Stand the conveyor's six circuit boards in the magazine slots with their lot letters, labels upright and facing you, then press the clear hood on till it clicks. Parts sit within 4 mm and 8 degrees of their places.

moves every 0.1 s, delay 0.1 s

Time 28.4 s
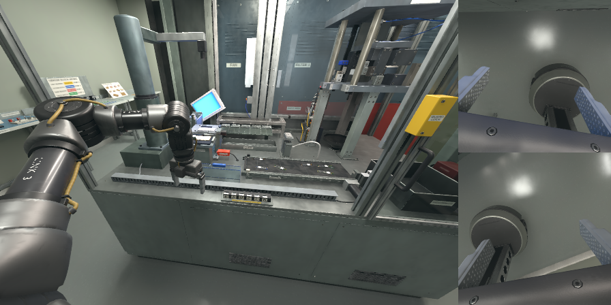C529 R637579268500600500593500463110e632497206 L459606366500600500593500463110e406528340 E521529

hold
R500499500 L500499500
R500495500e500495500 L500495500e500495500
R500490500e500490500 L500490500e500490500
R500485500e500485500 L500485500e500485500
R500481499e500482500 L500481499e500482500
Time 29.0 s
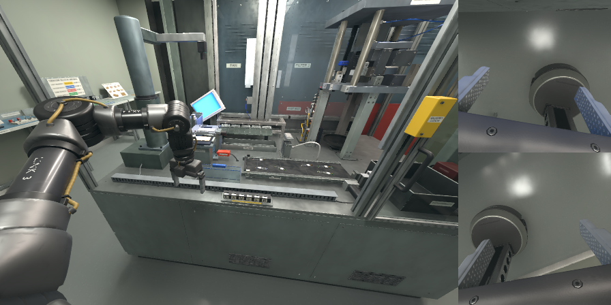C529 R637579268500600500593500463110e631497206 L459605366500600500593500463110e406528339 E521529

R500477500e499478500 L500477499e500478500
R500473500e498475500 L500473500e500475499
R500473500e498475500 L500473500e500475499
R499476500e500477500 L500476500e500477500
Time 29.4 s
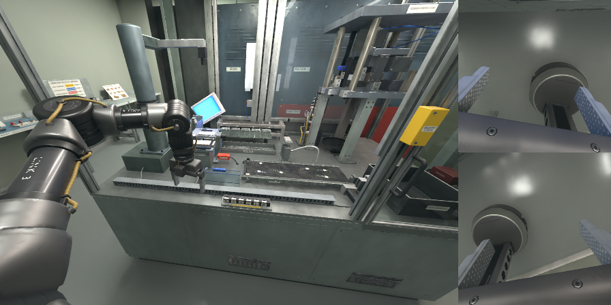C529 R637578268500600500593500463110e631496206 L459604366500600500593500463110e406528339 E521529

R499477500e500477500 L500477500e500477500
R500477500e500477500 L500477500e500477500
R500477500e500477500 L500477500e500477500
R500478499e501478500 L500478500e500478500
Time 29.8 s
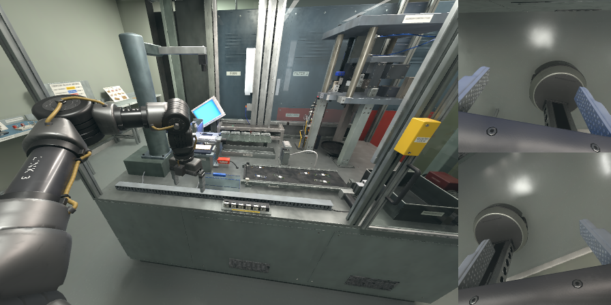C529 R637577268500600500593500463110e631496206 L459604366500600500593500463110e406527339 E521529

R500478499e500478500 L500478500e500478500
R500478500e500478500 L500479500e500479500
R500477500e500477500 L500477500e500477500
R500478500e501477500 L500478500e500477500
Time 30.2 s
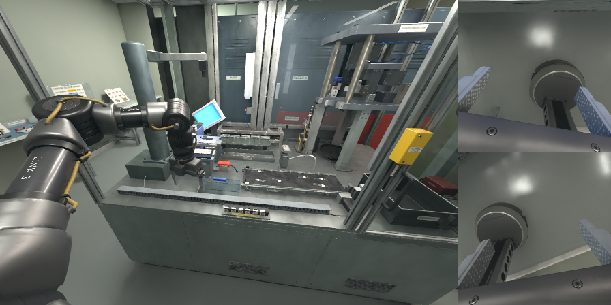C529 R637577268500600500593500463110e631496206 L459604366500600500593500463110e406527339 E521529

R500478500e500477500 L500477500e500477500
R500477500e500477500 L500477499e500477500
R500476500e500477500 L500476500e500477500
R500476500e500477500 L499476500e500477500
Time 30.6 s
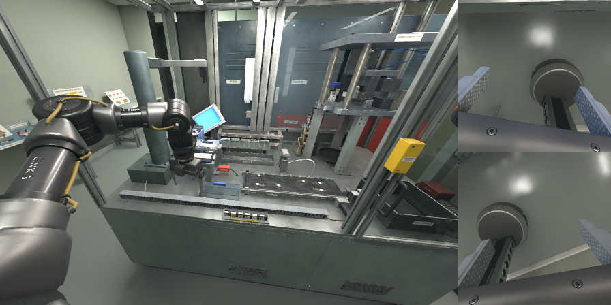C529 R637577268500600500593500463110e631496206 L459604366500600500593500463110e406527339 E521529

R500478500e500478500 L499479500e500478500
R500479500e500479500 L500479500e500479500
R500479500e500479500 L500479500e500479500
R500478500e500478500 L500478500e500478500
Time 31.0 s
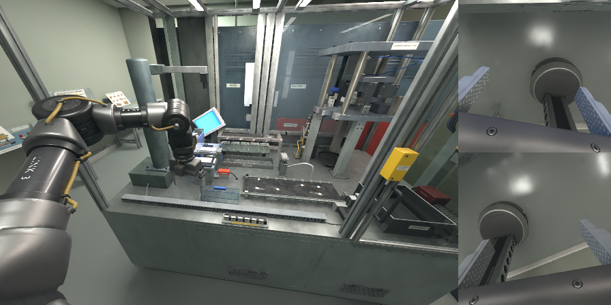C529 R637577268500600500593500463110e631496206 L459604366500600500593500463110e406527339 E521529

R500478499e500478500 L500478499e500478500
R500478499e500478500 L500478500e500478500
R500478500e500478500 L500478500e500478500
R500479500e501478500 L500479500e500478500
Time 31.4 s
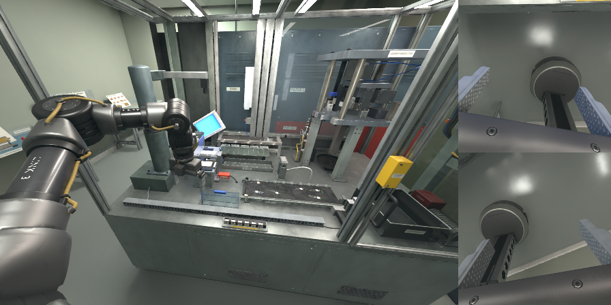C529 R637577268500600500593500463110e631495206 L459604366500600500593500463110e406526339 E521529

R500482500e502479500 L500482500e500480501
R500486500e503483500 L500486500e500483501
R500491500e502489500 L500491500e500489501
hold
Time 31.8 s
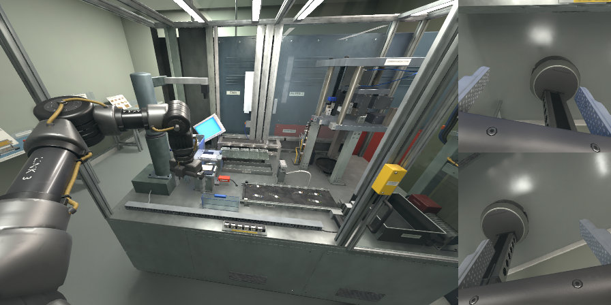C529 R637578268500600500593500463110e632496206 L459605366500600500593500463110e406527340 E521529

hold
R499499500
L500498500
hold
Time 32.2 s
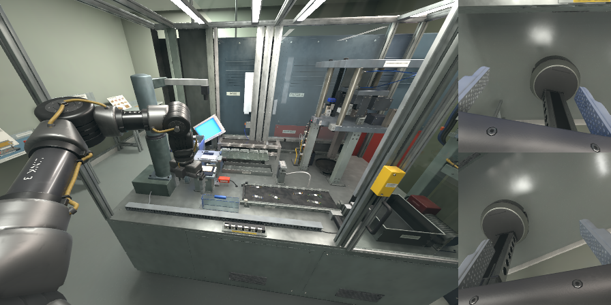C529 R637579268500600500593500463110e632497206 L459606366500600500593500463110e406529340 E521529

R500499500
hold
L503501501501501499500
L508502504502502497500
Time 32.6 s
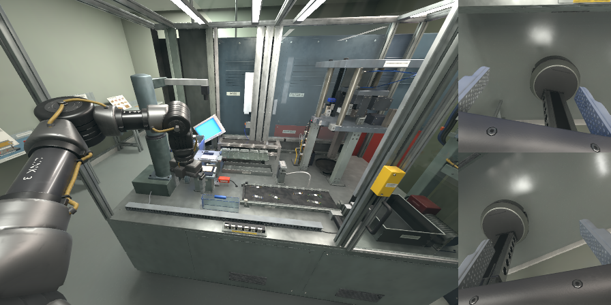C529 R637579268500600500593500463110e632497206 L459606366500600500593500463110e406528340 E521529

L513504508503503495500e501511504
L519504511504504493500e501518506
L524505514505505492500e501522507
L528505517507505490500e500526507
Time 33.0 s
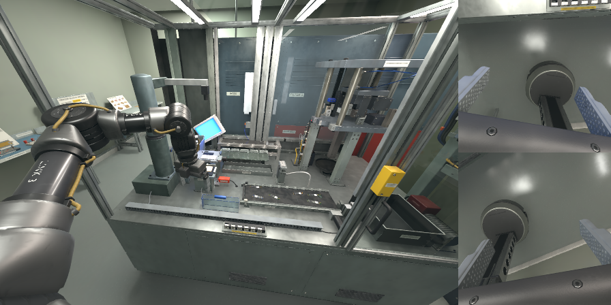C529 R637579268500600500593500463110e632497206 L465607370507600504591495458110e406532341 E521529

L530505520509505488500e498528506
L530504523510504486500e497532505
L528502527511502485500e496536504
L524500531512500485500e494538502
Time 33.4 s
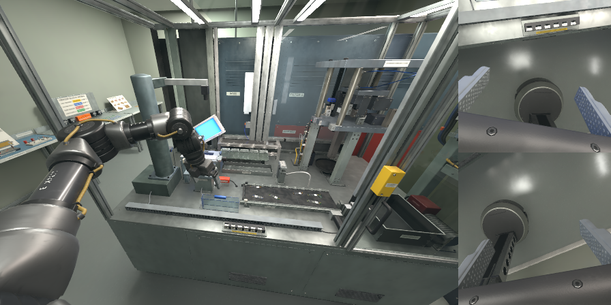C529 R637579268500600500593500463110e631497206 L476609377522597513587487452110e406543344 E521529

L518499534512498485500e492541500
Re500501500 L511498537513495486500e491543498
L500498541513491487500e490544495
L489499543513488489500e488543492
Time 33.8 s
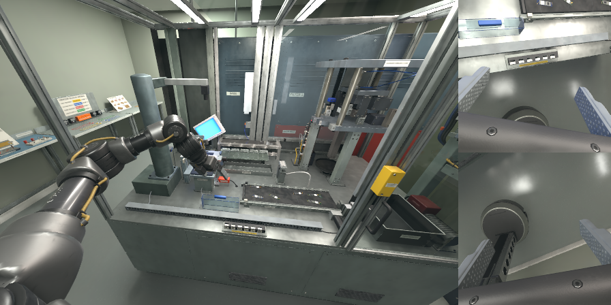C529 R637579268500600500593500463110e632497206 L484609392541586531584477452110e404559344 E521529

L476501544513486491500e484542488
L465502542512484493500e484539486
L453505540510482495500e483537484
L444508536509481497500e483536482
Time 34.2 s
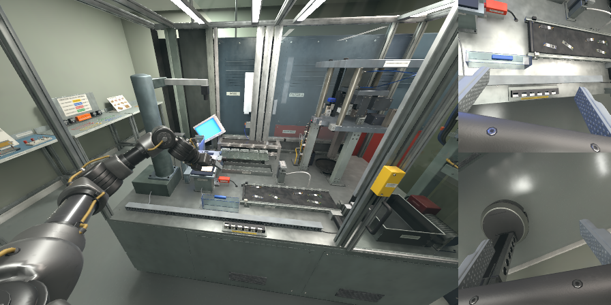C529 R637579268500600500593500463110e632497206 L474609409542574552590473465110e399575340 E521529

L438511531507480499500e483533481
L433512525506480501500e484528481
L432513519505481502500e485525481
L434513513503482503500e485521481
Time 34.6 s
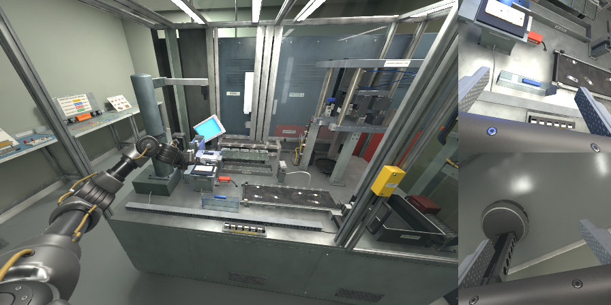C529 R637579268500600500593500463110e632497206 L450613421527569567596474487110e393587333 E521529

L439513508502484503500e487517483
L447511504501486504500e489513486
L455510502501488504500e491511488
L466507500500491503500e494508491
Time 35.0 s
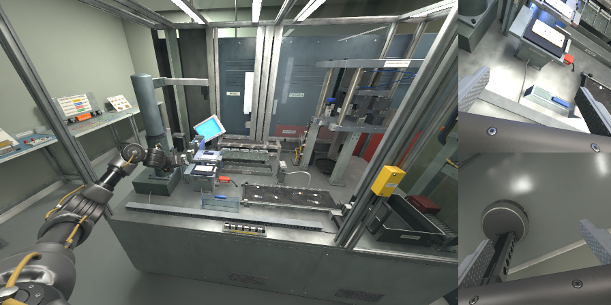C529 R637579268500600500593500463110e632497206 L427619424510568573597479507110e387595327 E521529

L478505499500494502500e496505494
L489502499e498502497
hold
hold
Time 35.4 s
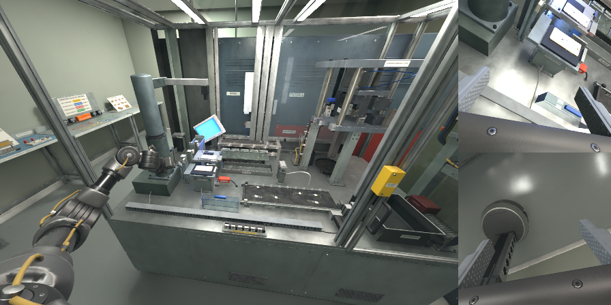C529 R637579268500600500593500463110e632497206 L419620424503568573597481513110e385597324 E521529

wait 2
B503500495
B507500486
L501500501 B512500476
R503501501 L503500502 B517499467
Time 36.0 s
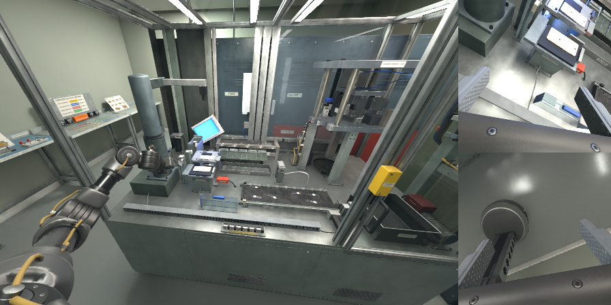C529 R637579268500600500593500463110e632497207 L419620424503568573597481513110e386597325 E521529

B522499458
R503501500 L504500502 B527499449
B531498443
L502501501 B533498436
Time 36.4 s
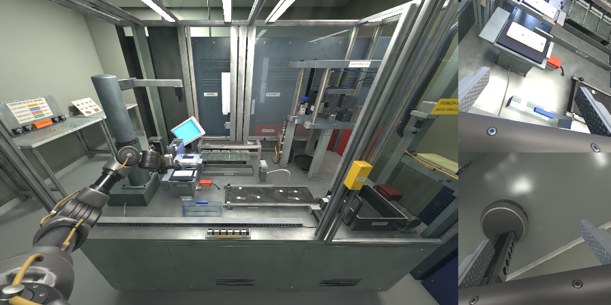C529 R637579268500600500593500463110e632497206 L419620424503568573597481513110e386597324 E521529

B536498431
R501501499 B538497427
L502499500 B541497422
B541497423
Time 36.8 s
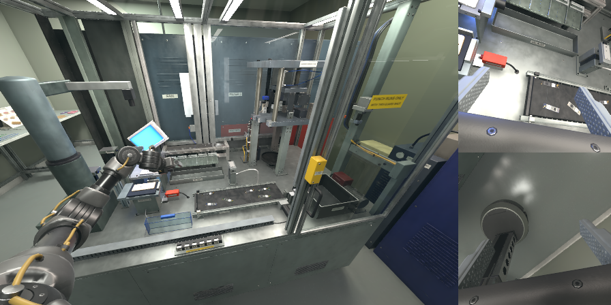C529 R637579268500600500593500463110e632497206 L419620424503568573597481513110e386597324 E521529

B542497421
R501500499 B541497421
B540497423
B539497427
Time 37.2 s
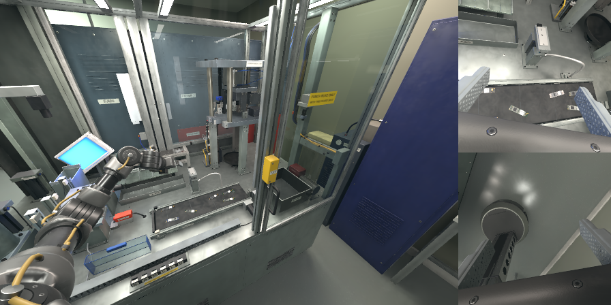C529 R637579267500600500593500463110e632497205 L419621424503568573597481513110e386597324 E521529

B537497430
L500499499 B533498437
B530498444
R499499499 B527498450
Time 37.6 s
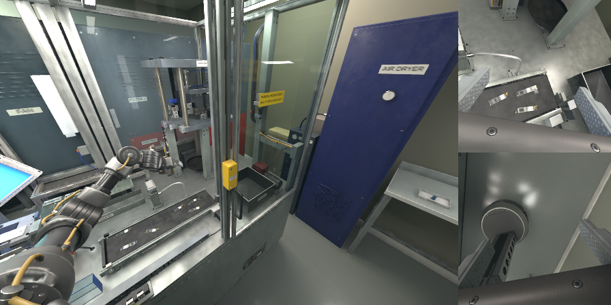C529 R637579267500600500593500463110e632497204 L419620424503568573597481514110e389597328 E521529

L498499498 B523498457
L498499498 B517499468
R498499499 B513499477
L497499498 B508499485
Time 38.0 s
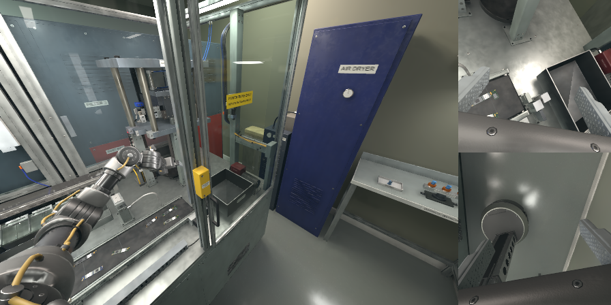C529 R637579268500600500593500463110e632497205 L419620424503568573597481514110e387597326 E521529

R497498500 L496499498
R498499500 B505499505
B514499517
B524500531
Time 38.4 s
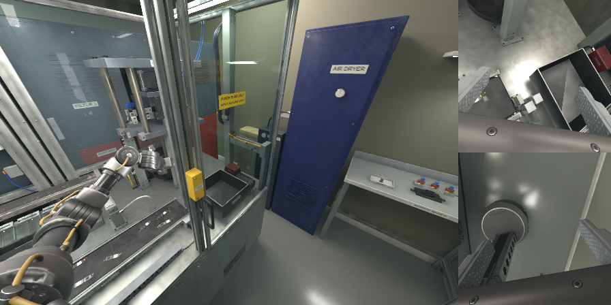C529 R637579268500600500593500463110e632497207 L418620424503568573597481514110e385597324 E521529

R502502507 L501504505 B532501546
B540502558
R499500506 L498504504 B547502565
R497499503 B552503572
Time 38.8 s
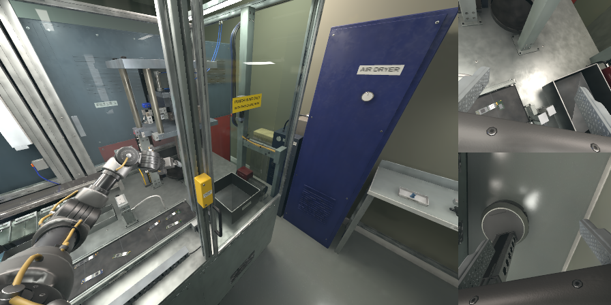C529 R637579268500600500593500463110e631497207 L418620424503568573597481514110e384597324 E521529

L497501500 B555504577
B558505582
B559505580
B557505576
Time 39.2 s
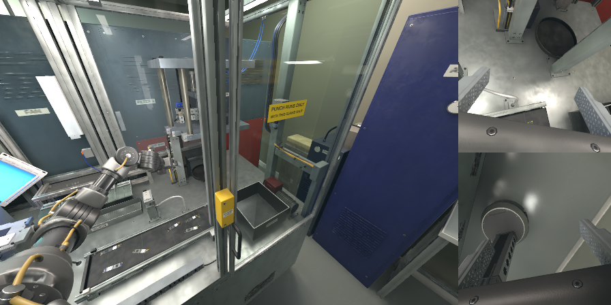C528 R637579269500600500593500463110e631497207 L418620424503568573597481514110e384597324 E521529

B555505573
B551504567
B545504557
B537503548
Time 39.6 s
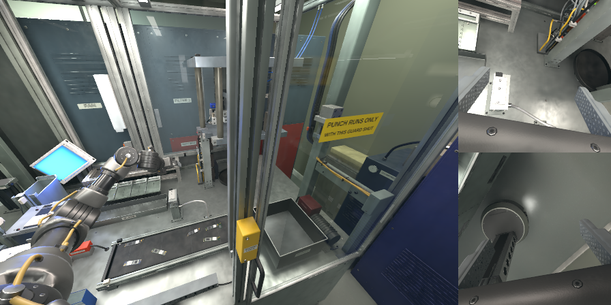C529 R637579268500600500593500463110e632497212 L417621424503568573597481514110e382597323 E521529

L500498498 B529502536
R500499495 L502497497 B520502523
B511501512
R501499494 L502497497
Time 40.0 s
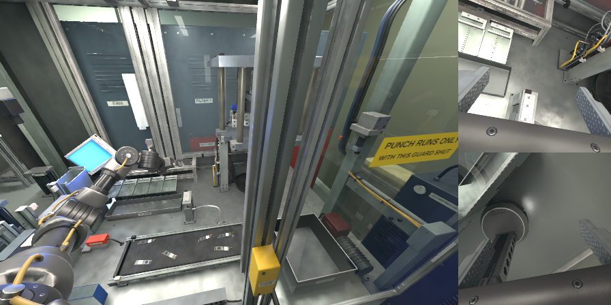C529 R637579268500600499593500463110e632497205 L418621424503568573597481513110e385597322 E521529

hold
hold
hold
hold
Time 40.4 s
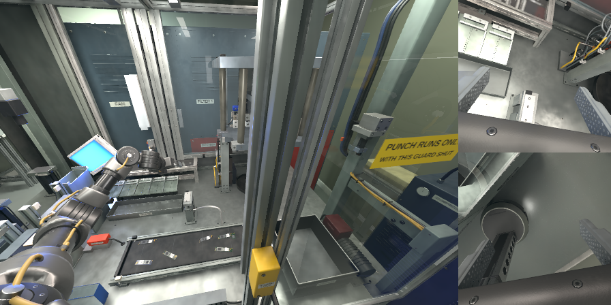C528 R637579268500600500593500463110e632497207 L418620424503568573597481513110e385597325 E521529

hold
hold
hold
R500500498
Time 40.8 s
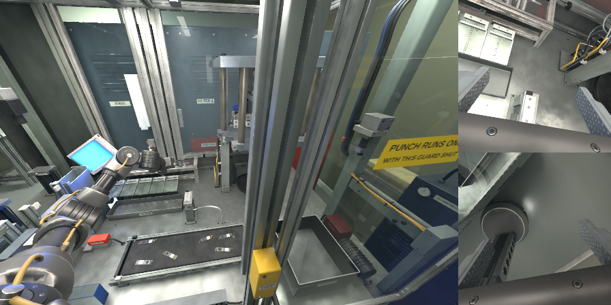C529 R637579268500600500593500463110e632497206 L418621424503568573597481514110e385597324 E521529

hold
hold
B500500500 E508505
E531520
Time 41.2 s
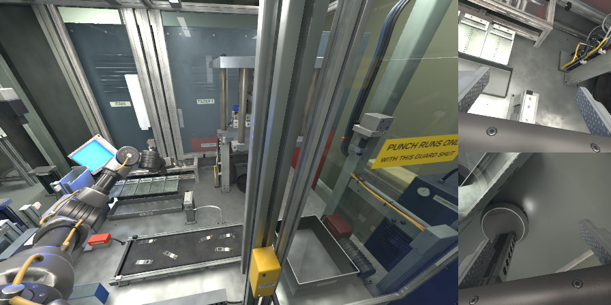C529 R637579268500600500593500463110e632497206 L418620424503568573597481513110e385597324 E521529

E561538
E581551
E582551
E560537
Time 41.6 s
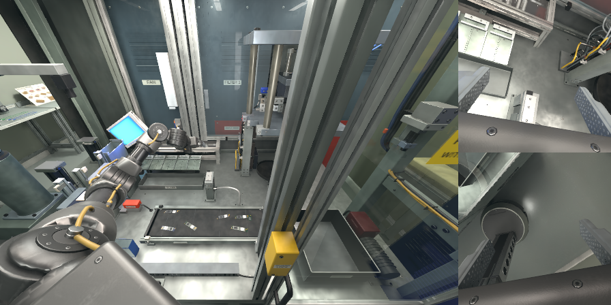C536 R642576240500600500583500445110e625494180 L460617437518568571598481493110e407594346 E533537

hold
hold
hold
hold
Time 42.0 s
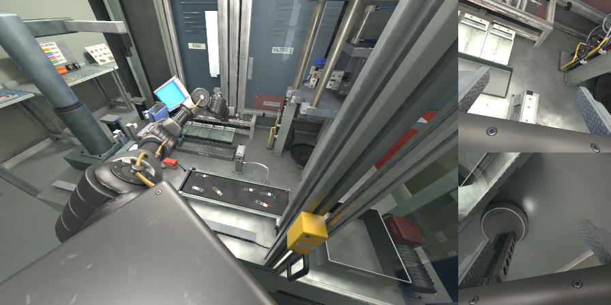C543 R642573212500600500570500429110e613491157 L503615441532568566595481474110e433591363 E545544

hold
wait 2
L501499500
L504497500501500498500
L509494500502499496500e507509497
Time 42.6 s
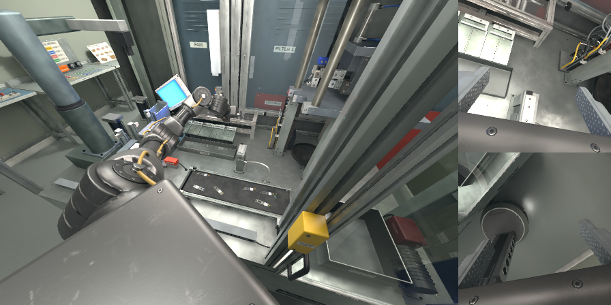C543 R642573211500600500570500429110e612491156 L504614442532568566594481473110e434591363 E545544

L514491499503498494500e513516495
L517489499503496492500e517522493
L517488499503494490500e520526490
L512488500502491488500e523531486
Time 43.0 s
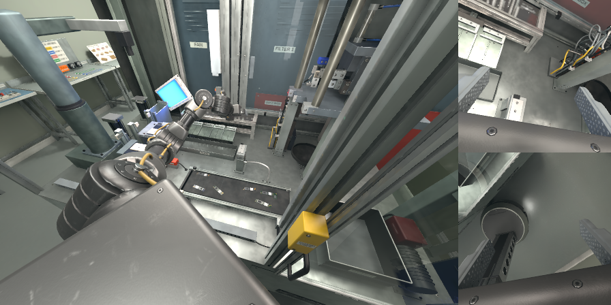C543 R642573211500600500570500429110e612491156 L510611441536562570593473476110e438597361 E545544

L504492499501489486500e525536481
L493499498499485486500e526540476
L481509496496482486500e527541470
L469521492492479487500e527541465
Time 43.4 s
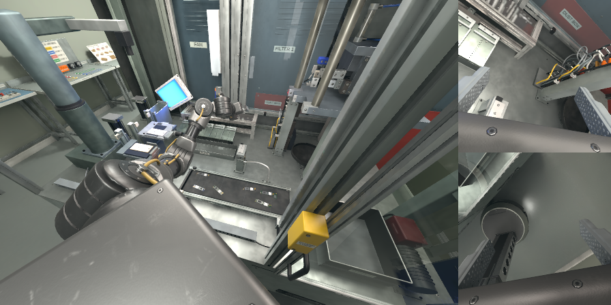C543 R642573211500600500570500429110e612491156 L511608441536556575590458489110e448610354 E545544

L457536486487477487500e527541459
L447550477483476489500e525540455
L440563467480475490500e523538451
L438573455477475491500e520535449
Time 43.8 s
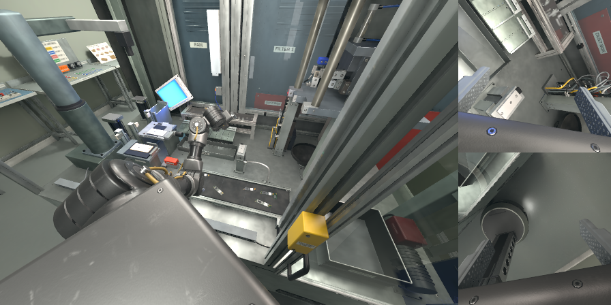C543 R642573211500600500570500429110e612491156 L492624434522566572578443528110e459626339 E545544

L439578444475476493500e517530448
L443577434474478494500e514524449
L449573428474480495500e512520451
L456565425476483495500e510515454
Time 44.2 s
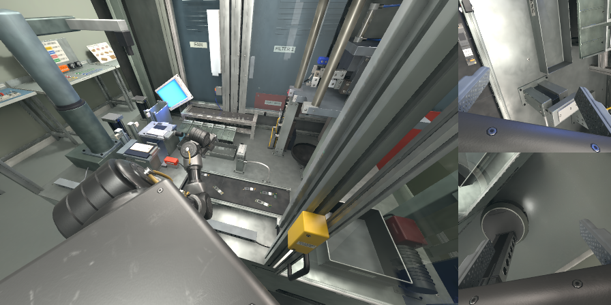C543 R642573211500600500570500429110e612491156 L469654412511585551557453567110e468638318 E545544

L464555428478485496500e508512459
L472543437482488497500
L480532450485491498500
L487520466490494498500
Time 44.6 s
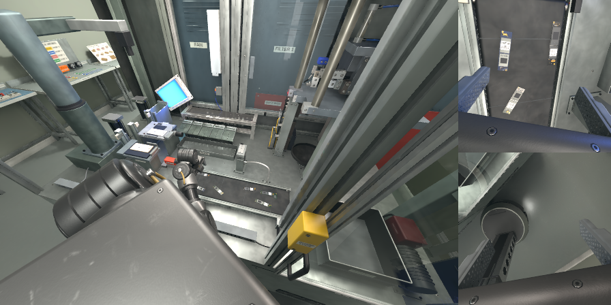C543 R642573211500600500570500429110e612491157 L456675385508596528540471587110e473643302 E545544

L494510482494497499500
L498503494
hold
hold
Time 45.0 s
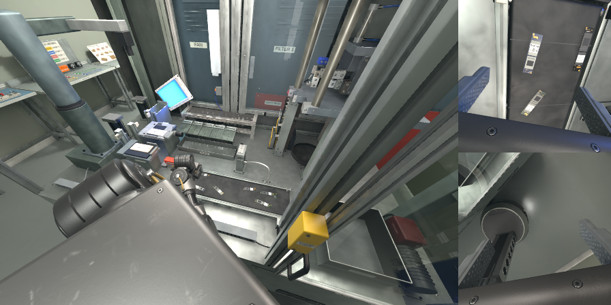C543 R642573211500600500570500429110e612491156 L453679378509597521536478591110e474644297 E545544

hold
L500500500500500500460
L500500500500500500460
L500500500500500500460
L500500500500500500460
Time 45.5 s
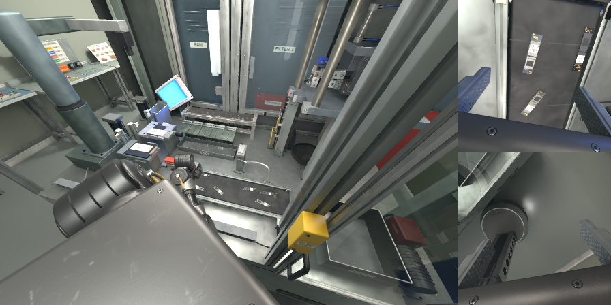C543 R642573211500600500570500429110e612491156 L453679378509597521536478591100e473644297 E545544

L500500500500500500460
L500500500500500500460
L500500500500500500473
hold
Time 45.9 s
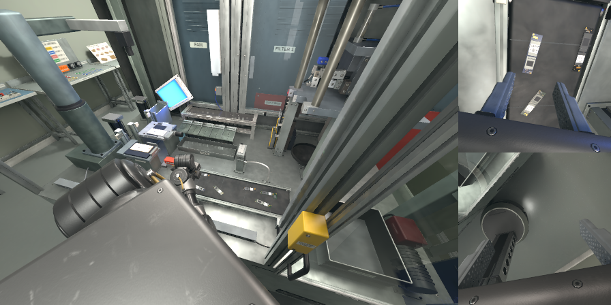C543 R642573211500600500570500429110e612491156 L453679378509597520536478591043e473644297 E545544

L499501501500500501500
L497514507495501503500
L494531513490502505500
L492544513486503506500
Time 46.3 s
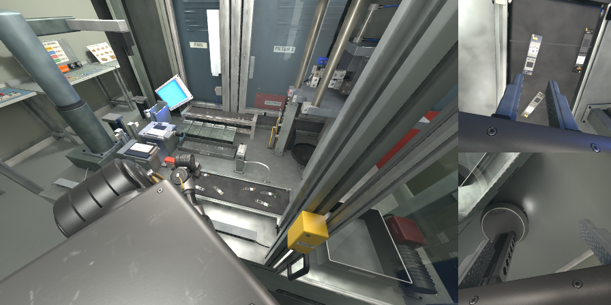C543 R642573211500600500570500429110e612491157 L453681379507598518537480591030e470644298 E545544

L493548509486503506500
L496538504490502504500
L498524500
L500513499
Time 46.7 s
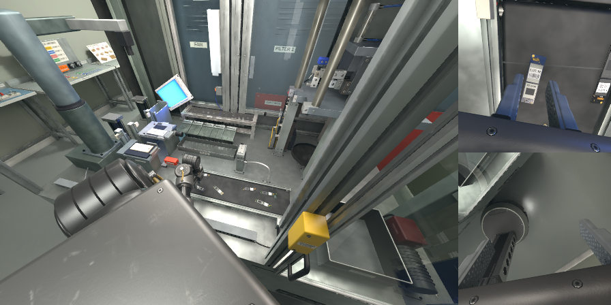C543 R642573211500600500570500429110e613491156 L451698383499600501541500591030e455644306 E545544

L501510499
hold
hold
hold
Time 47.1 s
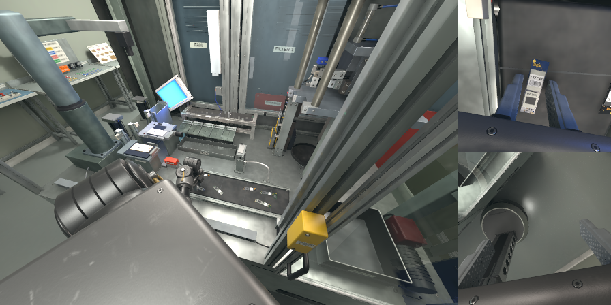C543 R642573211500600500570500429110e612491157 L450702383499600500541500591030e453644307 E545544

L499501500
L499501500500500500486
hold
hold
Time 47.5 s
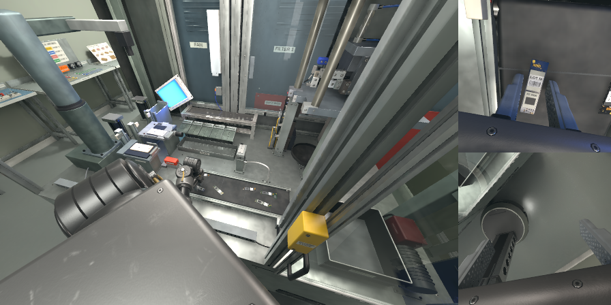C543 R642573211500600500570500429110e612491157 L450702383500600500541500591030e453644307 E545544

hold
L500501500
L501495502503503501500
L501488503506507502495
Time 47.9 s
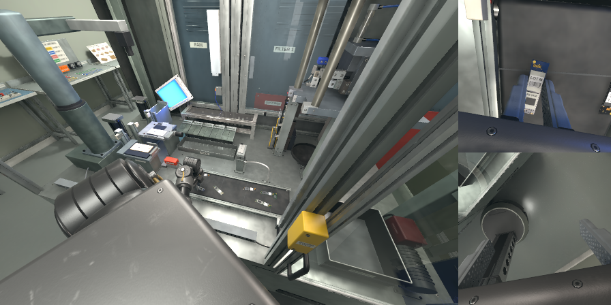C543 R642573211500600500570500429110e612491157 L450702383500600500541500591019e453644307 E545544

L501482504510511502500
L501481504512513503500
L501483503513514503500
L500485501513515503500
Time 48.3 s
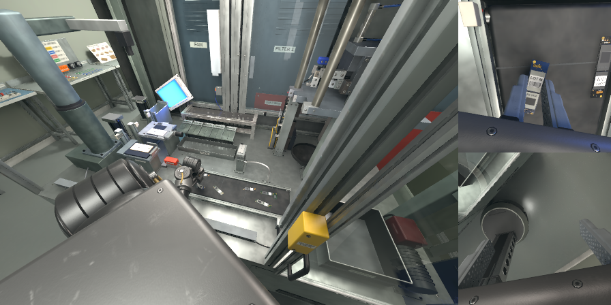C543 R642573211500600500570500429110e612491156 L451697384497599512553491584019e452645301 E545544

L498486499514515503500
L496487496514515503500
L495489492513515503500
L494490489513514503500e477501469
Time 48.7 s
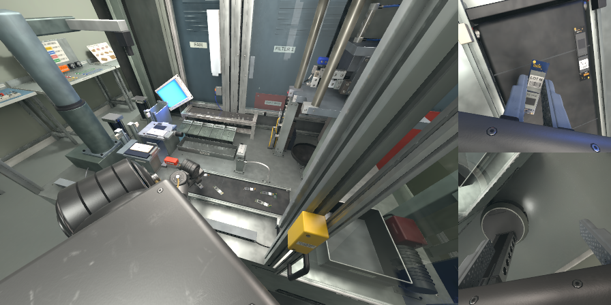C543 R642573211500600500570500429110e612491156 L450691384498595531570479569019e448646292 E545544

L492490485513514504500e469498464
L490491481514515504500e464495459
L488493478514515504500e465491454
L486495474513515504500e465488451
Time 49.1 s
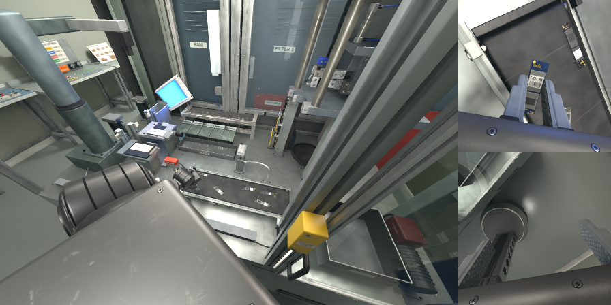C543 R642573211500600500570500429110e612491156 L447687378501588548583472549019e437646278 E545544

L485496471513515504500
L482497467513515504500
L480497463513514505500
L478499460513514506500
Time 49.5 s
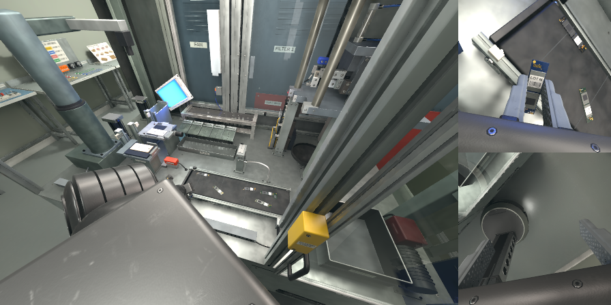C543 R642573211500600500570500429110e612491156 L441685367508578562592471525019e425640258 E545544

L477500458513514506500
L476502456513514506500
L475504455513513507500
L475505455512512507500
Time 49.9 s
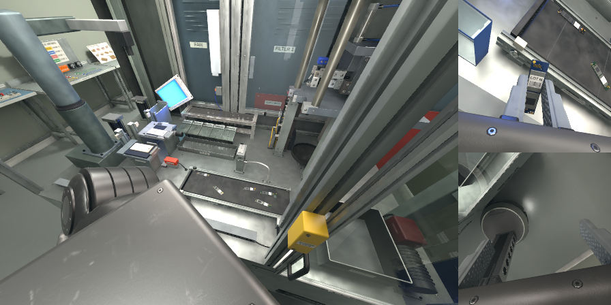C543 R642573211500600500570500429110e612491157 L432685351515567573597476502019e420630236 E545544

L474506455512512508500
L474506455512512509500
L474508455512511510500
L475509458512510510500e490479484
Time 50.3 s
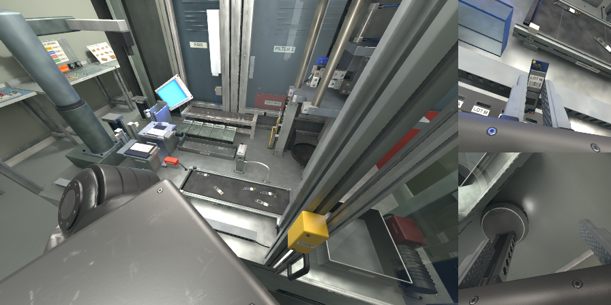C543 R642573211500600500570500429110e612491157 L421687332521556580598489482019e417618222 E545544

L477509463512510511500e490484491
L479508470512509512500e492490496
L485507480511506511500
L491505490508504509500
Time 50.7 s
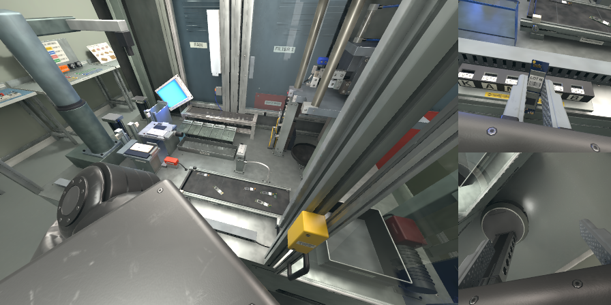C543 R642573211500600500570500429110e612491157 L412691317525545586595508468019e414612218 E545544

L496503497505502505500
hold
hold
hold
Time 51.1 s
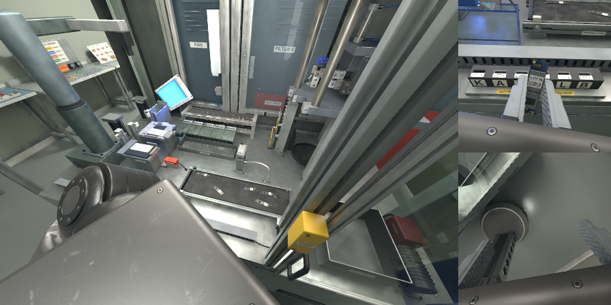C543 R642573211500600500570500429110e612491156 L409692314524540588592518466019e413612218 E545544

L500496515507499497500
L499493528514499493500
L499494534518499491500
L498497530518499492500
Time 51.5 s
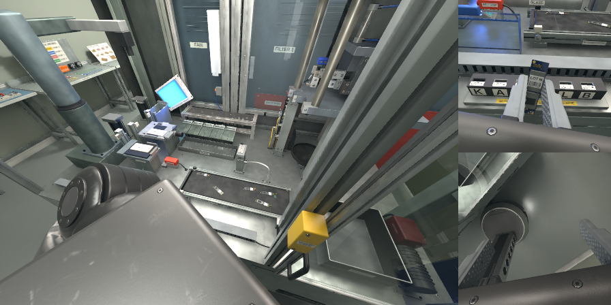C543 R642573211500600500570500429110e612491157 L409691320525531592593517468019e414616222 E545544

L499498525518499492500
L499499518517499492500
L499503511511499495500
L500506506505499498500
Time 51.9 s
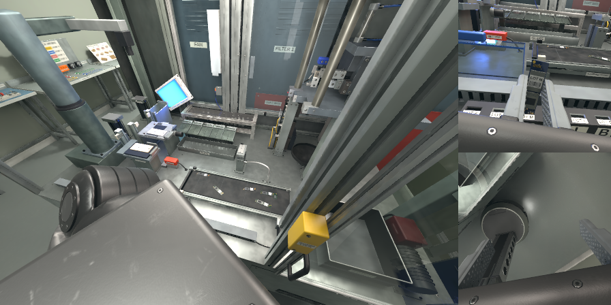C543 R642573211500600500570500429110e612491156 L409690329527505596595513473019e415626234 E545544

L501507503
L500507501500500499500
L500506500499500497500
L500505500498500494500
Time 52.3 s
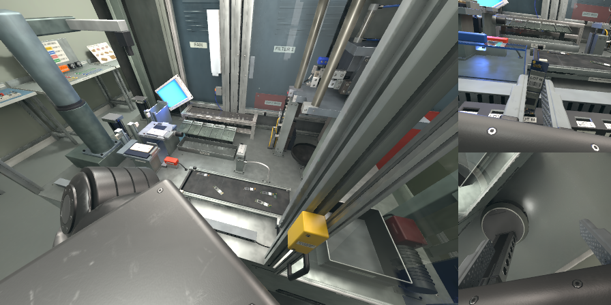C543 R642573211500600500570500429110e612491156 L409692331526500597596512474019e415629239 E545544

L498507500498500492500
L496511501498500492500
L497515501498500494500
L499516501
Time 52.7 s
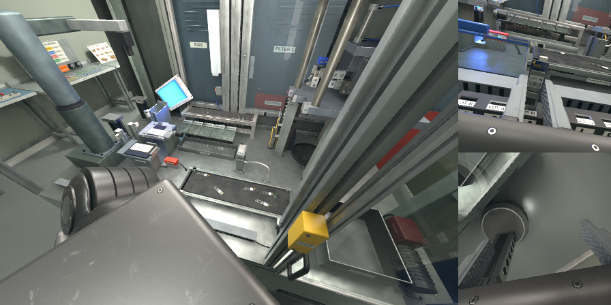C543 R642573211500600500570500429110e612491157 L408695331526500597597502474019e415630243 E545544

L500511500
hold
hold
L500500500500500500514
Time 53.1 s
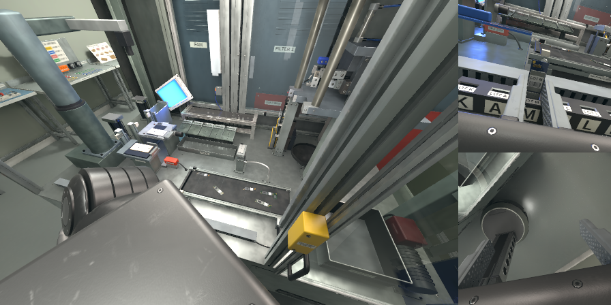C543 R642573211500600500570500429110e612491156 L408699331526500597597500474019e415632247 E545544

L500500500500500500511
hold
hold
L499499499
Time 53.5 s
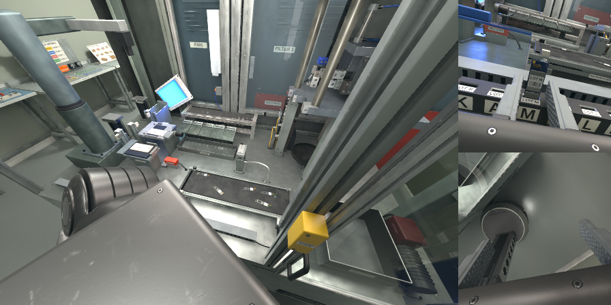C543 R642573211500600500570500429110e612491156 L408699332526500597597500474030e415632247 E545544

L498494493
L497488487
L499485486498501502500
L503485488496502505500
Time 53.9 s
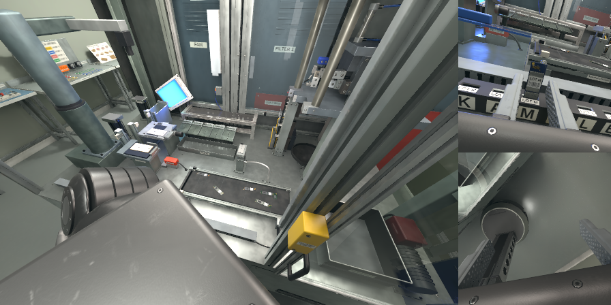C543 R642573211500600500570500429110e612491156 L407697329526500597597500474030e415631243 E545544

L509489489494504509500
L514493487491506513500
L518497488490507515500
L519499490490507515500
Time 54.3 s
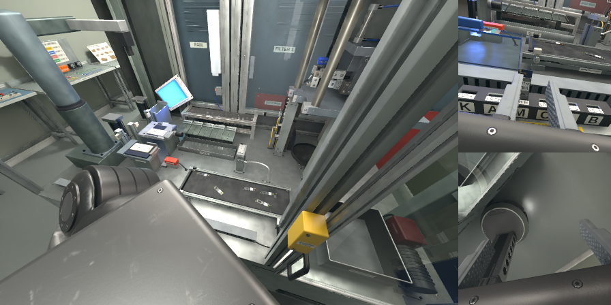C543 R642573211500600500570500429110e612491157 L410693325529509595595507470030e413624232 E545544

L520500495491507515500
L522501499491507516500
L523502505491507516500
L523502510491508516500
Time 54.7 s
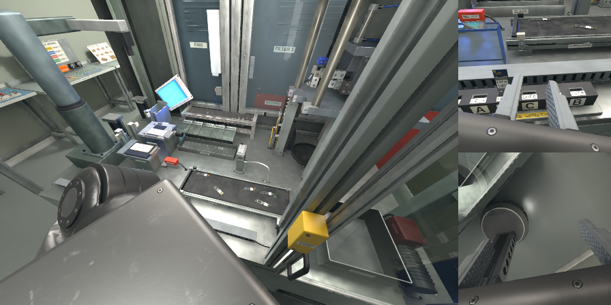C543 R642573211500600500570500429110e612491157 L419693322534531589588524458030e411617225 E545544

L522501515492508516500
L522499520493509516500
L523498526493509516500
L522497532493509516500
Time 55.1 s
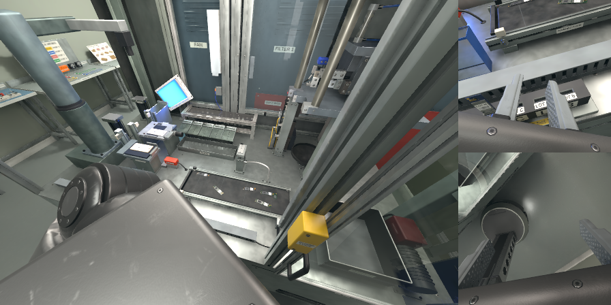C543 R642573211500600500570500429110e612491157 L428693327534548581575537446030e409615225 E545544

L522497537493510515500
L521496541493510515500e487517538
L521494546493511515500e486518547
L519493548493510515500
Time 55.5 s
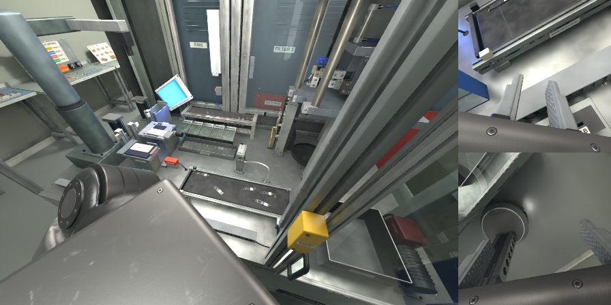C543 R642573211500600500570500429110e612491157 L437692341533562571558546433030e404620237 E545544

L517493550493511514500
L516493551493511514500
L515492551493511513500
L514492551493511513500
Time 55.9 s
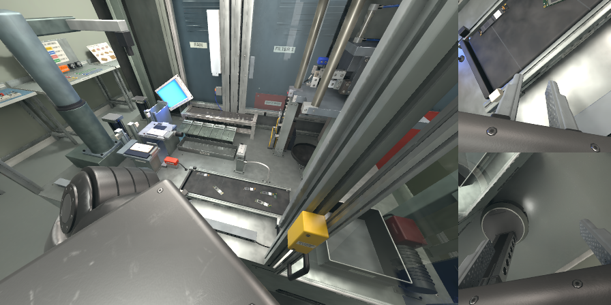C543 R642573211500600500570500429110e612491157 L444689361529574560537549421030e398626261 E545544

L512492551493512513500
L511491551493512513500
L510491549492512513500
L509492546491513513500
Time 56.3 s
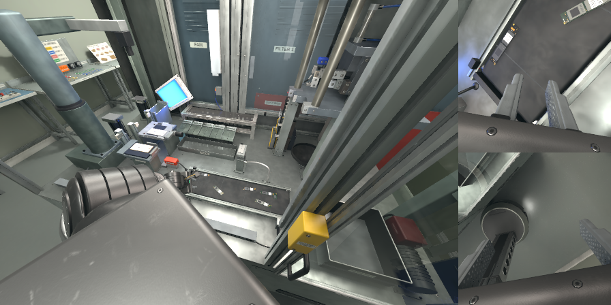C543 R642573211500600500570500429110e612491156 L450686381524584549515547413030e395625295 E545544

L506493541491513513500
L504495534491513512500
L503496526490513512500
L502497519490512511500
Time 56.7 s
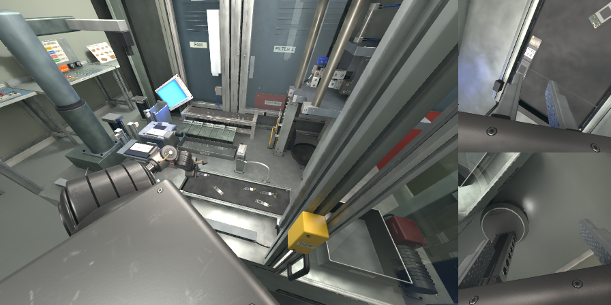C543 R642573211500600500570500429110e612491156 L452684396516591537495538408030e403617324 E545544

L501498511492510509500
L500500505494507506500
L499500501496504504500
hold
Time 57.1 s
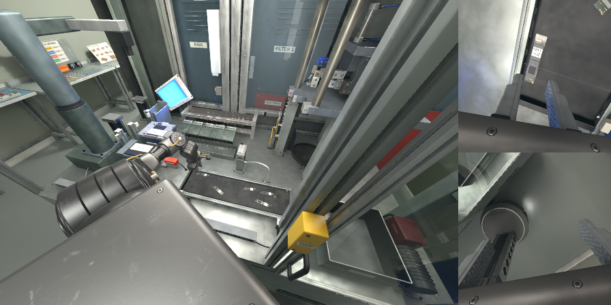C543 R642573211500600500570500429110e612491156 L453683403507597523475524406030e411612338 E545544

hold
hold
hold
L507514505495501501500
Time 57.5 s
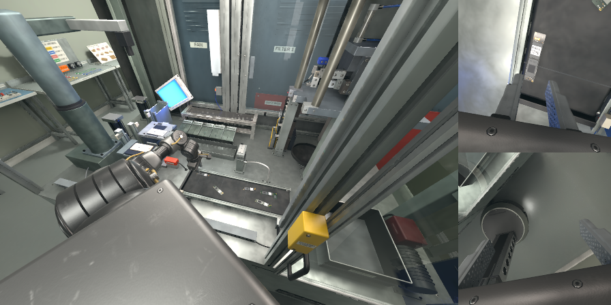C543 R642573211500600500570500429110e612491156 L453683404506597521473522406030e412611340 E545544

L512528509490502503500
L513537510487502504500
L510538507488502504500
L505530502492501502500
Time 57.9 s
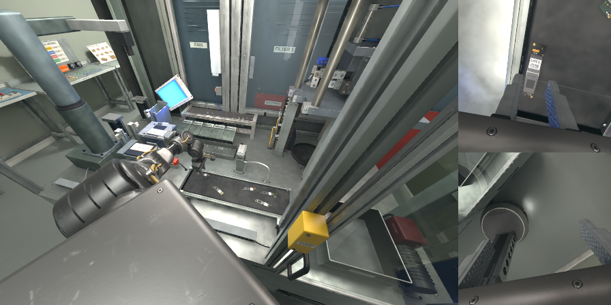C543 R642573211500600500570500429110e612491156 L457694407503600508470508405030e424611347 E545544

L501520500
L498511500
L499507498
L499503495
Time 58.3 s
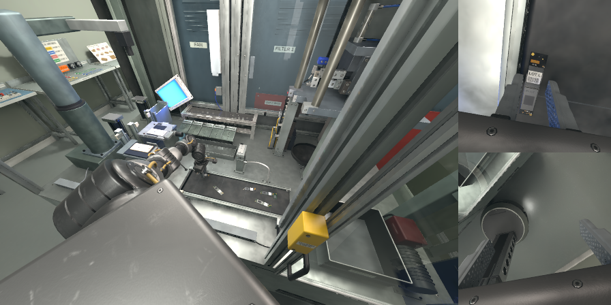C543 R642573211500600500570500429110e612491157 L457702407502600503470503405030e434611351 E545544

L498502491
L497501492
L498501496
L500500501498500501500
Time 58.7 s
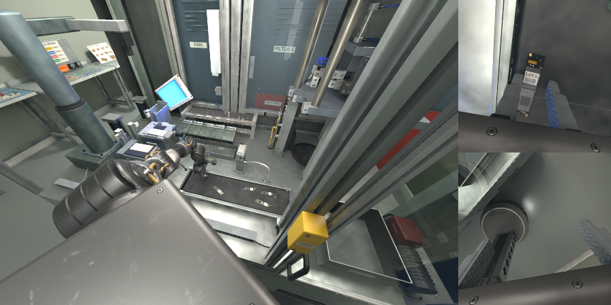C543 R642573211500600500570500429110e612491156 L456702405502600504470504405031e431613349 E545544

L501500505496500501500
L502502505497500501500
L501504502
L500503500
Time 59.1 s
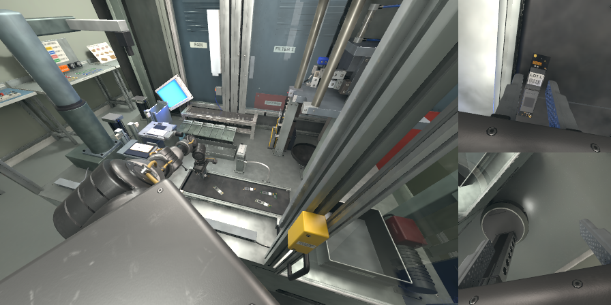C543 R642573211500600500570500429110e612491156 L457702406500600500469500405031e436611352 E545544

hold
hold
hold
hold
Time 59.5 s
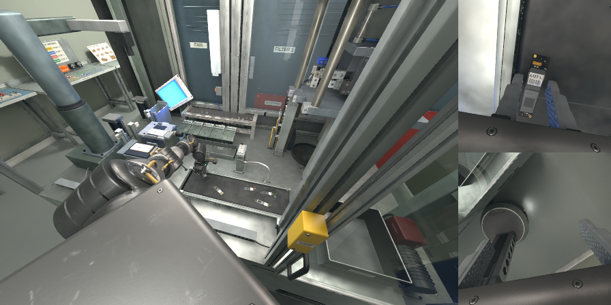C543 R642573211500600500570500429110e612491157 L457702406500600500469500405030e436611352 E545544

L500503500500500500486
hold
hold
hold
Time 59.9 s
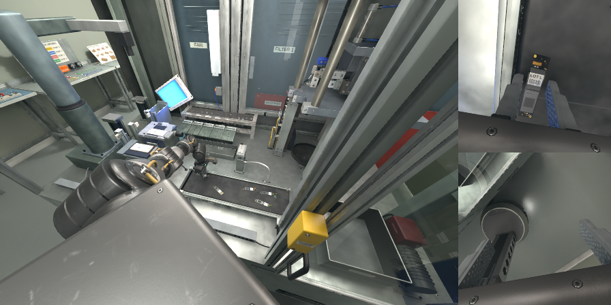C543 R642573211500600500570500429110e612491157 L457702406500600500469500405022e436610353 E545544

L499503500500500500494
hold
L499499499500499499500
L499491499501498499500
L500484498503496497500
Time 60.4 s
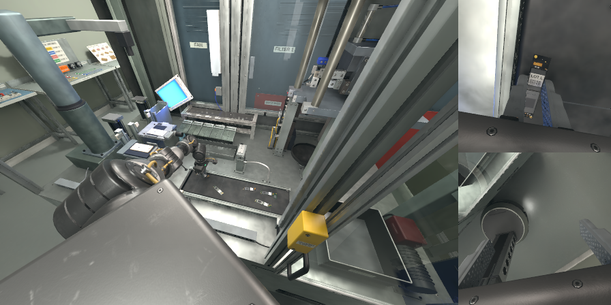C543 R642573211500600500570500429110e612491157 L457702406500600501469501405019e435611352 E545544

L500481494506494495500
L500482490508492493500
L499483487510490492500
L499485484510489491500
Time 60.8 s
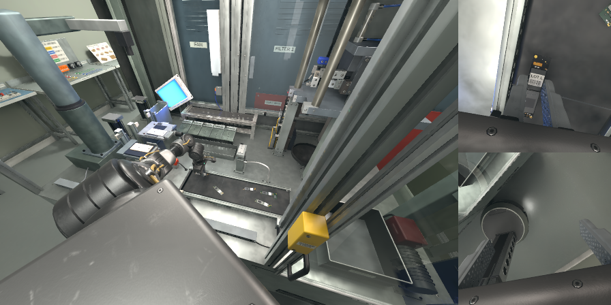C543 R642573211500600500570500429110e612491156 L457696404506599508477509403019e424613345 E545544

L498488481511488491500
L497490477511487490500
L495492473511485490500
L494492470511485489500e468515440
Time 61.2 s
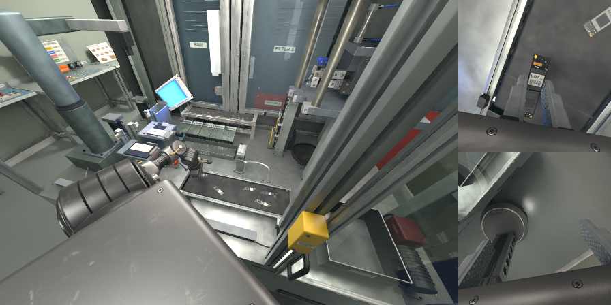C543 R642573211500600500570500429110e612491156 L456691396515596524495525403019e408617330 E545544

L493493467511485489500
L491495464511485490500
L489497461510484490500
L488498458509484489500
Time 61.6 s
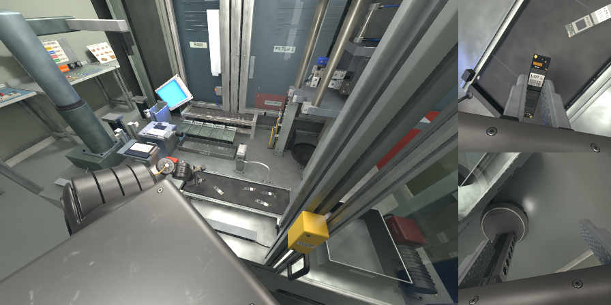C543 R642573211500600500570500429110e612491156 L454688385521589539516536408019e397623306 E545544

L487498456509484489500
L485499453509484489500
L483500451508484488500
L482501449508484487500
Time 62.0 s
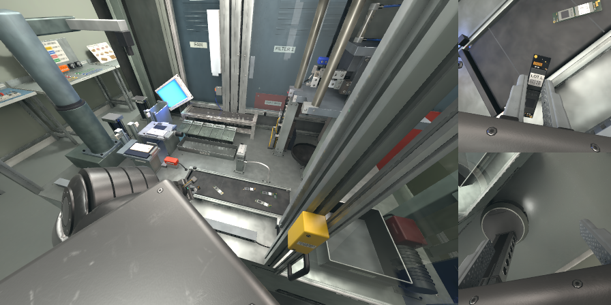C543 R642573211500600500570500429110e612491156 L449687366524579556544542421019e394625274 E545544

L481501448508485487500
L480502448507485487500e526484423
L479503447507485487500
L479504449507486486500
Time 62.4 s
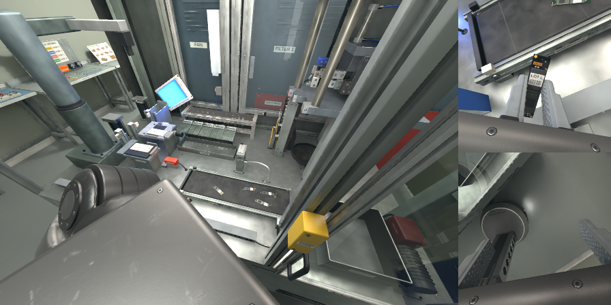C543 R642573211500600500570500429110e612491157 L441687346525569568566539436019e401621241 E545544

L479504451506487485500
L480505455506488484500
L480506459506488484500
L481507466507489484500
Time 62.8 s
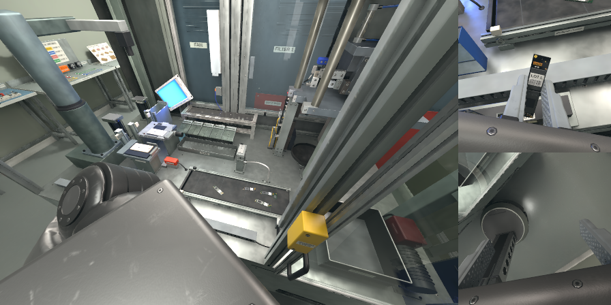C543 R642573211500600500570500429110e612491157 L433688326524558578584528453019e409612221 E545544

L483507473507490484500
L486507481506492485500e502498497
L490506490505494488500e496501503
L493504496504497492500
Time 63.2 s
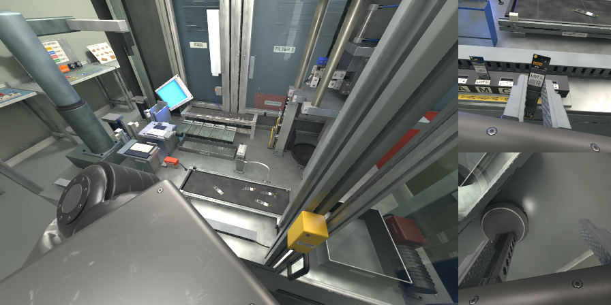C543 R642573211500600500570500429110e612491157 L426691315524545586594512468019e414609215 E545544

hold
hold
hold
hold
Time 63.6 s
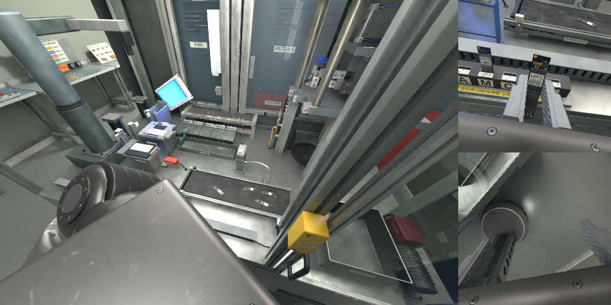C543 R642573211500600500570500429110e612491156 L424692313525540588595506471019e413609216 E545544

L504493511507500499500
L507488521515500498500
L508489525520500497500
L507494522521500497500
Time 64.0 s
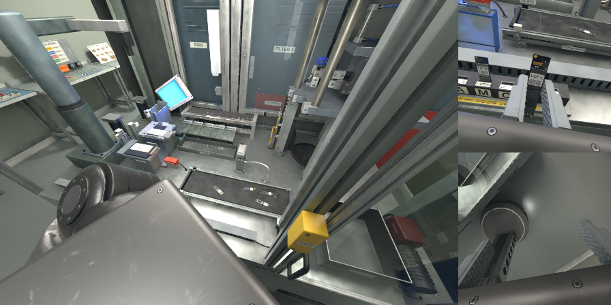C543 R642573211500600500570500429110e612491157 L425690318525532591595508471019e414612218 E545544

L507497517520500498500
L505499513519500498500
L503503508512500498500
L501507505
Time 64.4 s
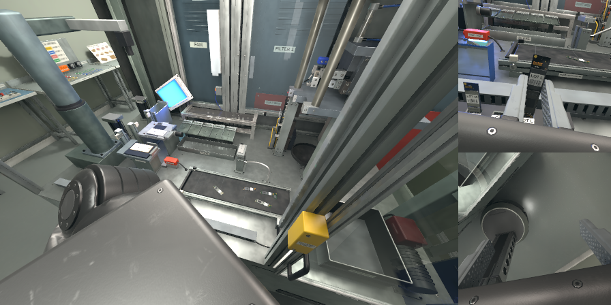C543 R642573211500600500570500429110e612491156 L428688324526505596596512474019e419622226 E545544

L501508502501500500500
L501507501500500500500
L501505500499500497500
L500504500498500494500
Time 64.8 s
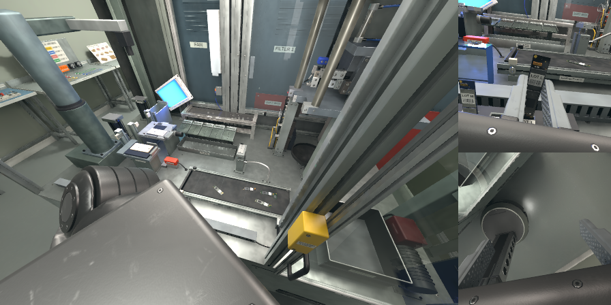C543 R642573211500600500570500429110e612491156 L429691326526500597596512474019e421626230 E545544

L497507500498500492500
L496512501497500492500
L497515501498500494500
L499516501
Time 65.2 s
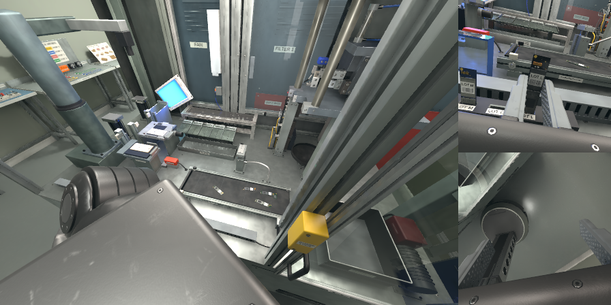C543 R642573211500600500570500429110e612491157 L428693326526500597597503474019e421628232 E545544

L500510501
L500504500
hold
hold
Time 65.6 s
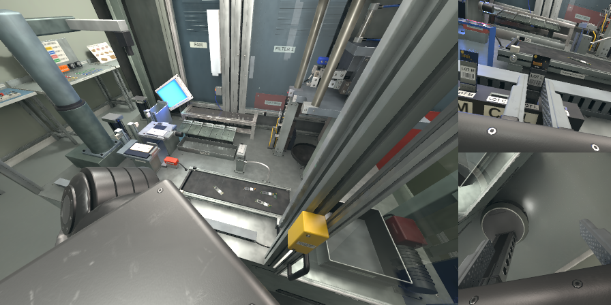C543 R642573211500600500570500429110e612491156 L427697326526500597597500474019e422630235 E545544

hold
L500501500499500500514
L500501500499500500511
hold
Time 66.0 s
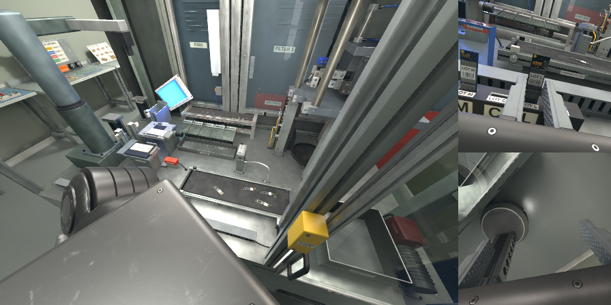C543 R642573211500600500570500429110e612491157 L427697326526500597597500474021e422630236 E545544

hold
L499497496
L497491489
L498486485500502502500
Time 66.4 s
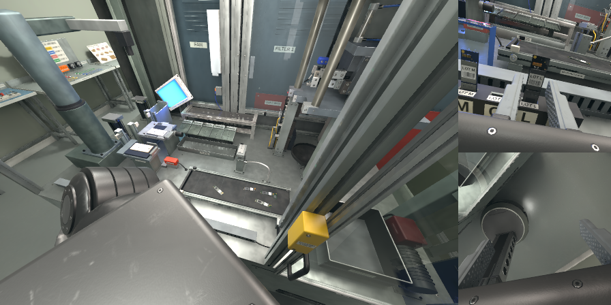C543 R642573211500600500570500429110e612491156 L427697325526500597597500474030e422630235 E545544

L502482486500505505500
L507482487500508508500
L512484485500511511500
L516486485500513513500
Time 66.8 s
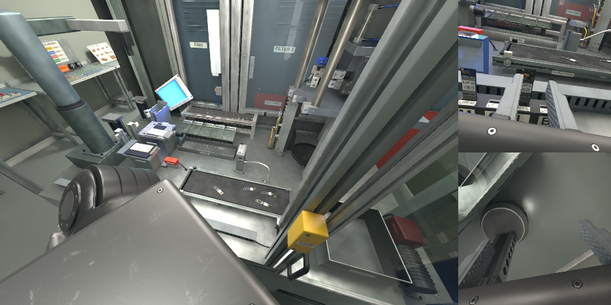C543 R642573211500600500570500429110e612491157 L428691320531502595595506469030e417623228 E545544

L518488487500514515500
L520489489499515515500
L521491491499515515500
L522492495498514514500
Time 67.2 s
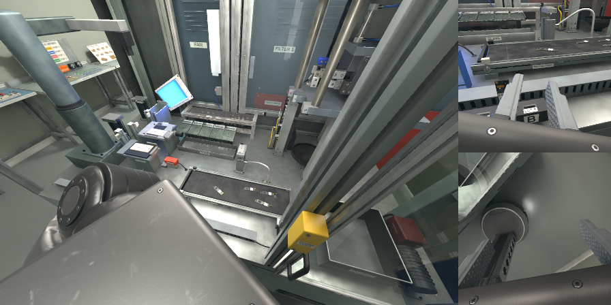C543 R642573211500600500570500429110e612491157 L436685314549512586582525449030e406614226 E545544

L523493499498514514500
L524493503498514515500
L524494506498514515500
L523495510497514515500
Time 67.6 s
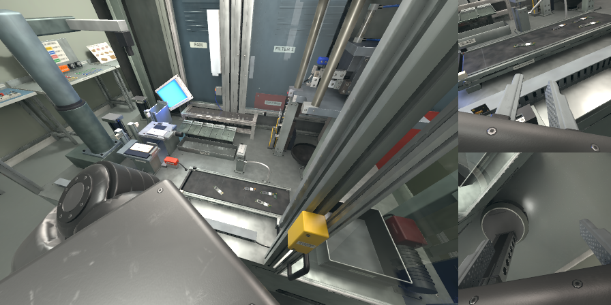C543 R642573211500600500570500429110e612491157 L445683314561525575565539435030e396607229 E545544

L523496515497513515500
L523496519497513515500
L523496522498513515500
L523497526498513515500
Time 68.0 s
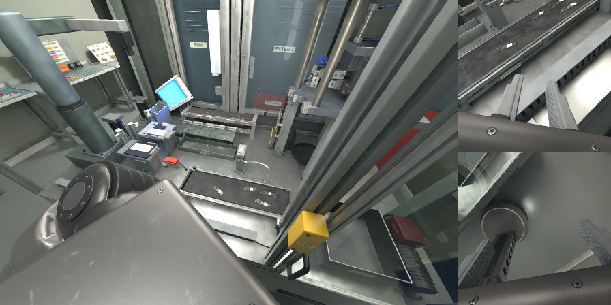C543 R642573211500600500570500429110e612491157 L455681320566541562543548423030e388605237 E545544

L523497529497513516500
L521498532497513516500
L520499534497512516500
L520500536497512516500
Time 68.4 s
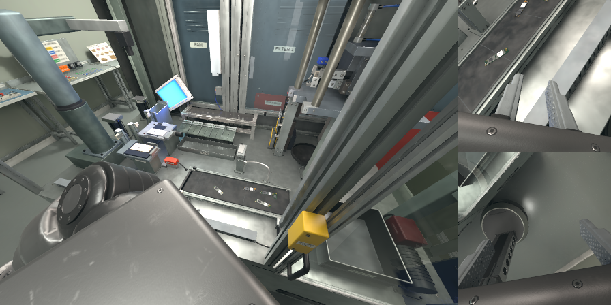C543 R642573211500600500570500429110e612491157 L464680332566558549517552416030e382608255 E545544

L519499537497512516500
L518499539497512516500
L516500539498512516500
L515501539498512517500
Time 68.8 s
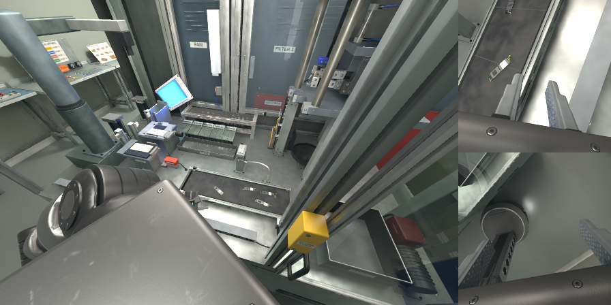C543 R642573211500600500570500429110e612491156 L471680345560571538495550414030e380611283 E545544

L513501537498512517500
L511501536498512517500
L509502534498512517500
L508502531498512517500
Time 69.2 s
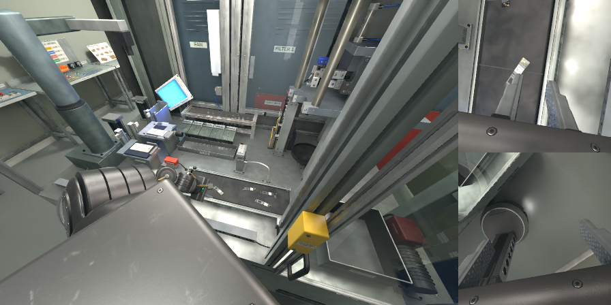C543 R642573211500600500570500429110e612491156 L477681361545585526467543416030e387609314 E545544

L506502527499511517500
L504502522499511516500
L501503517499512516500
L500503512499511515500
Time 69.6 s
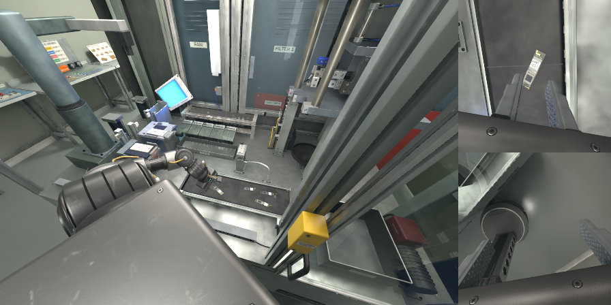C543 R642573211500600500570500429110e612491156 L479682372528594519445532423030e400607334 E545544

L500503506499509512500
L500502502500505508500
L499501500500502504500
hold
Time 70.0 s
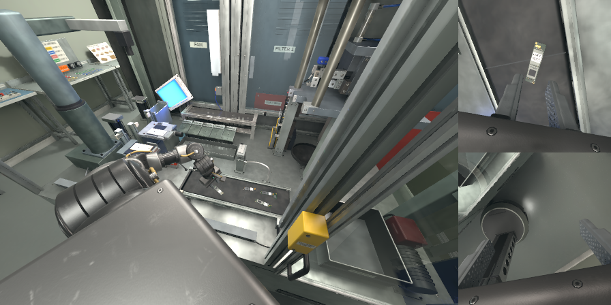C543 R642573211500600500570500429110e612491156 L479683374517597517434523429030e410608342 E545544

hold
hold
L508513503495501504500e521501513
L514527506491502509500e542503523
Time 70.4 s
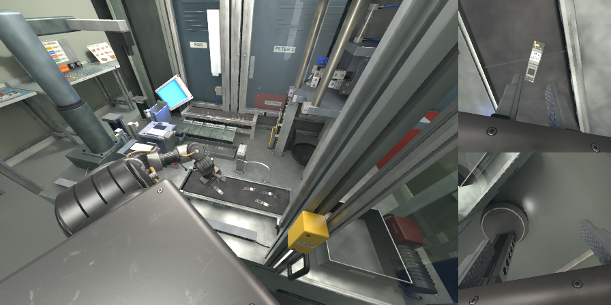C543 R642573211500600500570500429110e612491157 L479683375515598516433522429030e411608342 E545544

L514536507488502511500e552504524
L509537504488502511500e549504519
L504529502493501507500e533504510
L500520500
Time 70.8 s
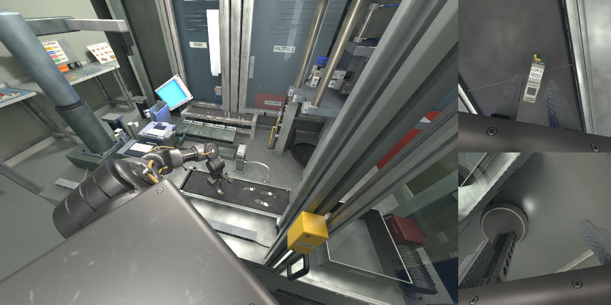C543 R642573211500600500570500429110e612491156 L483697376501600500429501429030e428609350 E545544

L498512499
L498510498
L500506500
hold
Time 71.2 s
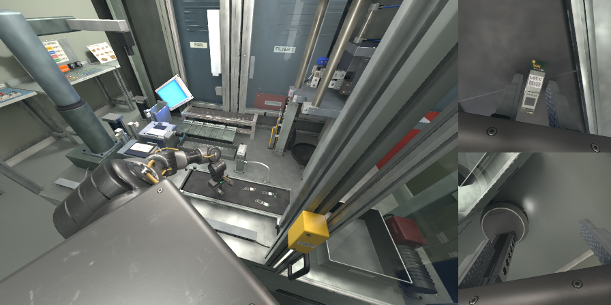C543 R642573211500600500570500429110e613491157 L484702377500600500429500429030e433611351 E545544

hold
hold
hold
L501502500500500500486
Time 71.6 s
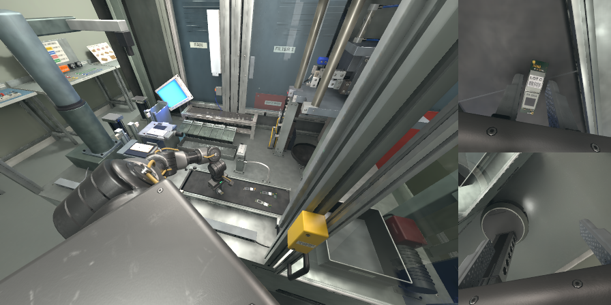C543 R642573211500600500570500429110e612491157 L483702377500600500429500429030e433611351 E545544

L500502500
hold
hold
hold
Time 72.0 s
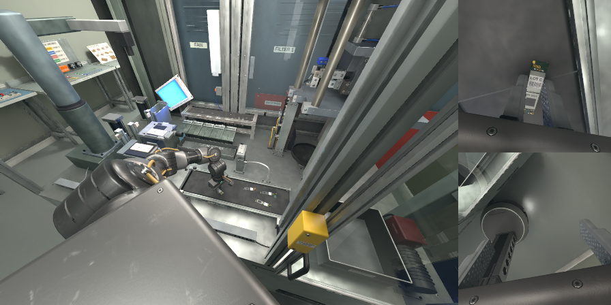C543 R642573211500600500570500429110e612491157 L483702377500600500429500429019e433611351 E545544

hold
L501497499500499499495
L502489497501497496500
L502482495503494493500
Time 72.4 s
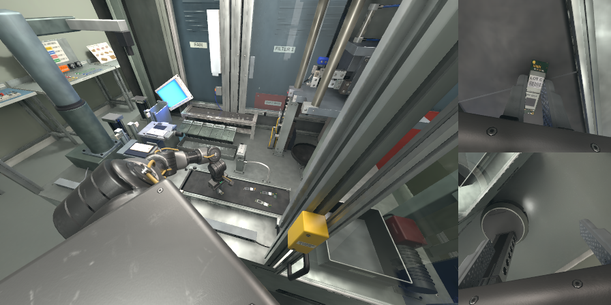C543 R642573211500600500570500429110e612491156 L484702376501600500430501429019e433611350 E545544

L502481491505490489500
L503483488506488487500
L503485486506487486500
L503488486506487486500
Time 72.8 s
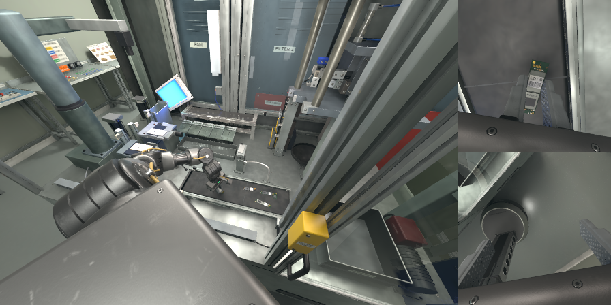C543 R642573211500600500570500429110e612491157 L485695373515599508442516420019e421609348 E545544

L503490485506487486500
L502491484506487486500
L500491483507488486500
L499492483507488487500
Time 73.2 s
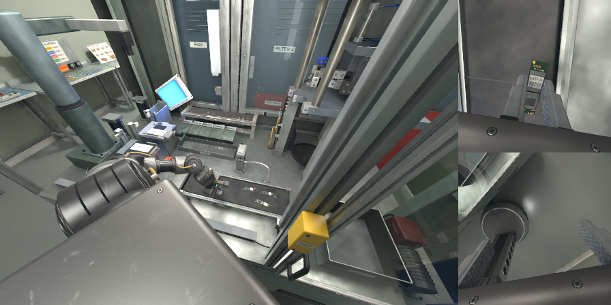C543 R642573211500600500570500429110e612491156 L485691366530593520461531413019e406606340 E545544

L499493484506488488500
L498494484505488489500
L498495484505489490500
L497495484506489490500
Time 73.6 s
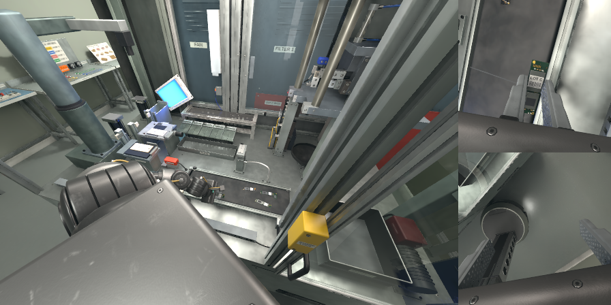C543 R642573211500600500570500429110e612491157 L485688360540585533482543411019e396606331 E545544

L496495484506489490500
L494496483505488491500
L494496482505488490500
L492496480506487489500
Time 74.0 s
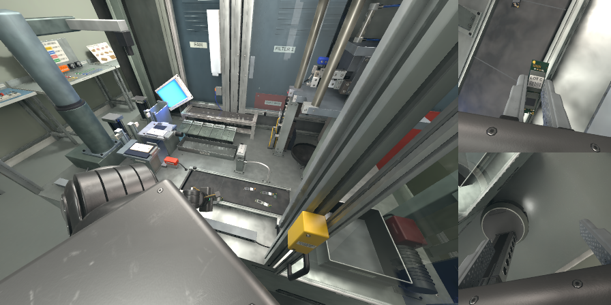C543 R642573211500600500570500429110e612491156 L483686353545577545502549413019e390609318 E545544

L490496479506486489500
L487496477506485489500
L485496476506484489500
L483497475506484489500
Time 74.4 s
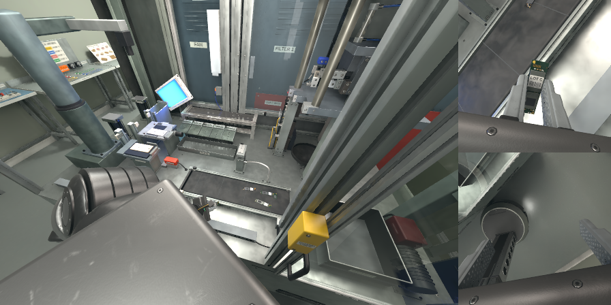C543 R642573211500600500570500429110e612491156 L478684344546567559526553419019e386616296 E545544

L480498475506484489500
L477499474505484489500
L473499474504484488500
L470500475503485488500
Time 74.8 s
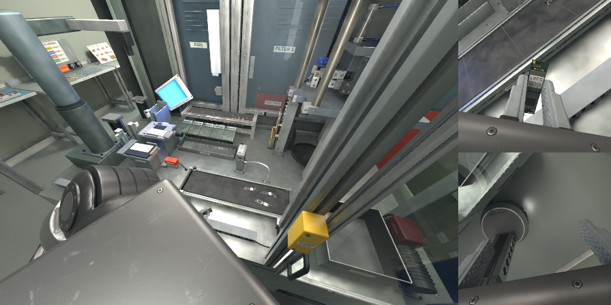C543 R642573211500600500570500429110e612491157 L471683336542557571548553430019e387618272 E545544

L466501475503485488500
L461502476502484488500
L457503477502484488500
L452504479501485488500
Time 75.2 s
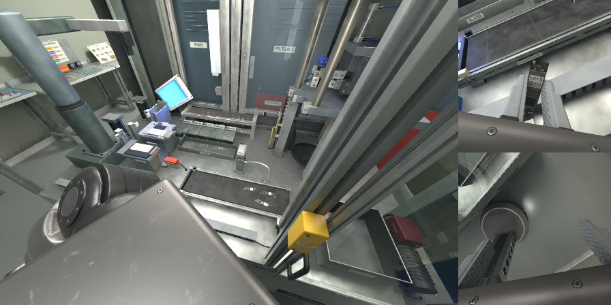C543 R642573211500600500570500429110e612491157 L458684326534548581570545444019e386614256 E545544

L448505482500486487500
L445506485499487487500
L446508489498488487500
L448509493498490487500
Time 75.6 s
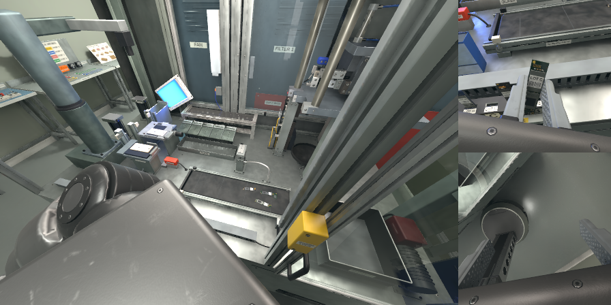C543 R642573211500600500570500429110e612491157 L434686318525542587587529461019e384606246 E545544

L451511497497492486500
L460512498497494487500
L473511499497496489500
L485508500498498493500
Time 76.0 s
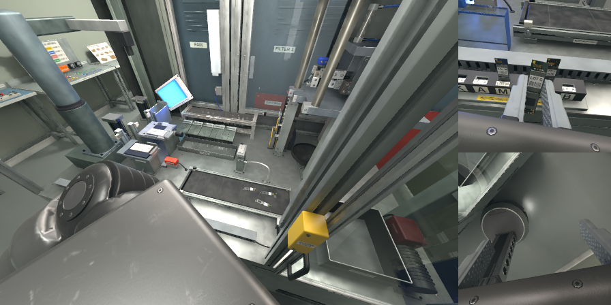C543 R642573211500600500570500429110e612491157 L418690316523541588594513469019e382602244 E545544

Le499502505
L499501500500500499500
hold
hold
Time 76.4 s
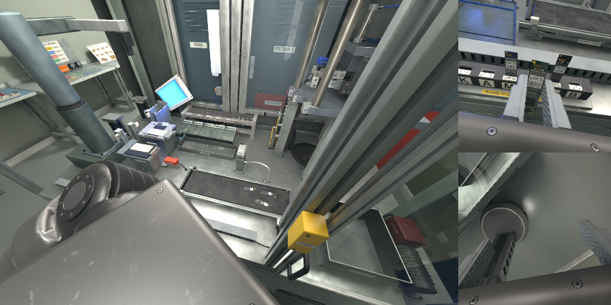C543 R642573211500600500570500429110e612491156 L414692316524541588595506471019e382603245 E545544

L504497511508500499500
L507494521516500498500
L509495525520500497500
L508496522520500497500
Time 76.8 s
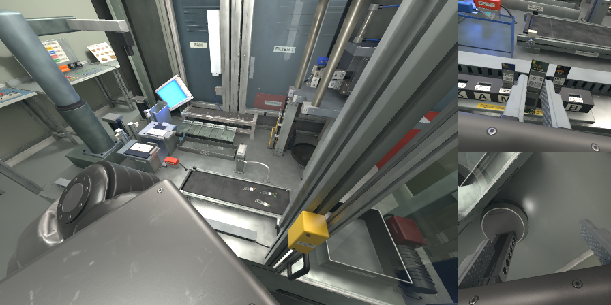C543 R642573211500600500570500429110e612491157 L416690322525528593595508471019e386608245 E545544

L506498518520500498500
L505499513519500498500
L503504507512500498500
L502507504
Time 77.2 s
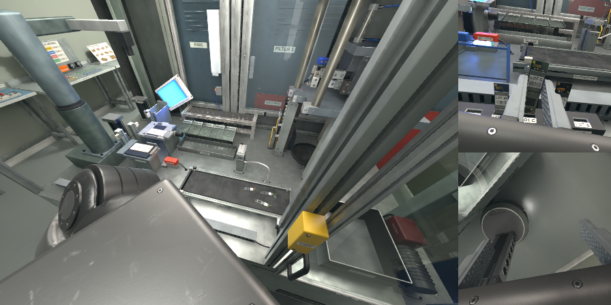C543 R642573211500600500570500429110e612491156 L418690328526502596596512474019e400622246 E545544

L501508502501500500500
L501507501
L500505500499500497500
L499504500498499494500
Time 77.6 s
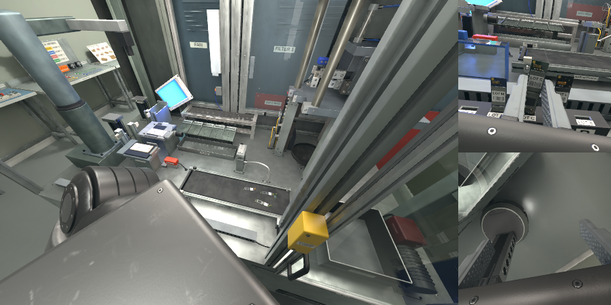C543 R642573211500600500570500429110e612491156 L419693329527500596596512474019e407628247 E545544

L498507501498500492500
L497511501498500492500
L498515501498500494500
L499515500
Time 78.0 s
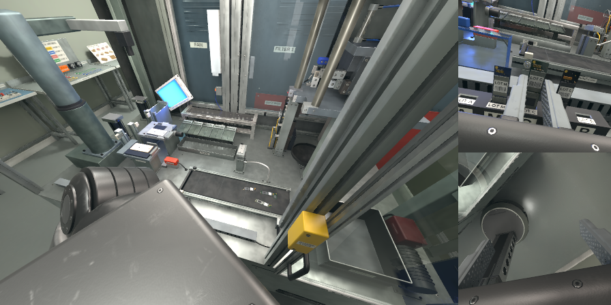C543 R642573211500600500570500429110e612491157 L418696329526500596596501474019e410630248 E545544

L500511500
hold
hold
hold
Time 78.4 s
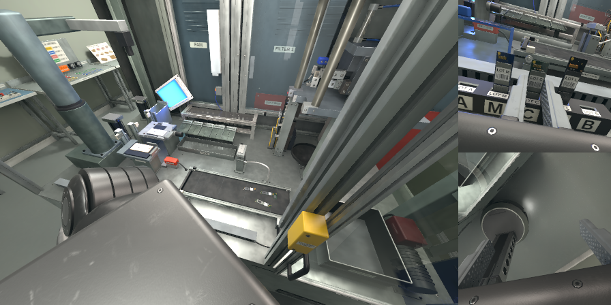C543 R642573211500600500570500429110e612491156 L418699329526500597597500474019e415634250 E545544

L500500500500500500514
L500500500500500500511
hold
hold
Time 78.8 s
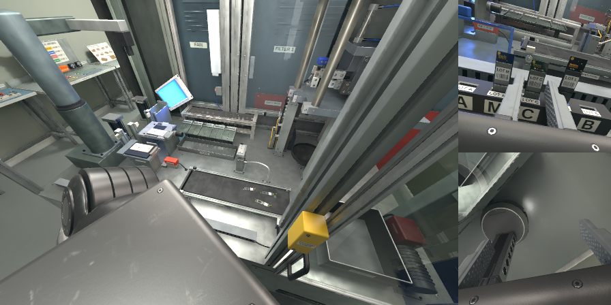C543 R642573211500600500570500429110e612491156 L418699329526500597597500474030e415634250 E545544

L498497496
L496491489
L497486486500500501500
L501484487499500502500
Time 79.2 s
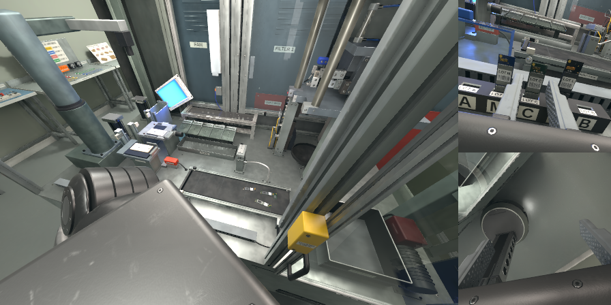C543 R642573211500600500570500429110e612491156 L417697326526500597597500474030e414632248 E545544

L509484487497499506500
L520486482495499512500
L531489480494500515500
L538494482493501516500
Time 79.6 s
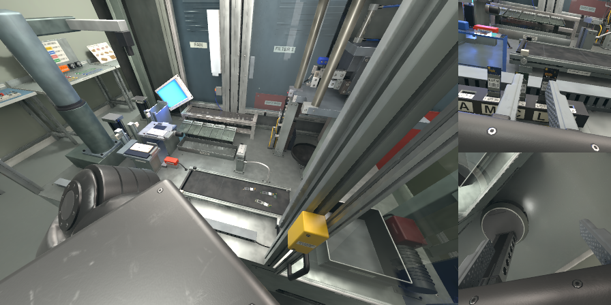C543 R642573211500600500570500429110e612491156 L422691320524508597596510475030e404623242 E545544

L543497488493503516500e484489503
L546498494494504516500
L549498501494506516500
L552498508494506515500
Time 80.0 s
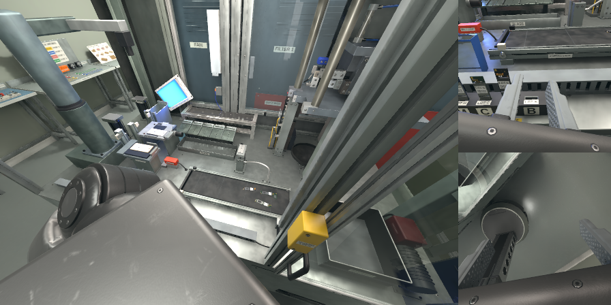C543 R642573211500600500570500429110e612491157 L439690316524522595591529470030e397618241 E545544

L554498514493507515500
L555498518493508514500
L555497523493508514500
L554496526493508514500
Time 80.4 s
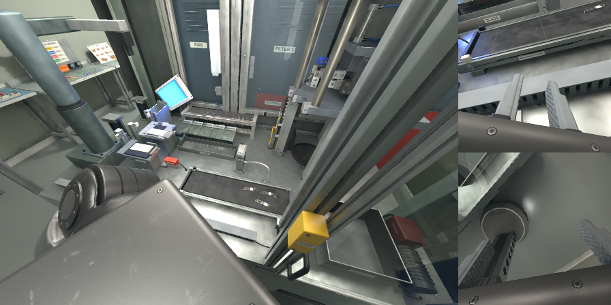C543 R642573211500600500570500429110e612491157 L458689320527534590582541460030e398621247 E545544

L553496528492509513500
L550495530492509513500e520524530
L549495532492509512500e525525533
L548495533492509512500e531525534
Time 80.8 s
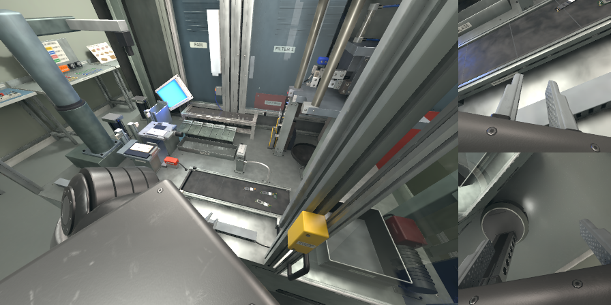C543 R642573211500600500570500429110e612491157 L479688331529548583568551447030e405630257 E545544

L547495534491509512500e536524535
L545495535490509513500e541523537
L544494537490509513500e545521542
L544494537489509513500
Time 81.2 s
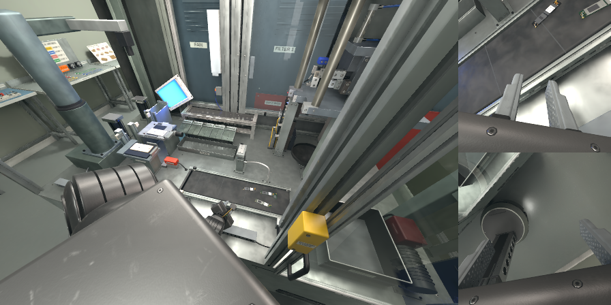C543 R642573211500600500570500429110e612491157 L501686346529564571549554432030e419640271 E545544

L541495536489509513500
L539495536488510513500
L535496533487510514500
L530496531487510514500
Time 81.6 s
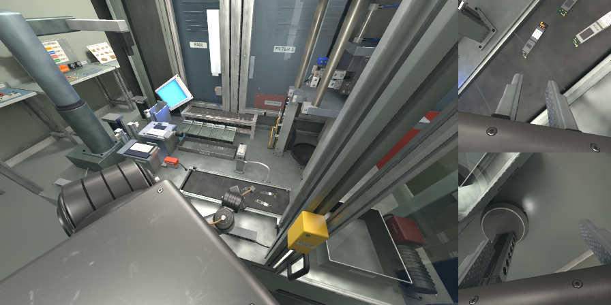C543 R642573211500600500570500429110e612491156 L517684361524578557529550419030e439646289 E545544

L526496527487509514500
L521497521487509513500
L516498516486509513500
L511500512486509513500
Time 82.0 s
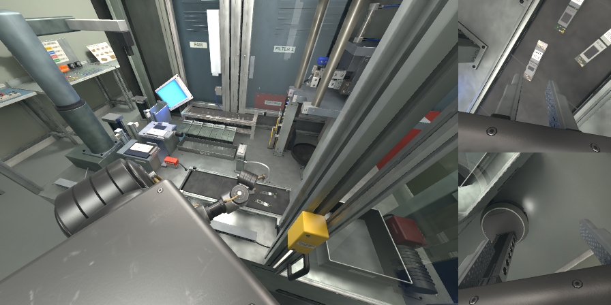C543 R642573211500600500570500429110e612491156 L527683371514591540509539408030e457644304 E545544

L507500508488508512500
L503501503491506509500
L500501501494503506500
L499500500497501503500
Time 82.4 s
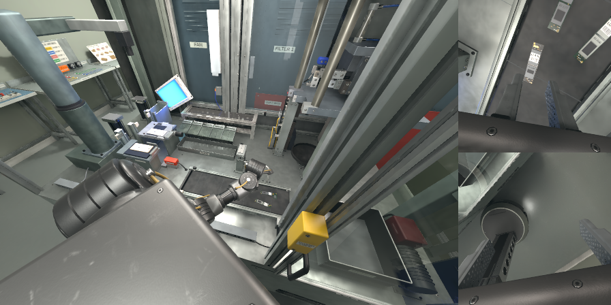C543 R642573211500600500570500429110e612491156 L529683373503597524495524403030e469641312 E545544

hold
hold
L500500500
L500500499
L497496497499497497500
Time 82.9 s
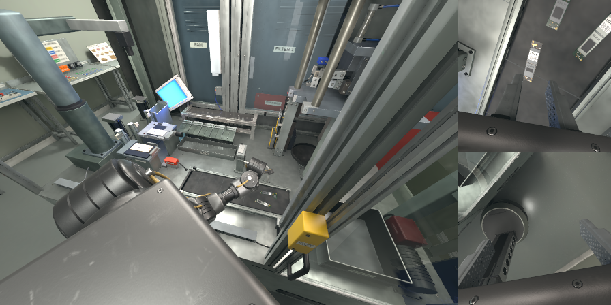C543 R642573211500600500570500429110e612491157 L530683374501597523494523403030e470640314 E545544

L494490493498493494500
L491487489498489491500
L489486487498486489500
L487487486498484488500
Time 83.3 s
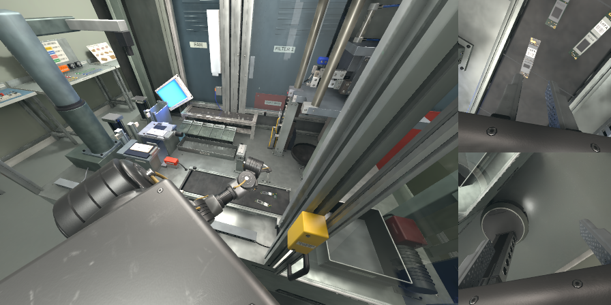C543 R642573211500600500570500429110e612491156 L527680371506598521504521402030e468641310 E545544

L488487487499483488500
L488489489500483490500
L489490490500483491500
L490492491501483491500
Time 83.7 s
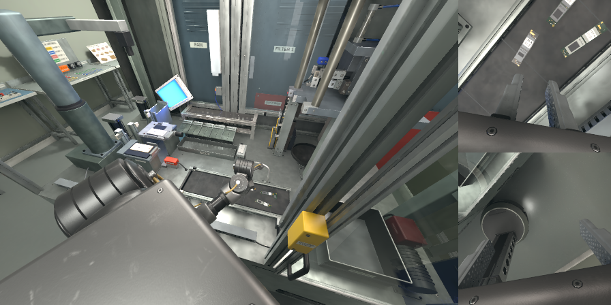C543 R642573211500600500570500429110e612491157 L523674366517596523529517406030e462644303 E545544

L491493492501483491500
L492493494501482492500
L492494495501481493500
L494495497502481493500
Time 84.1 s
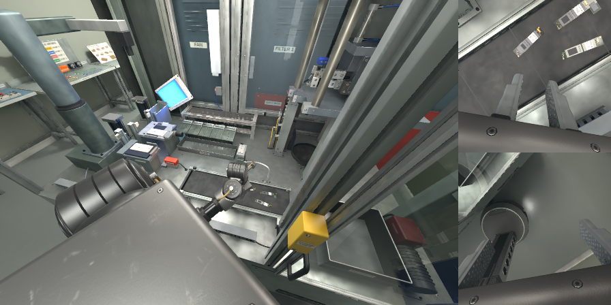C543 R642573211500600500570500429110e612491157 L519671363523593528553513416030e456645299 E545544

L494497499502482494500
L496497500501482494500
L497498500500482495500
L498499501500482495500e482489529
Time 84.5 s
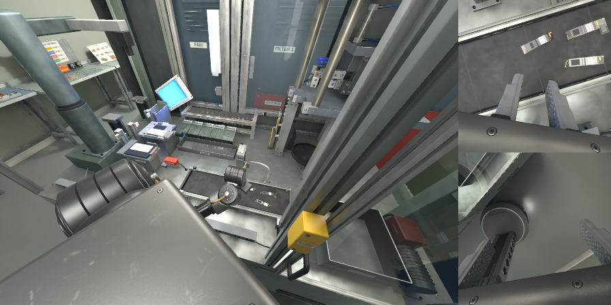C543 R642573211500600500570500429110e612491157 L517670362522591536571510431030e447644304 E545544

L499500502501482495500
L500501503500482495500
L500502504500482496500
L501502505499481496500
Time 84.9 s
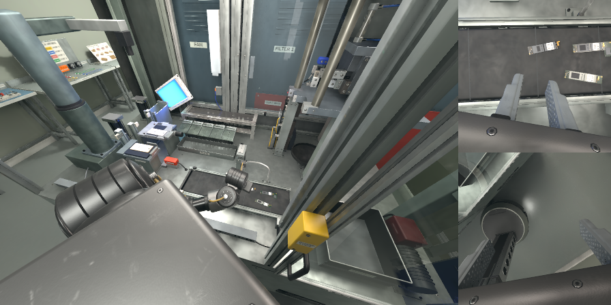C543 R642573211500600500570500429110e612491156 L516670363518589542589504454030e440639316 E545544

L501503505499481496500
L502503505499481496500
L502504506499480496500
L503504507498480496500
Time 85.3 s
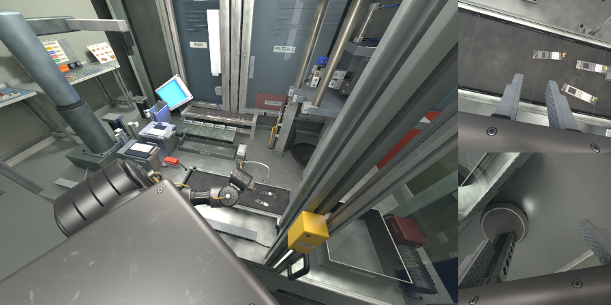C543 R642573211500600500570500429110e612491156 L517671365511588546598499479030e441634327 E545544

L504505507498481496500
L505505506498481496500
L505506506498481496500
L505506507497481495500
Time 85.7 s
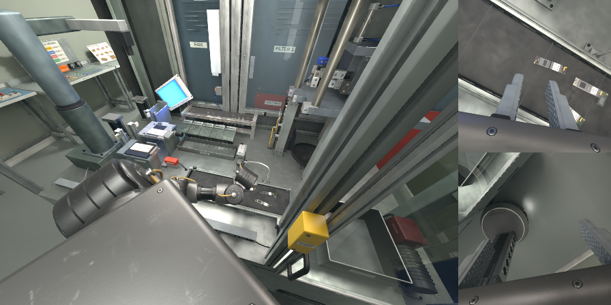C543 R642573211500600500570500429110e612491156 L518673368504589546600493506030e446631332 E545544

L506506507497481495500
L506506507497481495500
L506506507497481495500
L505507507497481495500
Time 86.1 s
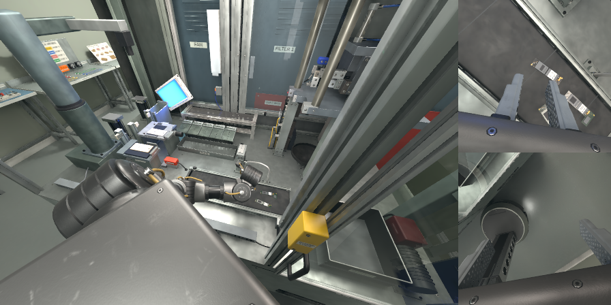C543 R642573211500600500570500429110e612491156 L521675370498591542594487533030e453632331 E545544

L506507507497481495500
L506506506497482495500
L506506506497482495500
L506506506497481494500
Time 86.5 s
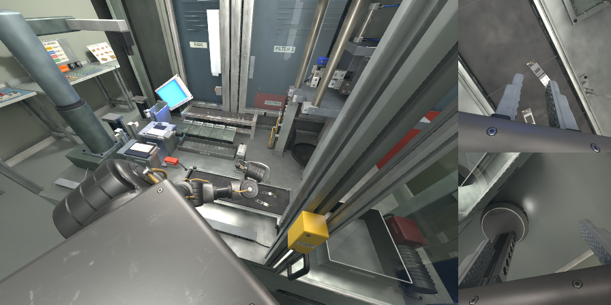C543 R642573211500600500570500429110e612491156 L523678373494593537581483556030e461633329 E545544

L506506506497481493500
L505506505496482493500
L505506504496482494500
L505505503497482494500
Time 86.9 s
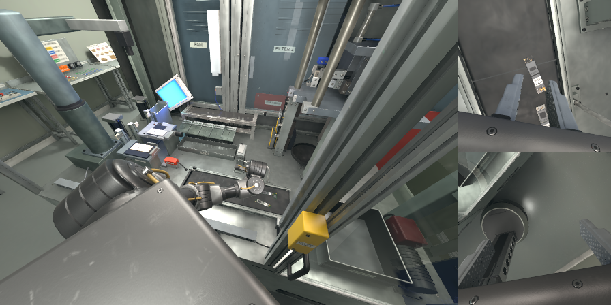C543 R642573211500600500570500429110e612491156 L525681375493595530562480576030e469634326 E545544

L504505503497482493500
L503505503497482492500
L503505502497482492500
L503504501497482493500
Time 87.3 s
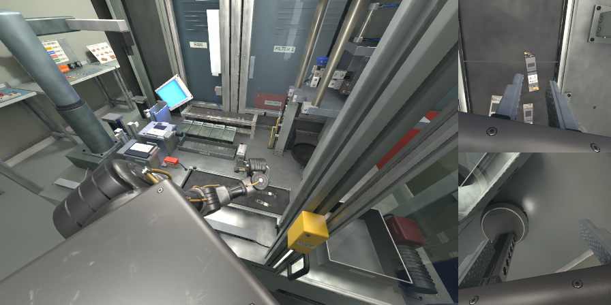C543 R642573211500600500570500429110e612491156 L527683377496597524538479590030e476635322 E545544

L503503501498483493500e510502489
L502502501498486494500
L501502500499489495500
L500501500499494497500
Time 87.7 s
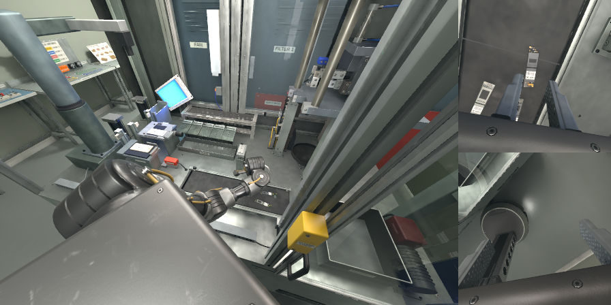C543 R642573211500600500570500429110e612491156 L528685377500598520515480597030e480636318 E545544

L500501500
hold
hold
hold
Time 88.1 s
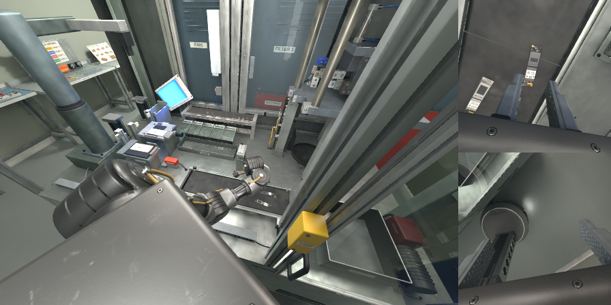C543 R642573211500600500570500429110e612491156 L528685377502598519509481598030e482636317 E545544

L500497500500504501500
L500495499500509503500
L499495499500515505500
L499496499500518506500
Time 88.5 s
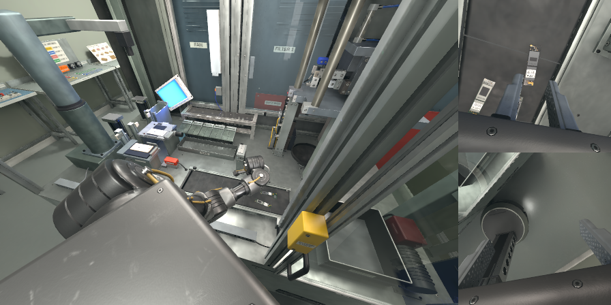C543 R642573211500600500570500429110e612491157 L528684377501598519515481597030e480636318 E545544

L499497499500519506500
L500498498500519506500
L500498498500520506500
L500499499501520506500
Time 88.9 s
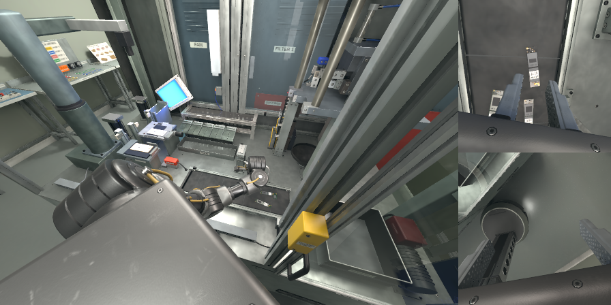C543 R642573211500600500570500429110e612491156 L528683376498598519540483590030e477635320 E545544

L500499499501520505500
L500499499501519505500
L500499499501519505500
L500499499501520505500
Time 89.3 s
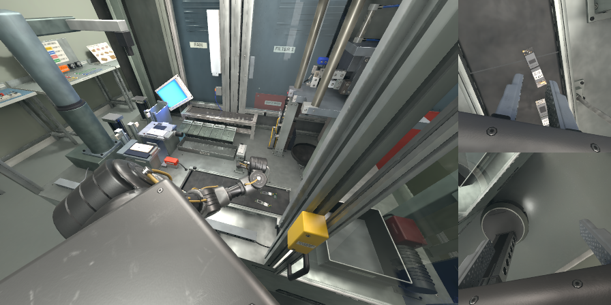C543 R642573211500600500570500429110e612491156 L528682376495597522567487573030e475636321 E545544

L500500499501520505500
L500500499501520505500
L500500499501520505500
L500500499501519505500
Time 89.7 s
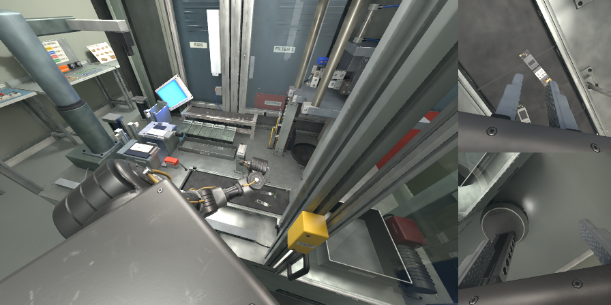C543 R642573211500600500570500429110e612491156 L528682376495597525586491551030e472636321 E545544

L501499500501519504500
L501500500501520504500
L500500500501520504500
L500500499501520504500
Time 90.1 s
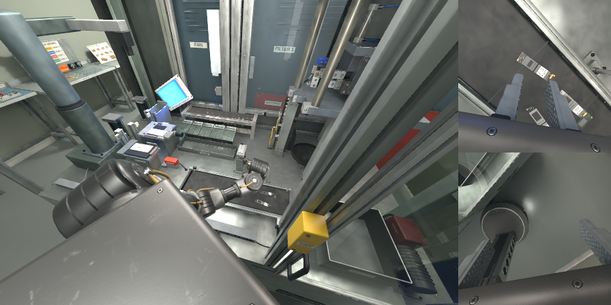C543 R642573211500600500570500429110e612491156 L528682375496596528597497526030e470637320 E545544

L500500500501520504500
L501500500501520504500
L501500500501520504500
L501500499500520504500
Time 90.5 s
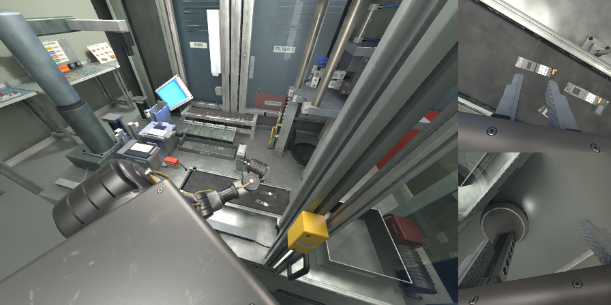C543 R642573211500600500570500429110e612491156 L529682375499595530600502498030e468638318 E545544

L500501500500520504500
L501500500500520504500
L501500500500520504500
L500500500500520504500
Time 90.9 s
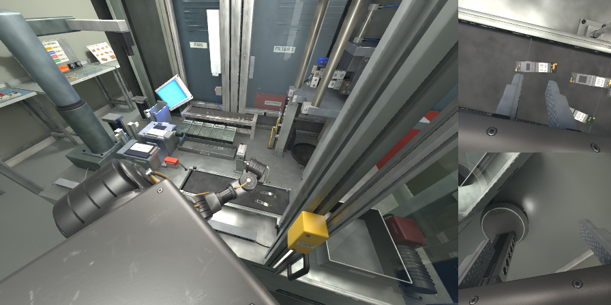C543 R642573211500600500570500429110e612491156 L529682375501595530595508470030e467640315 E545544

L500501500500520504500
L500501500500519503500
L501501500500520504500
L500501500500520504500
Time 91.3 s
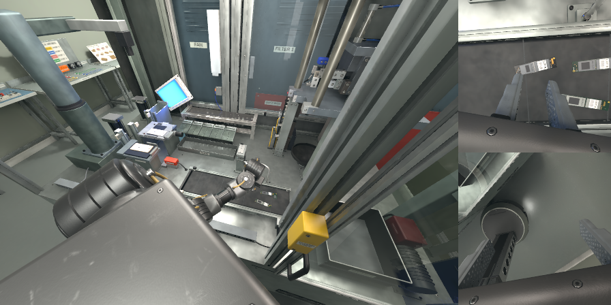C543 R642573211500600500570500429110e612491156 L529683375505596529583513445030e467641312 E545544

L500500500499520504500
L500501500499519504500
L500501500499520505500
L500501500499520505500
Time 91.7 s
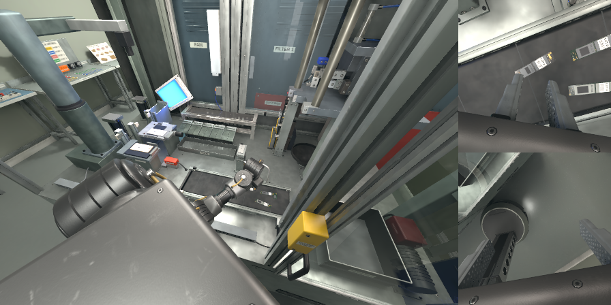C543 R642573211500600500570500429110e612491156 L529683375507596527564516425030e468642310 E545544

L500500500499519505500
L500501500499519505500
L499502500499520505500
L499502500499520505500
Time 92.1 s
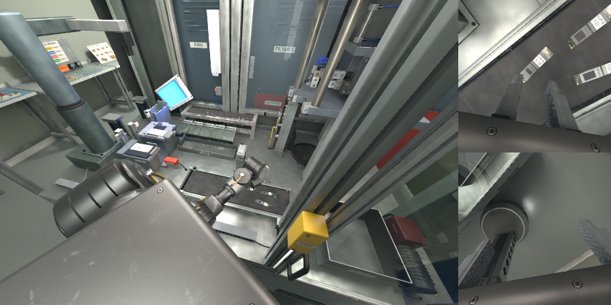C543 R642573211500600500570500429110e612491156 L529683375506597523539519410030e470641309 E545544

L499502500500519506500
L499501501500519506500
L499502501499519506500
L499502500499519506500
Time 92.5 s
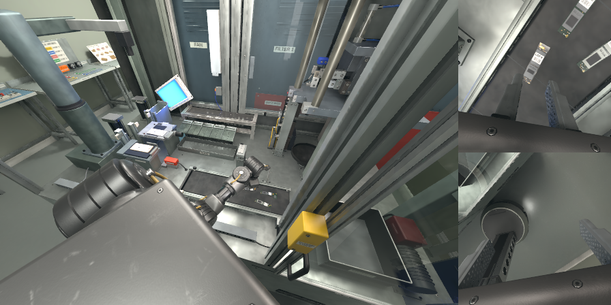C543 R642573211500600500570500429110e612491156 L529684376505598521512521403030e471641310 E545544

L500502500500516506500
L500501500500511504500
L500501500500506502500
hold
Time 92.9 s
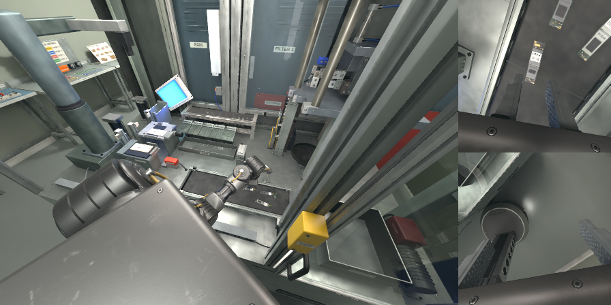C543 R642573211500600500570500429110e612491156 L529685375502598520491520402030e472640311 E545544

L499500500
hold
hold
L500498500500495499500
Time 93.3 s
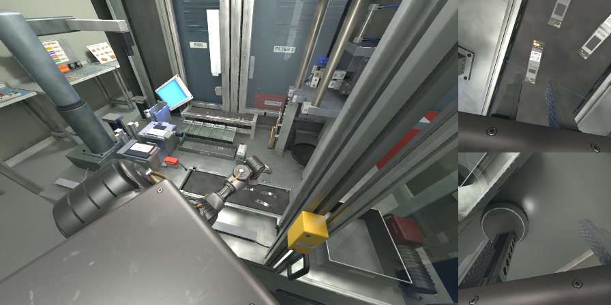C543 R642573211500600500570500429110e612491156 L529685376502598520490520403030e472640311 E545544

L500496500500490497500
L500496500500486496500
L500497500500483495500
L500498501500481494500
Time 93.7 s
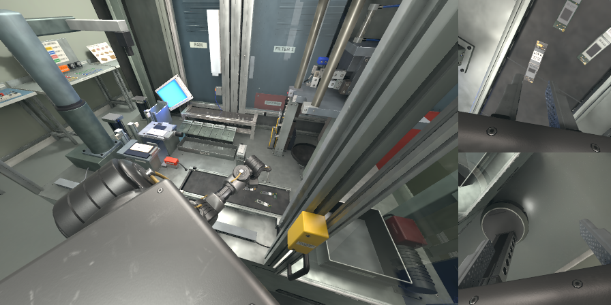C543 R642573211500600500570500429110e612491156 L529684375503598520502520402030e472641311 E545544

L500498501500480494500
L500499501500480494500
L500499501500480495500
L500499501500480495500
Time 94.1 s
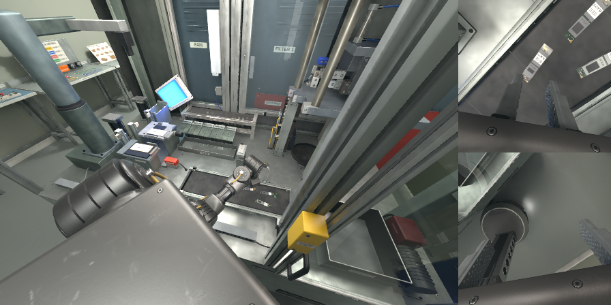C543 R642573211500600500570500429110e612491156 L529683376505598521533519408030e471641310 E545544

L500499502501480495500
L499500502501480495500
L499500501500481495500
L499500501500481495500
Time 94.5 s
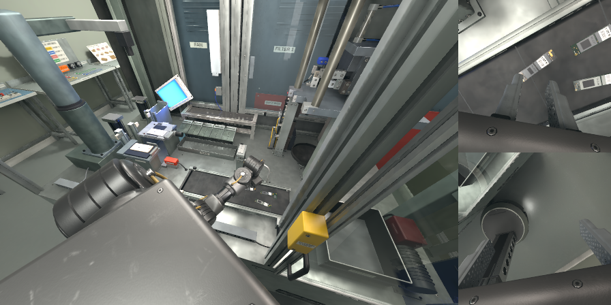C543 R642573211500600500570500429110e612491156 L529683377506597524559516421030e470641310 E545544

L500500501500480496500
L500500501501480496500
L500500501501480496500
L499500501500480496500
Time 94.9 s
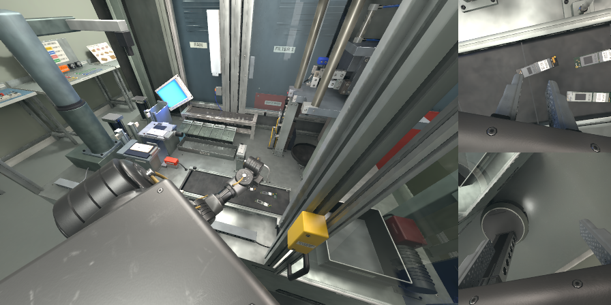C543 R642573211500600500570500429110e612491156 L529683377505597526579512440030e469641311 E545544

L499500501500480496500
L499500501500480496500
L499500501500481496500
L499500501500480496500
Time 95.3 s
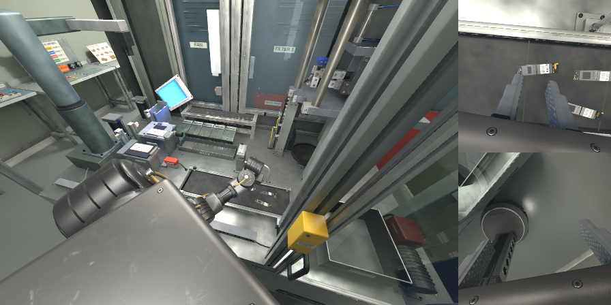C543 R642573211500600500570500429110e612491156 L528683377503596527593507464030e469640313 E545544

L499500500500480496500
L499500500500480496500
L499500500500481496500
L499500501500480496500
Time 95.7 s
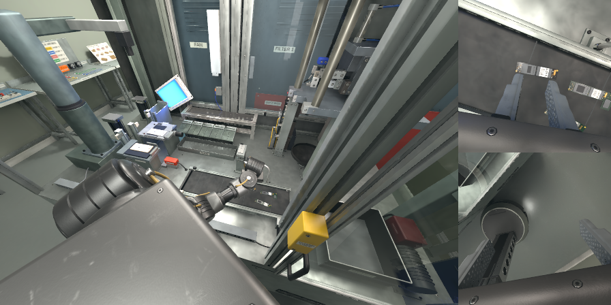C543 R642573211500600500570500429110e612491156 L528683377501596527600501491030e469640315 E545544

L500500500499480496500
L500500500499480496500
L500500500499480496500
L499500500500480496500
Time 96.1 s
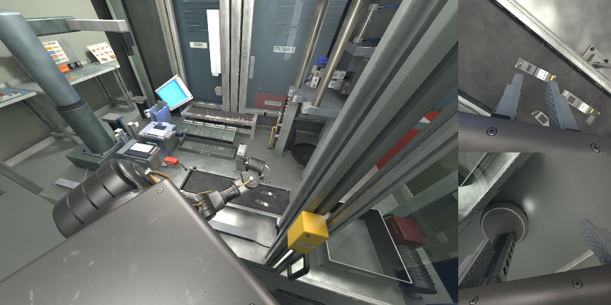C543 R642573211500600500570500429110e612491156 L528683377499596526598496519030e470639316 E545544

L499500500499480496500
L499500500499480496500
L500500500499481496500
L500500499499481496500
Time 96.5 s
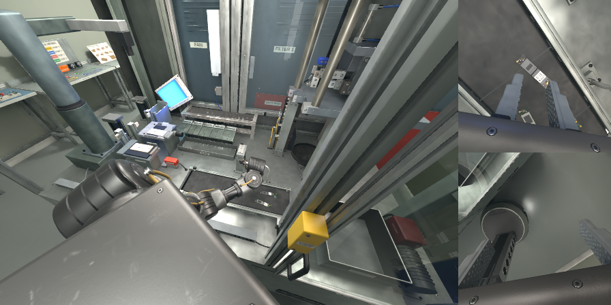C543 R642573211500600500570500429110e612491156 L528683378497597525588491546030e472638318 E545544

L500500499499480496500
L500500500499480496500
L500500500499480495500
L500500500499481495500
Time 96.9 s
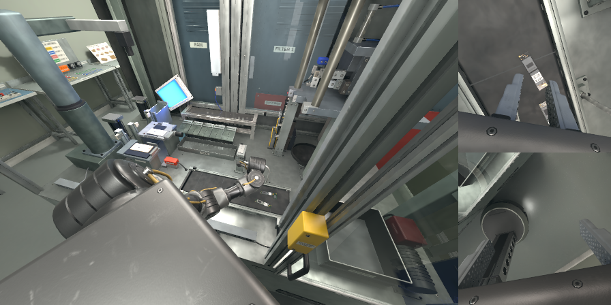C543 R642573211500600500570500429110e612491156 L528683377497597523572487568030e474637319 E545544

L500501499499481495500
L500501499499480495500
L500501500499480495500
L500501500499480495500
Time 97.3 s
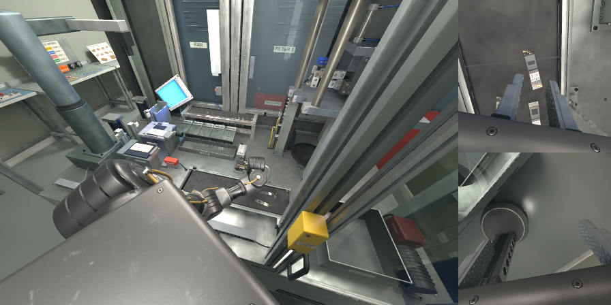C543 R642573211500600500570500429110e612491156 L528684377498598520550483585030e476636319 E545544

L501501500499481494500
L501501500500481494500
L500502500500481495500
L500502500500484496500
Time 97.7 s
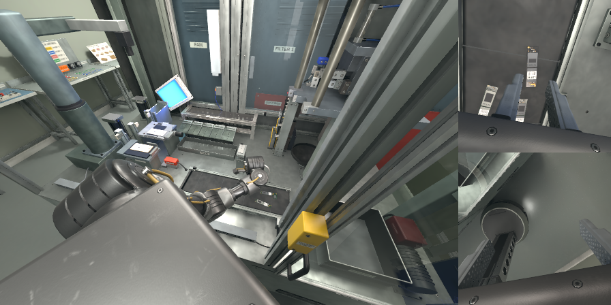C543 R642573211500600500570500429110e612491156 L528684377500598519524481595030e479636318 E545544

L500502500500488496500
L500501500500494498500
hold
hold
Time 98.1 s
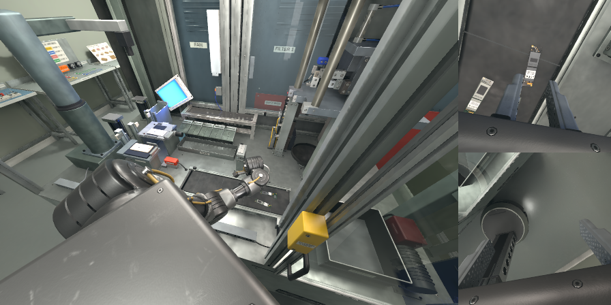C543 R642573211500600500570500429110e612491156 L528685377502598519509481598030e481636317 E545544

L499498499500505502500
L499495499500509503500
L499495499500514505500
L499496498499517506500
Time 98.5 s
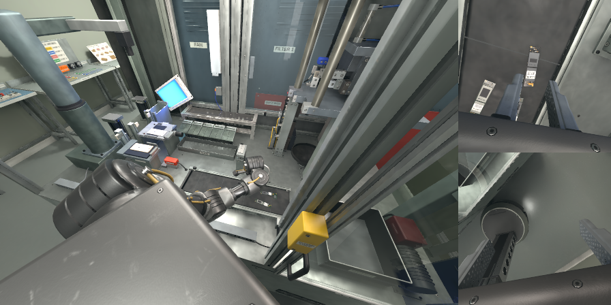C543 R642573211500600500570500429110e612491156 L528684377500598519517481597030e479636318 E545544

L498497498499520507500
L498498498500520506500
L498499498500520506500
L499499498500520506500
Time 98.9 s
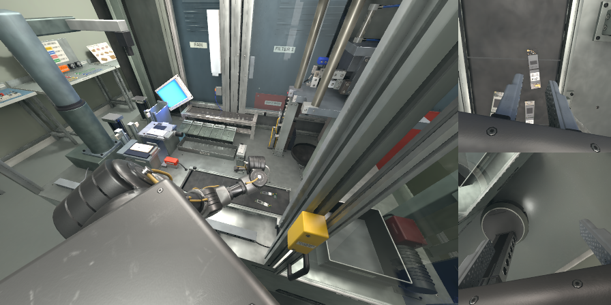C543 R642573211500600500570500429110e612491156 L527683376497598519544484589030e476635321 E545544

L499499498500519506500
L499499498501519506500
L499499499501520505500
L499499499501520505500
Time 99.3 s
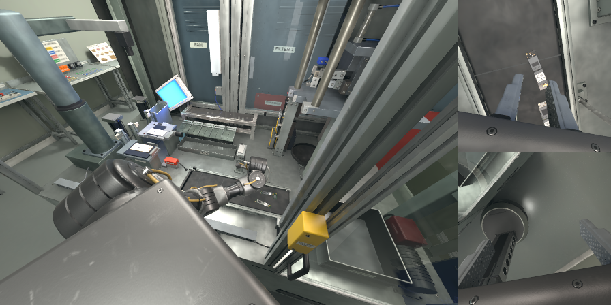C543 R642573211500600500570500429110e612491156 L527682375493597522567488573030e473635322 E545544

L499500499501519505500
L499500499501519505500
L499500499501520505500
L499500499501520505500
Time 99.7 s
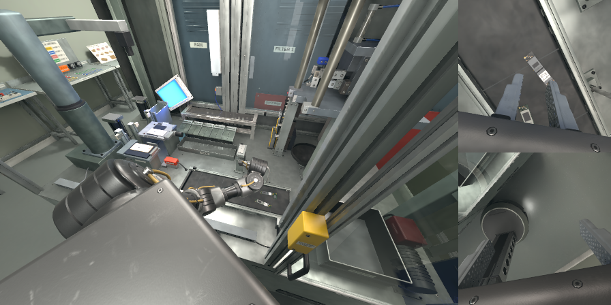C543 R642573211500600500570500429110e612491156 L526682375493597524583492555030e470636322 E545544

L500500499501520505500
L500500500501520504500
L500500500501520504500
L500500499501520504500
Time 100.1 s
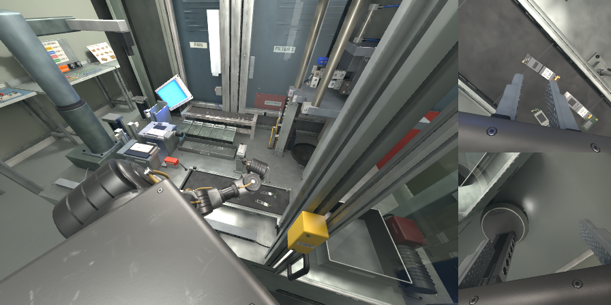C543 R642573211500600500570500429110e612491156 L526682375494596528596498529030e468637321 E545544

L501500500501520504500
L501500500500520504500
L501501500500520504500
L501500500500520504500
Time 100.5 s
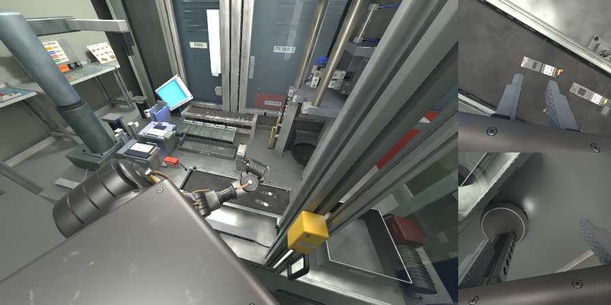C543 R642573211500600500570500429110e612491156 L527682375497595530600504498030e466638319 E545544

L501500500501520504500
L501500500500520504500
L501501500500520504500
L501500500500520503500
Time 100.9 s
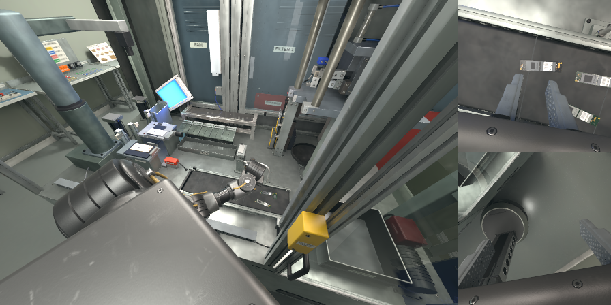C543 R642573211500600500570500429110e612491156 L527682375500595531595510471030e464640316 E545544

L501500500500520503500
L501501500500520504500
L501501501499520504500
L501501501499520504500
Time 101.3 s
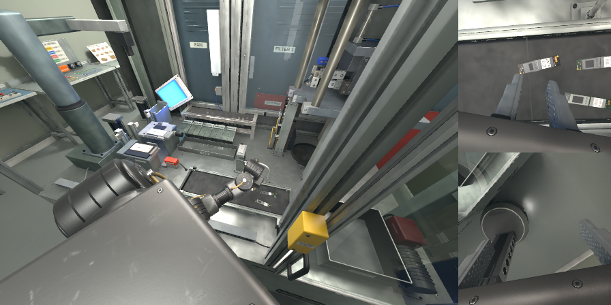C543 R642573211500600500570500429110e612491157 L528683375504595530582514445030e465641313 E545544

L502501501499520504500
L502501500499520504500
L501500501499519505500
L501501500499519505500
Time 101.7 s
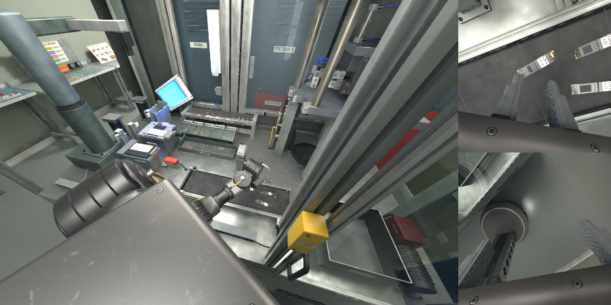C543 R642573211500600500570500429110e612491156 L528683375506596527563517425030e467642310 E545544

L501501501499520505500
L501501500499520505500
L500501501499519505500
L501502500499520505500
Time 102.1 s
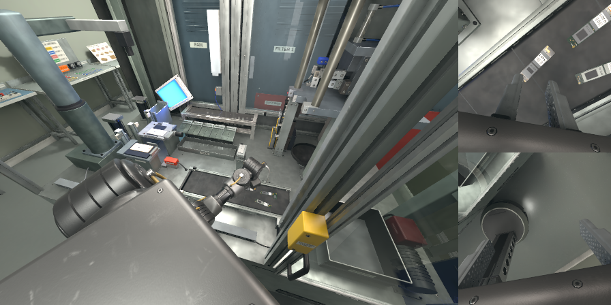C543 R642573211500600500570500429110e612491156 L529683375506597524539520410030e469642309 E545544

L500502500499520506500
L500502500499519506500
L499501501499519507500
L500502500498519506500
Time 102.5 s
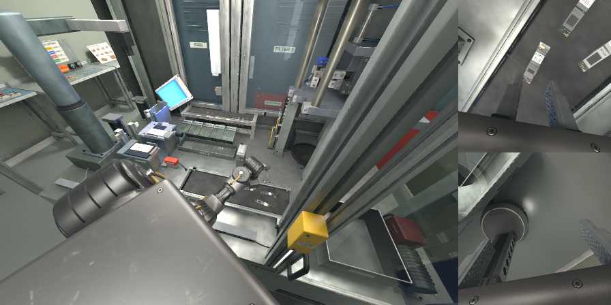C543 R642573211500600500570500429110e612491156 L529684375505598522512521403030e470641310 E545544

L500502500499515505500
L500501500499511504500
L499500500500506503500
hold
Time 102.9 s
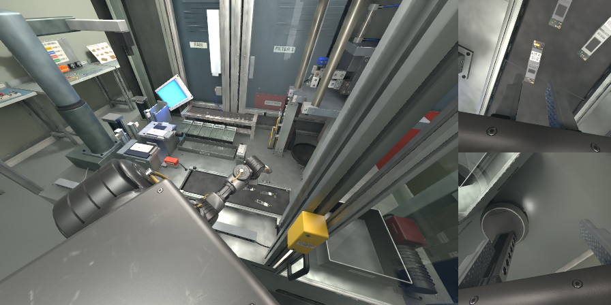C543 R642573211500600500570500429110e612491156 L529685375502598519491520402030e472640311 E545544

hold
hold
L504512506494500500500
L508524511489500500500
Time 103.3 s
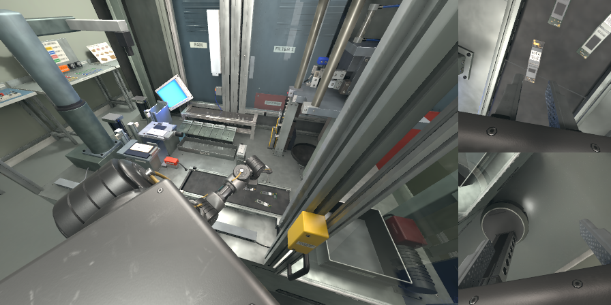C543 R642573211500600500570500429110e612491156 L529685375501598520490520402030e472640312 E545544

L509532511486500500500
L506533506487500501500
L503527503491500501500
L501519501
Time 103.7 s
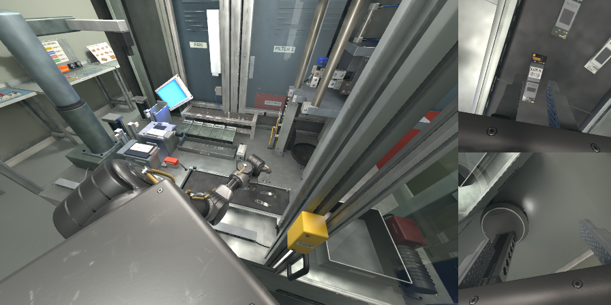C543 R642573211500600500570500429110e612491156 L531698379500600501490501401030e482635317 E545544

L499512500
L499509499
hold
hold
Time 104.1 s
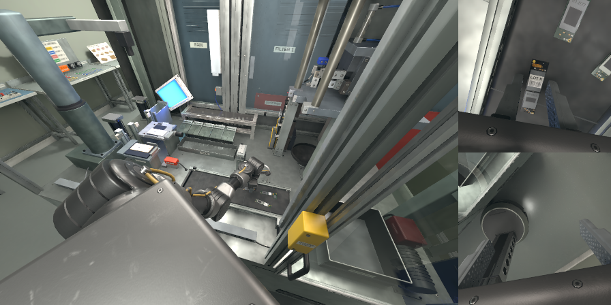C543 R642573211500600500570500429110e612491157 L532703379500600500490500400030e484633321 E545544

L500502500
hold
hold
L500502500500500500486
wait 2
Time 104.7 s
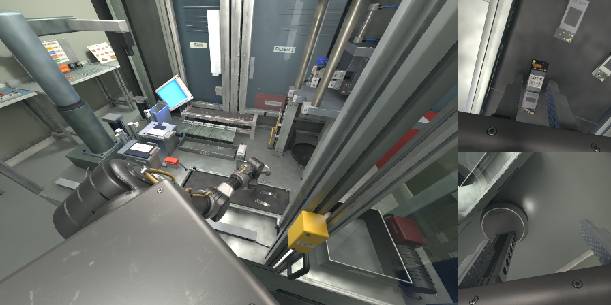C543 R642573211500600500570500429110e612491157 L532703379500600500490500401023e484634320 E545544

hold
L500500500501500498500
L498495500503499496495
L495489498507498494500
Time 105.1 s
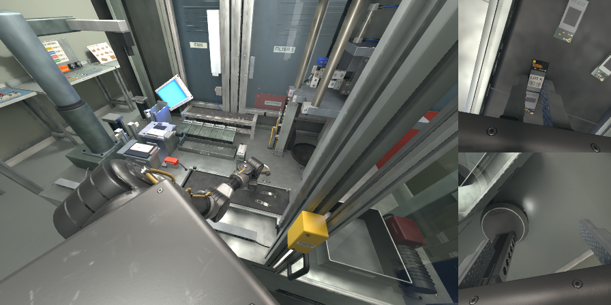C543 R642573211500600500570500429110e612491157 L532702379501600500490500400019e483634320 E545544

L490483496510498491500
L485480494513497489500
L482478493514496488500
L480477492515496488500
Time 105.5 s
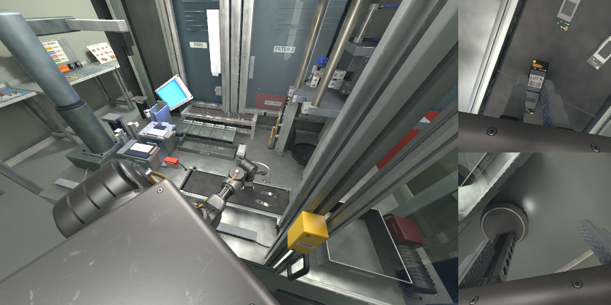C543 R642573211500600500570500429110e612491157 L527696378514598515495516401019e475641309 E545544

L477476491516496488500
L474475490516495488500e472512451
L472474489515494488500
L468473487515493489500
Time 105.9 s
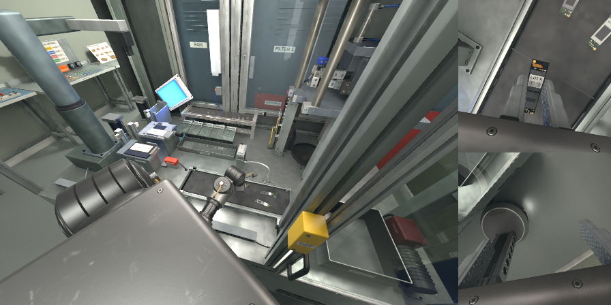C543 R642573211500600500570500429110e612491156 L519687374526590534504534406019e463646291 E545544

L465473486516493489500
L461474484516493489500
L457474483515492489500
L454475482514491490500
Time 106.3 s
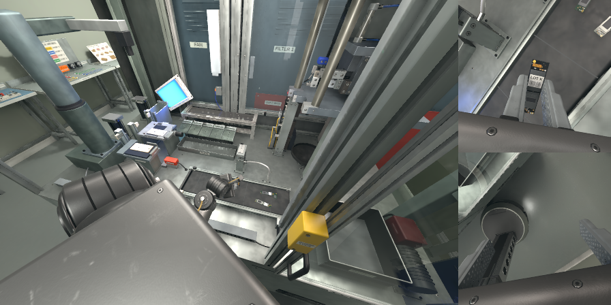C543 R642573211500600500570500429110e612491157 L504675368536574556521553418019e453647271 E545544

L453477480514491490500
L451479479513491491500
L449481478512491491500
L449484479510491491500e462473456
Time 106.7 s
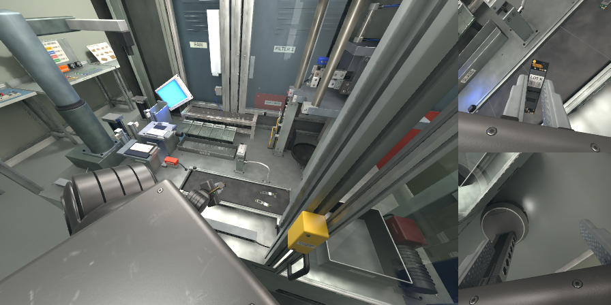C543 R642573211500600500570500429110e612491157 L485666361536558573538562431019e440642251 E545544

L447488478509490491500e463470458
L446491478508490492500
L446494478507490492500e472468463
L447497478506490492500e471466469
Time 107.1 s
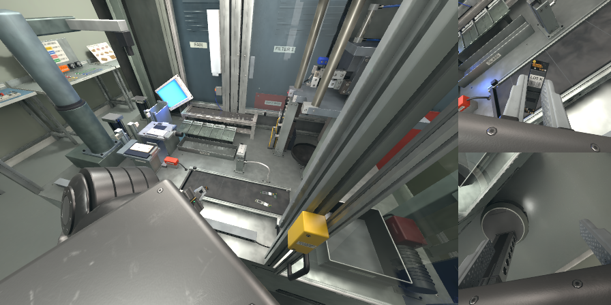C543 R642573211500600500570500429110e612491156 L464662352532545583553564445019e426631234 E545544

L447501478505491492500e477468472
L447504478504491492500e486473475
L447508477503491492500e491476478
L449511478502491492500
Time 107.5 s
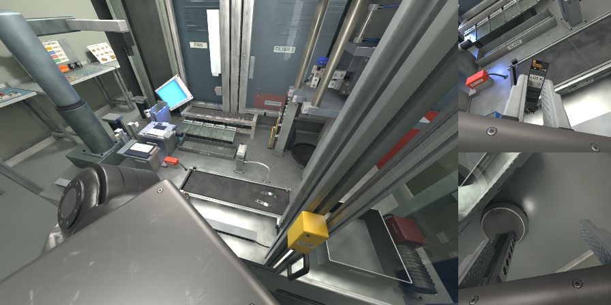C543 R642573211500600500570500429110e612491157 L442662343526536589567560456019e417618223 E545544

L449514479501491491500
L449517479500491490500
L450521479498492490500
L452524481497493489500e495497500
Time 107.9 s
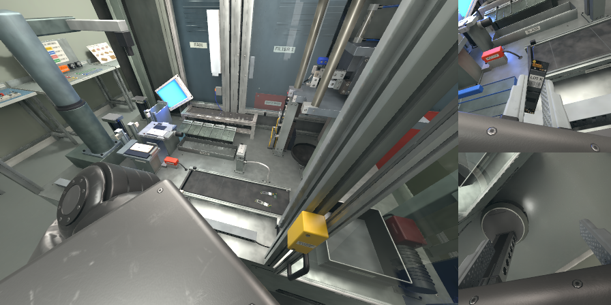C543 R642573211500600500570500429110e612491157 L422668335519533593579551466019e414611217 E545544

L453527482497493489500e495501504
L455530482495494487500e491503509
L457533483494495486500e485503514
L462533486493496484500
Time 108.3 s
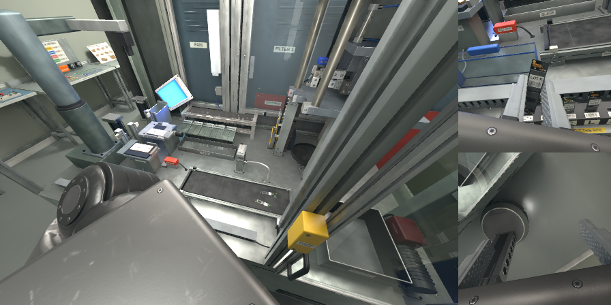C543 R642573211500600500570500429110e612491157 L403679327517535592589535470019e411611218 E545544

L468532488492497483500
L476526492492498484500
L485518495494499487500
L493510498496500492500
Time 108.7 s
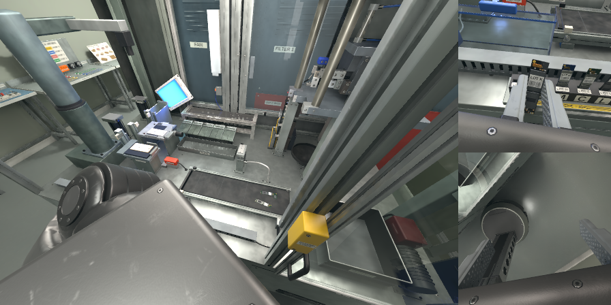C543 R642573211500600500570500429110e612491156 L392690323521539590595514472019e404612226 E545544

hold
hold
hold
hold
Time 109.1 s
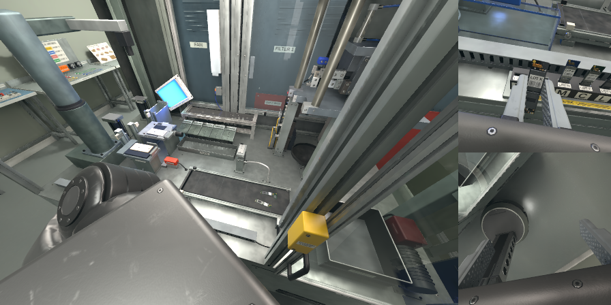C543 R642573211500600500570500429110e612491156 L390692323524540588596506471019e401613229 E545544

L499496512507500499500
L498492523515500498500
L498492528520500497500
L499496524520500497500
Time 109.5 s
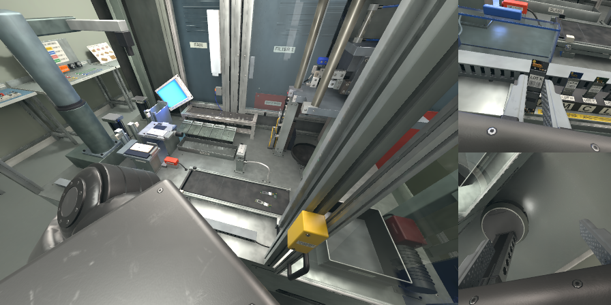C543 R642573211500600500570500429110e612491157 L390690328525528593596508472019e402616233 E545544

L499498520520500498500
L500500515519500498500
L500503509513500499500
L500506505
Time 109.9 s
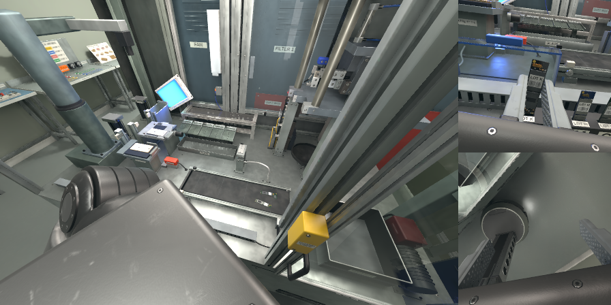C543 R642573211500600500570500429110e612491156 L390690336526502597596512474019e404625245 E545544

L499507502
L500507501499500499500
L501506500499500497500
L501505500498500494500
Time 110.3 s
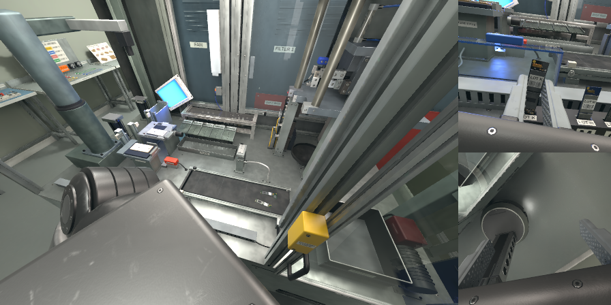C543 R642573211500600500570500429110e612491156 L390693336526500597596511475019e405628251 E545544

L498507500498500492500
L497511501497500491500
L497515501
L499516501
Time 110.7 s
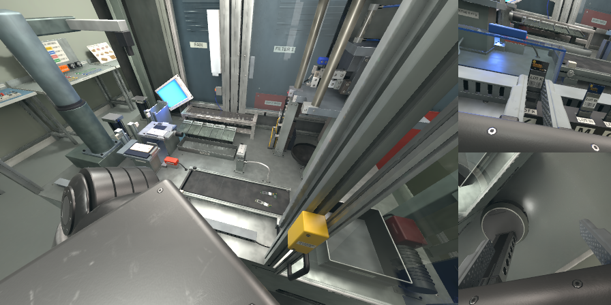C543 R642573211500600500570500429110e612491157 L389695337526500597597502474019e405629256 E545544

L500511500
L500505500
hold
hold
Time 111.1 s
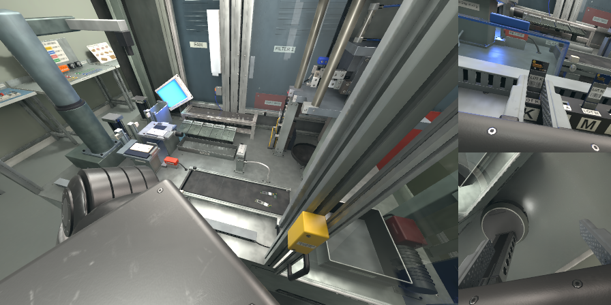C543 R642573211500600500570500429110e612491156 L389699337526500597597500474019e405631262 E545544

hold
L500500500500500499514
L500500500500500499511
hold
hold
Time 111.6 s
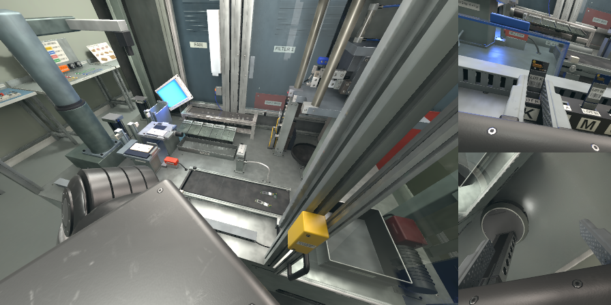C543 R642573211500600500570500429110e612491156 L389699337525500597597500475020e405632262 E545544

hold
hold
L498497496
L497491489
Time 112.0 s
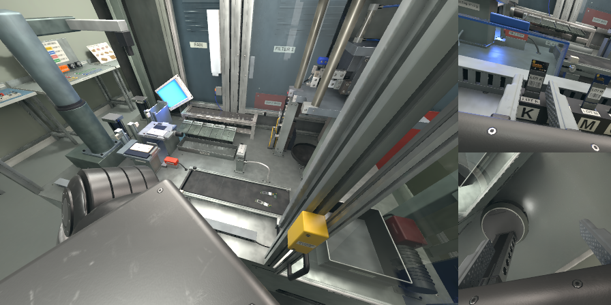C543 R642573211500600500570500429110e612491157 L389699337526500597597500474030e405632262 E545544

L498486485500501501500
L502483486501502504500
L513484485502504508500
L526486479502506512500
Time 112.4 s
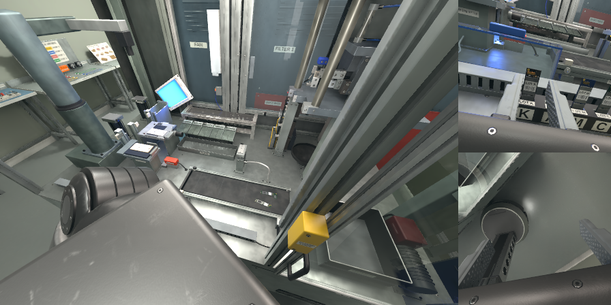C543 R642573211500600500570500429110e612491157 L389694332527500596596503473030e404628253 E545544

L538490475502508515500
L547493474503510517500
L553496476503511517500
L555497480502511516500
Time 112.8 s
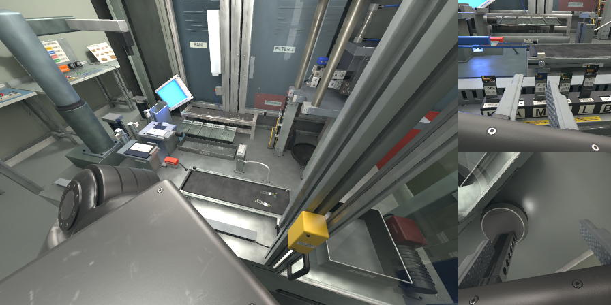C543 R642573211500600500570500429110e612491157 L405690322538504593590524463030e405622239 E545544

L558499484501511515500
L559499488501511515500
L559499492500511514500
L559499496499511514500
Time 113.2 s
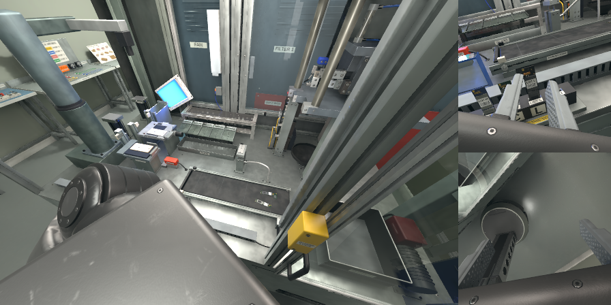C543 R642573211500600500570500429110e612491157 L428690316549512586576543451030e405616230 E545544

L559499499499510513500
L559498501499510512500e503500497
L559498504498510512500e505504500
L559498507498510512500
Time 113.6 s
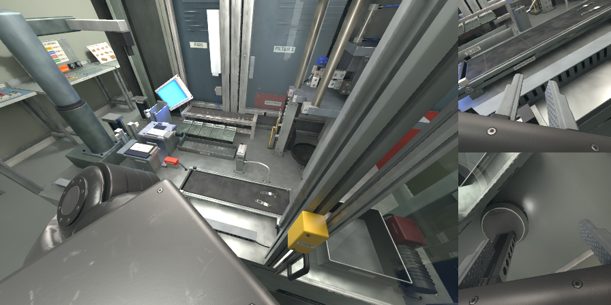C543 R642573211500600500570500429110e612491157 L451689315557522579560554441030e405615227 E545544

L558498509497510512500
L556497511497510512500
L555496513497510512500
L554496514497509511500
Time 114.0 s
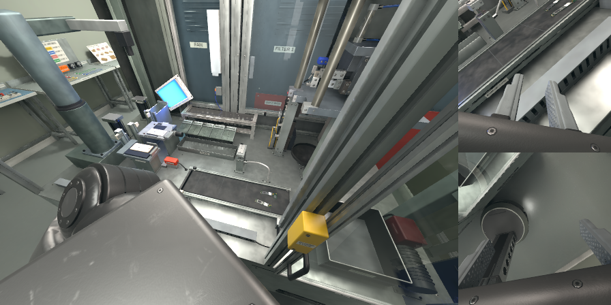C543 R642573211500600500570500429110e612491157 L472688318562534571544560433030e408618230 E545544

L553496516496509511500
L551497517495508512500
L549496518495508512500
L548496519495508512500
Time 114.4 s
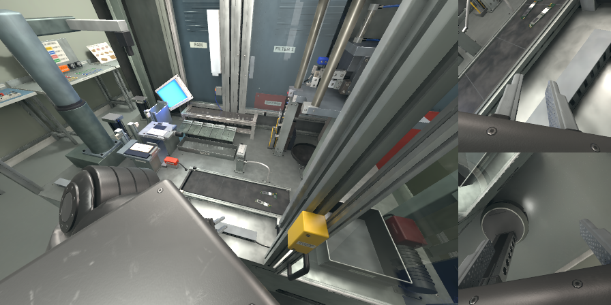C543 R642573211500600500570500429110e612491157 L495687325563549560523562425030e414627237 E545544

L546496520495508512500e531527530
L544496520495508512500e535526532
L543496521495507512500
L542496521494507513500
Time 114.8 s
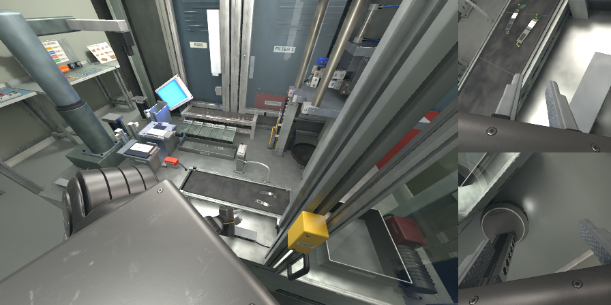C543 R642573211500600500570500429110e612491156 L514685333560562550505560420030e426638248 E545544

L542496522493507515500
L541496523493507516500
L538496523493507517500
L533497521493507518500
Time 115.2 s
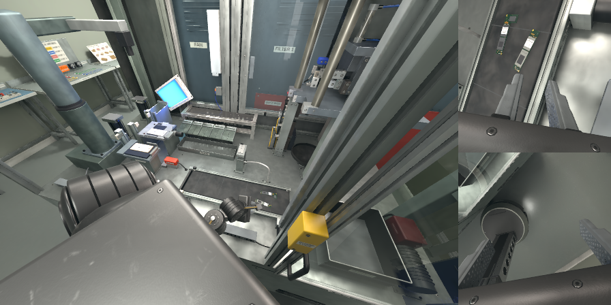C543 R642573211500600500570500429110e612491156 L531684342550577539485552416030e444646266 E545544

L528497519493506518500
L523498516493505518500
L517498513493505519500
L511500510494505519500
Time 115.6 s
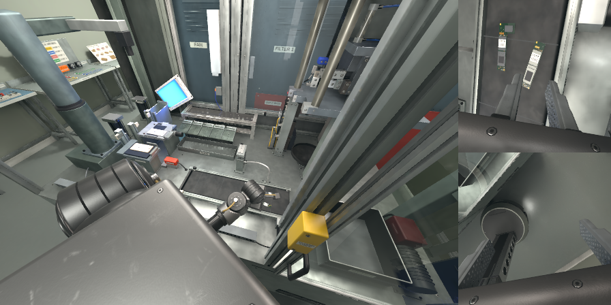C543 R642573211500600500570500429110e612491156 L542683349532591527467538413030e460647287 E545544

L507500506495504517500
L502501503496502514500
L499500501497501509500
hold
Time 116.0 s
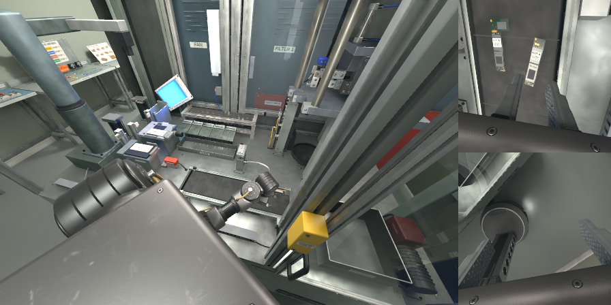C543 R642573211500600500570500429110e612491156 L544683351512597521456524413030e471644300 E545544

hold
hold
hold
L505513507495500503500
L509527513489500506500
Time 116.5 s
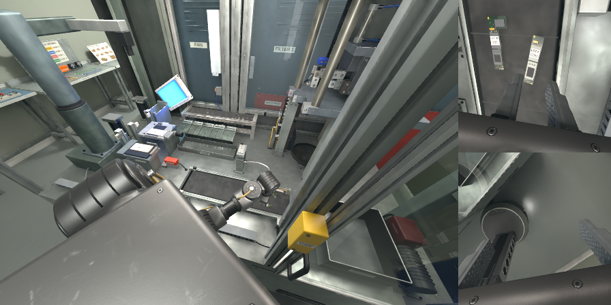C543 R642573211500600500570500429110e612491156 L544683351510597520456522413030e472643302 E545544

L509537513486500507500
L506538507486500506500
L502530503491499504500
L500520500
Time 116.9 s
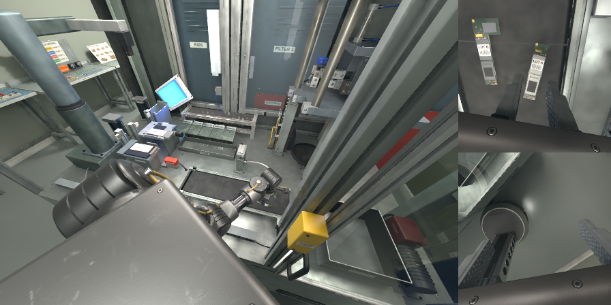C543 R642573211500600500570500429110e612491156 L547696355502600503454503411030e485639305 E545544

L499512499
L499509500
L500506500
hold
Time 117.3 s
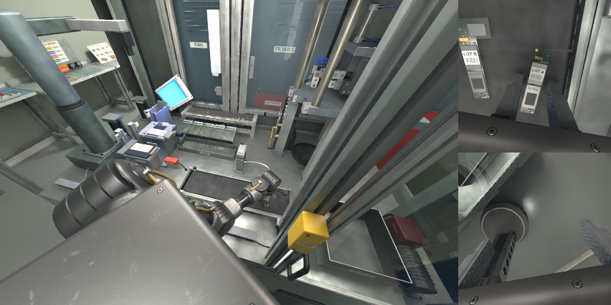C543 R642573211500600500570500429110e613491157 L547702356500600500455500411030e487638307 E545544

hold
L500502500500500500486
L500502500
hold
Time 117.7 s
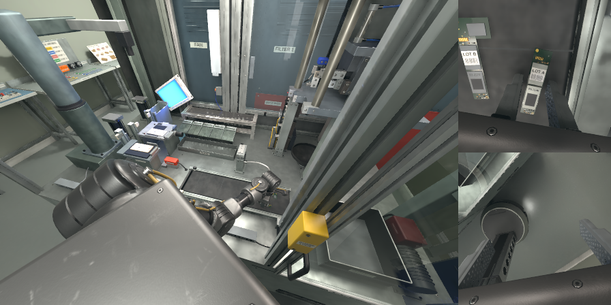C543 R642573211500600500570500429110e612491157 L547703356500600500455500411029e487638307 E545544

hold
L500502500500500500495
hold
L500501500
L499494499501501497500
L498485498503501494500
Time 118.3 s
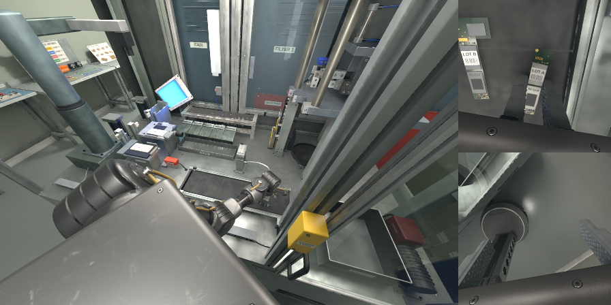C543 R642573211500600500570500429110e612491157 L547702356500600500455500411019e487638307 E545544

L494478495506500489500
R499499499 L489477492508500486500
L485478489510500484500
L482479489511499483500
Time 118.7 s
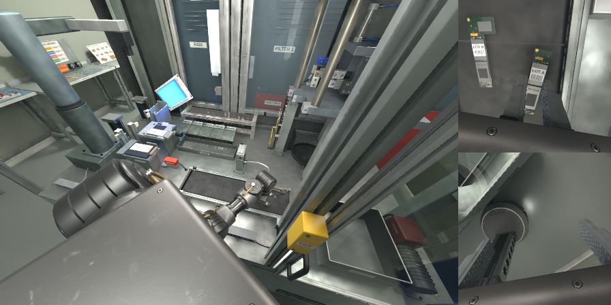C543 R642573211500600500570500429110e612491156 L545695354513599507455512411019e480642298 E545544

L479481489512497484500
L476481488513496484500
L473482487513495485500e464504448
L470482486514494485500e463500447
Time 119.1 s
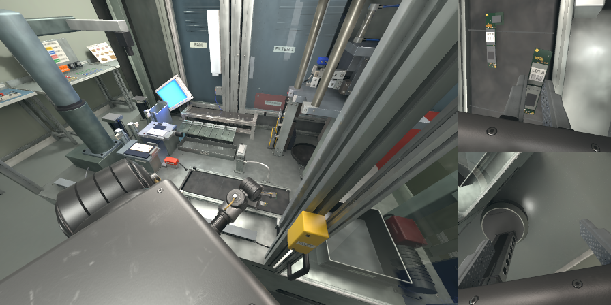C543 R642573211500600500570500429110e612491156 L537687350534591523463535414019e466647280 E545544

L465483485514493487500e457495449
L461483484514491487500e453490448
L458485484514490488500e457484446
L453486484514489489500e458479444
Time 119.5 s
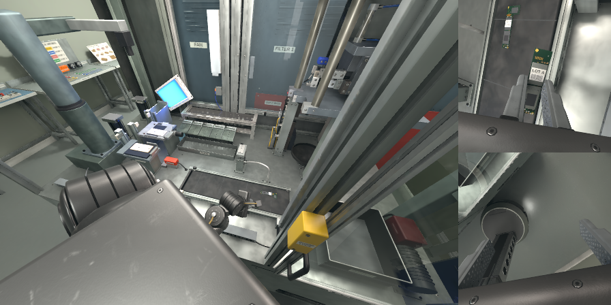C543 R642573211500600500570500429110e612491157 L524680344547578542480556420019e451645259 E545544

L449487484514487490500e453475451
L446489483513486491500e453471455
L444491483512485492500e453468461
L442492484511485492500
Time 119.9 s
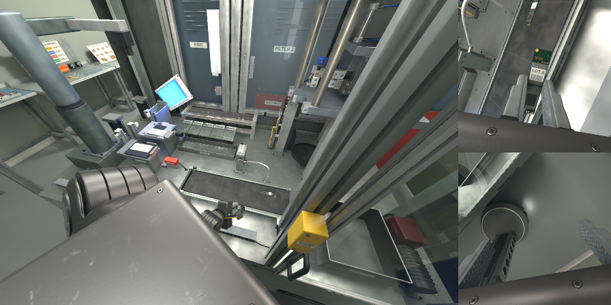C543 R642573211500600500570500429110e612491157 L504675337548561563501571430019e432636240 E545544

L441495485509485493500
L441497486508485493500
L441499486507484493500
L440501487506484493500
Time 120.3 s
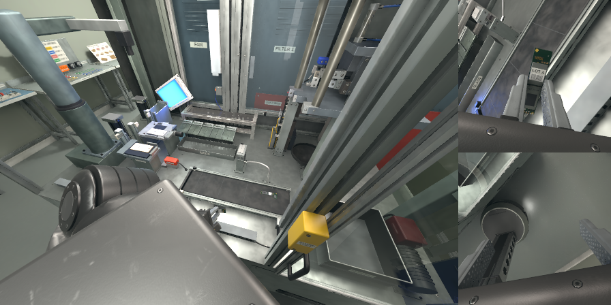C543 R642573211500600500570500429110e612491157 L484673332541549577520577440019e420623226 E545544

L440503488504484493500
L440504490503485493500
L440506491503485492500
L440508491502485491500
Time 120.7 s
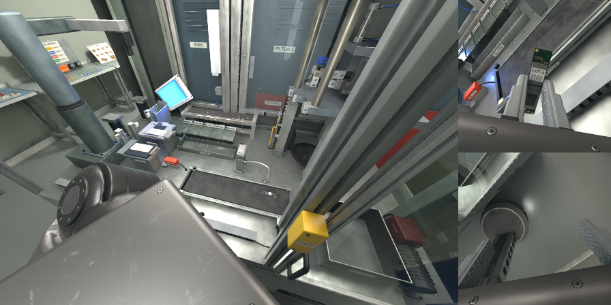C543 R642573211500600500570500429110e612491157 L457674327526539588541578453019e415613218 E545544

L441510492501486490500
L441511493500486489500
L442512495499487487500
L443514495498487486500
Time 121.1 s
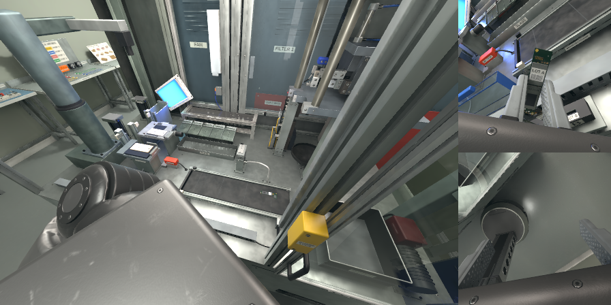C543 R642573211500600500570500429110e612491157 L433677324513535593560572465019e413608215 E545544

L446515497498489484500
L451516498497490483500e494502507
L457515499497493482500e492503509
L462515499496495481500
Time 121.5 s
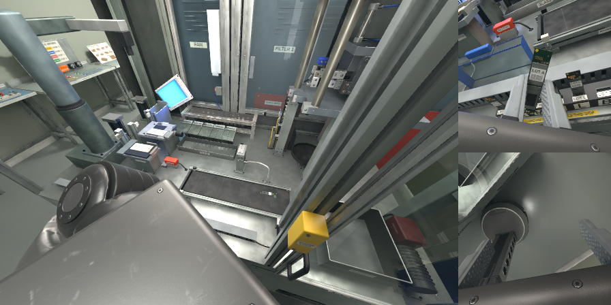C543 R642573211500600500570500429110e612491156 L412683322506536593579555473019e409608217 E545544

L469514500496497481500
L475513500495498480500
L482511500495500480500
L487509500495502481500
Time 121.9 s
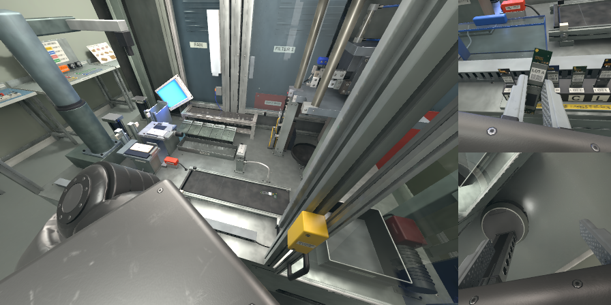C543 R642573211500600500570500429110e612491157 L399689322511539591592531475019e404609222 E545544

L493507500496503485500
L496505500497502489500
L499502500498501494500
L500500500
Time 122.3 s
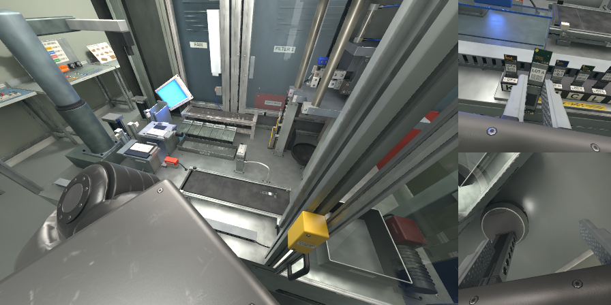C543 R642573211500600500570500429110e612491156 L395692322523540589596508472019e398608228 E545544

hold
hold
L504496510508501499500
L507493519515501498500
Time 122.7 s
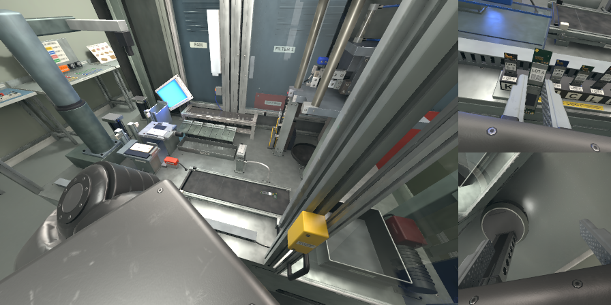C543 R642573211500600500570500429110e612491157 L395692322524541588596506471019e397608229 E545544

L508494523520501497500
L507496521520500497500
L506498517520500497500
L505499513519500498500
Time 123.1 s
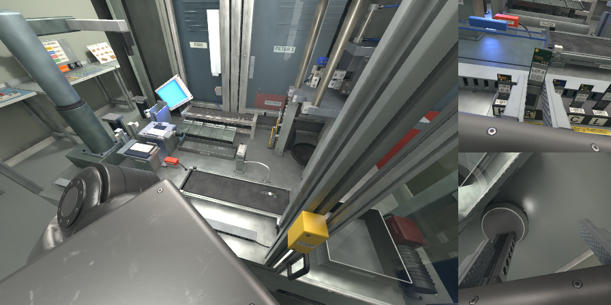C543 R642573211500600500570500429110e612491156 L398690330526518595596510472019e402618235 E545544

L504503508513500499500
L502507505
L500508502
L500507500
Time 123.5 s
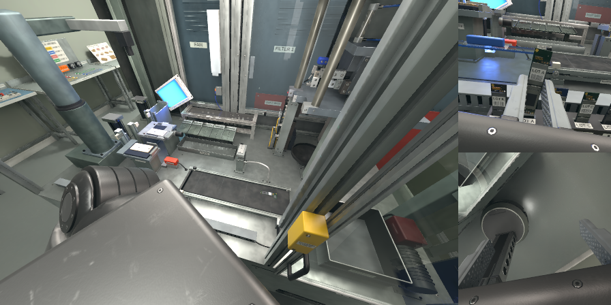C543 R642573211500600500570500429110e612491156 L399690333526500596596512474019e407626243 E545544

L501505500499500497500
L501504500498500494500
L498507501498500492500
L497512501497501491500
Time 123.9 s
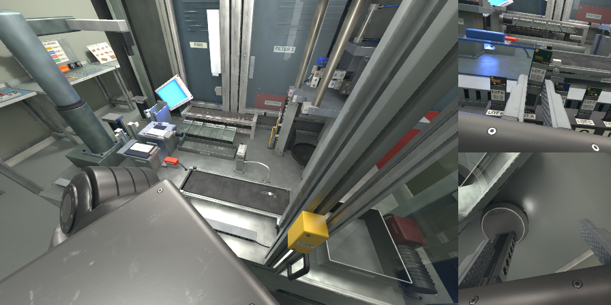C543 R642573211500600500570500429110e612491157 L399693334526500597596509474019e408628245 E545544

L498515501498501493500
L499517500
hold
L500505500
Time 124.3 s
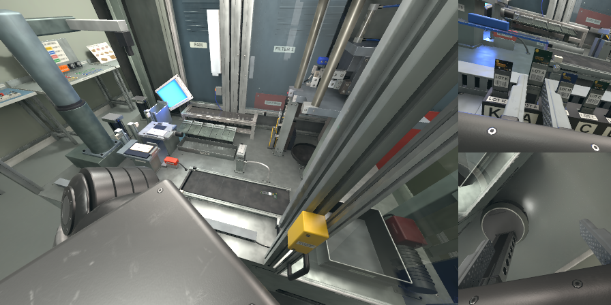C543 R642573211500600500570500429110e612491156 L398697334527499596596500473019e409631252 E545544

hold
hold
hold
L500501500499500500514
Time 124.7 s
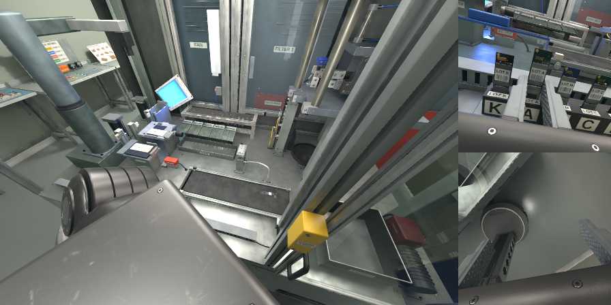C543 R642573211500600500570500429110e612491157 L398699334527499596596500473019e409632254 E545544

L500501499499500500511
hold
hold
L499496497
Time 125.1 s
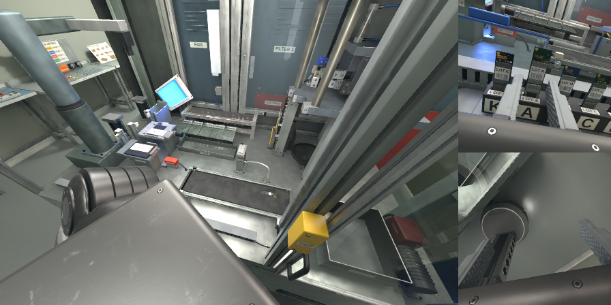C543 R642573211500600500570500429110e612491156 L398700334527500596596500473030e409631253 E545544

L497491490
L497485486500500501500
L500481486500501502500
L510480483499503506500
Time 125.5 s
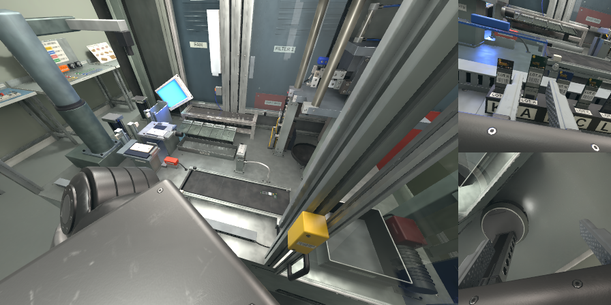C543 R642573211500600500570500429110e612491156 L398695330527501596596501473030e408629248 E545544

L524481475498506511500
L537485470497508514500
L546490472496509516500
L552494479496509517500
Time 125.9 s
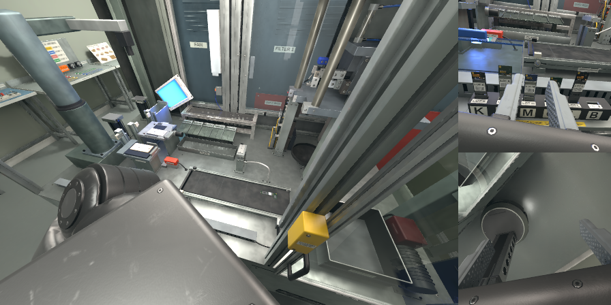C543 R642573211500600500570500429110e612491157 L408689321534509594593514465030e405619233 E545544

L556497485496510517500
L558499491496510516500
L558500496496510515500
L559499501496509514500
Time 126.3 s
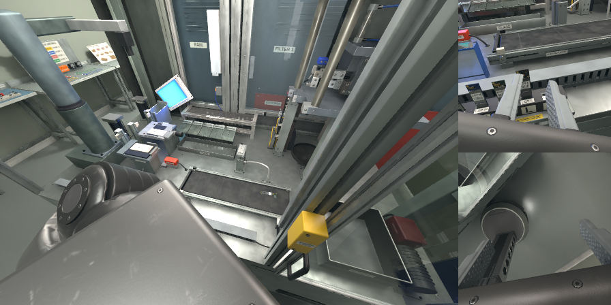C543 R642573211500600500570500429110e612491157 L430688315542522588582532453030e403610225 E545544

L559499505495509514500
L558499508495509513500
L557498511496509513500
L555498513496509512500
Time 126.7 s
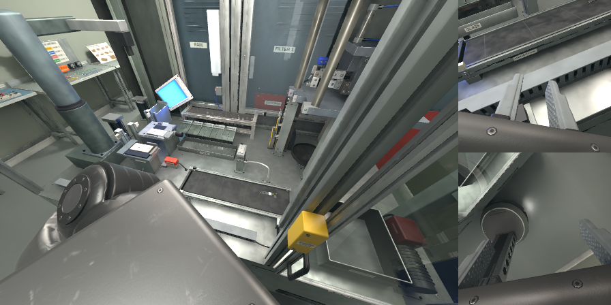C543 R642573211500600500570500429110e612491157 L454687317546536581569543441030e404610225 E545544

L555498516496509512500
L554498517495508512500
L554498519495508512500
L554498520495508511500
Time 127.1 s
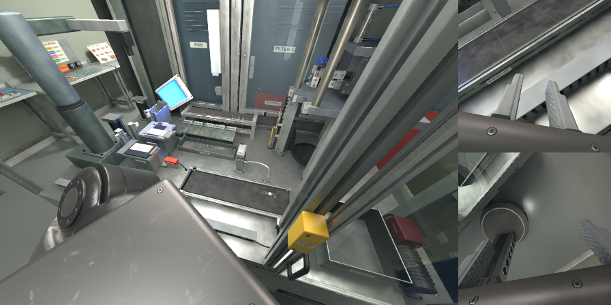C543 R642573211500600500570500429110e612491156 L476687323548548573553550432030e408618229 E545544

L553498521495508511500
L551497523495507511500e539532523
L550497524495507511500
L550497525494507511500
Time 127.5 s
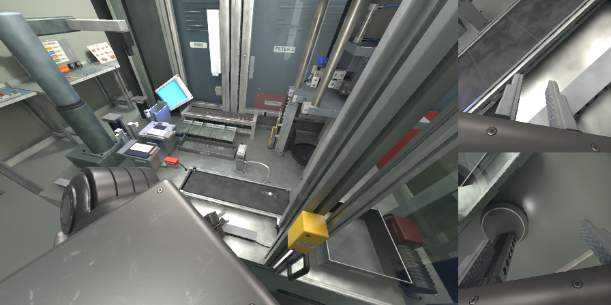C543 R642573211500600500570500429110e612491156 L497686332547560565538553424030e420630237 E545544

L550497525494507511500
L550496526494507511500
L548497526494507512500
L547497527493507512500
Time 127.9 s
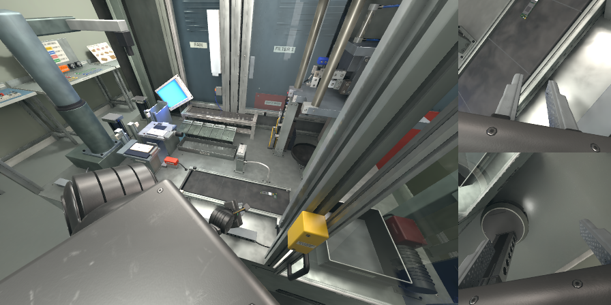C543 R642573211500600500570500429110e612491156 L517684342543572555522551417030e441642250 E545544

L547496528493508512500
L547496529493508513500
L546497530492507514500
L543497530491507515500
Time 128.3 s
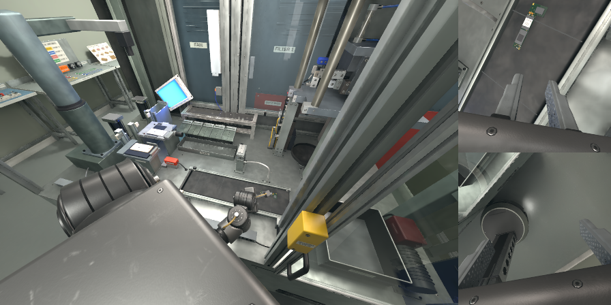C543 R642573211500600500570500429110e612491157 L533683351536581545506547412030e463647271 E545544

L538497529491507515500
L533498525491506516500
L526499520490505517500
L516500514491504516500
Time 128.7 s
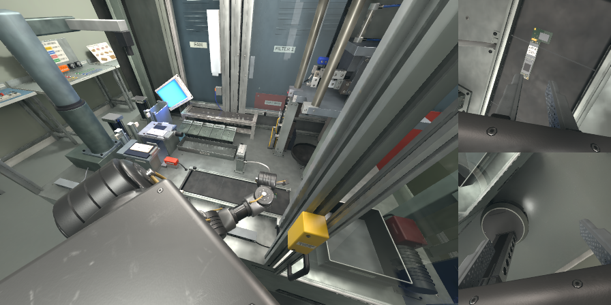C543 R642573211500600500570500429110e612491156 L551683363519593531487533407030e480642300 E545544

L508500507493503512500
L502500502496502507500
L500500500498501503500
hold
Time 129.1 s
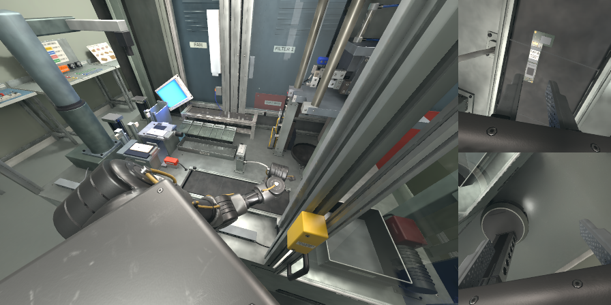C543 R642573211500600500570500429110e612491156 L554683366505597522479523405030e490634312 E545544

hold
hold
L504513509494500501500
L508527517488499503500
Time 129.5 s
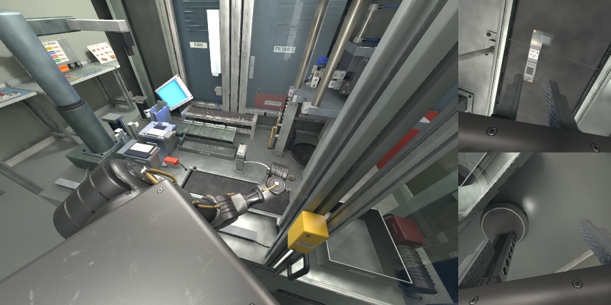C543 R642573211500600500570500429110e612491157 L554683366505598522479522405030e491634312 E545544

L509537515484499503500
L507538508485500503500
L504531502490500502500
L502520499496500500500
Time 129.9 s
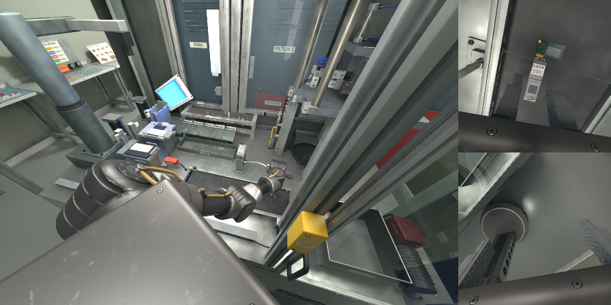C543 R642573211500600500570500429110e612491156 L557696372500600504480504402030e505624316 E545544

L499513498
L499509499
L500506500
hold
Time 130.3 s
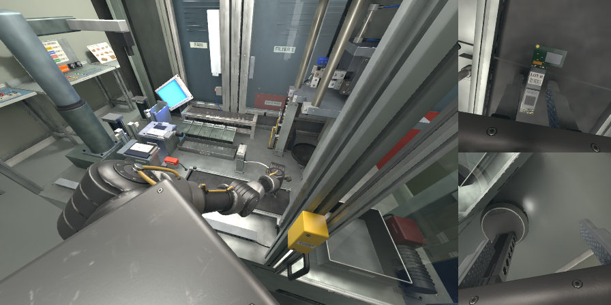C543 R642573211500600500570500429110e613491157 L557703371500600500480500402030e509620319 E545544

hold
hold
L500502500500501500485
hold
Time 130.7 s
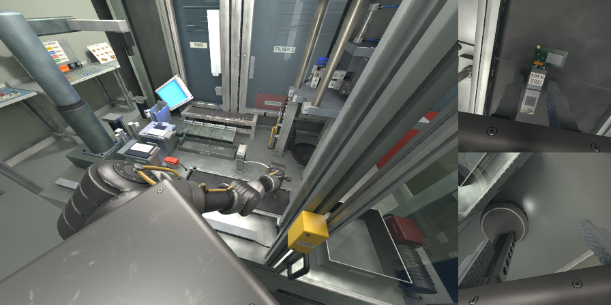C543 R642573211500600500570500429110e612491157 L557703372500600500480500402030e509620319 E545544

hold
hold
L498500500500498500500
L496495500502495500500
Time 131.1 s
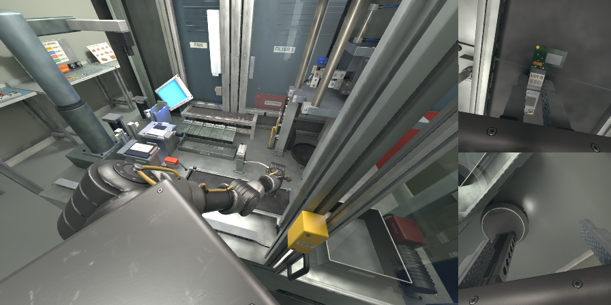C543 R642573211500600500570500429110e612491157 L558702372500600500479500402019e509620319 E545544

L491490500504490499495
L486486500506486498500
L480487499508483497500
L476489499509482497500e477522481
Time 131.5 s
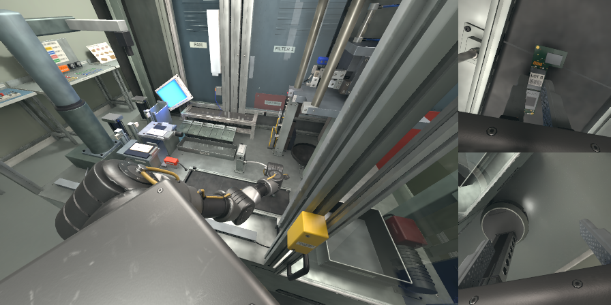C543 R642573211500600500570500429110e612491156 L554699371501600505491505401019e504626314 E545544

L474491498510482497500
L473491498510483497500
L470492496511484497500
L467492495512484496500
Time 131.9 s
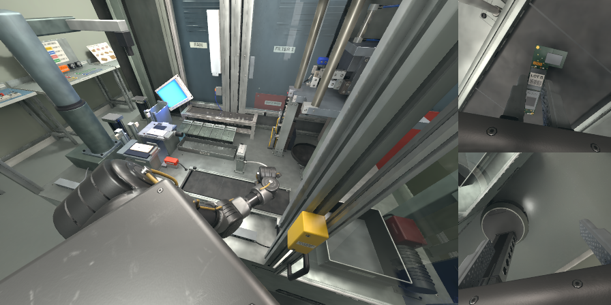C543 R642573211500600500570500429110e612491156 L543695371503598521518520404019e494635307 E545544

L464492494513485495500
L462492492513486495500
L459492490514486495500
L457492489515487494500e458514474
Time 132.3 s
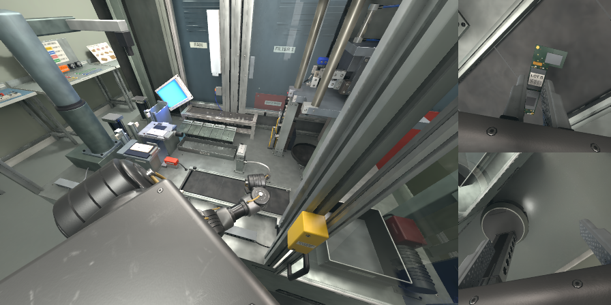C543 R642573211500600500570500429110e612491157 L529691368504592538539534414019e478642301 E545544

L453493487516488493500
L450493484516488493500
L448493481516489493500
L447493479516491492500
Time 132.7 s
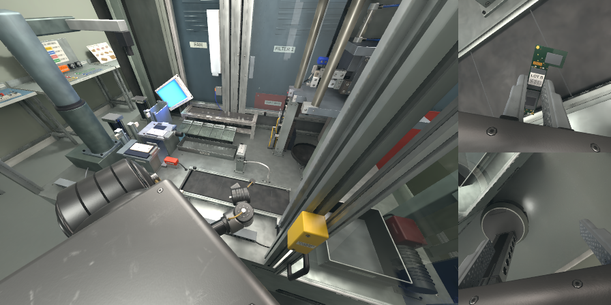C543 R642573211500600500570500429110e612491156 L510688363505582557556545430019e460647289 E545544

L447494477515492491500
L449495476515493491500
L449496474514494490500e432481468
L450497472513495490500e433475472
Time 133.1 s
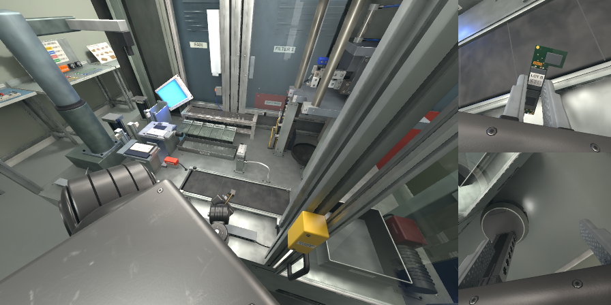C543 R642573211500600500570500429110e612491157 L490686353507568573568550446019e435645272 E545544

L451498470511495490500e438471474
L452499469511496490500
L453500468510496489500
L454501466509497489500
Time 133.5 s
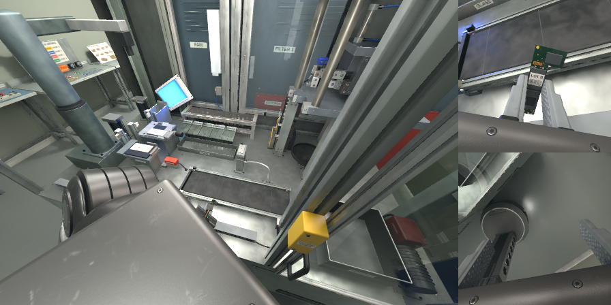C543 R642573211500600500570500429110e612491157 L470685342511555583578547459019e410634262 E545544

L455502465507497488500
L456503464506497488500
L457505463505497487500
L458507463504497486500e480474483
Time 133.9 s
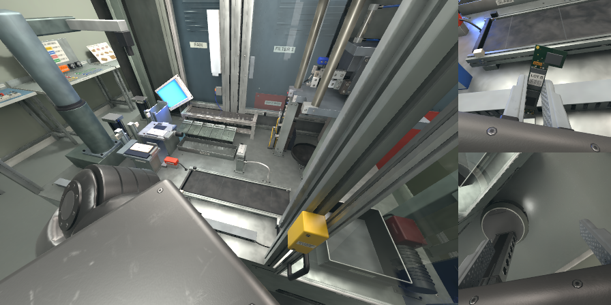C543 R642573211500600500570500429110e612491157 L452686328515545588587536466019e395621253 E545544

L461508464501497484500
L465510467499497483500
L473511475498498484500
L482510485497498488500
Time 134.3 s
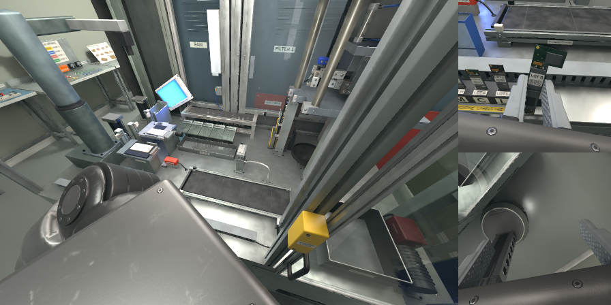C543 R642573211500600500570500429110e612491157 L439689315521540589593519470019e388611246 E545544

L490507493497498492500
hold
hold
hold
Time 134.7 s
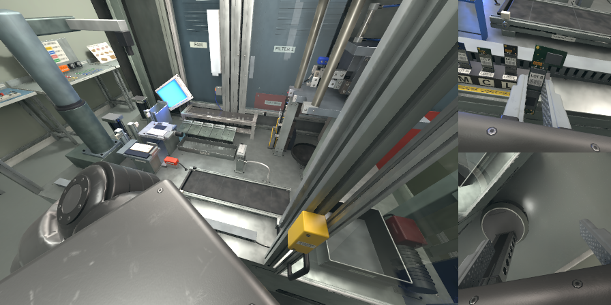C543 R642573211500600500570500429110e612491157 L433692311524541588596506471019e387609244 E545544

hold
L504496511508501499500
L507492521516501498500
L509493525520501497500
L508496522520500497500
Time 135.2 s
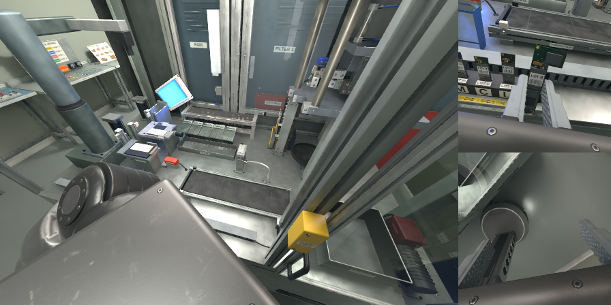C543 R642573211500600500570500429110e612491157 L434691314525534591595507471019e391613245 E545544

L506498518520500497500
L505499513519500498500
L503503507512501499500
L502507504
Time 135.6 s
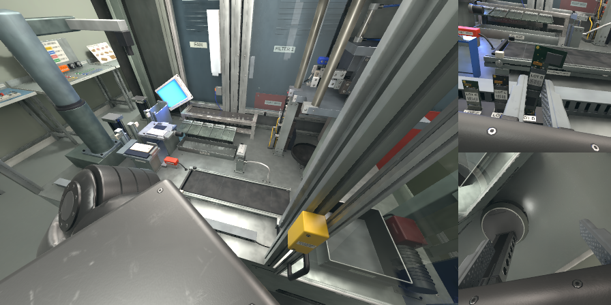C543 R642573211500600500570500429110e612491156 L437689322526507596596511473019e404625245 E545544

L500508502
L501507501500499499500
L500505500499499497500
L500504500498500494500
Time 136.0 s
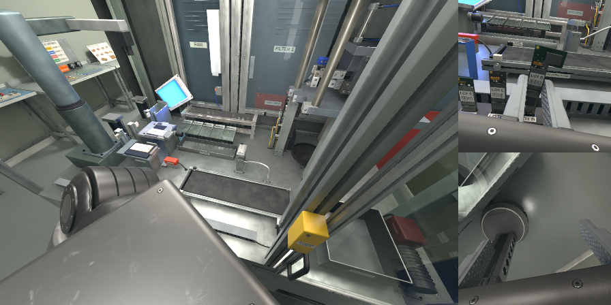C543 R642573211500600500570500429110e612491156 L438692323527500596596512473019e410629246 E545544

L498507501498500492500
L497511501498500492500
L498515501498500494500
L499515500
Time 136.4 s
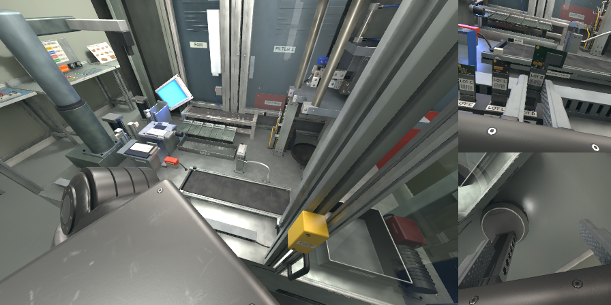C543 R642573211500600500570500429110e612491157 L437695324527500596596503474019e414631246 E545544

L500510500
hold
L500501500
hold
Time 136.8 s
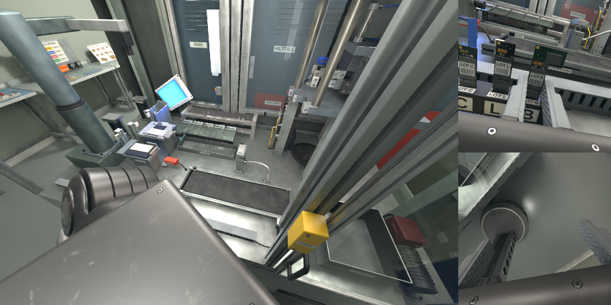C543 R642573211500600500570500429110e612491156 L437699324527500596596500473019e418634247 E545544

hold
L500501500500500500515
L500501500500500500509
hold
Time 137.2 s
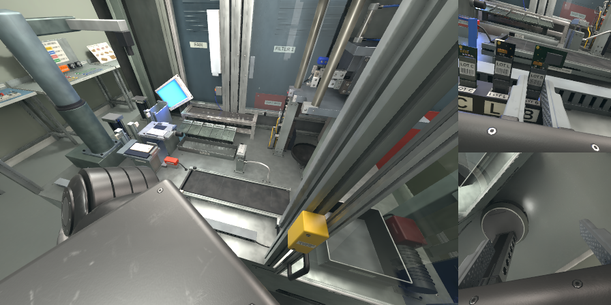C543 R642573211500600500570500429110e612491157 L437699324527500596596500473022e418634247 E545544

hold
L499496496
L497491489
L496487486500503500500
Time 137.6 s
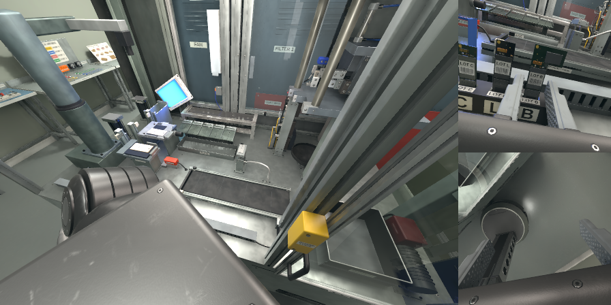C543 R642573211500600500570500429110e612491156 L437699323527500596596500473028e418634246 E545544

L498486489501507501500
L499487493503512502500
L499490493504516503500
L499492492504519504500
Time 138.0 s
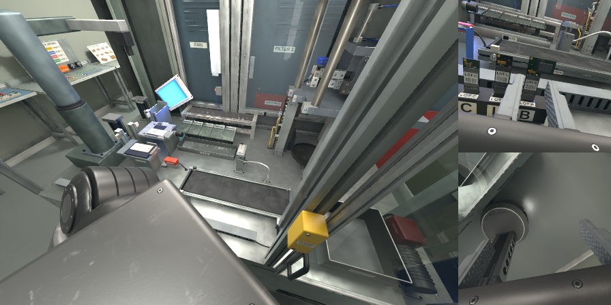C543 R642573211500600500570500429110e612491157 L436694319535499594594502465028e411629245 E545544

L499493491503519504500
L498494490503520503500
L497494489503520503500
L497495490502520504500e482494520
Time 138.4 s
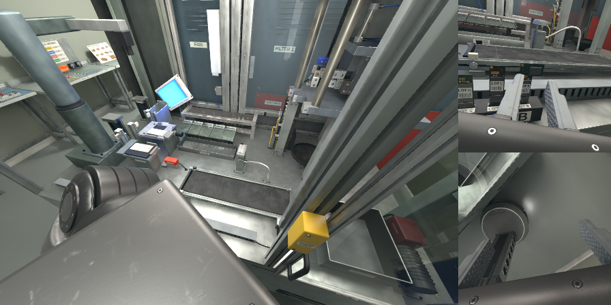C543 R642573211500600500570500429110e612491156 L436691315558497582582508443028e402626249 E545544

L496495490502520504500
L495496491501520504500
L494496490501520505500
L494495490500520505500
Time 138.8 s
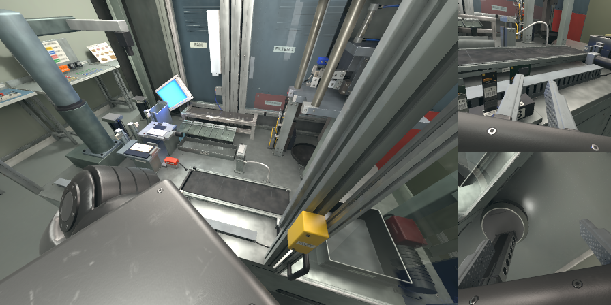C543 R642573211500600500570500429110e612491156 L434689311578499563562514423028e395623257 E545544

L493495490500520505500
L492496491499519506500
L490496491498519507500
L488496493498519507500
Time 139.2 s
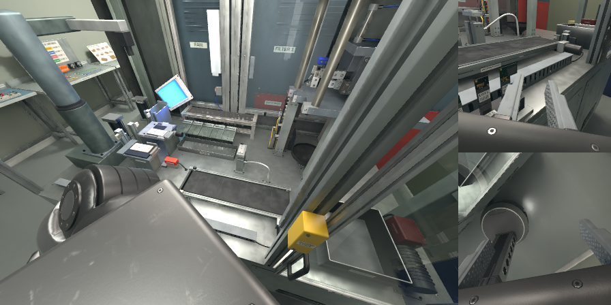C543 R642573211500600500570500429110e612491157 L431687307592505540538518409028e386617268 E545544

L487496495497518508500
L486496496496518509500
L485495498496517510500
L483495500496516511500
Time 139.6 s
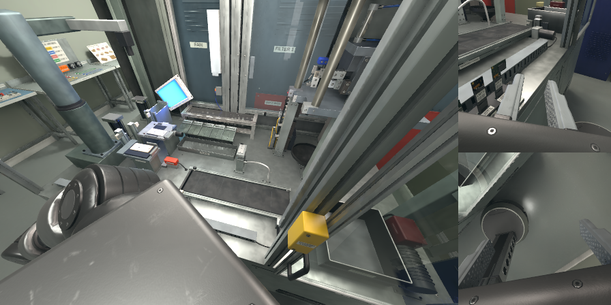C543 R642573211500600500570500429110e612491156 L426686305597517515512516402028e378608284 E545544

L482494503495515512500
L480494507494515513500
L479493510494513514500
L477492515495512516500
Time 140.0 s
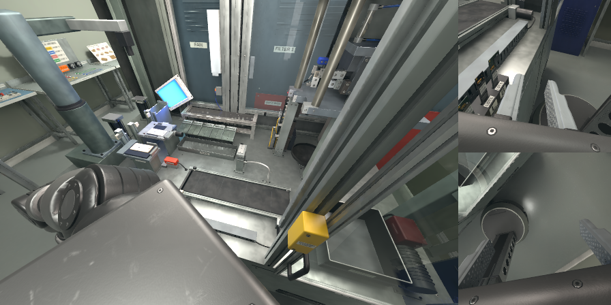C543 R642573211500600500570500429110e612491156 L419683306594533493489510401028e375595305 E545544

L476491519496510517500
L476491524496509518500
L476491527497507519500
L476490532498505520500
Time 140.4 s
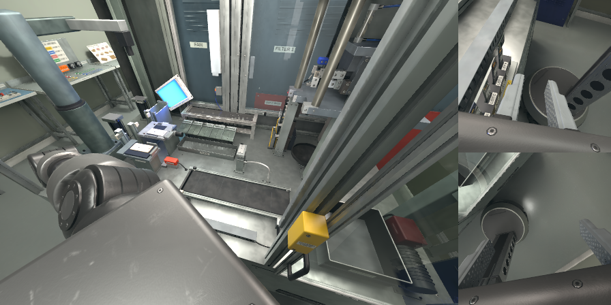C543 R642573211500600500570500429110e612491156 L410680313582553478474500403028e377580326 E545544

L475489536499504520500
L475489540500503520500
L476489543502502520500
L477488546503501520500
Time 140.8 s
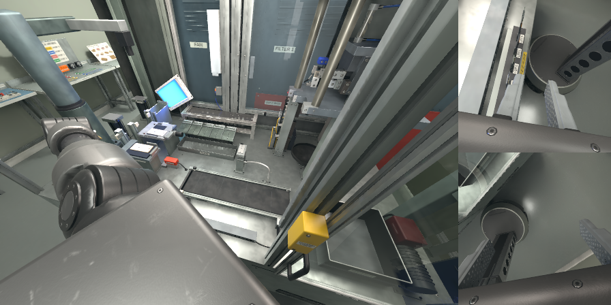C543 R642573211500600500570500429110e612491156 L400676327563572473470490405028e384565341 E545544

L478488549504501520500
L479488551505500519500
L480488551507499519500
L481489551508499519500
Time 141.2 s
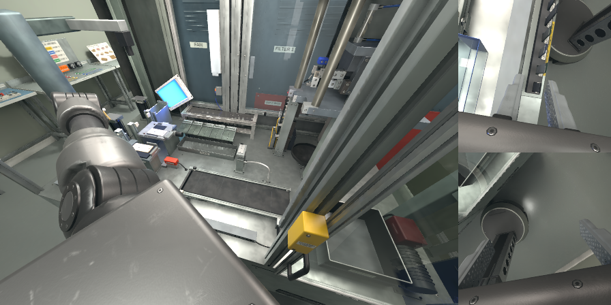C543 R642573211500600500570500429110e612491156 L391671346541588476472488405028e393552351 E545544

L482490550509499518500
L484492547510500518500
L485494542510500518500
L489496532510499516500
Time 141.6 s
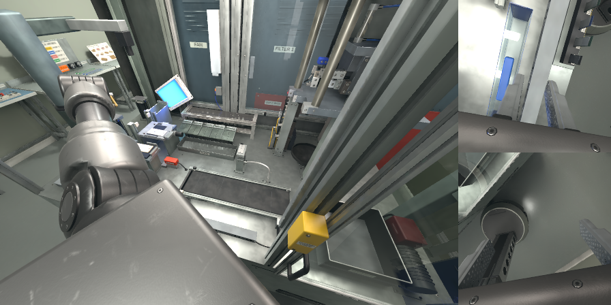C543 R642573211500600500570500429110e612491156 L384668366518598488476493403028e400544356 E545544

L493499520508499512500
L496501508505500508500
hold
L499500500501500501500
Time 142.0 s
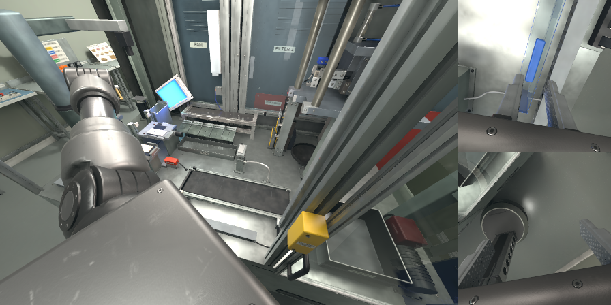C543 R642573211500600500570500429110e612491156 L381667376501600499477499403028e404540358 E545544

L500500500
hold
L501502500
L502511499500501500500
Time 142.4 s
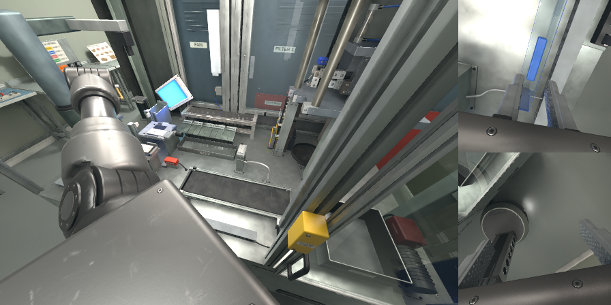C543 R642573211500600500570500429110e612491156 L381667376500600500477500403028e405540358 E545544

L503523499500503500500
L503531499500504500500e480527489
L502534499500504500500e474531483
L501533500
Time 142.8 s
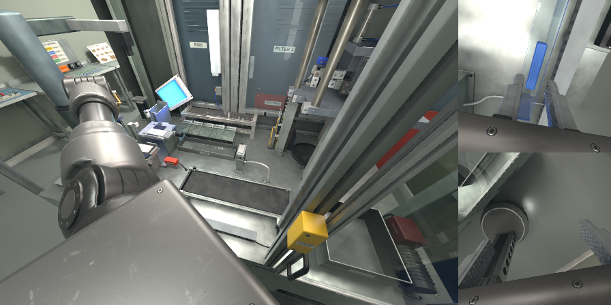C543 R642573211500600500570500429110e612491156 L381675376500600500474500403028e400547356 E545544

L501530500
L500522500
L500516499
L500508500
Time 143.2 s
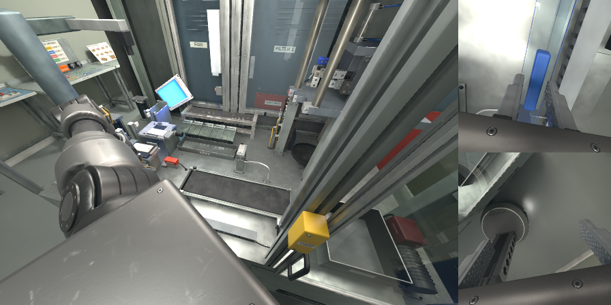C543 R642573211500600500570500429110e612491156 L382685375500600500472500404028e391559349 E545544

hold
hold
hold
L500501500500500500472
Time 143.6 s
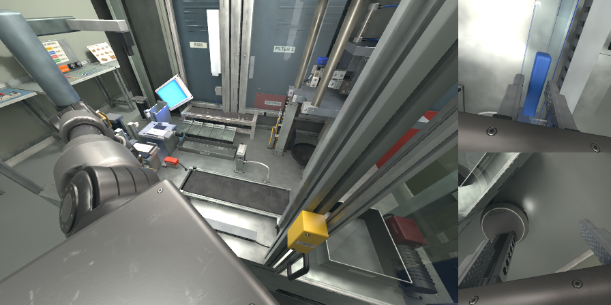C543 R642573211500600500570500429110e612491157 L382688376500600500472500404028e389562347 E545544

hold
hold
hold
L500500501
L500493501
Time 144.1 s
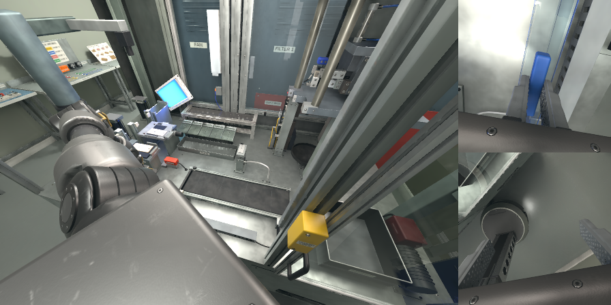C543 R642573211500600500570500429110e612491157 L382688375500600500472500404016e390562347 E545544

L500482501
L501467500
L502456498
L504458494
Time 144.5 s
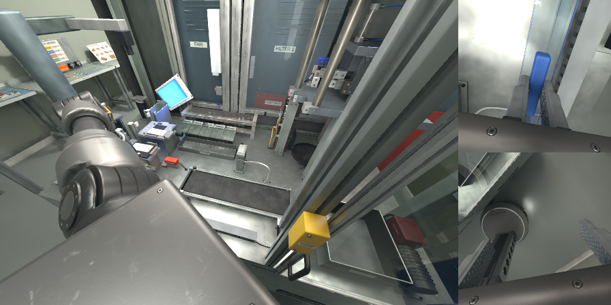C543 R642573211500600500570500429110e613491156 L382684375500600500472500404016e395554352 E545544

L507466489
L513473479500499499500
L519474470e520472508
L524477463e519473506
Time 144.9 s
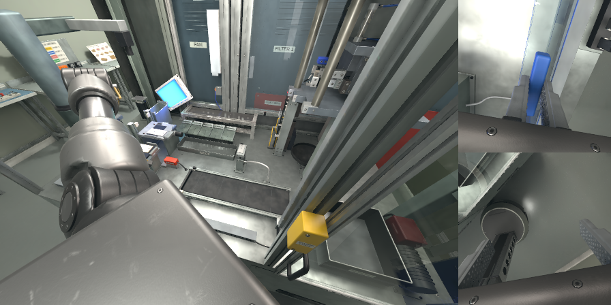C543 R642573211500600500570500429110e612491156 L384668371500600501473501404016e404539358 E545544

L527480460499500500500e516478504
L530483459e514482503
L530485458e511487502
L529489458e507492501
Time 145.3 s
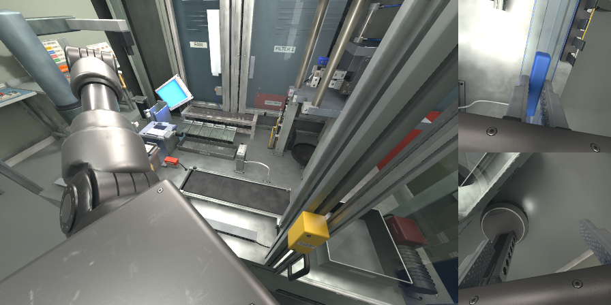C543 R642573211500600500570500429110e612491156 L395660356500600501473501404016e411529360 E545544

L529492459
L531495459499499500500
L530498461
L525502467
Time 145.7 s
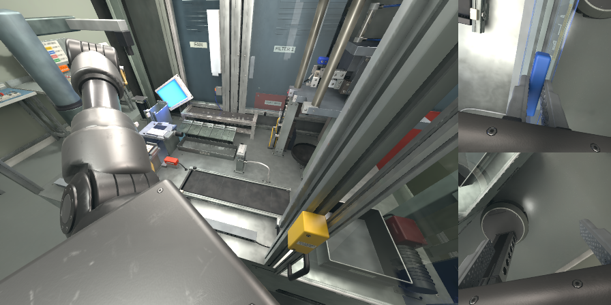C543 R642573211500600500570500429110e612491156 L405656341500600500473500404016e413527360 E545544

L518504477
L510504488500500499500
L504501496
hold
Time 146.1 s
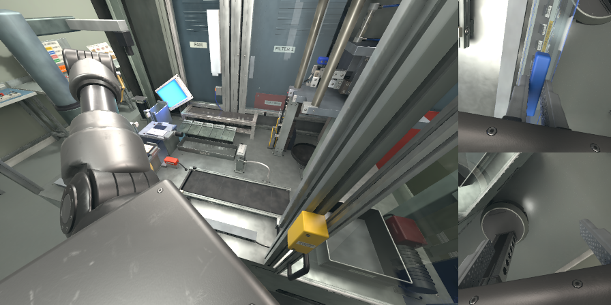C543 R642573211500600500570500429110e612491157 L414657329500600500474500403016e409531359 E545544

L500499500
hold
L500506500
L498517500500501501500
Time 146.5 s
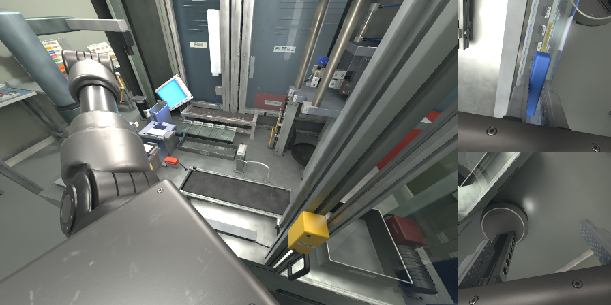C543 R642573211500600500570500429110e612491156 L415658329501600500474500403016e409532359 E545544

L497529501
L498537500
L500537500
L500530500
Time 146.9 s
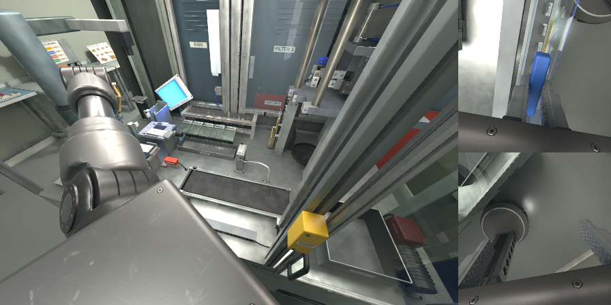C543 R642573211500600500570500429110e612491156 L414668329500600500473500404016e402541357 E545544

L500520500
L501512499
L501508499
L501507500
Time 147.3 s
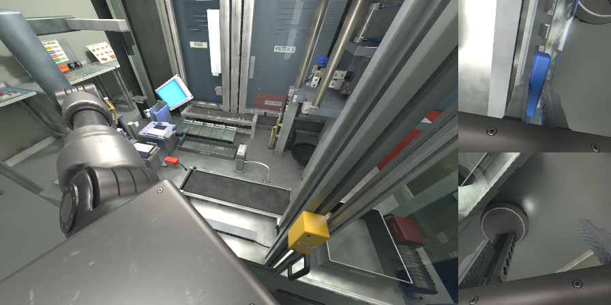C543 R642573211500600500570500429110e612491156 L414678329500600500473500404016e395551353 E545544

L500506500
hold
hold
hold
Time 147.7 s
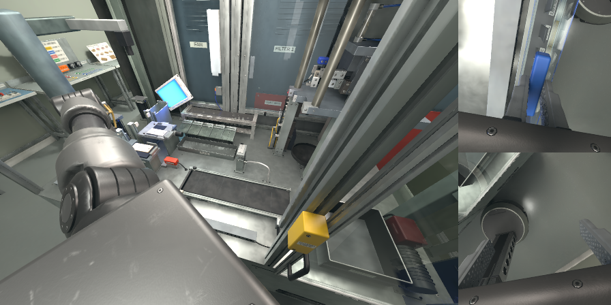C543 R642573211500600500570500429110e612491156 L414680329500600500473500404016e394554351 E545544

hold
hold
L500505500
L500511500
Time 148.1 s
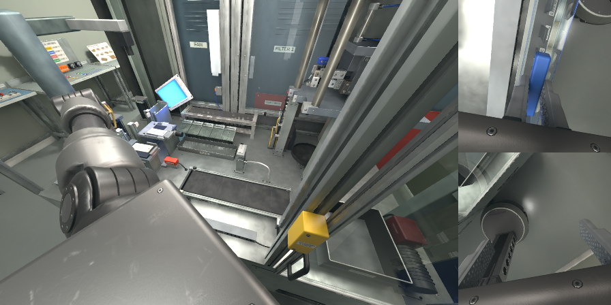C543 R642573211500600500570500429110e612491156 L414680329500600500473500404016e393554351 E545544

L500512500500499499500
L500509500
L500507500
L501506500
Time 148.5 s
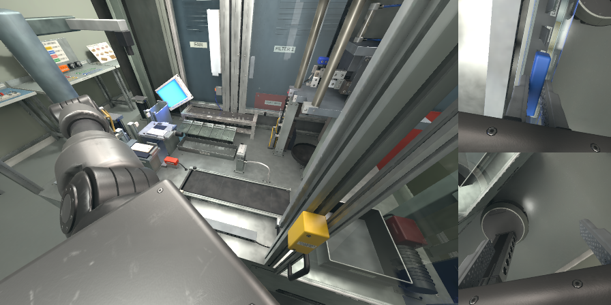C543 R642573211500600500570500429110e612491156 L414685330500600500474500403016e391558349 E545544

hold
hold
hold
L500501500
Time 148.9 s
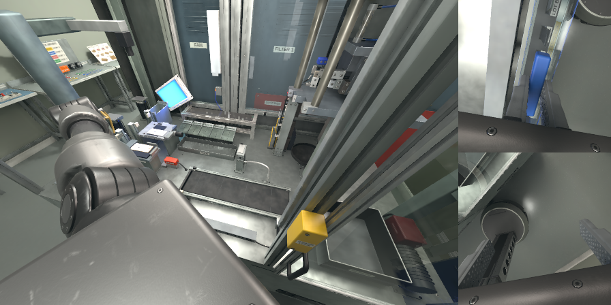C543 R642573211500600500570500429110e612491157 L414685330500600500474500403016e390558349 E545544

L500499500
L500498500
hold
hold
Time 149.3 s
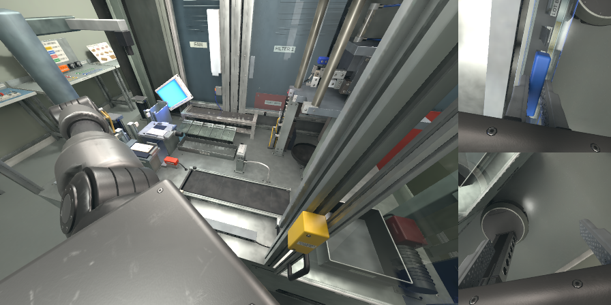C543 R642573211500600500570500429110e612491156 L414685329500600500474500403016e391558348 E545544

L500500500500500500518
L500501500
hold
L500500500
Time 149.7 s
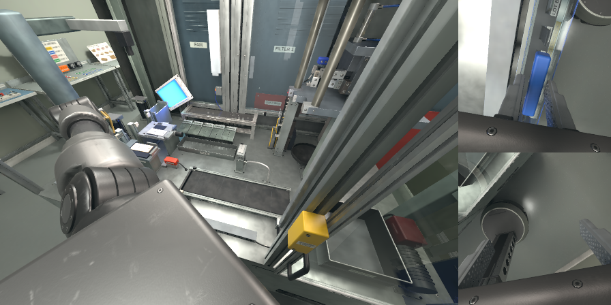C543 R642573211500600500570500429110e612491157 L414685330500600500474500403033e391558349 E545544

L500496500
L500487500
L500470500
L500455500e534454527
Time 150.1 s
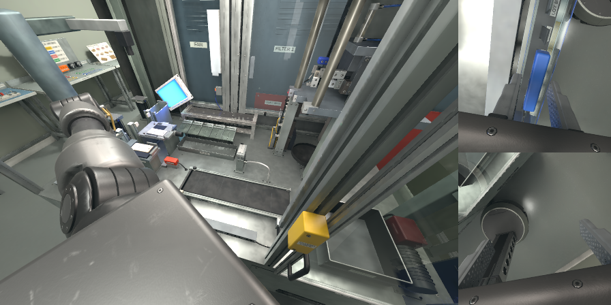C543 R642573211500600500570500429110e612491156 L414682330500600500474500403034e392556350 E545544

L501446500
L501449499
L501466500
L500486500
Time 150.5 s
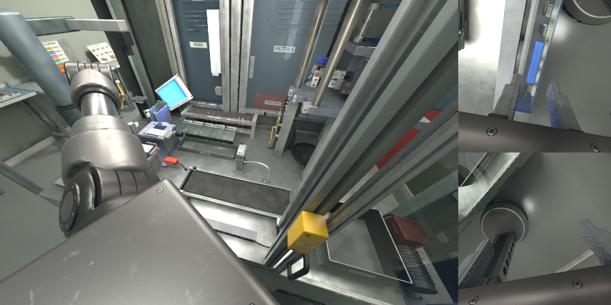C543 R642573211500600500570500429110e612491156 L414662330500600500474500403034e406538359 E545544

hold
hold
hold
hold
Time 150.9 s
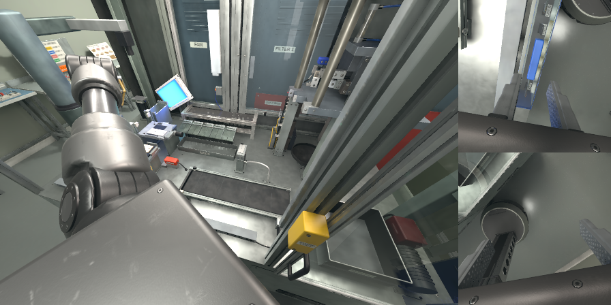C543 R642573211500600500570500429110e613491156 L414660330500600500474500403034e409534360 E545544

hold
hold
L500500499
hold
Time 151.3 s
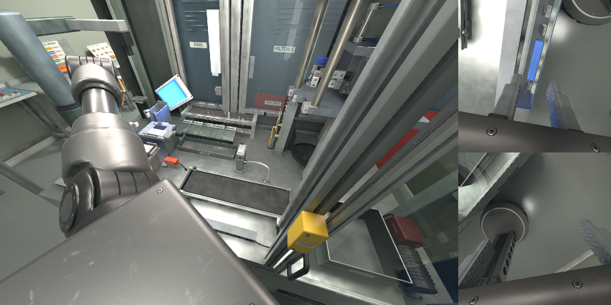C543 R642573211500600500570500429110e612491157 L414660330500600500474500403034e408534360 E545544

L500500500
hold
hold
hold
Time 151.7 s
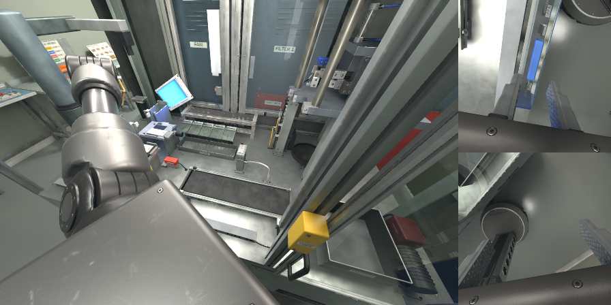C543 R642573211500600500570500429110e612491156 L414660330500600500474500403034e409534360 E545544

hold
hold
hold
hold
hold
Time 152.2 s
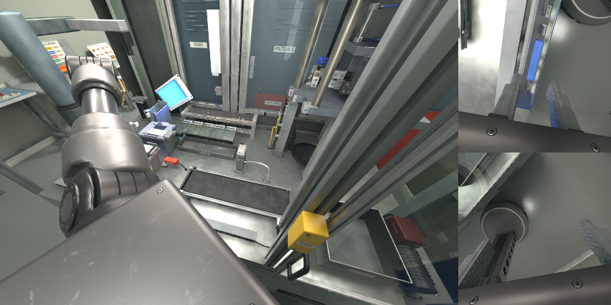C543 R642573211500600500570500429110e612491156 L414660330500600500474500403034e409534360 E545544

hold
hold
hold
hold
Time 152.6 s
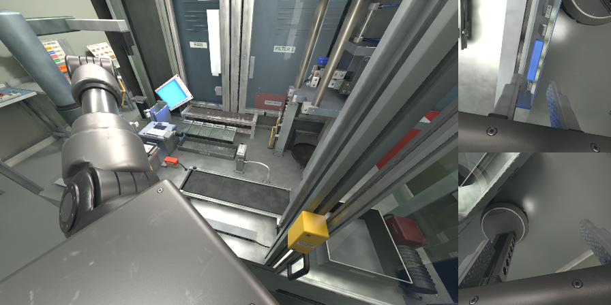C543 R642573211500600500570500429110e612491156 L414660330500600500474500403034e408534360 E545544

hold
hold
hold
hold
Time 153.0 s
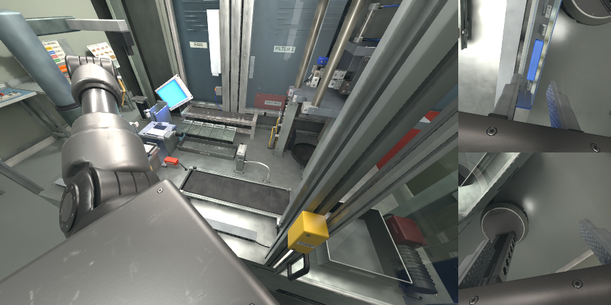C543 R642573211500600500570500429110e612491156 L414660330500600500474500403034e409534360 E545544

done
